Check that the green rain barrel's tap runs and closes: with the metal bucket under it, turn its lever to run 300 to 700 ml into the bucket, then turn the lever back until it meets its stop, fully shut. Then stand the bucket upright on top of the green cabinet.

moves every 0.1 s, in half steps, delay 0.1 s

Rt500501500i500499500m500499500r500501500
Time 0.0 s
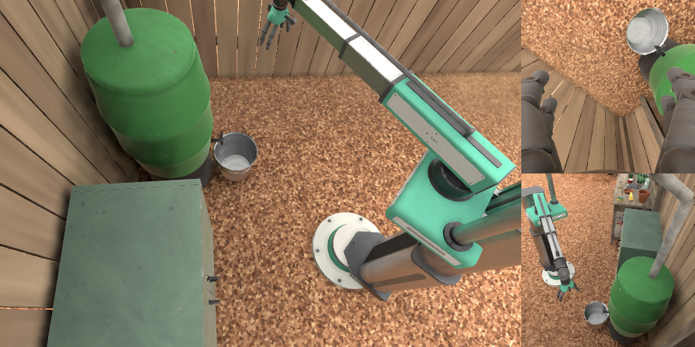C565 R541746535500600500436500423126t518426647i518574647m482574647r482426647e556685515

R499500494497504504500t500509500i500491500m500491500r500509500
R497500483496508510500t500512500i500488500m500488500r500512500
R493498470493514515500t500511500i500489500m500489500r500511500
R489496460488520520500t500507499i500490499m500490499r500510499
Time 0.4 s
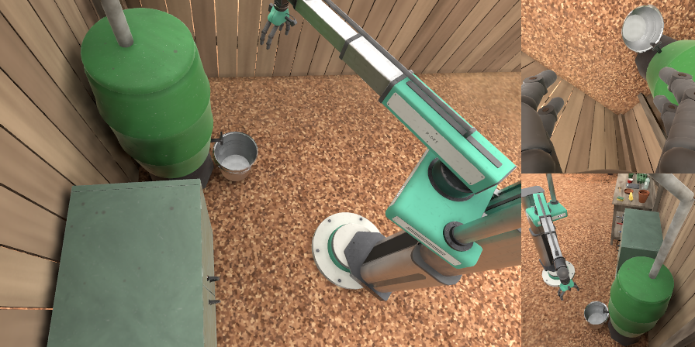C565 R541746533495600498433495426111t518436647i518563647m482563647r482437647e558685514

R488492453487522526500t500506500i500489500m500489500r500511500
R488488451487522526500t500505500i500489500m500489500r500511500
R488486449487522526500t500506500i500488500m500488500r500512500
R488484451487524526500t500507500i500489500m500489500r500511500
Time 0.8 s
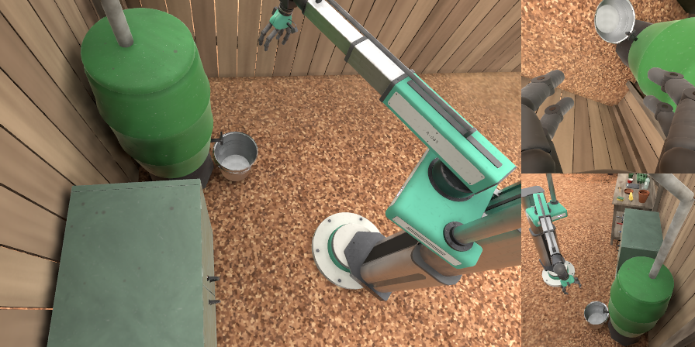C565 R537744522476597491425475439090t518444647i518550647m482550647r482450647e566685509

R490480452485524526500t500508500i500489500m500489500r500511500
R488476451485522526500t500509500i500495500m500495500r500505500
R488474451487522526500t500509500i500496500m500496500r500504500
R488472451487524526500t500509500
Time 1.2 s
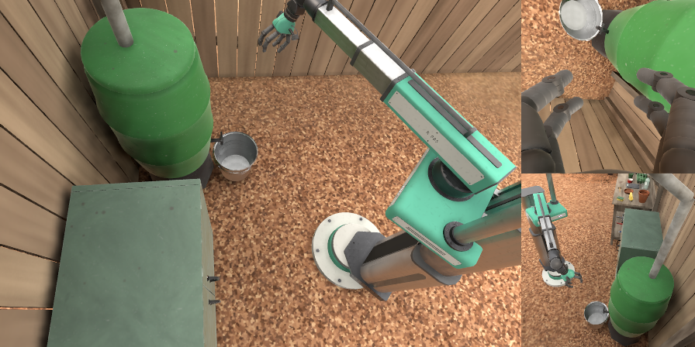C565 R534739511456589487422455456069t518455647i518540647m482540647r482460647e575685500

R488468451487524526500t500502500i500491499m500491499r500509499
R488466451487524526500t500509498i500480496m500480496r500520496
R488464449487522526500t500504499i500496499m500496499r500504499
R488462449487522526500t500501500i500507501m500507501r500493501
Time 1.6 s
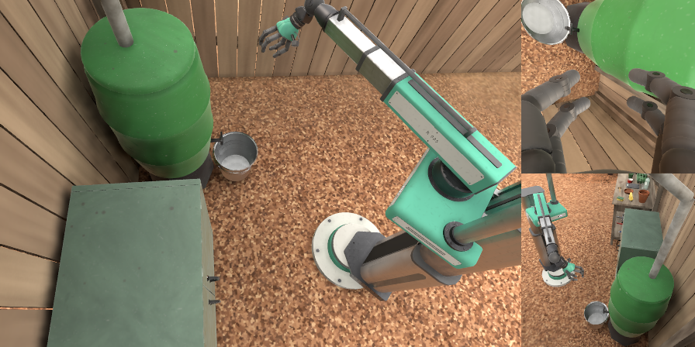C565 R531732500437577489426437476047t518464646i518527645m482527645r482473645e583685488

R489464456488522524500i500512502m500512502r500488502
R490470462490518521500
R493476470493512515500
R494482479494508511500
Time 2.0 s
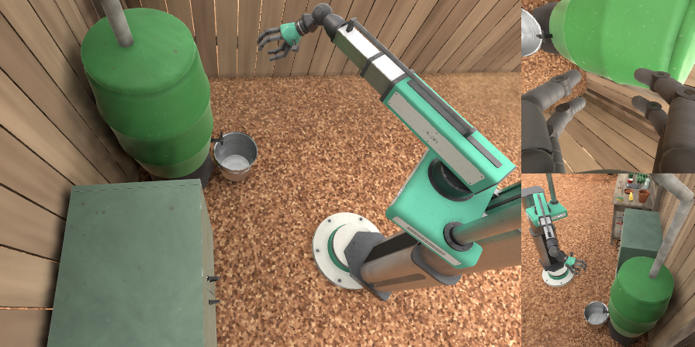C565 R529725491424565493436424492059t518463646i518537647m482537647r482463647e589685476

R496490489497506508500
R499496496
hold
hold
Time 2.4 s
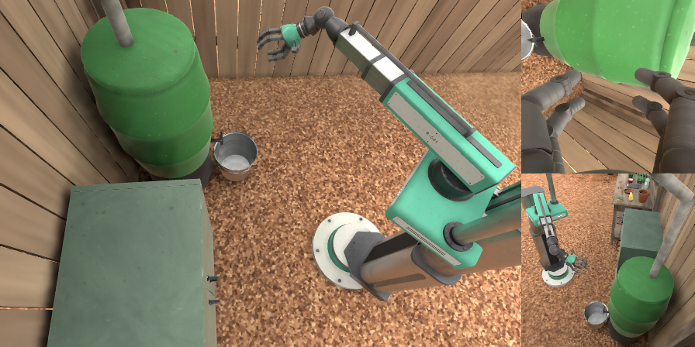C565 R528722489421561495439421496059t518462646i518538647m482538647r482462647e591685472

hold
R500504500
R500510500
R500518500e500516502
R500524500e500522502
R500530500e500530502
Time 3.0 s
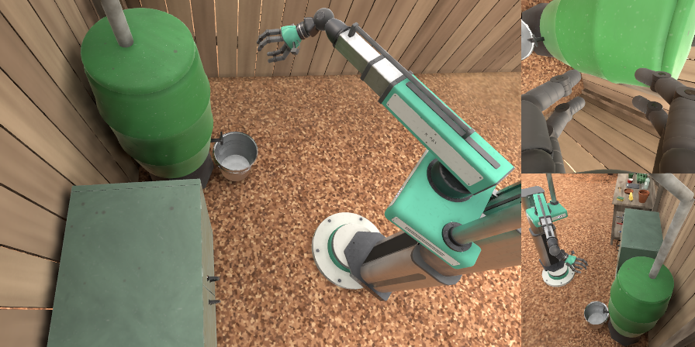C565 R528725489421561495439421496059t518462646i518538647m482538647r482462647e591687472

R500536500e500534502
R500542500e498540502
R500548500e498542502
R500552500e496544501
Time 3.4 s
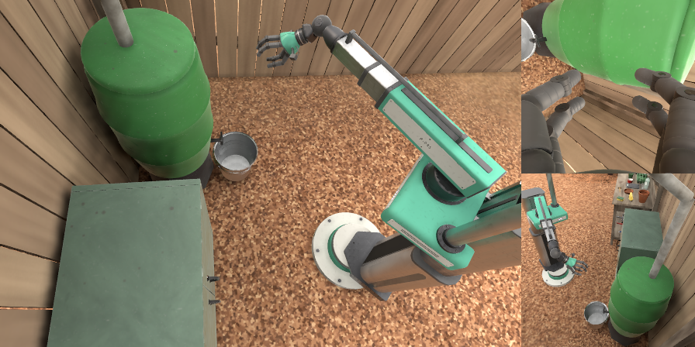C565 R528732489421561495439421496059t518462646i518538647m482538647r482462647e591694472

R500556500e494544501
R500556500e494544501
R500552500e496542501
R500550500e498544502
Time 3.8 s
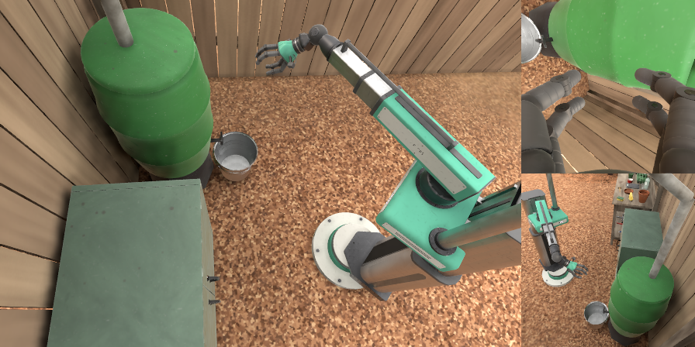C565 R528743489423563495437422496059t518462646i518538647m482538647r482462647e590705472

R500552500e498544502
R500550500499500504500e498544502
R500550500e500544502
R500550500e500544502
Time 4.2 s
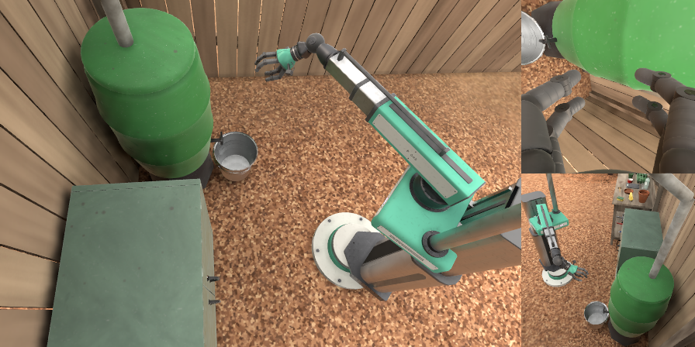C565 R528753489423563495437422496059t518462646i518538647m482538647r482462647e590715472

R500550500e500544502
R500550500e498544502
R500550500e498544502
R500552500e498542502
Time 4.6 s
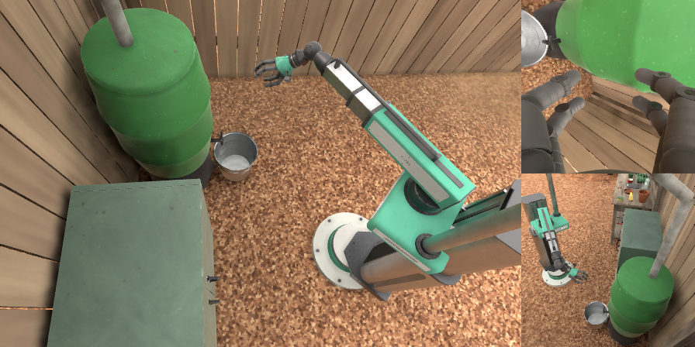C565 R528763489423563495437422496059t518462646i518538647m482538647r482462647e590725472

R500548500e500542502
R500550500e500544502
R500550500e498542502
R500552500e498544502
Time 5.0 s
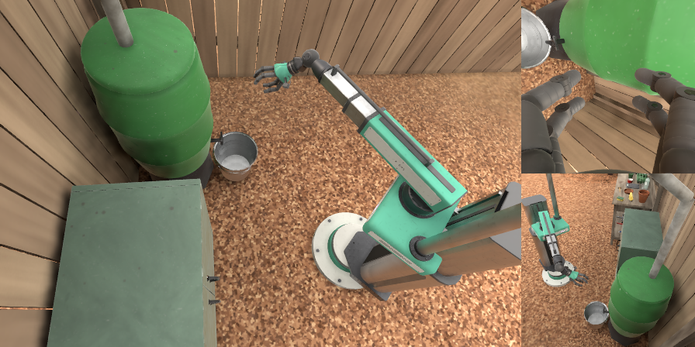C565 R528773489423563495437422496059t518462646i518538647m482538647r482462647e590735472

R500552500e498544502
R500548500e500544502
R500548500e500542502
R500548500e500544502
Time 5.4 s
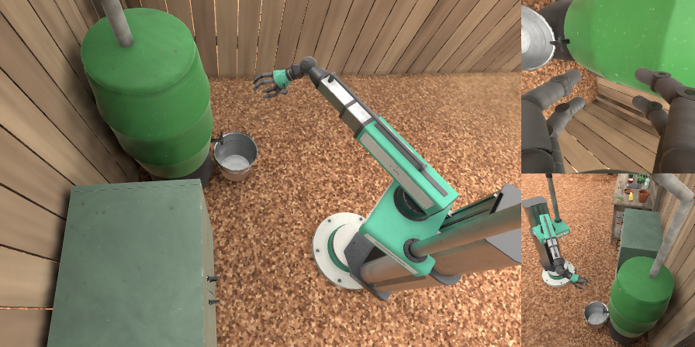C565 R528783489423563495437422496059t518462646i518538647m482538647r482462647e590745472

R500552500e498544502
R500550500e498544502
R500552500e498544502
R500548500e500542502
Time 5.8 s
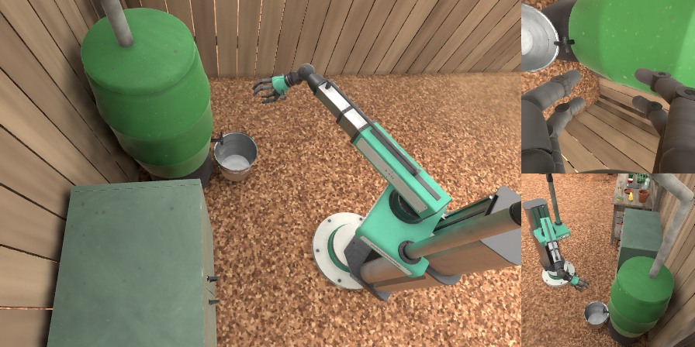C565 R528793489423563495437422496059t518462646i518538647m482538647r482462647e590755472

R500548500e500542502
R500552500e498544502
R500550500e500544502
R500548500e500544502
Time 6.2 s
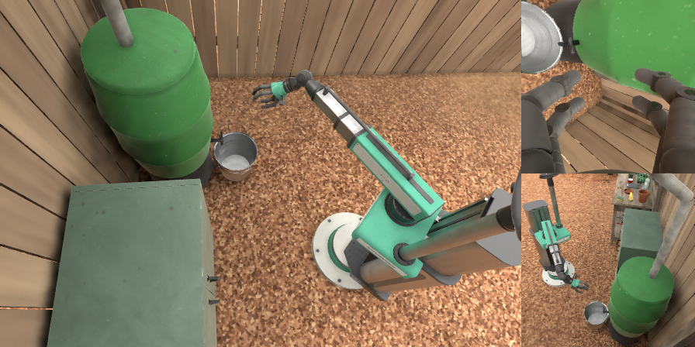C565 R528803489423563495437422496059t518462646i518538647m482538647r482462647e590765472

R500548500e500544502
R500550500e500544502
R500548500e500544502
R500542500e502544500
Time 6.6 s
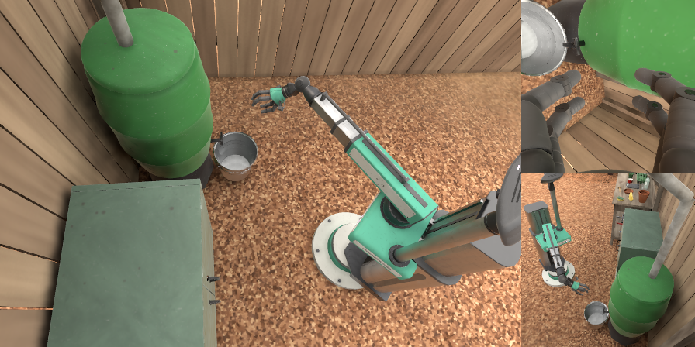C565 R528813489422563495437422496059t518462646i518538647m482538647r482462647e590775472

R500536500e504540501
R500528500e502530500
R500518500e500518502
R500510500e500510502
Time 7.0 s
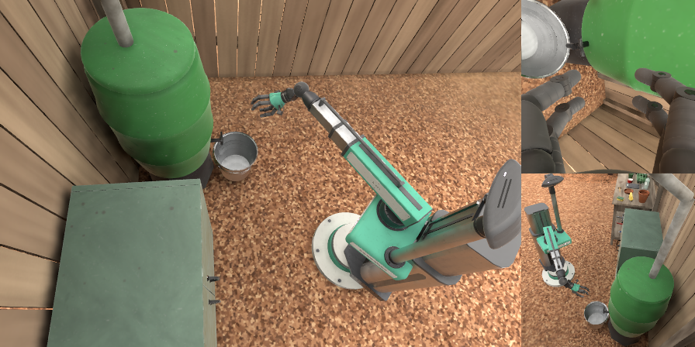C565 R528821489421562495439421496059t518462646i518538647m482538647r482462647e591783472

R500506500e500506502
hold
hold
hold
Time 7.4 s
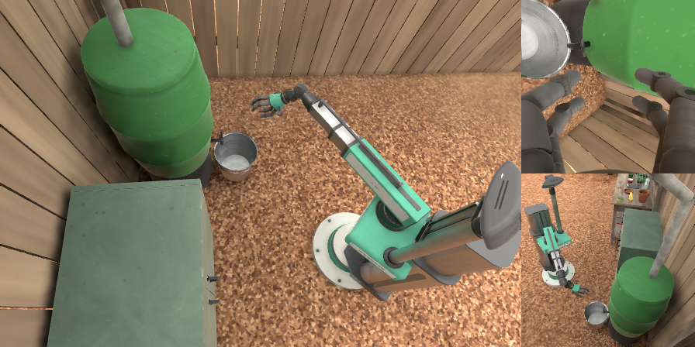C565 R528823489421562495439421496059t518462646i518538647m482538647r482462647e591785472

R500502500
R500510500e500510502
R500522500e500522500
R500532500e500532500
R500538500e500538502
R500546500e498542502
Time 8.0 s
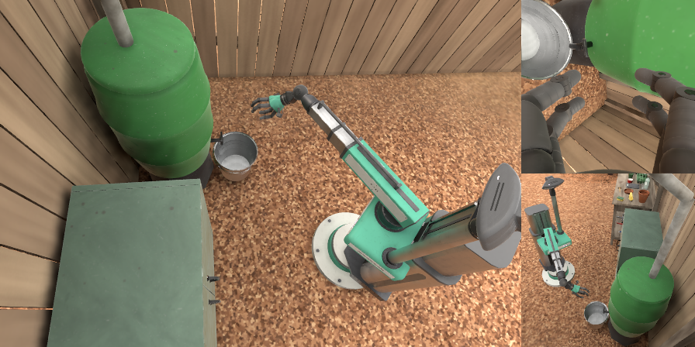C565 R528827489421562495439421496059t518462646i518538647m482538647r482462647e591789472

R500552500e496544501
R500556500e494544501
R500554500e496544501
R500550500e498542502
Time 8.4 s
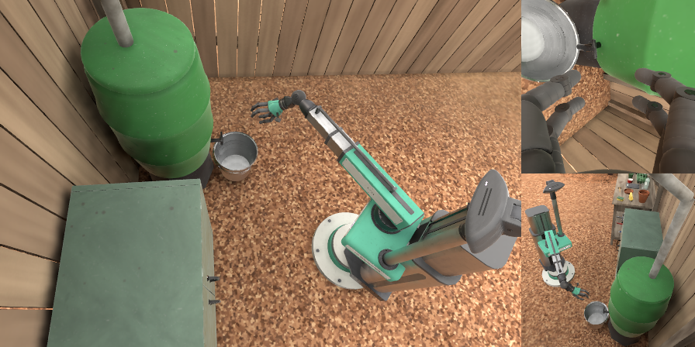C565 R528837489422563495437422496059t518462646i518538647m482538647r482462647e590799472

R500548500e500542502
R500552500e498544502
R500552500e498544502
R500550500e498542502
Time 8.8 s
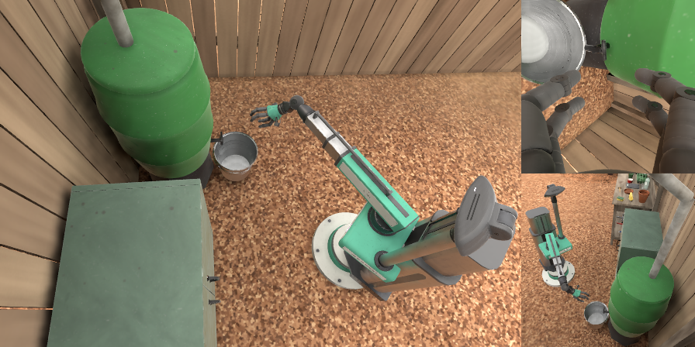C565 R528847489423563495437422496059t518462646i518538647m482538647r482462647e590809472

R500550500e500544502
R500550500e500542502
R500550500e500544502
R500548500e500544502
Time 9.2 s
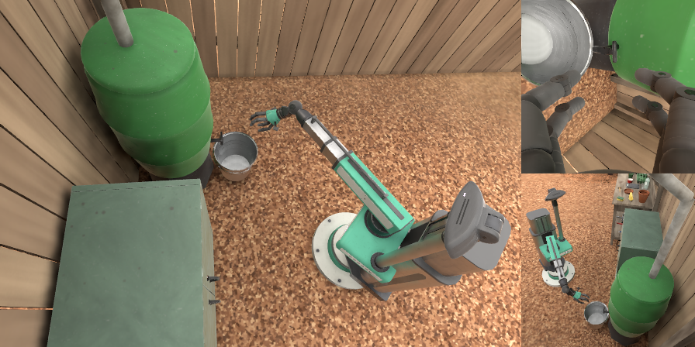C565 R528857489423563495437422496059t518462646i518538647m482538647r482462647e590819472

R500552500e498544502
R500550500e498544502
R500550500e500544502
R500550500e500542502
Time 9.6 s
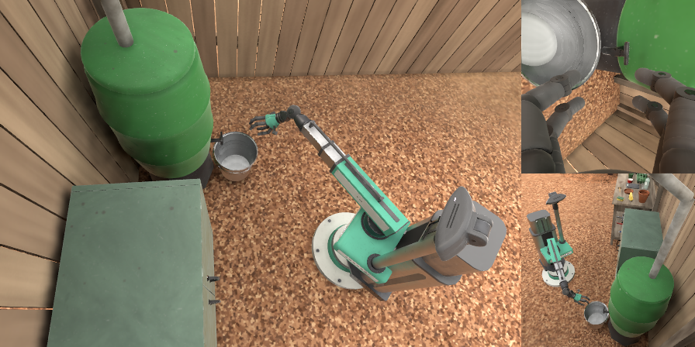C565 R528867489423563495437422496059t518462646i518538647m482538647r482462647e590829472

R500548500e500544502
R500550500e500544502
R500550500e500544502
R500548500e500544502
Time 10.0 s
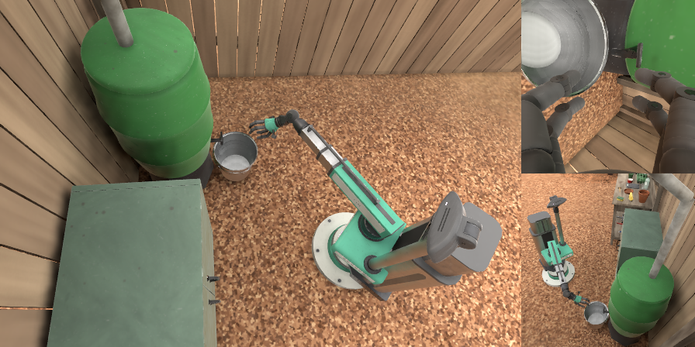C565 R528877489422563495437422496059t518462646i518538647m482538647r482462647e590839472

R500542500e502544500
R500534500e504540501
R500524500e502528500
R500512500e500512502
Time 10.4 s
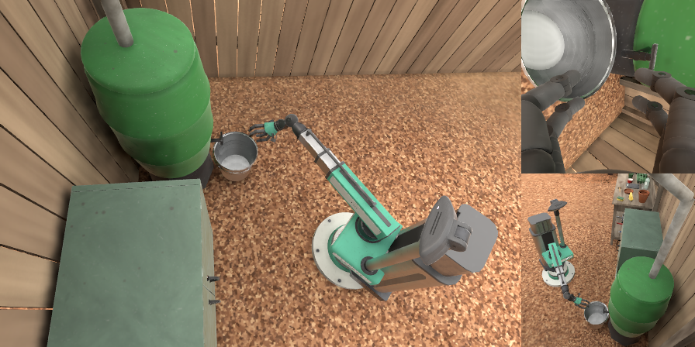C565 R528886489422562495438421496059t518462646i518538647m482538647r482462647e591848472

hold
hold
R480500501t500503500i500497500m500497500r500503500
R457500501500498500500t500512500i500488500m500488500r500512500
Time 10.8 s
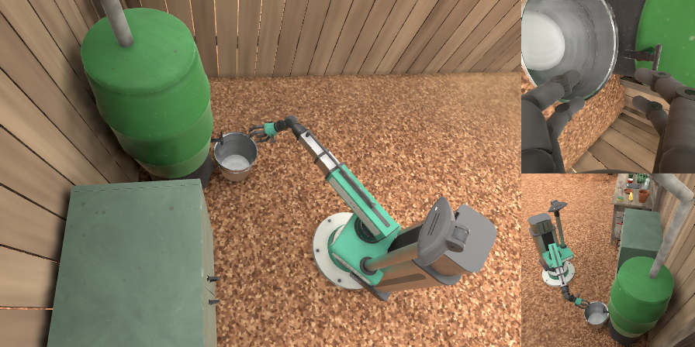C565 R528888489421562495439421496059t518462646i518538647m482538647r482462647e591850472

R433502501t500507500i500490499m500490499r500510499
R417502500500498500500t500501500i500498500m500498500r500502500
R409502499500498500500t500501500i500499500m500499500r500501500
R409500499500498500500t500511498i500486497m500486497r500514497
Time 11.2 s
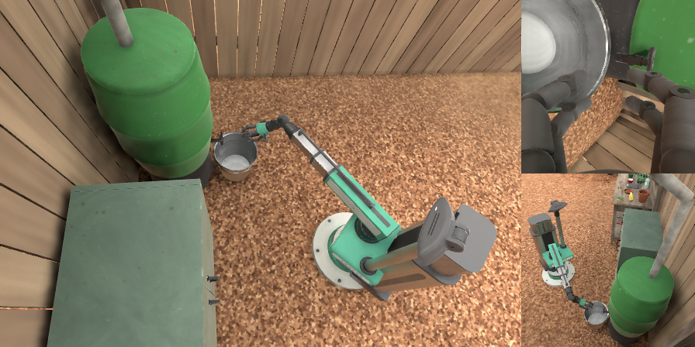C565 R514888489422562494438422495043t518470646i518529646m482529646r482471646e578850473

R413500497500498500500t500503500i500497500m500497500r500503500
R417500498t500504499i500494499m500494499r500506499
R427500498t500499501i500503501m500503501r500497501
R440500496i500502501m500502501r500498501
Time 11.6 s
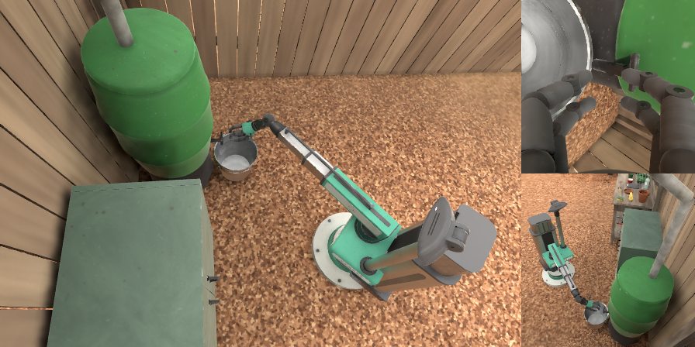C565 R495888488422562493438422494032t518475646i518523646m482523646r482477646e560850475

R452500496
R462500496
R472500497
R480500499
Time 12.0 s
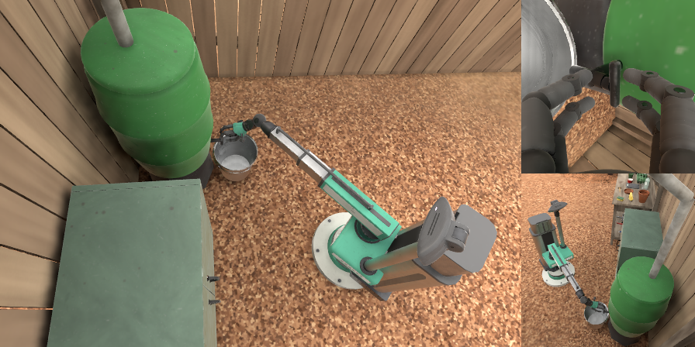C565 R484888487422562493438422494034t518475647i518525647m482525647r482475647e549850474

R490500498
hold
Rt500504500i500496500m500496500r500504500
Rt500505500i500495500m500495500r500505500
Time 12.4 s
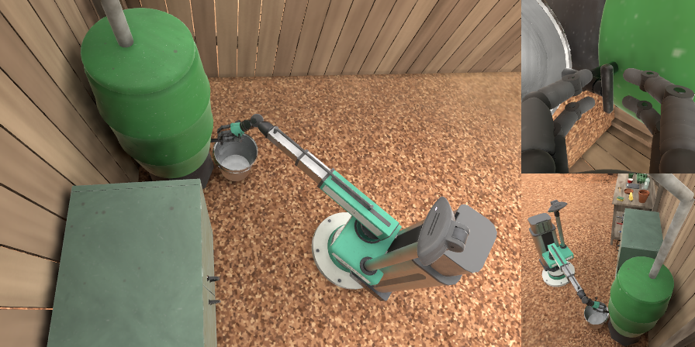C565 R481888487422562493438422494034t518475647i518525647m482525647r482475647e547850474

Rt500505500i500495500m500495500r500505500
Rt500505500i500495500m500495500r500505500
Rt500505500i500495500m500495500r500505500
Rt500505500i500495500m500495500r500505500
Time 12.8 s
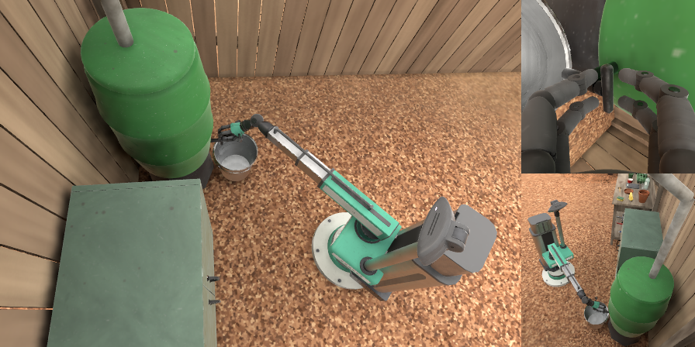C565 R481888487422562493438422494021t518482647i518519647m482519647r482481647e547850474

Rt500505500i500495500m500495500r500505500
Rt500499500i500495500m500495500r500505500
Rt500499500i500498500m500499500r500501500
Rt500512495i500486494m500486494r500515494
Rt500522490i500472485m500472485r500529485
Rt500529485i500462476m500462476r500539476
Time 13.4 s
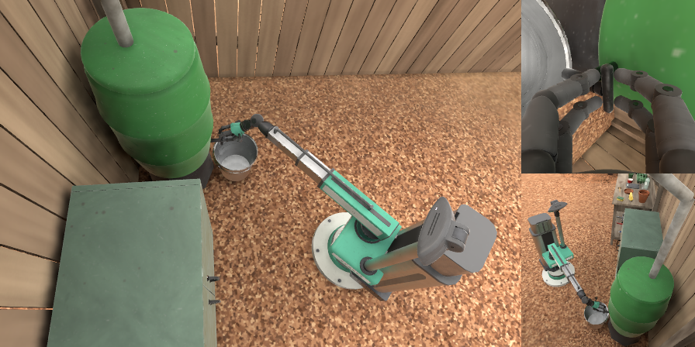C565 R481888487422562493438422494013t518485647i518514647m482514647r482485647e547850474

Rr500537476
Rt500527485i500465478m500465478r500537476
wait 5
R504500501
hold
hold
R502500502500484498500
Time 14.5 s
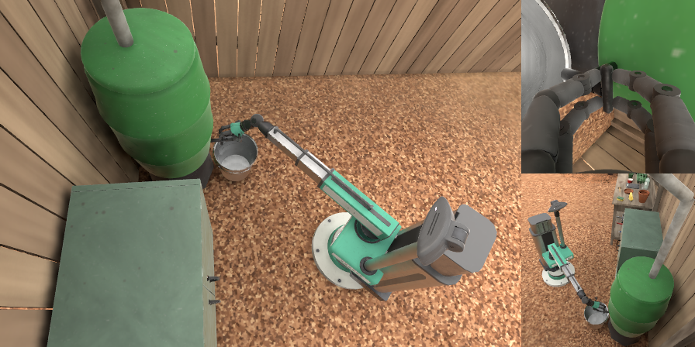C565 R481888487422562493438421494010t518486646i518512645m482512645r482486646e547850474

R501500504500470498500
R501500504500466498500
R501500504500466498500t500528484i500466479m500466480
R501500504500464498500
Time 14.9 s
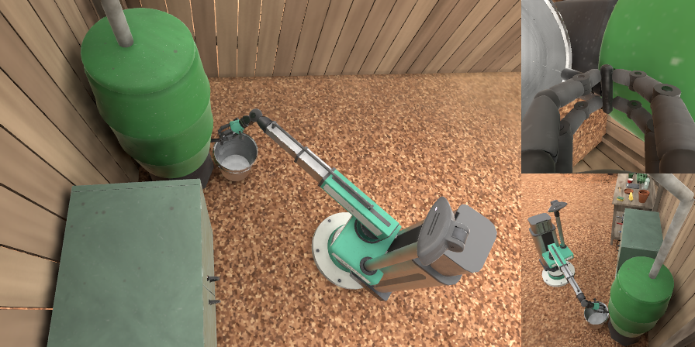C565 R481888487425562477441422482010t518486646i518512645m482512645r482486646e545850482

R501500504500464498500
R501500504500466498500
R499500504500466498500
R499500504500466500500
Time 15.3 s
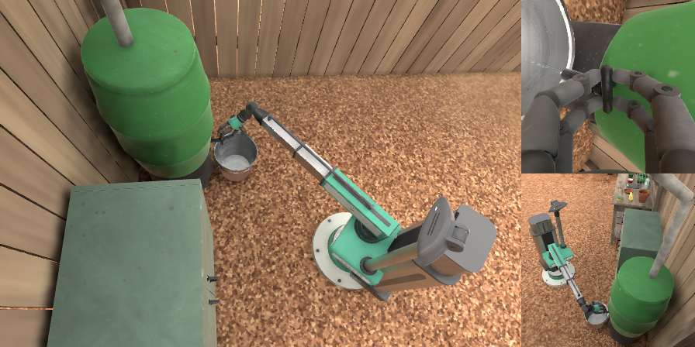C565 R481888487434562458448422467010t518486646i518512646m482512645r482486646e540850494

R499500504500466500500
R499500504502466498500
R499500504502466498500
R498500502500464500500
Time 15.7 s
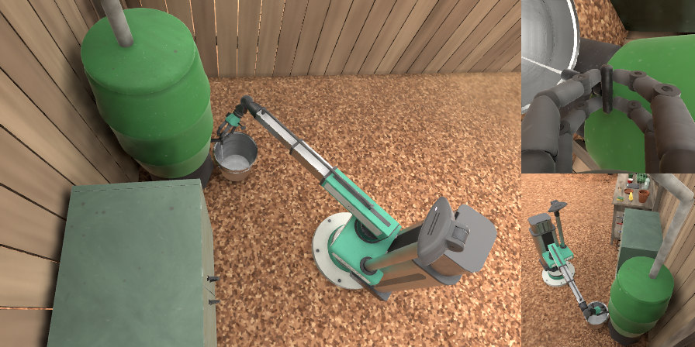C565 R481888487447562443458422454010t518486646i518512646m482512645r482486647e532850504

R498502502500464500500m500467480r500538475
R498502502500466498500
R498500502500466498500
R498500502500468500500
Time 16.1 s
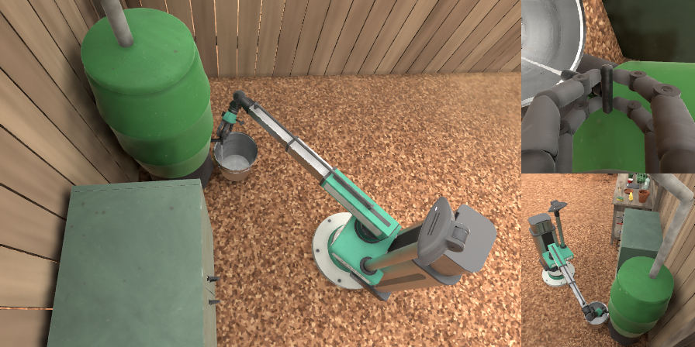C565 R480888488464562430471422445010t518486646i518512645m482512645r482486646e521850512

R498500502502470500500
R500500500502480500500
R500500500
R500500500500498498500
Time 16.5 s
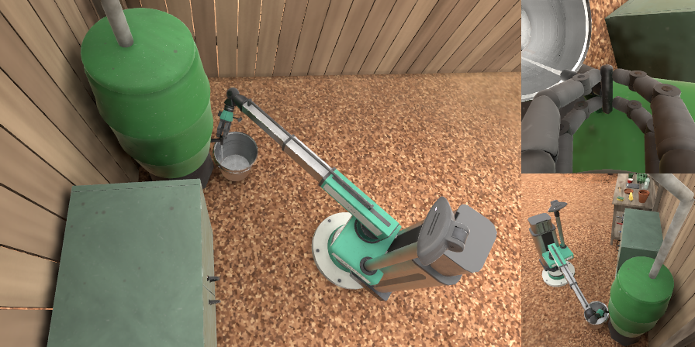C565 R480888488477562425482421441010t518486646i518512645m482512645r482486646e513850516

hold
R502500500502500500500
hold
hold
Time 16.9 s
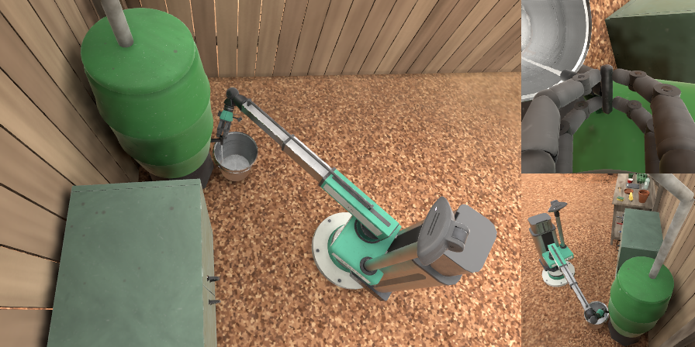C565 R480888488477562425483421441010t518486646i518512645m482512645r482486646e512850516

hold
hold
hold
hold
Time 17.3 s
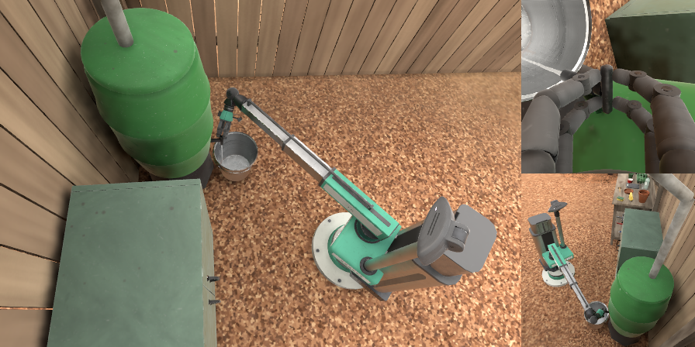C565 R480888488477562425482421441010t518486646i518512645m482512645r482486646e512850516

Rt500529483m500468481
hold
hold
hold
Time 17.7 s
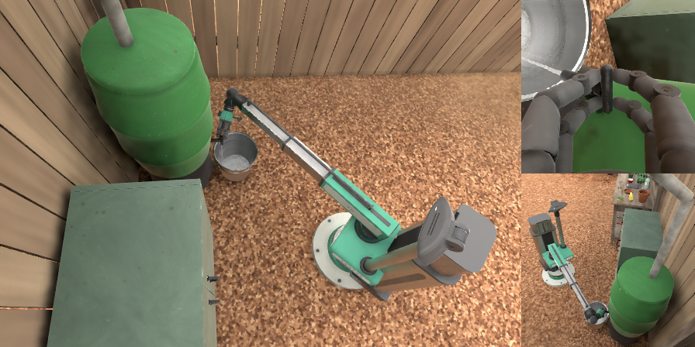C565 R480888488477562425482421441010t518486646i518512645m482512645r482486646e512850516

hold
hold
hold
hold
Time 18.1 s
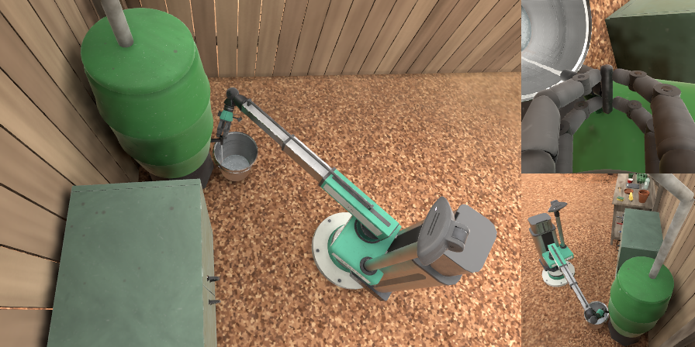C565 R480888488477562425483421441010t518486646i518512645m482512645r482486646e512850516

hold
hold
hold
hold
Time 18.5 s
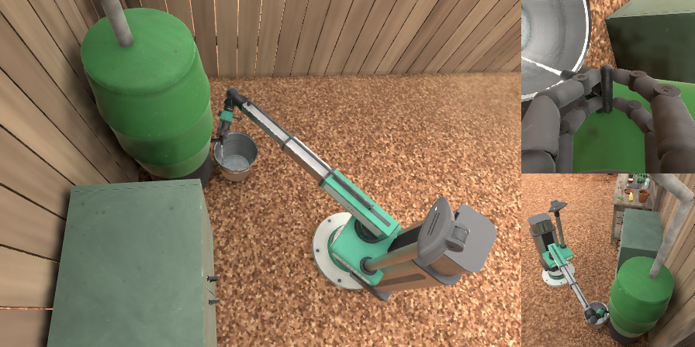C565 R480888488477562425483421441010t518486646i518512645m482512645r482486646e512850516

hold
hold
Ri500467480m500468482r500539474
hold
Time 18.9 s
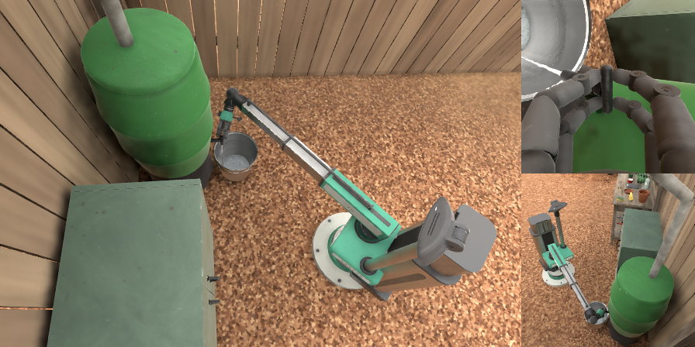C565 R480888488477562425483421441010t518486646i518512645m482512645r482486646e512850516

hold
hold
hold
hold
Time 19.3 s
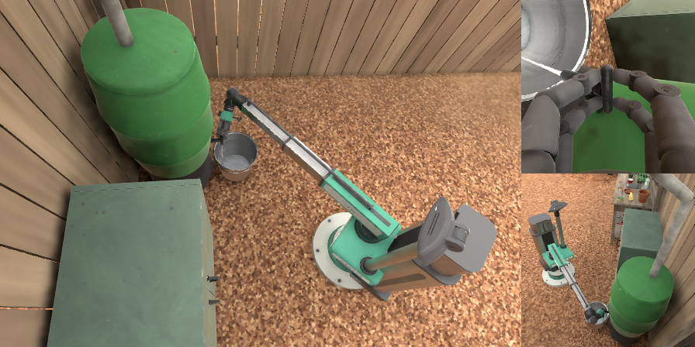C565 R480888488477562425482421441010t518486646i518512646m482512645r482486646e512850516

hold
hold
hold
hold
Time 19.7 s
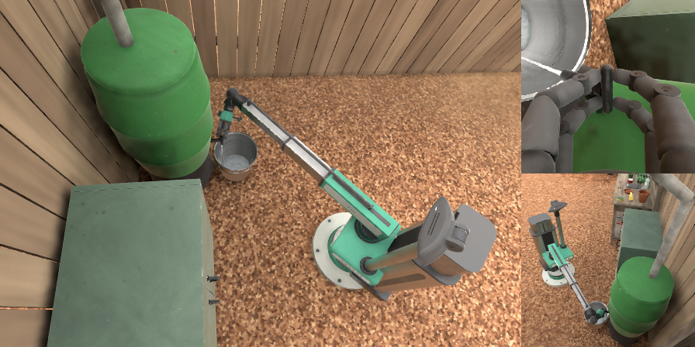C565 R480888488477562425482421441010t518486646i518512646m482512645r482486646e512850516

hold
hold
hold
hold
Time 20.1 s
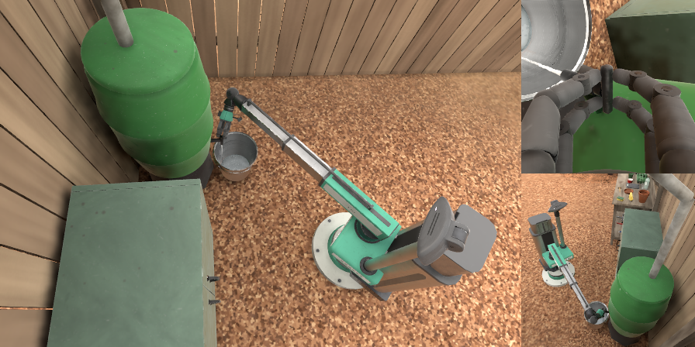C565 R480888488477562425482421441010t518486646i518512646m482512645r482486646e512850516

hold
hold
hold
hold
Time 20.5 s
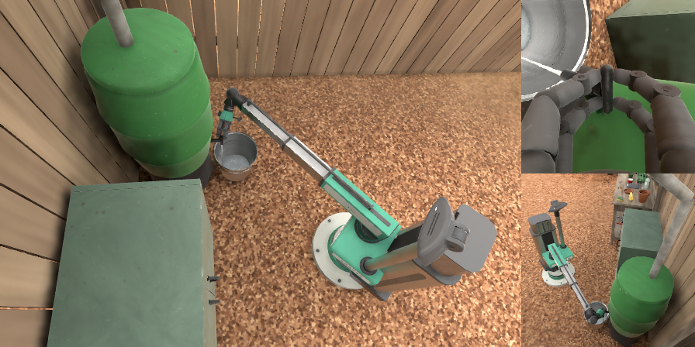C565 R480888488477562425482421441010t518486646i518512646m482512645r482486646e512850516

hold
hold
hold
hold
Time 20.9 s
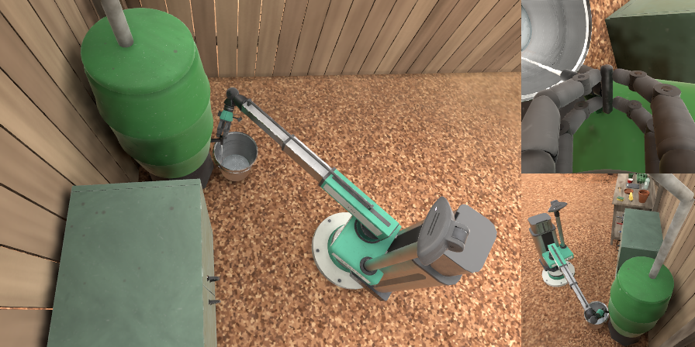C565 R480888488477562425482421441010t518486646i518512646m482512645r482486646e512850516

hold
hold
Rt500529482i500467481m500469483r500539473
hold
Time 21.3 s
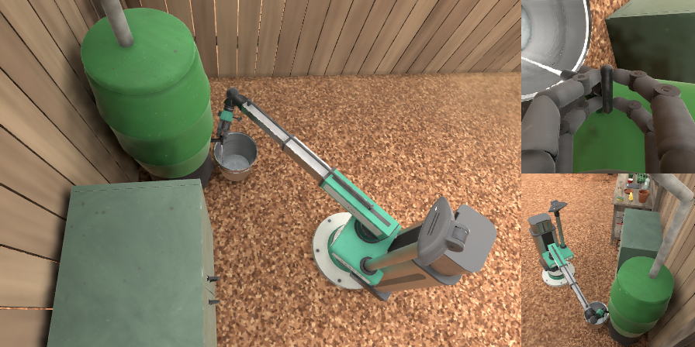C565 R480888488477562425483421441010t518486646i518512646m482512645r482486646e512850516

hold
hold
hold
hold
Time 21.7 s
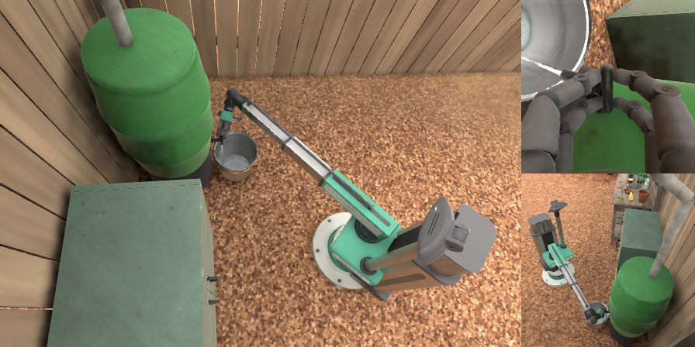C565 R480888488477562425482421441010t518487646i518512646m482512645r482486646e512850516

hold
hold
hold
hold
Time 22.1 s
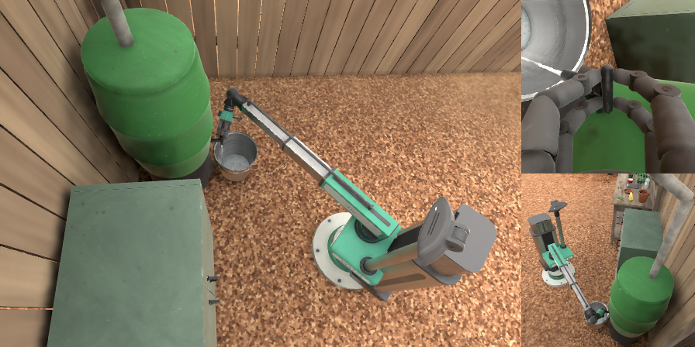C565 R480888488477562425483421441010t518487646i518512646m482512645r482486646e512850516

hold
hold
hold
hold
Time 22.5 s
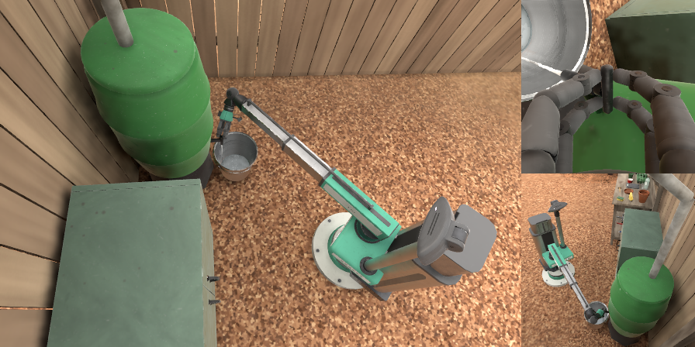C565 R480888488477562425483421441010t518487646i518512646m482512645r482486646e512850516

hold
hold
hold
hold
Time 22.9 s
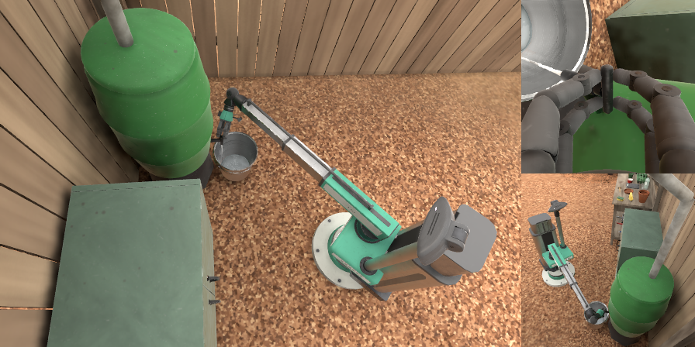C565 R480888488477562425483421441010t518487646i518512646m482512645r482486646e512850516

hold
hold
hold
hold
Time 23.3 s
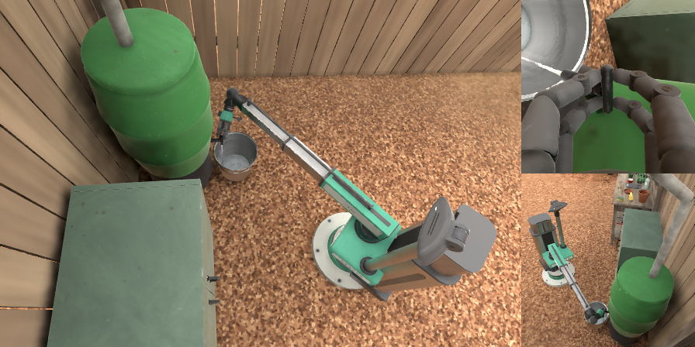C565 R480888488477562425483421441010t518487646i518512646m482512645r482486646e512850516

hold
hold
hold
hold
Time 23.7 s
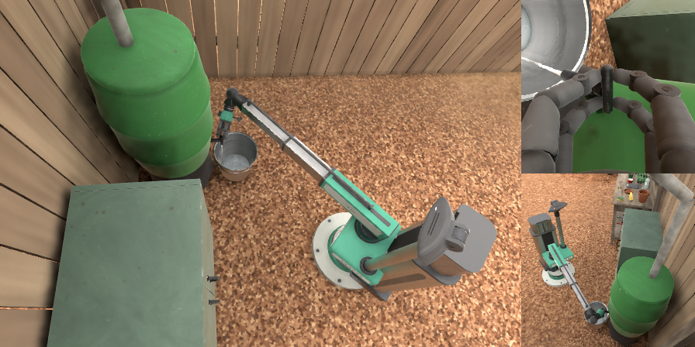C565 R480888488477562425483421441010t518487646i518512646m482512645r482486646e512850516

hold
hold
hold
hold
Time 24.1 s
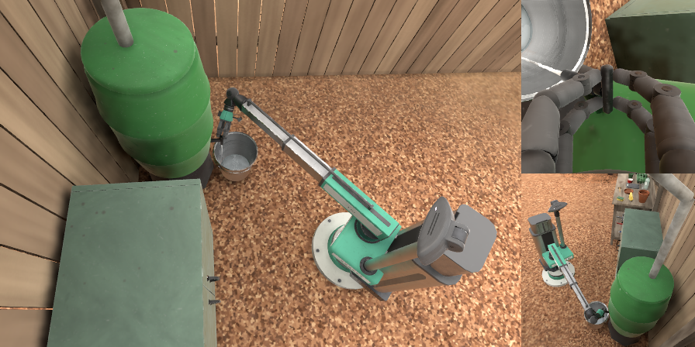C565 R480888488477562425483421441010t518487646i518512646m482512645r482486646e512850516

hold
hold
hold
hold
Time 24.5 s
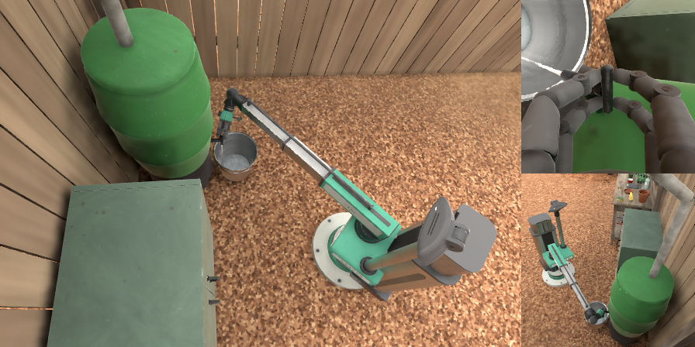C565 R480888488477562425483421441010t518487646i518512646m482512645r482486646e512850516

hold
hold
hold
hold
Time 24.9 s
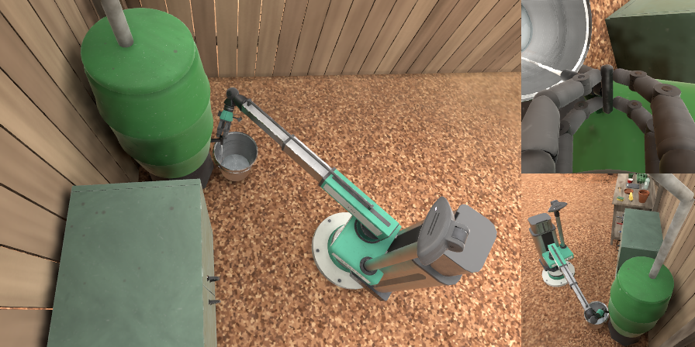C565 R480888488477562425483421441010t518487646i518512646m482512645r482486646e512850516

hold
hold
hold
hold
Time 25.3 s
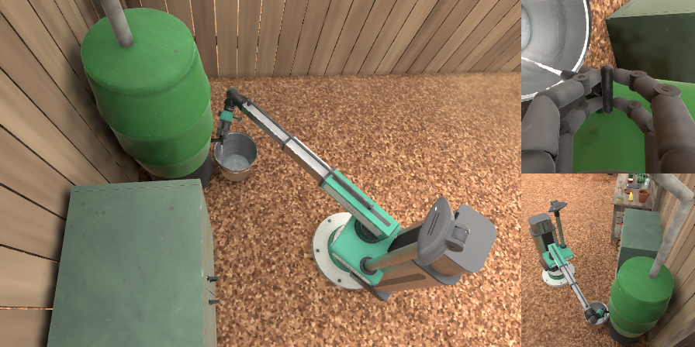C565 R480888488477562425483421441010t518487646i518512646m482512645r482486646e512850516

Rt500530482i500467482m500469484
hold
hold
hold
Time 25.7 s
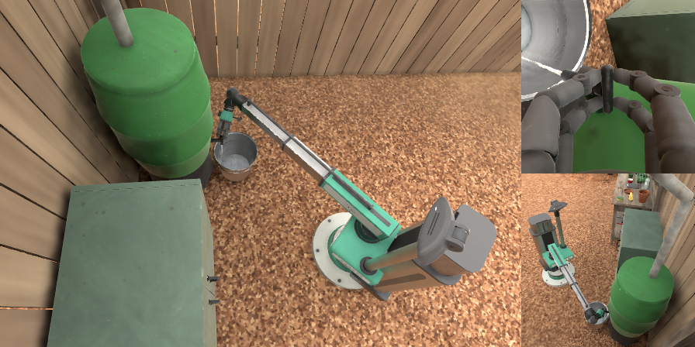C565 R480888488477562425483422441010t518487646i518513646m482512646r482487646e512850516

hold
hold
hold
hold
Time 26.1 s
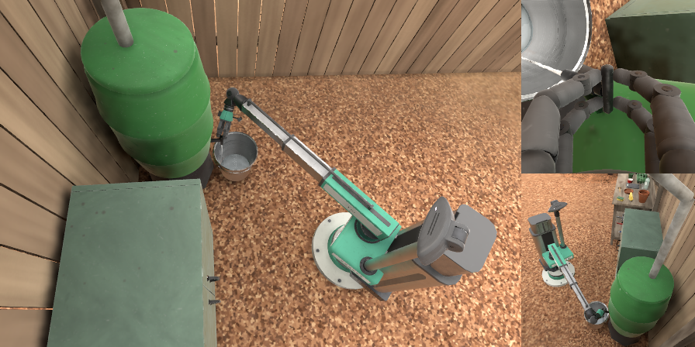C565 R480888488477562425482422441010t518487646i518513646m482512646r482487646e512850516

hold
hold
hold
hold
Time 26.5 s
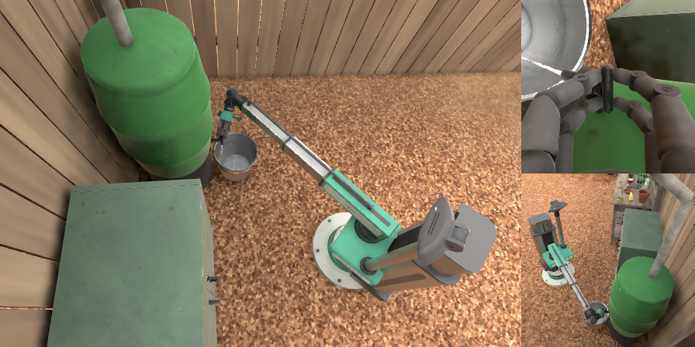C565 R480888488477562425482422441010t518487646i518513646m482512646r482487646e512850516

hold
hold
hold
hold
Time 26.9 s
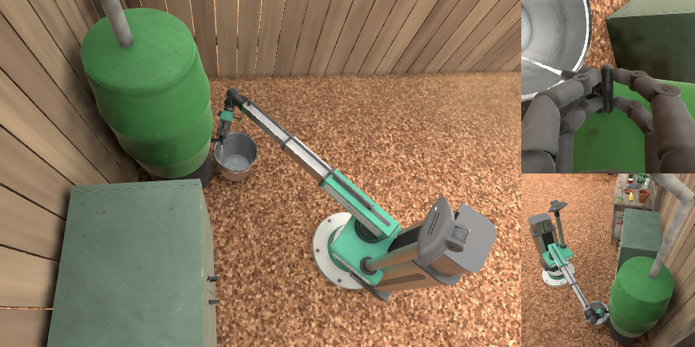C565 R480888488477562425482422441010t518487646i518513646m482512646r482487646e512850516

hold
hold
hold
R500500498500502498500
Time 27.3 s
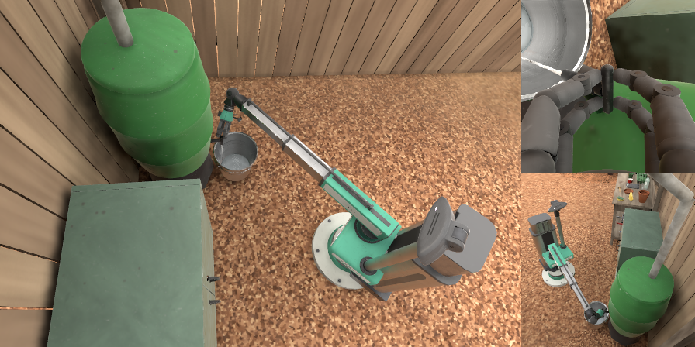C565 R480888488477562425482422441010t518487646i518513646m482512646r482487646e512850516

R502500498500514498500
R504500499502528500500
R505500497502534500500
R505500497500536500500
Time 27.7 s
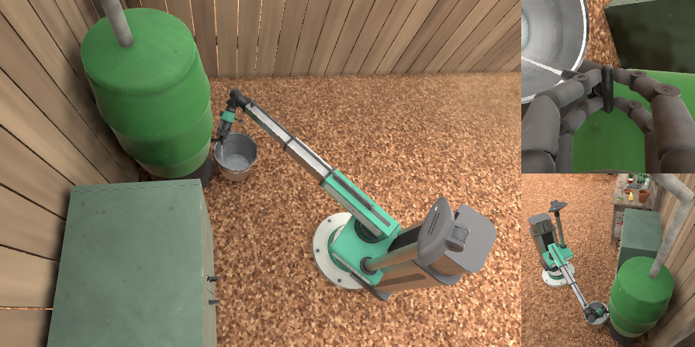C565 R481888488468562429474422443010t518487646i518513646m482513646r482487646e517850515

R505500497500536500500
R505500497500536500500
R505500497500536498500
R505500497500536500500
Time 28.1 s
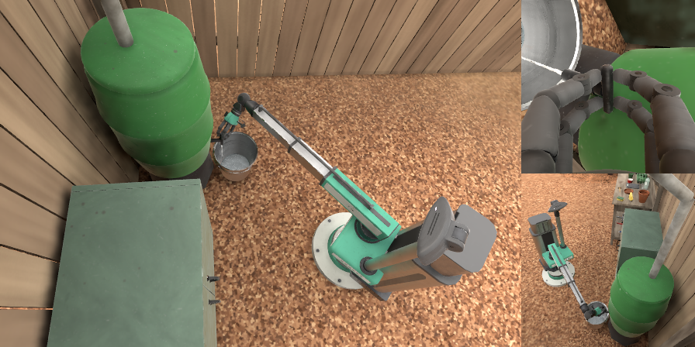C565 R481888488450562440460422452010t518487646i518513646m482513646r482487646e528850508

R505500497502536500500
R505500497500536500500
R503500496500536498500
R503500496500538498500
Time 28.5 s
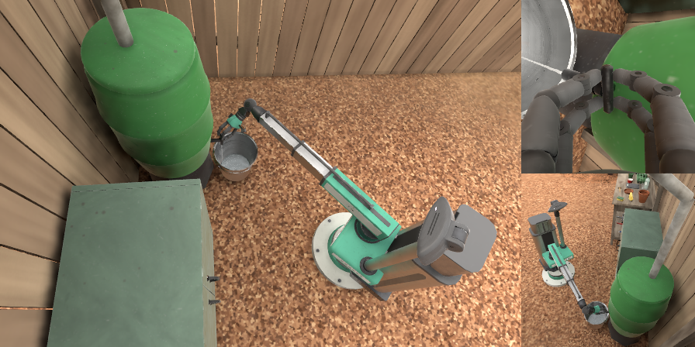C565 R481888487436562455449422464010t518487646i518513646m482513646r482487646e537850498

R503500496500538500500
R503500496500536500500
R503500496500536500500
R503500496500536500500
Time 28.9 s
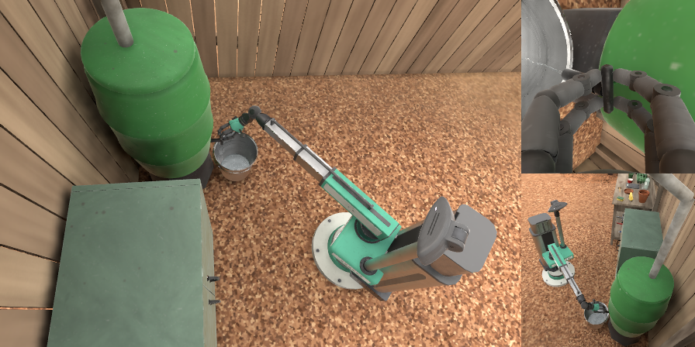C565 R481888487426562474441422480010t518487646i518513646m482513646r482487646e543850487

R503500496500536498500
R503500496500534498500
R502500498500532500500
R502500498500528500500t500530481i500466481m500467482
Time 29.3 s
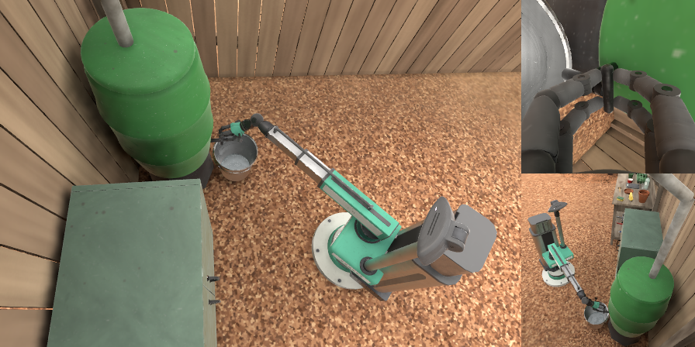C565 R481888487422562494438422495010t518487646i518513646m482513646r482487646e547850475

R502500498500528498500
R500500498500526500500
R498500500500516500500r500529481
hold
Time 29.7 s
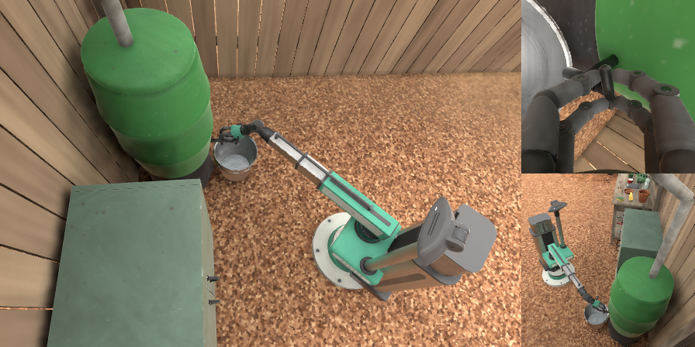C565 R481888487422562509438422506010t518486646i518511646m482512646r482493643e548850465

Ri500469482
hold
hold
R500502500498506498500
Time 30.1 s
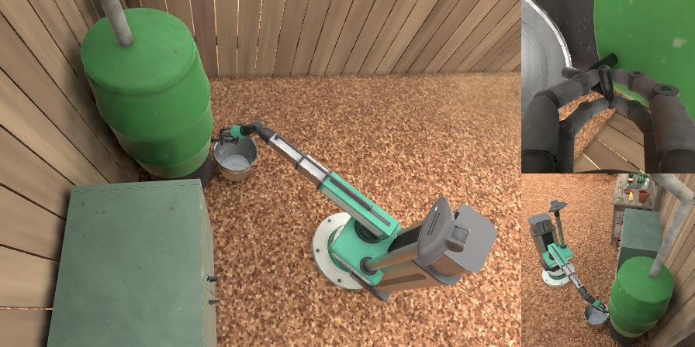C565 R481888487422562510439421507009t518485646i518511645m482512646r482492643e548850464

R500502500498512500500
R500502500496514499500
R500502500496514499500t501532480i500471484r500528482
R500502500498510500500
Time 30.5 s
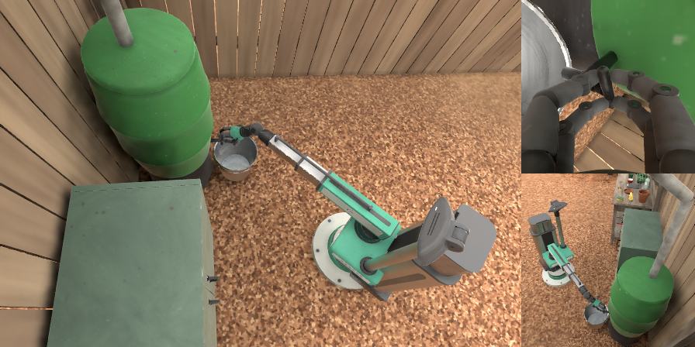C565 R481888487423562515439422511008t518485646i518510645m482512646r482493644e548850461

Ri500472485m500467480
hold
hold
Rt500517492i500485494m500482492r500515493
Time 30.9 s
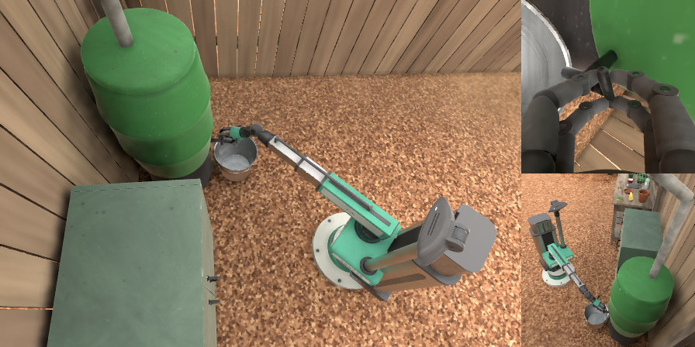C565 R481888487423562517439422512008t518485646i518509645m482512647r482493644e547850460

Rt499500500i500499500m500499500r500501500
Rt500499500i500501500m500501500r500499500
Rt500498500i500503500m500503500r500497500
Rt501498500i500503500m500504500r500496500
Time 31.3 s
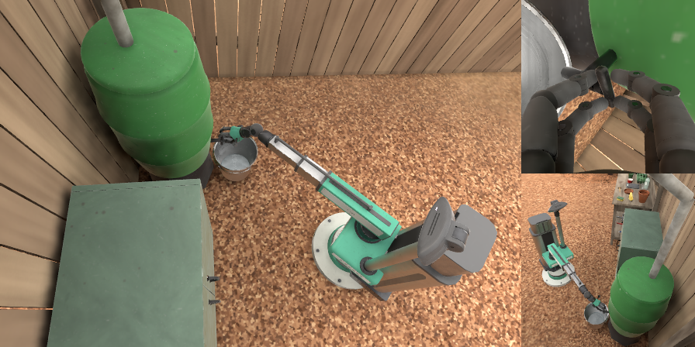C565 R481888487424562518440422514013t518482647i518511645m482514647r482492644e547850460

R500502500t501493499i500510500m500510500r500488501
Ri500511501m500511500r500488502
Rt500497500m500507500r500490502
Rm500502500r500494502
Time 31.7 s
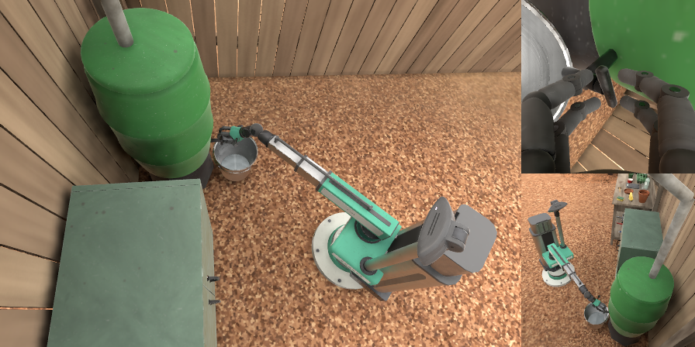C565 R481888487424562518439422514029t519476646i518521646m482524647r482481645e547850460

hold
R506500501500496500500t500492500i500510501m500508500r500489501
R516500503500490500500t500483500i500518501m500516500r500482500
R530502505500482500500t500478500i500523500m500522500r500477500
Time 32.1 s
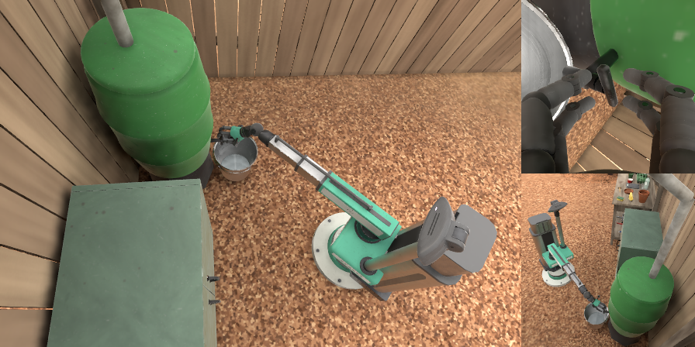C565 R482888487423562516439422513040t518472647i518528647m482528647r482473647e548850461

R541502507500472500500t500484500
R554500505500468500500
R566496503500470502500
R580492497499480504500
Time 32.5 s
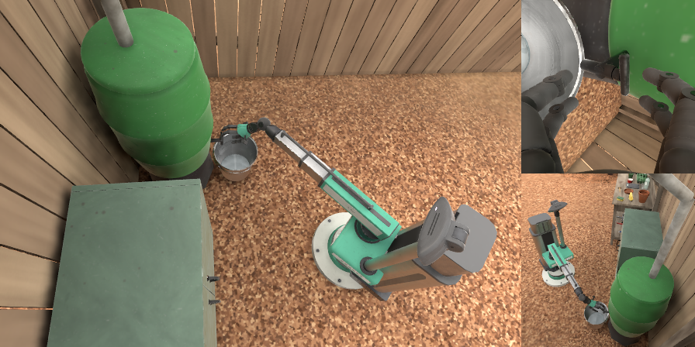C565 R492888488422562500438422500078t518453647i518547647m482547647r482453647e556850469

R589488491501494508500
R592486485501502508500r500499500
R592484485500506510500
R592484485500510510500
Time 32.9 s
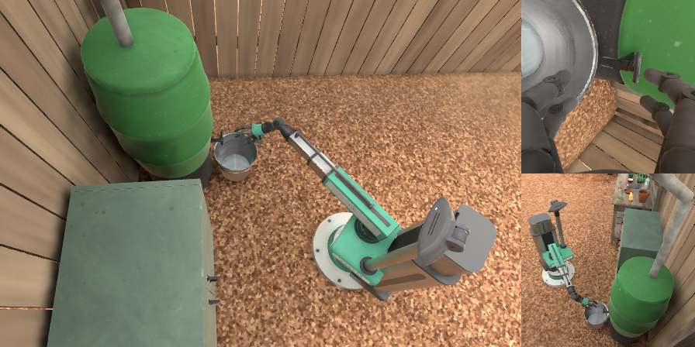C565 R512885486418557497443418497079t518452647i518547646m482547647r482453647e575850469

R592484485500510510500
R592484483500510510500
R592484483500510510500
R586484486499508508500
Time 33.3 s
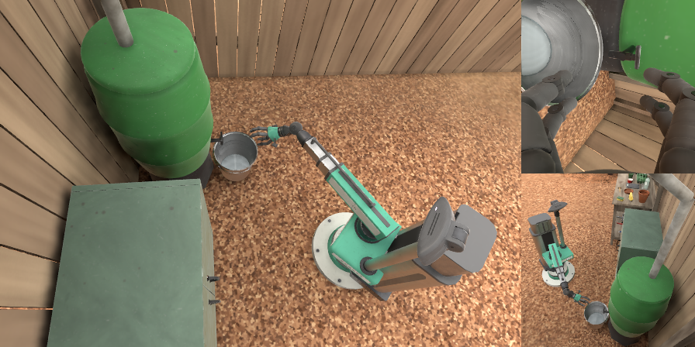C565 R532881482414551503449414501079t518452647i518547646m482547647r482452647e597850461

R571486488499506508500
R554490491501506506500
R538492494
R523496496500502502500
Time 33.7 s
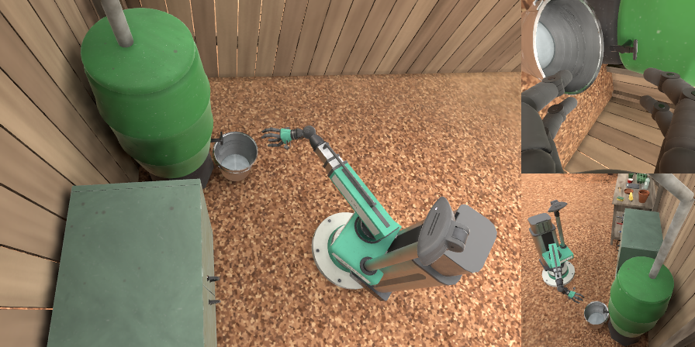C565 R546878480412546508454411504079t518452647i518547646m482547647r482452647e613850455

hold
hold
hold
R500504500
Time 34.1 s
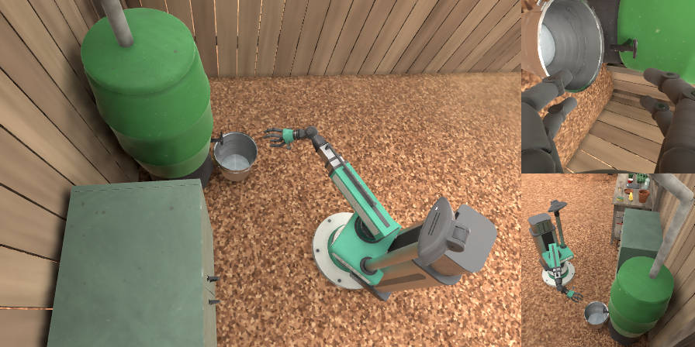C565 R548878480412546508454411504079t518452647i518547646m482547647r482452647e616850454

R500512500e502514500
R500522500e500522500
R500532500e500532500
R500542500e500540500
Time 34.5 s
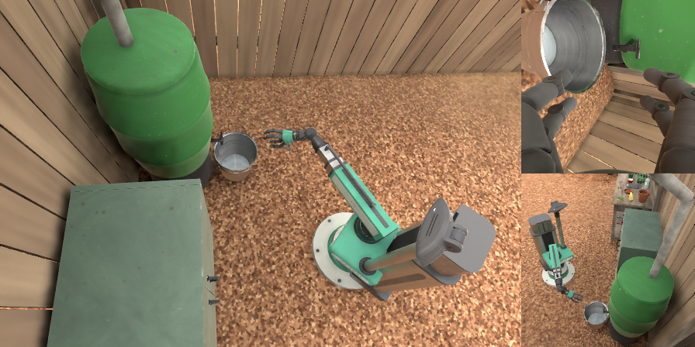C565 R548881480411546508454411504079t518452647i518547646m482547647r482452647e616852454

R500550500e498544500
R500556500e496544501
R500554500e498544502
R500552500e498542500
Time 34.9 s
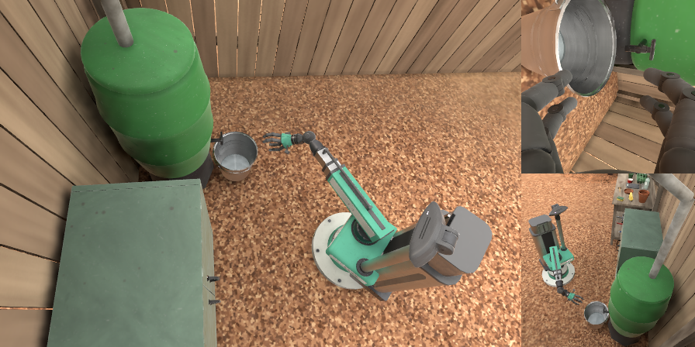C565 R548892480412547508453412504079t518452647i518547646m482547647r482452647e616862454

R500550500e500544500
R500548500e500542500
R500550500e500542500
R500550500e500544500
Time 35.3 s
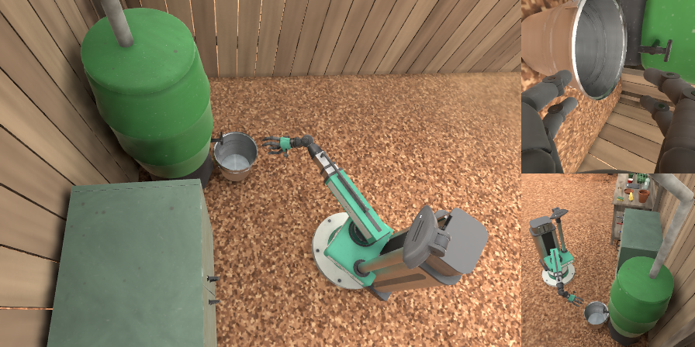C565 R548902480412547508453412504079t518452647i518547646m482547647r482452647e616872454

R500548500e500542500
R500548500e500544500
R500550500e500542500
R500550500e500544500
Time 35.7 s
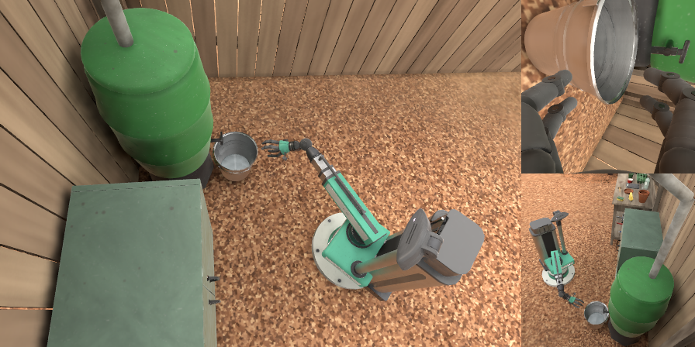C565 R548912480412547508453412504079t518452647i518547646m482547647r482452647e616882454

R500548500e500544500
R500548500e500542500
R500548500e500544500
R500542500e502542500
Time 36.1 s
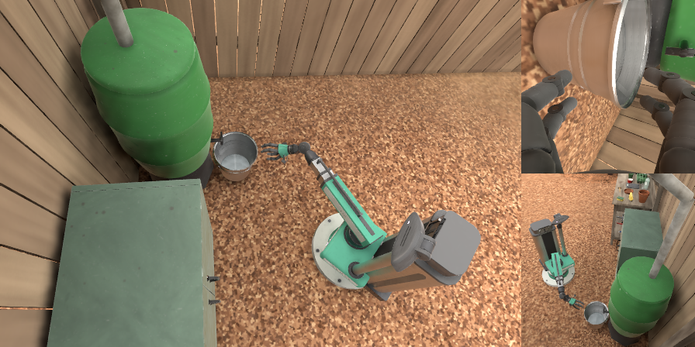C565 R548922480412547508453412504079t518452647i518547646m482547647r482452647e616892454

R500532500e504540499
R500520500e502524500
hold
hold
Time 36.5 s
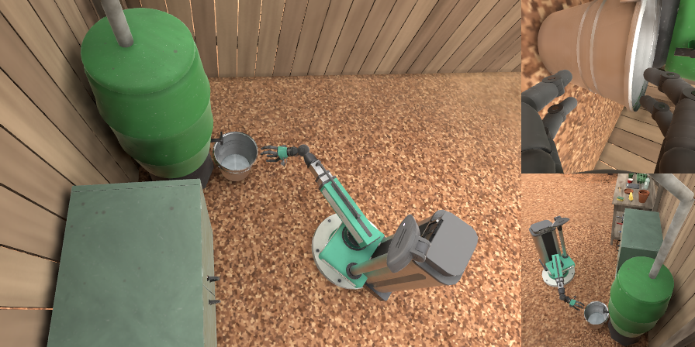C565 R548928480411546508455411504079t518452647i518547646m482547647r482452647e616900454

hold
hold
R475504502500500498500t500504500i500496500m500497500r500504500
R452510506499500496500t500506500i500491500m500492500r500508500
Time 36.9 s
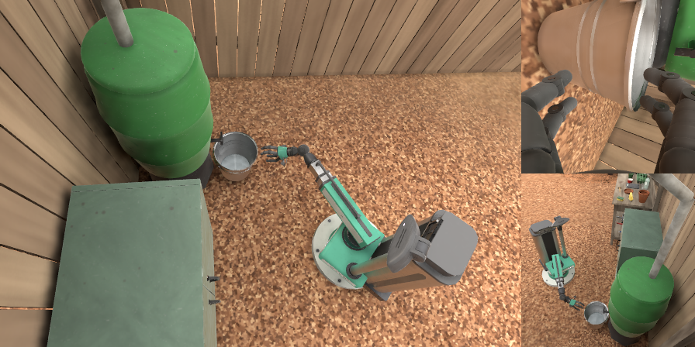C565 R548928480411546508454411504079t518452647i518547646m482547647r482452647e616900454

R448516507499500492500t500502500i500497500m500498500r500502500
R455520504500500490500t500508500i500491500m500492500r500508500
R467522502498500487500t500511500i500489500m500488500r500512500
R479522503498500487500t500511500
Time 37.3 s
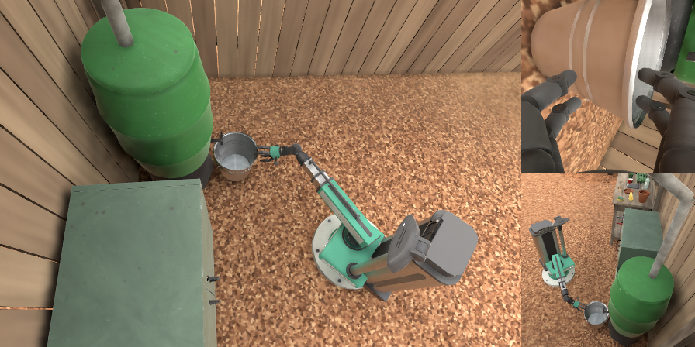C565 R537932481415552508448415505063t518460647i518539647m482540647r482460647e605900456

R488518500500500490500t500510498i500484497m500485497r500515497
R492512499499500494500t500503500i500498500m500497500r500503500
R496506501m500501500
hold
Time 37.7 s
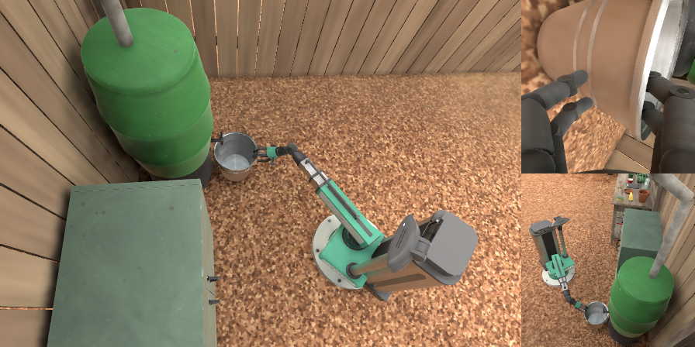C565 R535935481418557507443418505042t518470646i518528646m482528646r482472646e600900457

Rr500498500
Rt500506500i500495500m500495500r500505500
Ri500495500m500495500
Rt500506500i500495500m500495500r500505500
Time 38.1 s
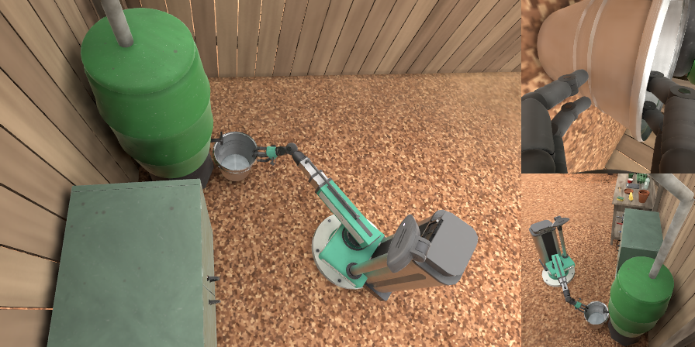C565 R535935481419558507443418505040t518472647i518529647m482528646r482472647e600900457

Rt500506500i500495500m500495500r500505500
Rt500506500i500495500m500495500r500505500
Rt500506500i500495500m500495500r500505500
Rt500501500i500495500m500501500r500505500
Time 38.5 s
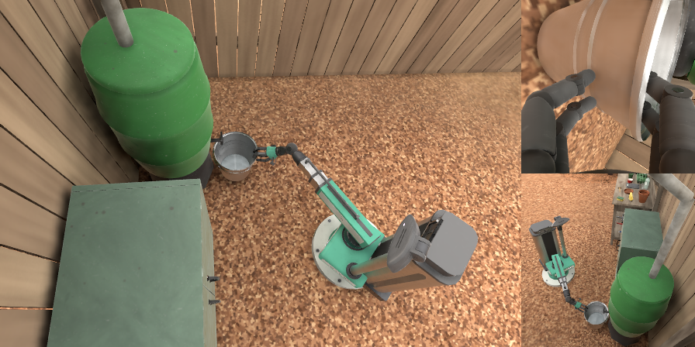C565 R535935481419558507443418505028t518479647i518523646m482523647r482478647e600900457

Rt500500499i500501500r500505500
Rt500507498i500493498m500492498r500507498
Rt500519493i500478491m500475491r500521491
Rt500528487i500464482m500463482r500534481
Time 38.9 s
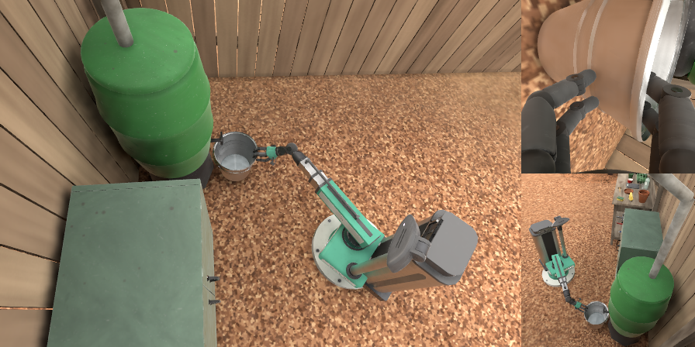C565 R535935481419558507443418505025t518480647i518521646m482522646r482481647e600900457

Rt500530485i500465482m500464482r500538478
R502496498502500502500t500529485i500472486m500471486
Ri500477489m500476489
R500490500r500534481
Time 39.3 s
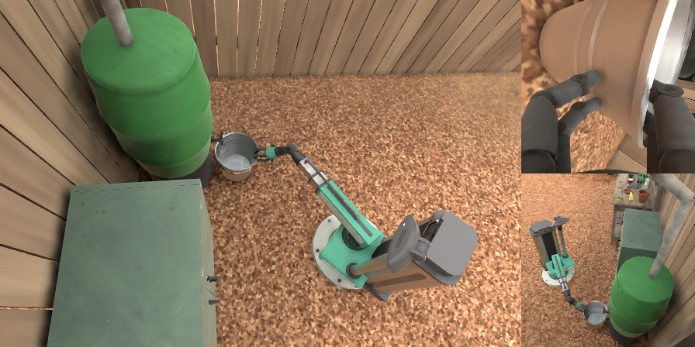C565 R535937481420560507440420505009t518485645i518511642m482512642r482485644e599900457

Rt500525487i500476488
hold
hold
hold
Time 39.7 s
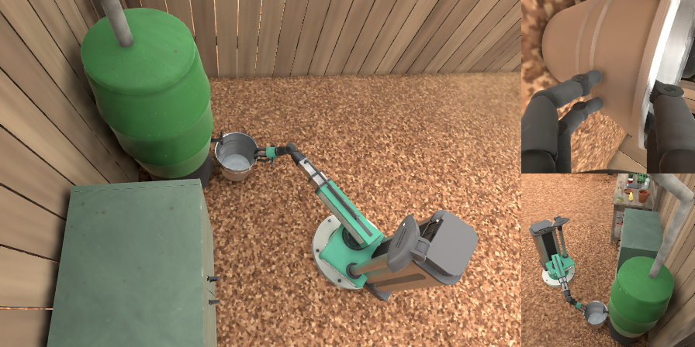C565 R535937481421561507440420505009t518486645i518511642m482512642r482486644e599900457

R500476500e511492498
R500462500e511476498
R500452498e511468498
R500452500e513472498
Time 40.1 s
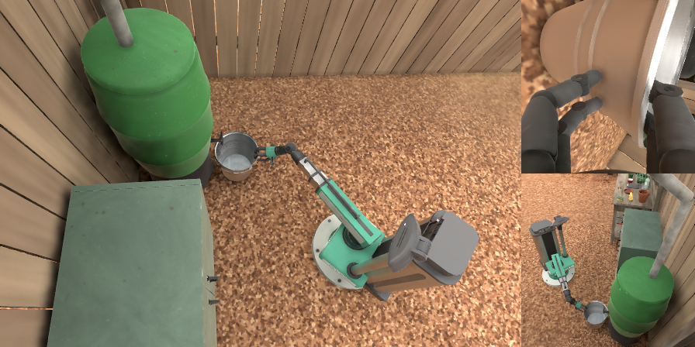C565 R535935481422562507438421505009t518486645i518510642m482511642r482485644e598897457

R500464500e514486498
R502468498501500516500
R502474498501500518500
R502476498501500518500
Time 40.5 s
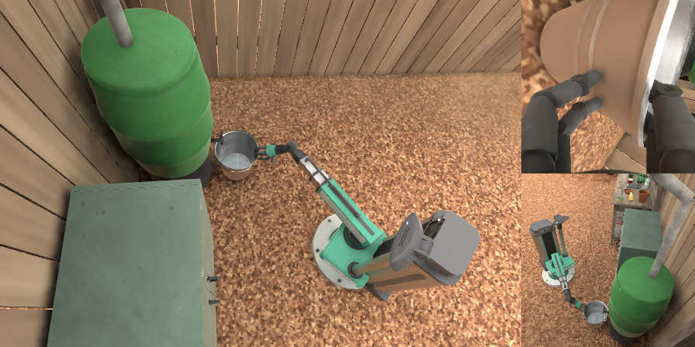C565 R535931481421560507440420505009t518486645i518510642m482511642r482485644e598894457

Ri500478489e508496499
Re504492499
R502476500500500514500e504490501
R504478499e506492501
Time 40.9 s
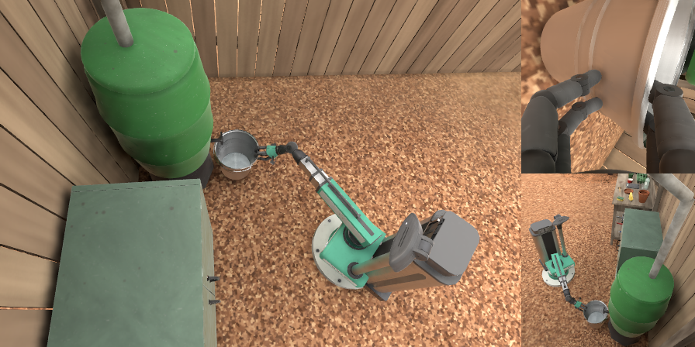C565 R535931481420559508441419505009t518485645i518510643m482511643r482485644e599895457

R517478493502494514500e518492501
R535478484502486514500e534492504
R555478475502478514500m500478489r500534480e552490507
R570478469502474514500e561490508
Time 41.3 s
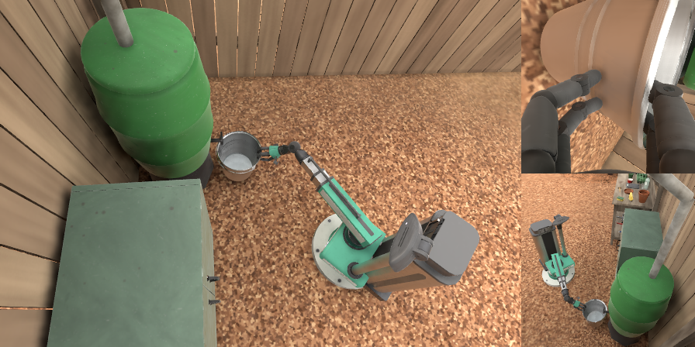C565 R540931479419559502441419501009t518486645i518510643m482511642r482485644e603895457

R576478468500472514500e565490509
R574478468500472514500e561490510
R566478471500474514500e551490509
R553478477500480514500e541490509
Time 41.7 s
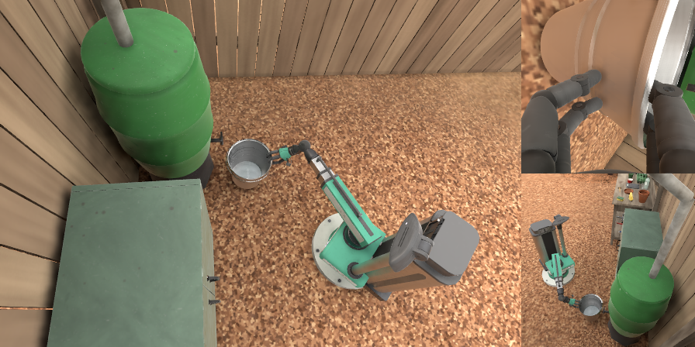C565 R556931472420558486443419489009t518485645i518510643m482511643r482485644e616895458

R537478484498486514500e529490509
R526478488496490513500e519490507
Re509490508
R504478499e503490505
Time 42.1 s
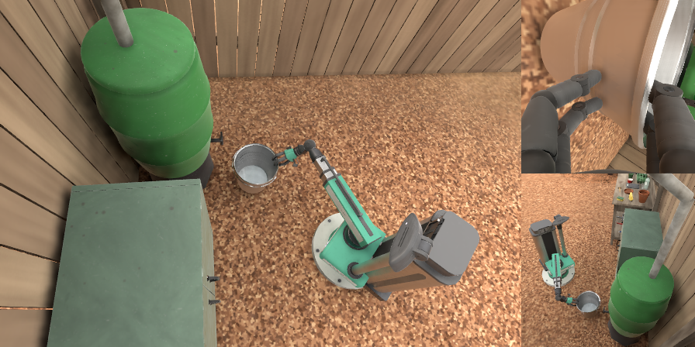C565 R564931468422559479444419483009t518485645i518510643m482511643r482485644e623895459

Re501490504
Re501490504
Re501490504
R500478498493500515500t500525486i500478490m500478491e501490504
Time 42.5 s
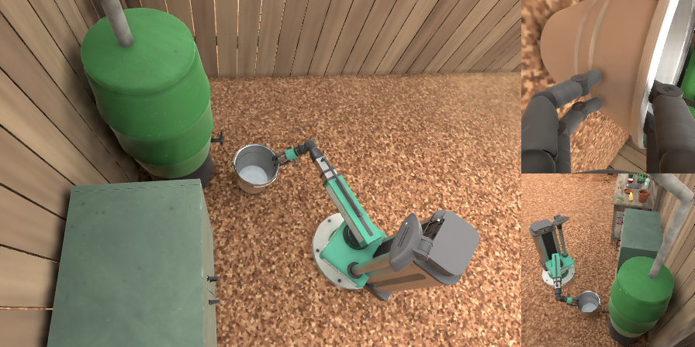C565 R564931468422559479444419483009t518485645i518510643m482511642r482485644e624895459

Re501488504
R502472500e503482505
R502466500e503474505
R502458500e506472503
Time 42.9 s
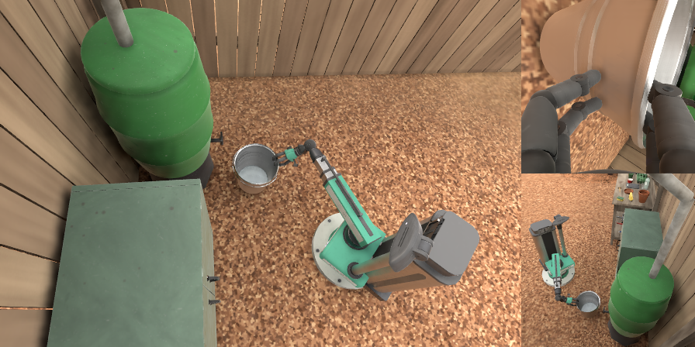C565 R564931468422558478444419484009t518485645i518510643m482511643r482484644e624895459

R500450500e507470505
R500442500e507466505
R500438500e507462505
R502440500e508460503
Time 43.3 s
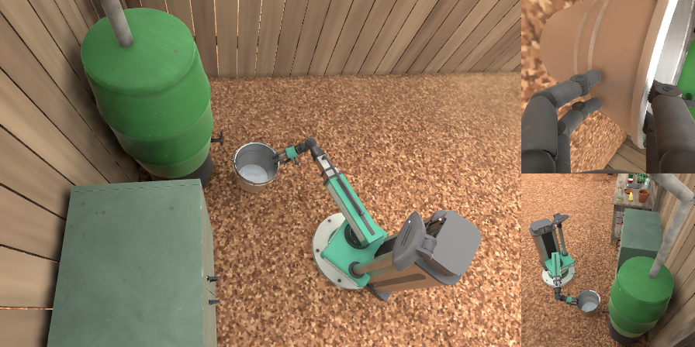C565 R564924468421558478445418484009t518485645i518510643m482511643r482484644e624890459

R502442500e508462503
R500442498t500526485i500480490m500479490r500535479e506462503
R500442498e506462503
R500440500e507462505
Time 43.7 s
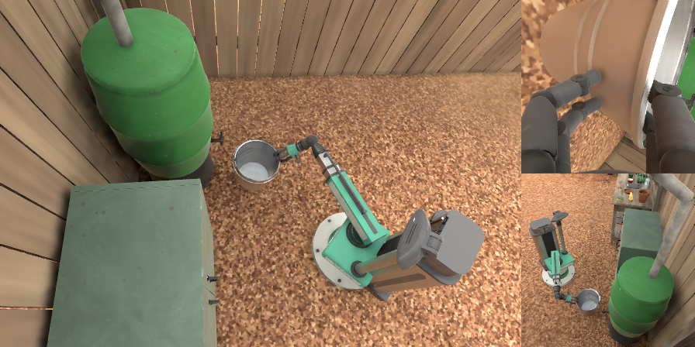C565 R564916468421558478445418484009t518485645i518510643m482511643r482484644e624882459

R502440500e507462505
R502442500e507462505
R500442500e507464505
R500442500e505462505
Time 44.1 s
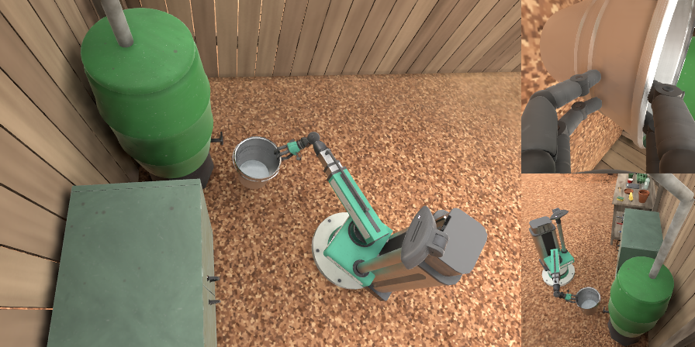C565 R564909468421558478445418484009t518485645i518510643m482511643r482484644e624874459

R500440500e507462505
R502440498e508462503
R502440498e508462503
R500440500e507462505
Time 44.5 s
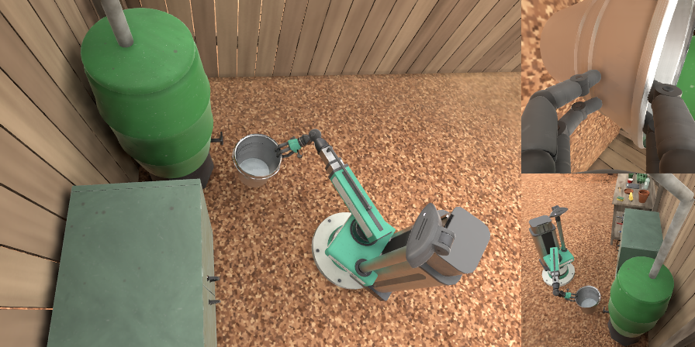C565 R564901468421558478445418484009t518485645i518510643m482511643r482484644e624866459

R500442500e505462505
R500440500e507464505
R502440500e508462503
R502438500e507462505
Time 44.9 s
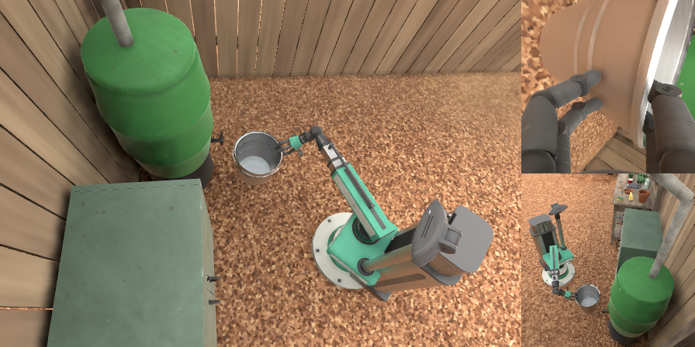C565 R564893468421558478445418484009t518485645i518509643m482511643r482484644e624858459

R500438498e508460503
R500438498e506460503
R500440500e507460505
R502440500e507462505
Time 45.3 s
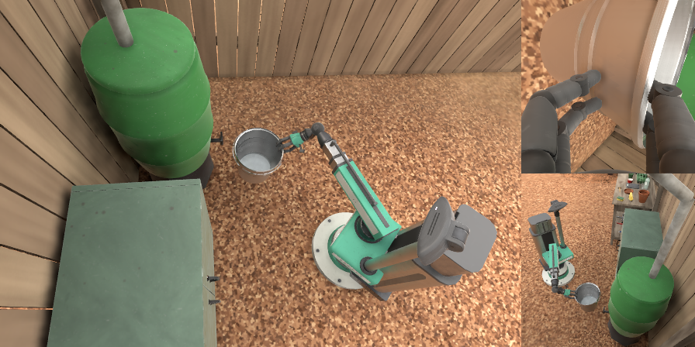C565 R564884468421558478445418484009t518485645i518510643m482511643r482484644e624850459

R502440500t500527485i500481491m500480491r500536478e508462503
R502442498e506462503
R500442498e506464503
R500440500e505462505
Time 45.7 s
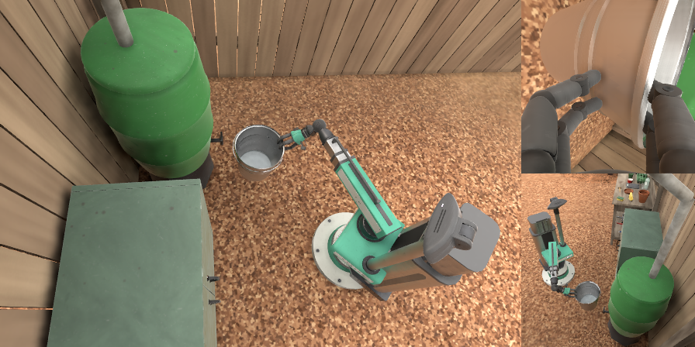C565 R564876468421558478445418484009t519485645i518510643m482511643r482484644e624842459

R500438500e507460505
R502440500e507460505
R502442498e508462503
R502442498e508462503
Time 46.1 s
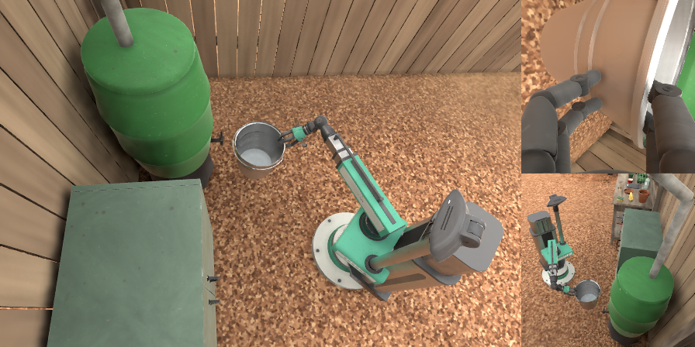C565 R564868468421558478445418484009t519485645i518510643m482511643r482484644e624834459

R500442500e505462505
R500442500e505462505
R500442500e507462505
R502444498e506462503
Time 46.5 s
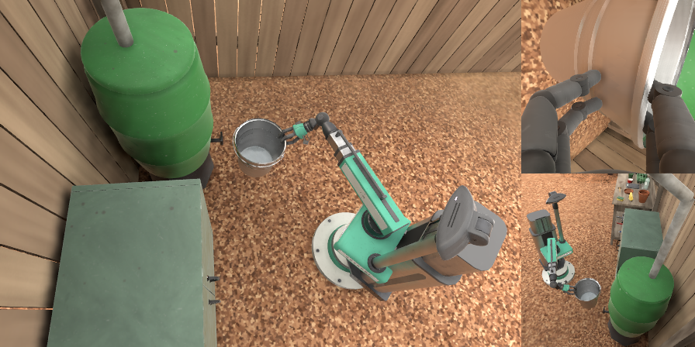C565 R564861468421558478445418484009t519485645i518510643m482511643r482484644e624826460

R502450498e504464503
R502458500e502468502
R500468500e497476504
Re500484502
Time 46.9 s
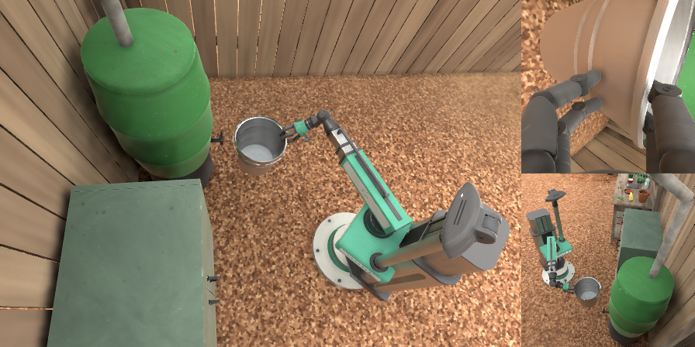C565 R564855468421558478444418484009t519485645i518510643m482511643r482484644e624820459

Re500488502
Re500486502
Re500486502
Ri501481492m501480492r501536477e500486502
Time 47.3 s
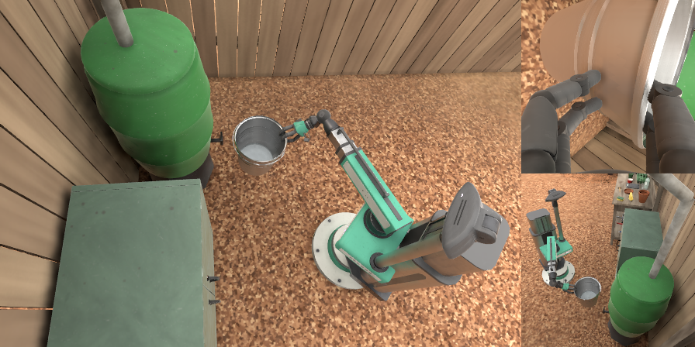C565 R564855468421558478444418484009t519485645i518510643m482511643r482484644e624820459

Re500486502
Re500486502
R502476500e500484502
R502470500e504480503
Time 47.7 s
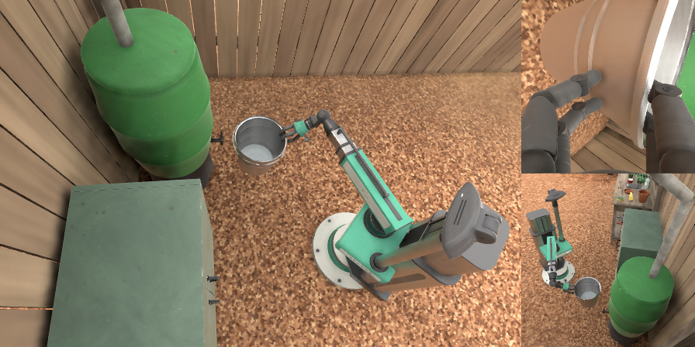C565 R564855468421558478444418484009t519485645i518510643m482511643r482484644e624820459

R502460498e504472503
R502452498e506468503
R502446500e507468505
R502442500e507464505
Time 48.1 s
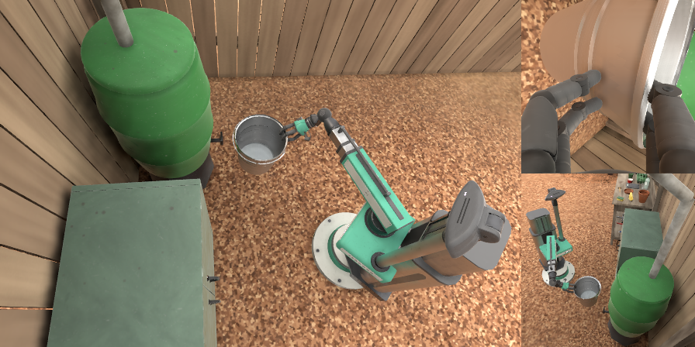C565 R564851468421558478444418484009t519485645i518510643m482511643r482484644e624816459

R500442498e508462503
R500444498e506464503
R502444500e507464505
R502442500e507464505
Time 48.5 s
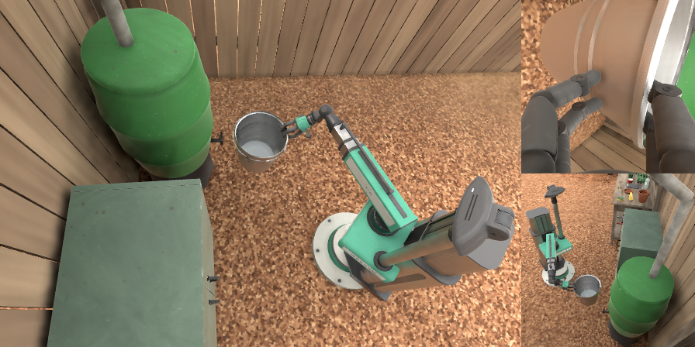C565 R564844468421558478445418484009t519485645i518510643m482511643r482484644e624809459

R502440498e508462503
R500438498e508462503
R500440500e505460505
R502442500e505462505
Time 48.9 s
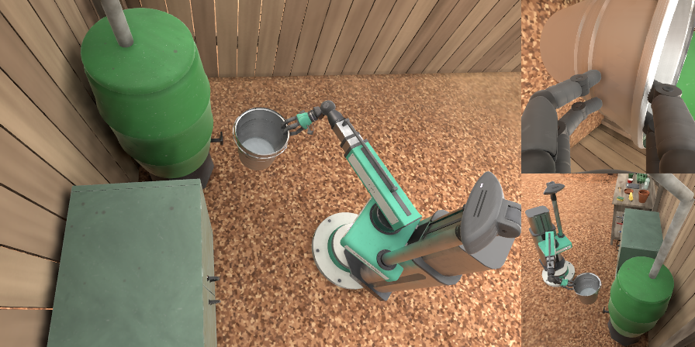C565 R564836468421558478445418484009t519485645i518510643m482511643r482485644e624801459

R502442498e508462503
R502442498e508462503
R500440500e507462505
R500440500t500527484i501482492m501481492r501536477e507462505
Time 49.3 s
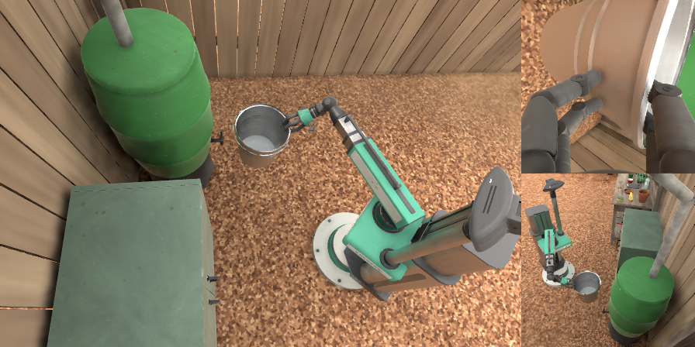C565 R564828468421558478445418484009t519485645i518510643m482511643r482484644e624793459

R502438498e508462503
R502438498e508460503
R502438500e507460505
R500440500e505462505
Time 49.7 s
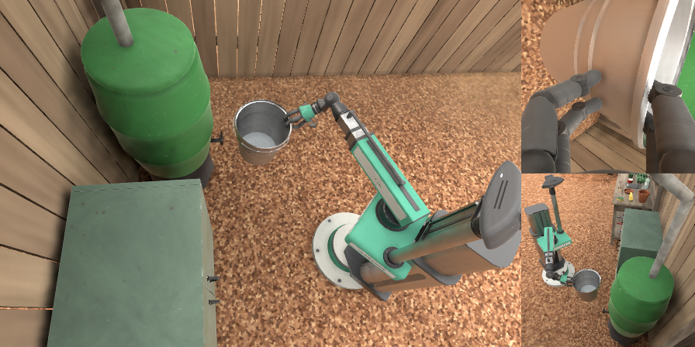C565 R564819468421558478445418484009t519485645i518510643m482511643r482485644e624785459

R500442498e506462503
R502442498e508464503
R502440500e507462505
R502438500e507460505
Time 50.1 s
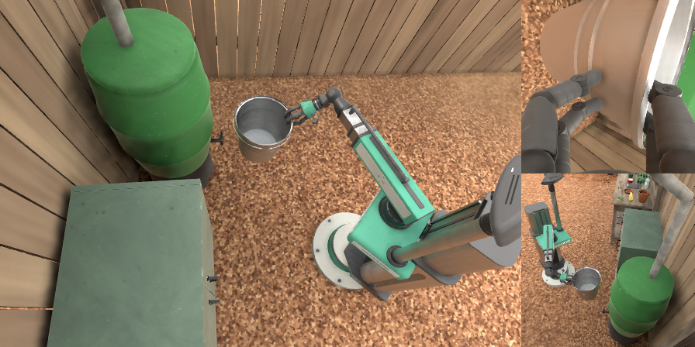C565 R564812468421558478445418484009t519485645i518510643m482511643r482485644e624777459

R500440498e506460503
R502440498e508462503
R502440498e507462505
R502442500e505462505
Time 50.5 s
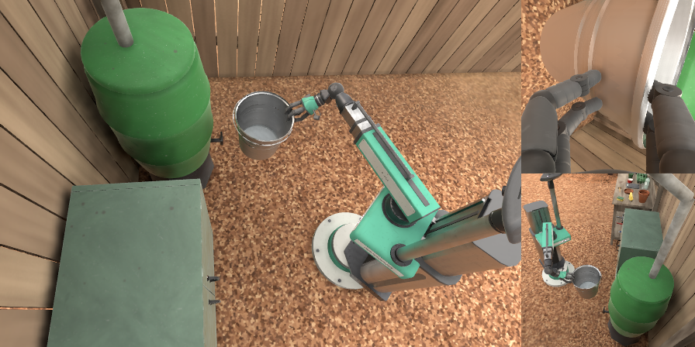C565 R564803468421558478445418484009t519485645i518510643m482511643r482485644e624769459

R500444500e505464505
R500444498e505464505
R502442498e508464503
R502440498e507462505
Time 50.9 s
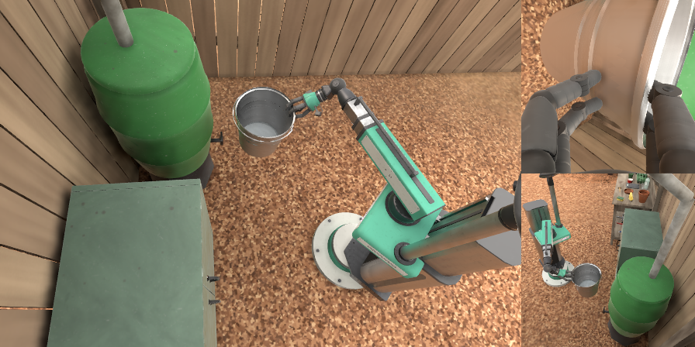C565 R564796468421558478445418484009t519485645i518510643m482511643r482485644e624761459

R502442500e507462505
R502444500i501482492m501481492r501537476e505464505
R502444498i501482492m501481492r501536476e508464503
R502442498i501482493m501481493r501537477e506464503
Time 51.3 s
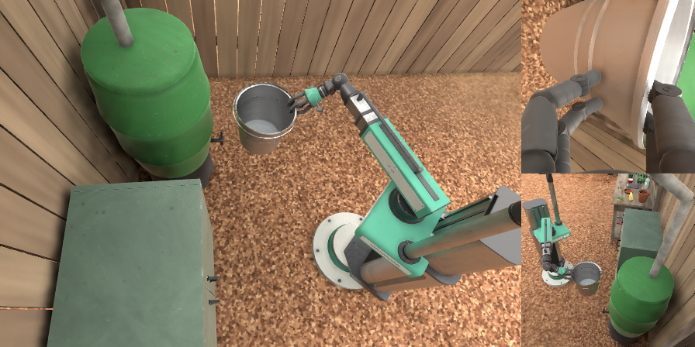C565 R564788469421558478445418484009t519485645i518510643m482511643r482485644e624754460

R500442498i501482493m501481493r501536477e505462505
R500444500i501482492m501481492r501536476e505462505
R502450500i501482492m501481492r501536476e504464503
R502458498i501482492m501481492r501536476e502468502
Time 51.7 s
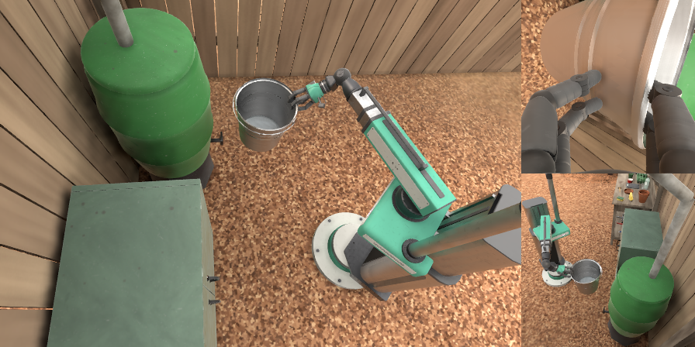C565 R564781469421558478445418484009t519485645i518510643m482511643r482485644e624746459

R502468498t499527484i501482492m501481492r501536476e504478501
Ri501482493m501481493r501537477e500484502
Ri501482493m501481493r501536477e499488504
Ri501482493m501481493r501537477e500488502
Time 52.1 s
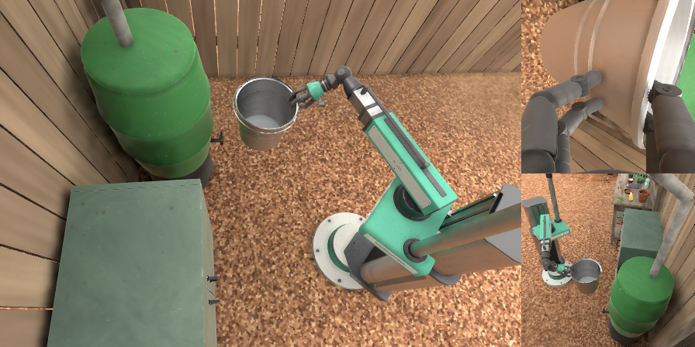C565 R564779469421558478444418484009t518485645i518510643m482511643r482485644e624743459

Ri501482492m501481492r501536476e500488502
Ri501482492m501480492r501536476e500488502
Rt500527484i501482492m501481492r501536476e500488502
Re500488502
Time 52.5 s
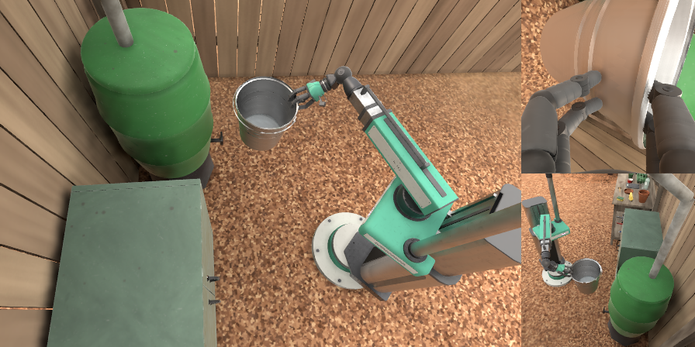C565 R564779469421558478444418484009t518485645i518510643m482511643r482485644e624743459

R502476498e500486502
R502470498e504480503
R502462498e504474503
R502452500e505470505
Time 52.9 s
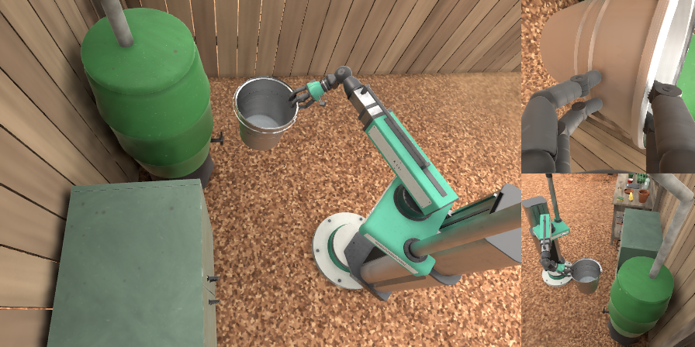C565 R564778468421558478444419484009t518485645i518510643m482511643r482485644e624743459

R502446500e507466505
R502442498e507464505
R502442498e508464503
R500442498e505462505
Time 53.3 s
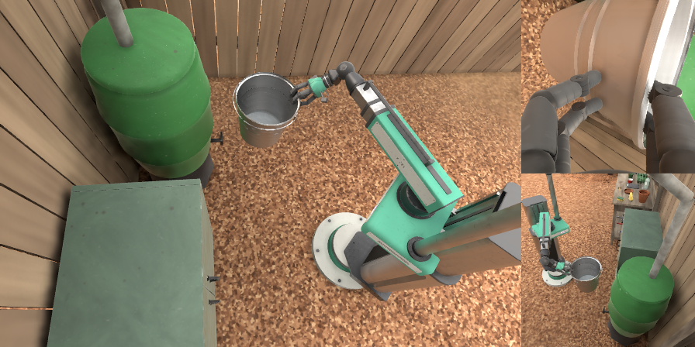C565 R564771468421558478445418484009t518485644i518510643m482511643r482485644e624737459

R500440500e505462505
R502440498e507460505
R502440498e508462503
R502442498e505462505
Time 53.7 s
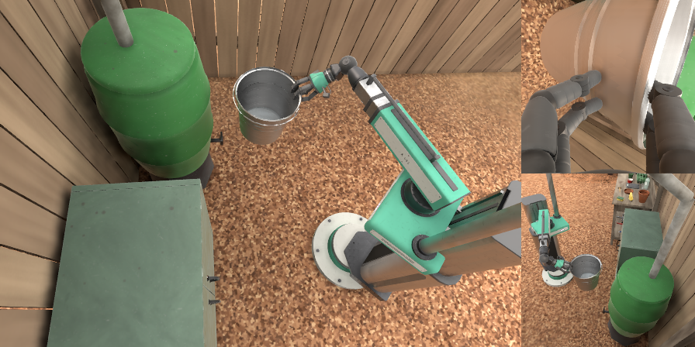C565 R564763468421558478445418484009t518485644i518510643m482511643r482485644e624729459

R502444500e505462505
R502442500e507464505
R502442498e506462503
R502440498e508462503
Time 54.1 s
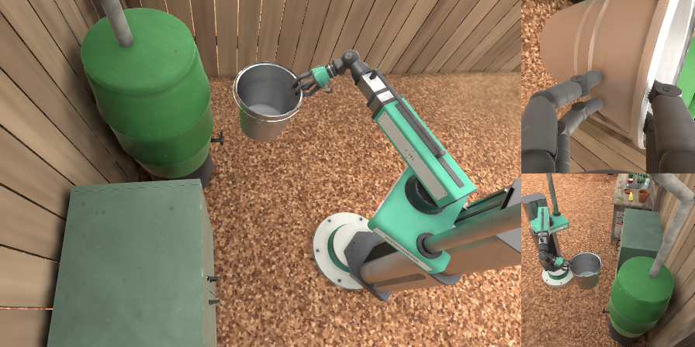C565 R564756469421558478445418484009t518485644i518510643m482511643r482485644e624721460

R502440498e505462505
R500440498e505462505
R500440498e507462505
R502438498e507462505
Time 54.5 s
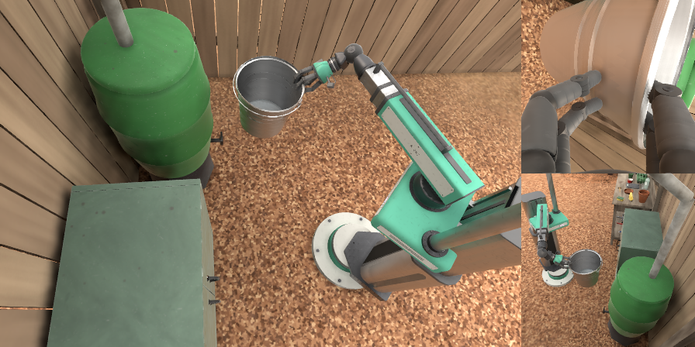C565 R564748468421558478445418484009t518485644i518510643m482511643r482485644e624713459

R502438500e507460505
R502438500e507460505
R502440498e507460505
R502438498e508462503
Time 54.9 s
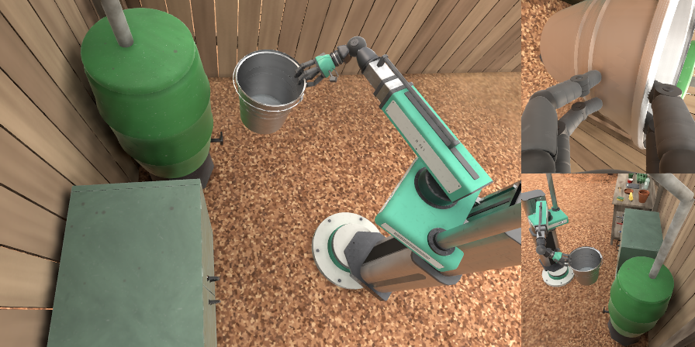C565 R564739469421558478445418484009t518485644i518510643m482511643r482485644e624705460

R502438498e508460503
R502440498e507460505
R502440498e508462503
R502440498e505462505
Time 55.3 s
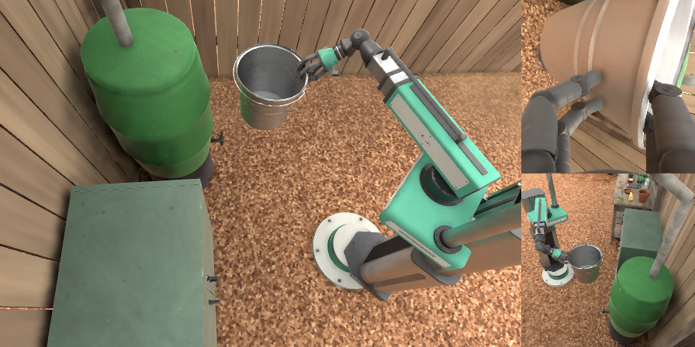C565 R564731468421558478445418484009t518485644i518510643m482511643r482485644e624696459

R502440500e505462505
R502442500e505462505
R502440498e508462503
R502438498e508460503
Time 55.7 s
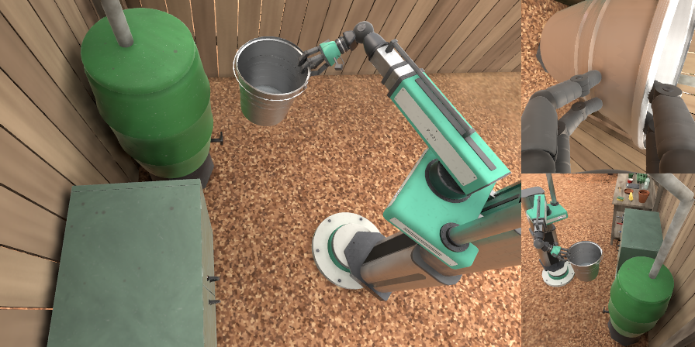C565 R564723469421558478445418484009t518485644i518510643m482511643r482485644e624689460

R502438498e506460503
R500442498e505462505
R500444498e506464503
R502442498e507464505
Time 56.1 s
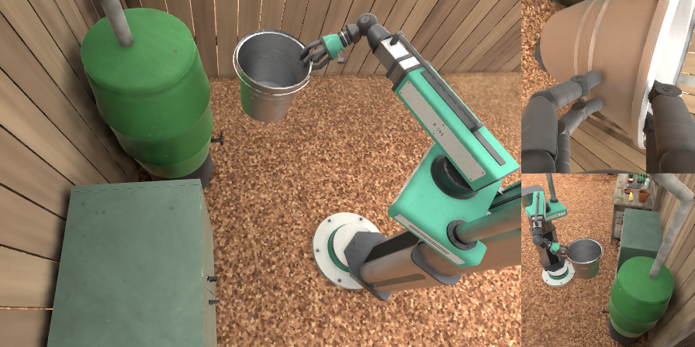C565 R564715468421558478445418484009t518485644i518510643m482511643r482485644e624680459

R502442498e507462505
R502442498e507462505
R502444498e505464505
R502448498e506464503
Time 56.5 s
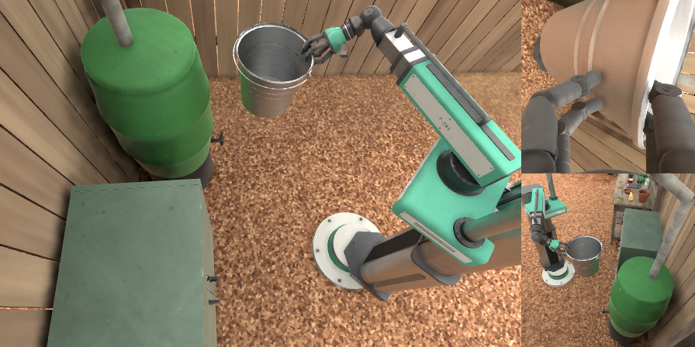C565 R564707468421558478445418484009t518485644i518510643m482511643r482485644e624673459

R502454498e504466503
R502464498e499472504
Re499482504
Re499484504
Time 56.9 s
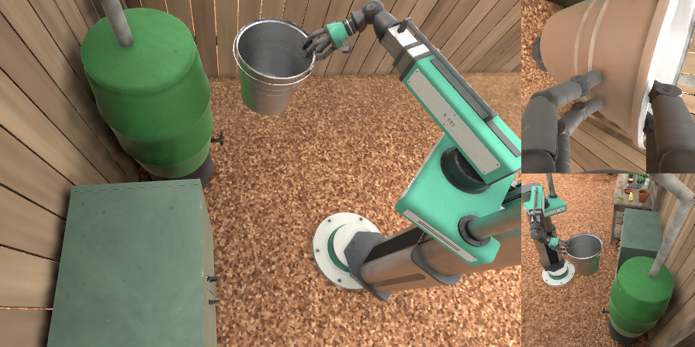C565 R564703468421558478445418484009t518486644i518510643m482511643r482485644e624668459

Re499484504
Re497484504
Re497482504
Rt500528483i500483493m500482493r500537476e499482504
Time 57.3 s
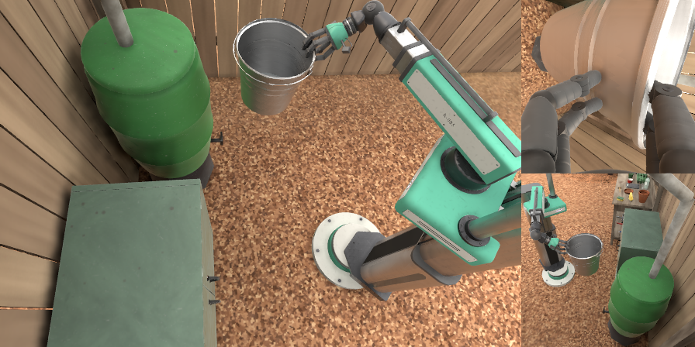C565 R564703468421558478445418484009t518485644i518510643m482511643r482485644e624668459

Re499482504
R501476496e498484502
R491476480e490484486
R478476460e481484468
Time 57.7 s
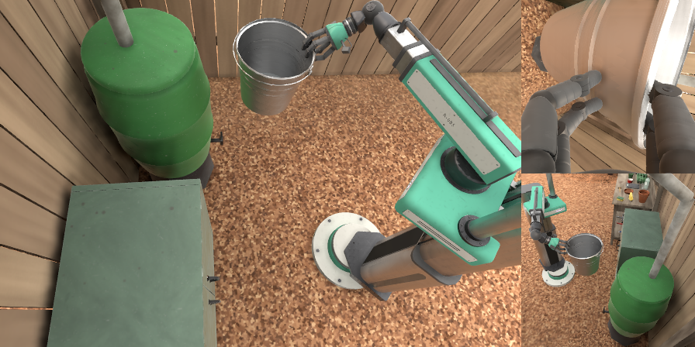C565 R563703468421558478445418484009t518486644i518510643m482511643r482485644e624668459

R462476435e471486446
R453478419e463488431
R448478412e460488424
R448478412e460488424
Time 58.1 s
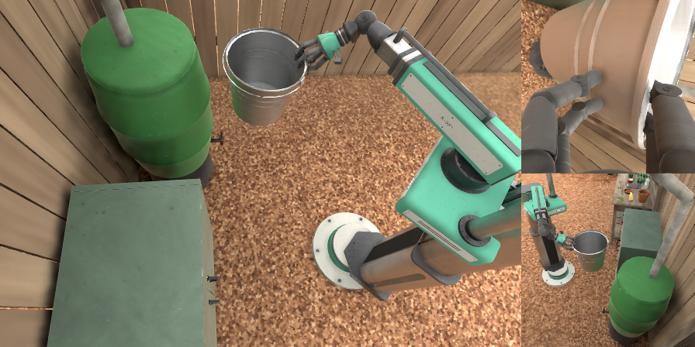C565 R554703453421558478444419484009t518486644i518510643m482511643r482485644e617667447

R448478412e460488426
R450476414e462488427
R450476414e461488428
R448478414e460488428
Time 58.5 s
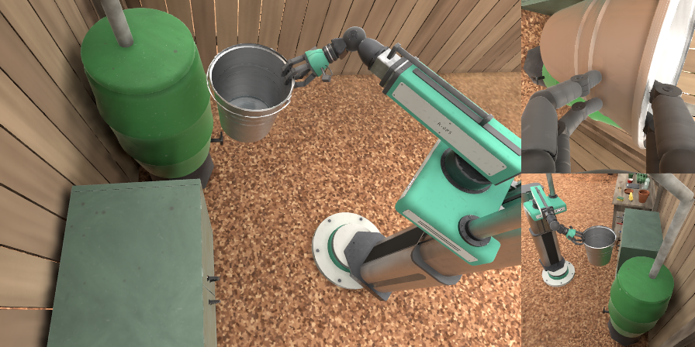C565 R542703433421558478444419484009t518486644i518510643m482512643r482485644e609667430

R446478414494502513500e458488428
R446476414e457488430
R445476416e455488431
R443478417e454488435
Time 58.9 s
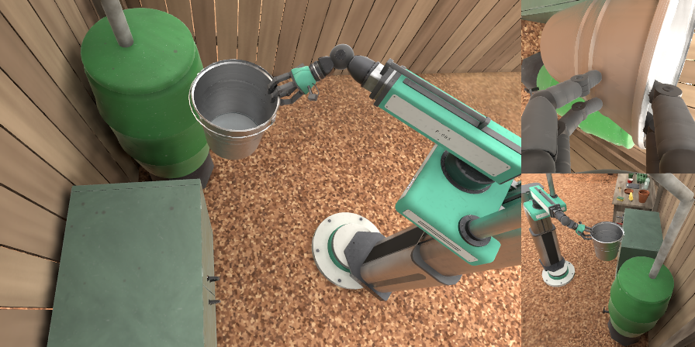C565 R530703414421558479444419485009t518486644i518510643m482512643r482485644e599667414

R445478416e455488433
R448478414e457488430
R452478411e460488428
R452478411e460488428
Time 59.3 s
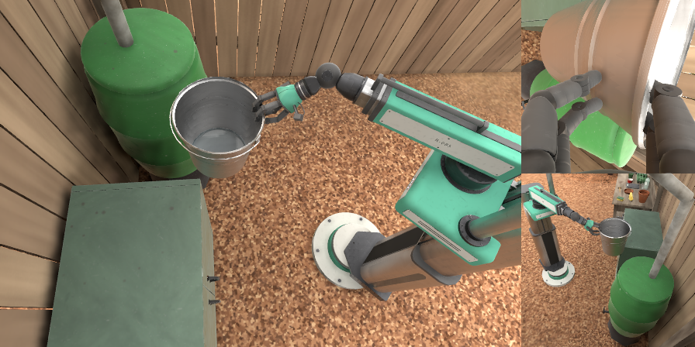C565 R518703395421558479444419485008t518486644i518510643m482512643r482485644e590667399

R450478412e457488430
R448476414495500515500e453488431
R448476414e453488431
R448478414498500514500e451486431
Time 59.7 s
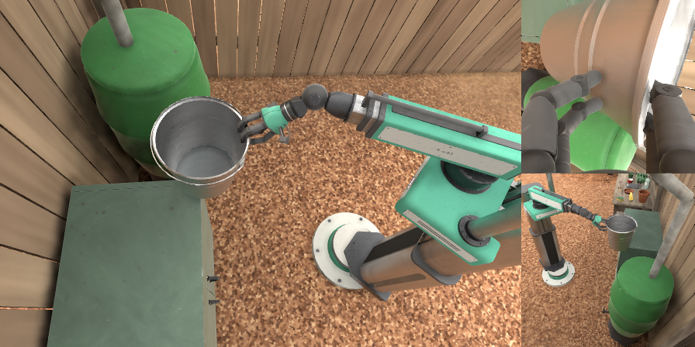C565 R506703375421558479444418486008t518486644i518510643m482512643r482485644e580668383

R448478414e449486430
R446478414496500513500e447488430
R446476414e447488430
R448476414495500515500e449488430
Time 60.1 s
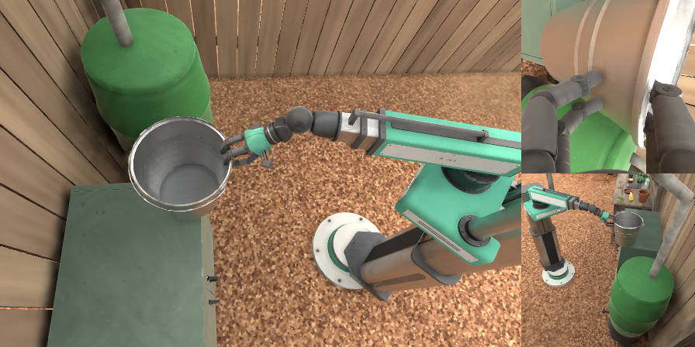C565 R494703356421558480444419486008t518486644i518510643m482512643r482485644e569667367

R450476412e449488428
R448476412e447488428
R448476412e445486428
R448476412496500513500e443486427
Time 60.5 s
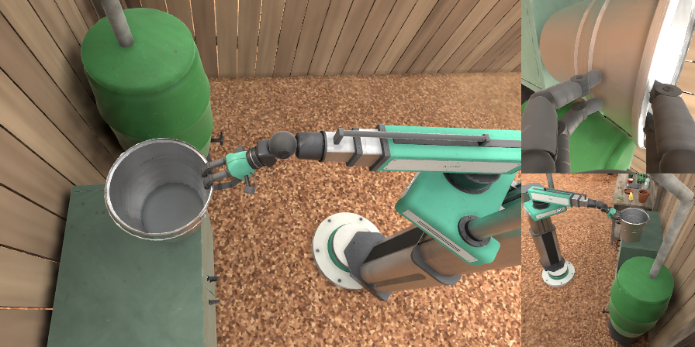C565 R482703336421558480444418486008t518486644i518510643m482512643r482485644e557668351

R448476412e446488426
R448478412e444488425
R448478414e446488426
R449476416e446488426
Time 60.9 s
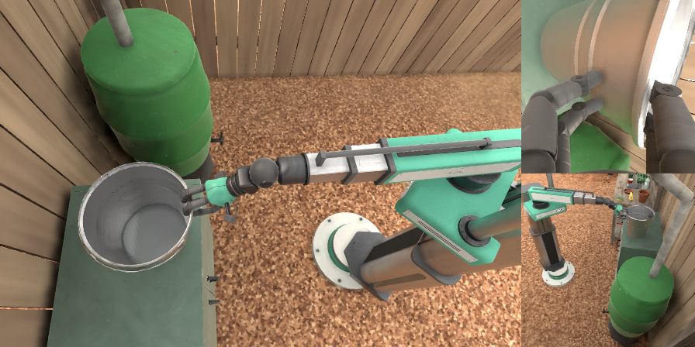C565 R470704317421558481443419486008t518486644i518510643m482512643r482485644e545667335

R458476426e452486435
R466476439e462488447
R477476457e474488461
R484476473e482486473
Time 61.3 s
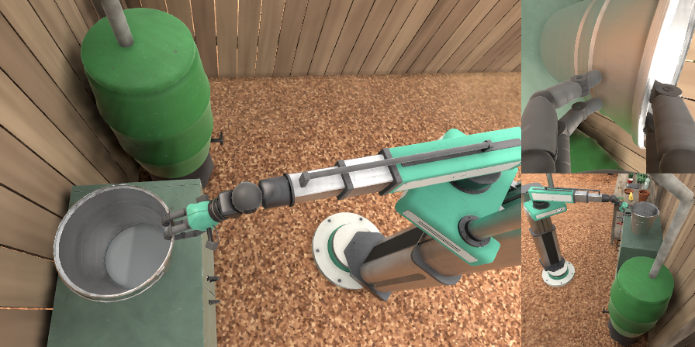C565 R460703301421558480444419486008t518486644i518510643m482512643r482485644e534668320

R496476487e492488486
Re499488496
Re502488498
Re500488498
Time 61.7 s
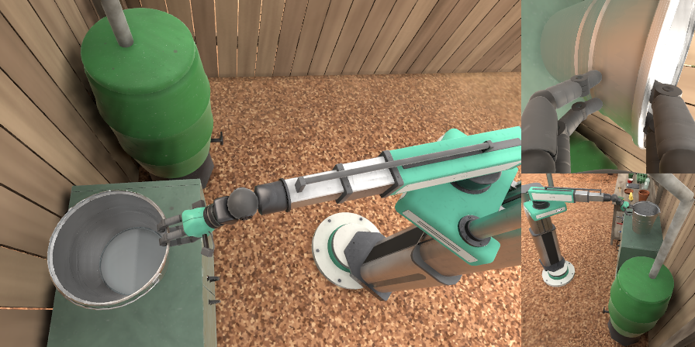C565 R459703299421558480444419486008t518486644i518510643m482512643r482485644e532667317

Re500488498
Re500488498
R502478500e500488498
R502486500e500498498
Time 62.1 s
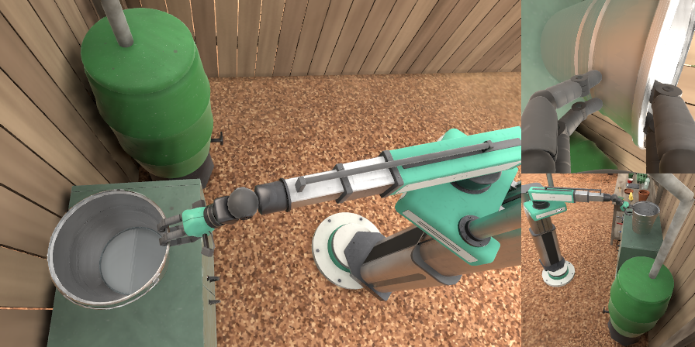C565 R459703299421558480444419486008t518486644i518510643m482512643r482485644e532667317

R502502500e500514498
R504516501
R504520501
R504510501498502514500
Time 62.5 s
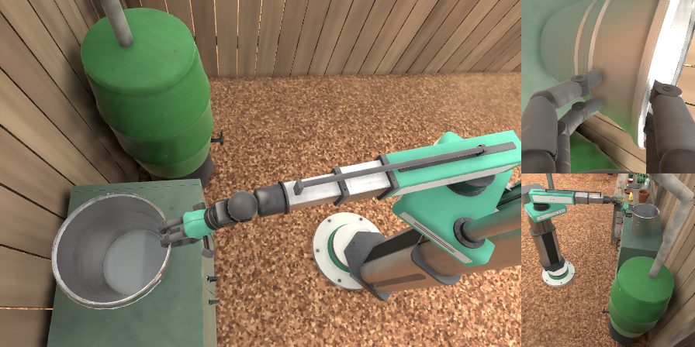C565 R459710299421558480444418486008t518486644i518510643m482512643r482485644e532672317

R502494500e498502498
Re498488500
Re498486502
Re498486502
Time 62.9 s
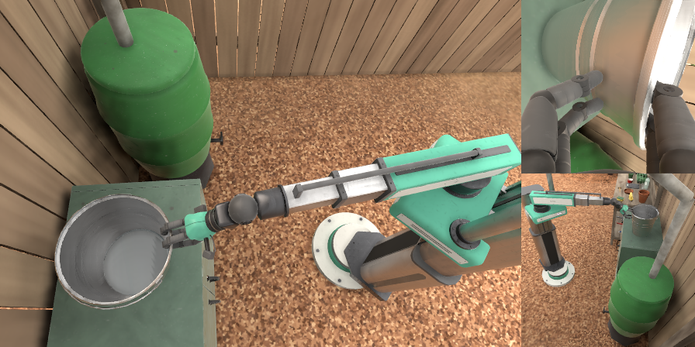C565 R459713299420558481444418487008t518487643i518511643m482512643r482486643e532677316

Re500486502
Re500486502
Re500486502
R502484500500500500500t500522487i500484494m500483494r500531481e500486502
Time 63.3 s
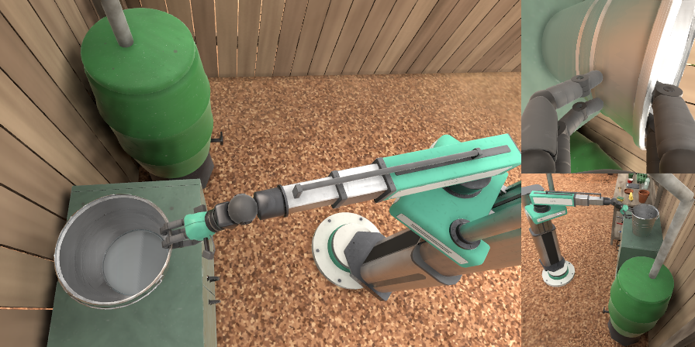C565 R458713299420557481444418487008t518487643i518511643m482512643r482486643e532677316

Rt500510496i500493498m500493498r500514494
Rt500498500i500501500m500501500r500498500
Rt500497501i500502500m500502500r500497501
Rt500497500i500503500m500503500r500497501
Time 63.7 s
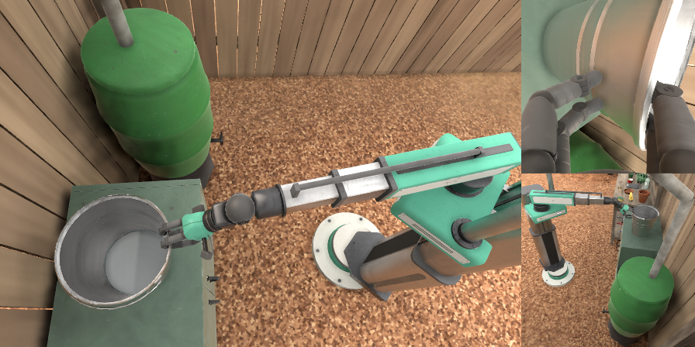C565 R458712299422560481442420486011t518485644i518512644m482513644r482485643e530675316

Rt500497500i500503500m500503500r500497500
Rt500488501i500514501m500513501r500488501
Rt500480502i500523502m500522502r500479502
Rt500482502m500519502r500480502
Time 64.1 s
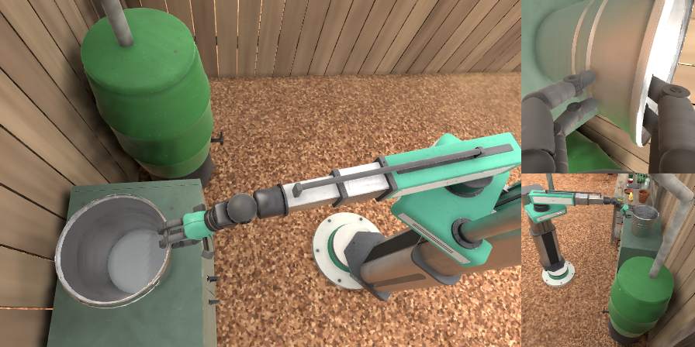C565 R458711299421558481444418487030t518475645i518522645m482522645r482476644e531675316

Rt500492501i500510501m500510501r500491501
Ri500504500
R506490501499500506500t500492500i500509500m500509500r500493500
R508488501499500508500t500489500i500512500m500512500r500490500
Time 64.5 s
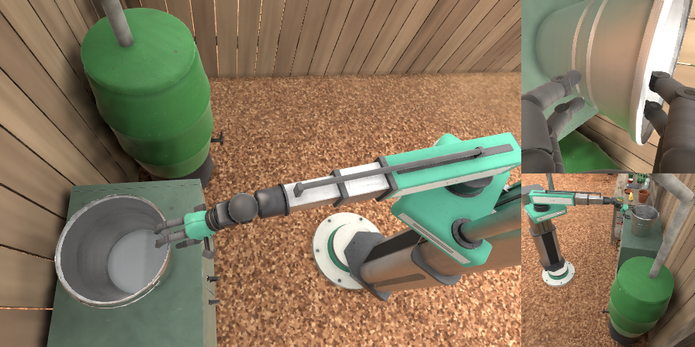C565 R459710299420557481445418487058t518463647i518537646m482536646r482462646e532675316

R506492501
Rr500495500
Rm500502500
hold
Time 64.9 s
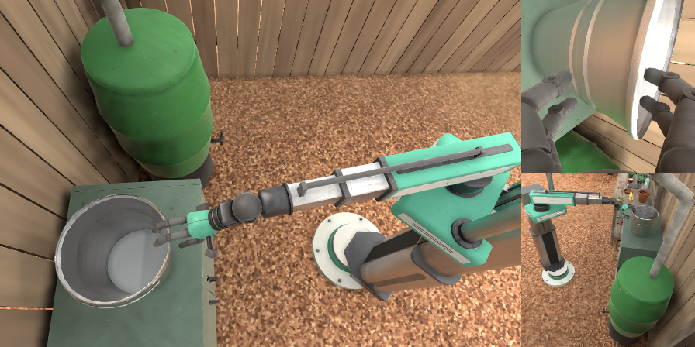C565 R460709299418554481447416487079t518452647i518548646m482547646r482453646e534675317

hold
hold
hold
hold
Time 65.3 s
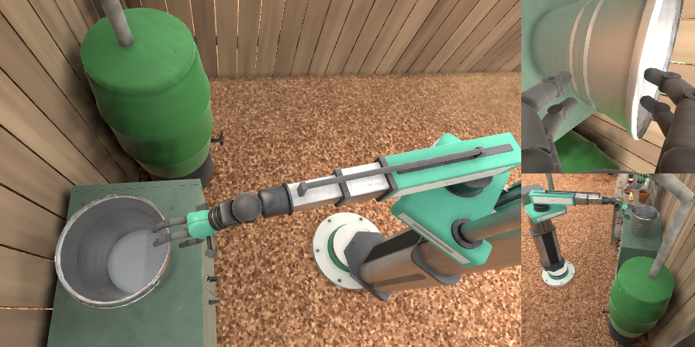C565 R460709299418554481447416487080t518452647i518548646m482548646r482452646e534675317

R498500500
hold
hold
hold
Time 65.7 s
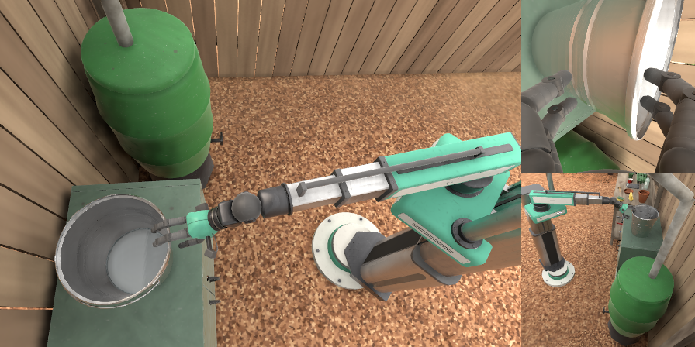C565 R459709299418554481447416487080t518452647i518548646m482548646r482452646e534675317

R508486501499500508500
R521474506498500514500
R553476513496500513500
R580484518496500510500
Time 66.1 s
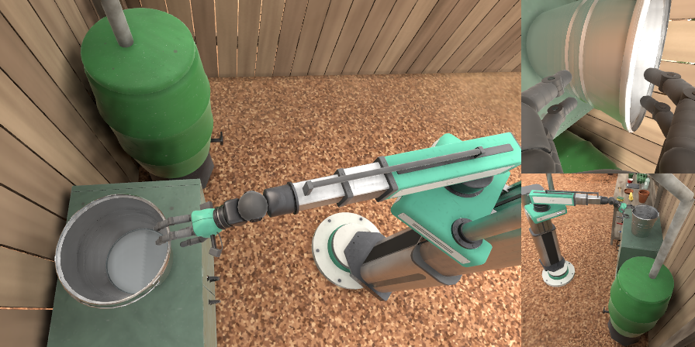C565 R463705300415549480453413488080t518452647i518548646m482548646r482452646e538675318

R596488522499500506500
R596492522499500504500
R582496520499500504500
R566496515
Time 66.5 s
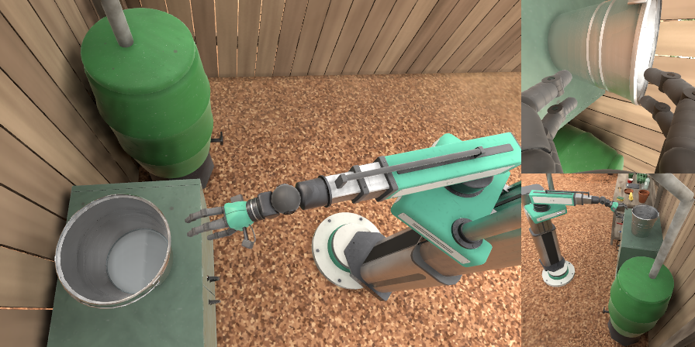C565 R483703305413545479456411490080t518452647i518548646m482548646r482452646e558675323

R547498510
R533498508
R515500505
R504500501
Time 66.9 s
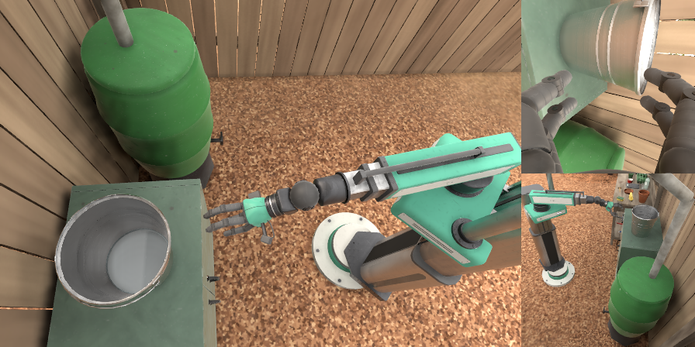C565 R493702307413544479457410490080t518452647i518548646m482548646r482452646e570675326

hold
hold
hold
hold
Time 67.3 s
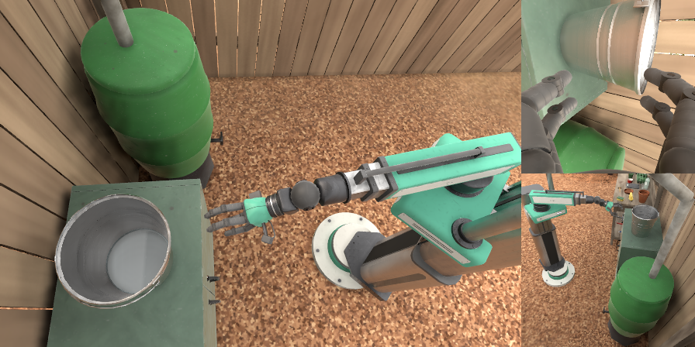C565 R493702307413544479457410490080t518452647i518548646m482548646r482452646e571675326

hold
hold
hold
hold
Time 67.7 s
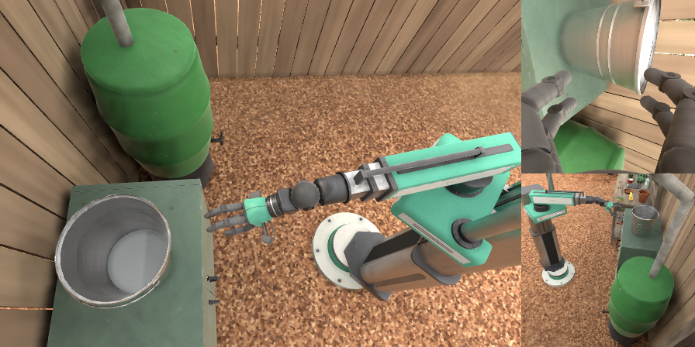C565 R493702307413544479457410490080t518452647i518548646m482548646r482452646e571675326

done
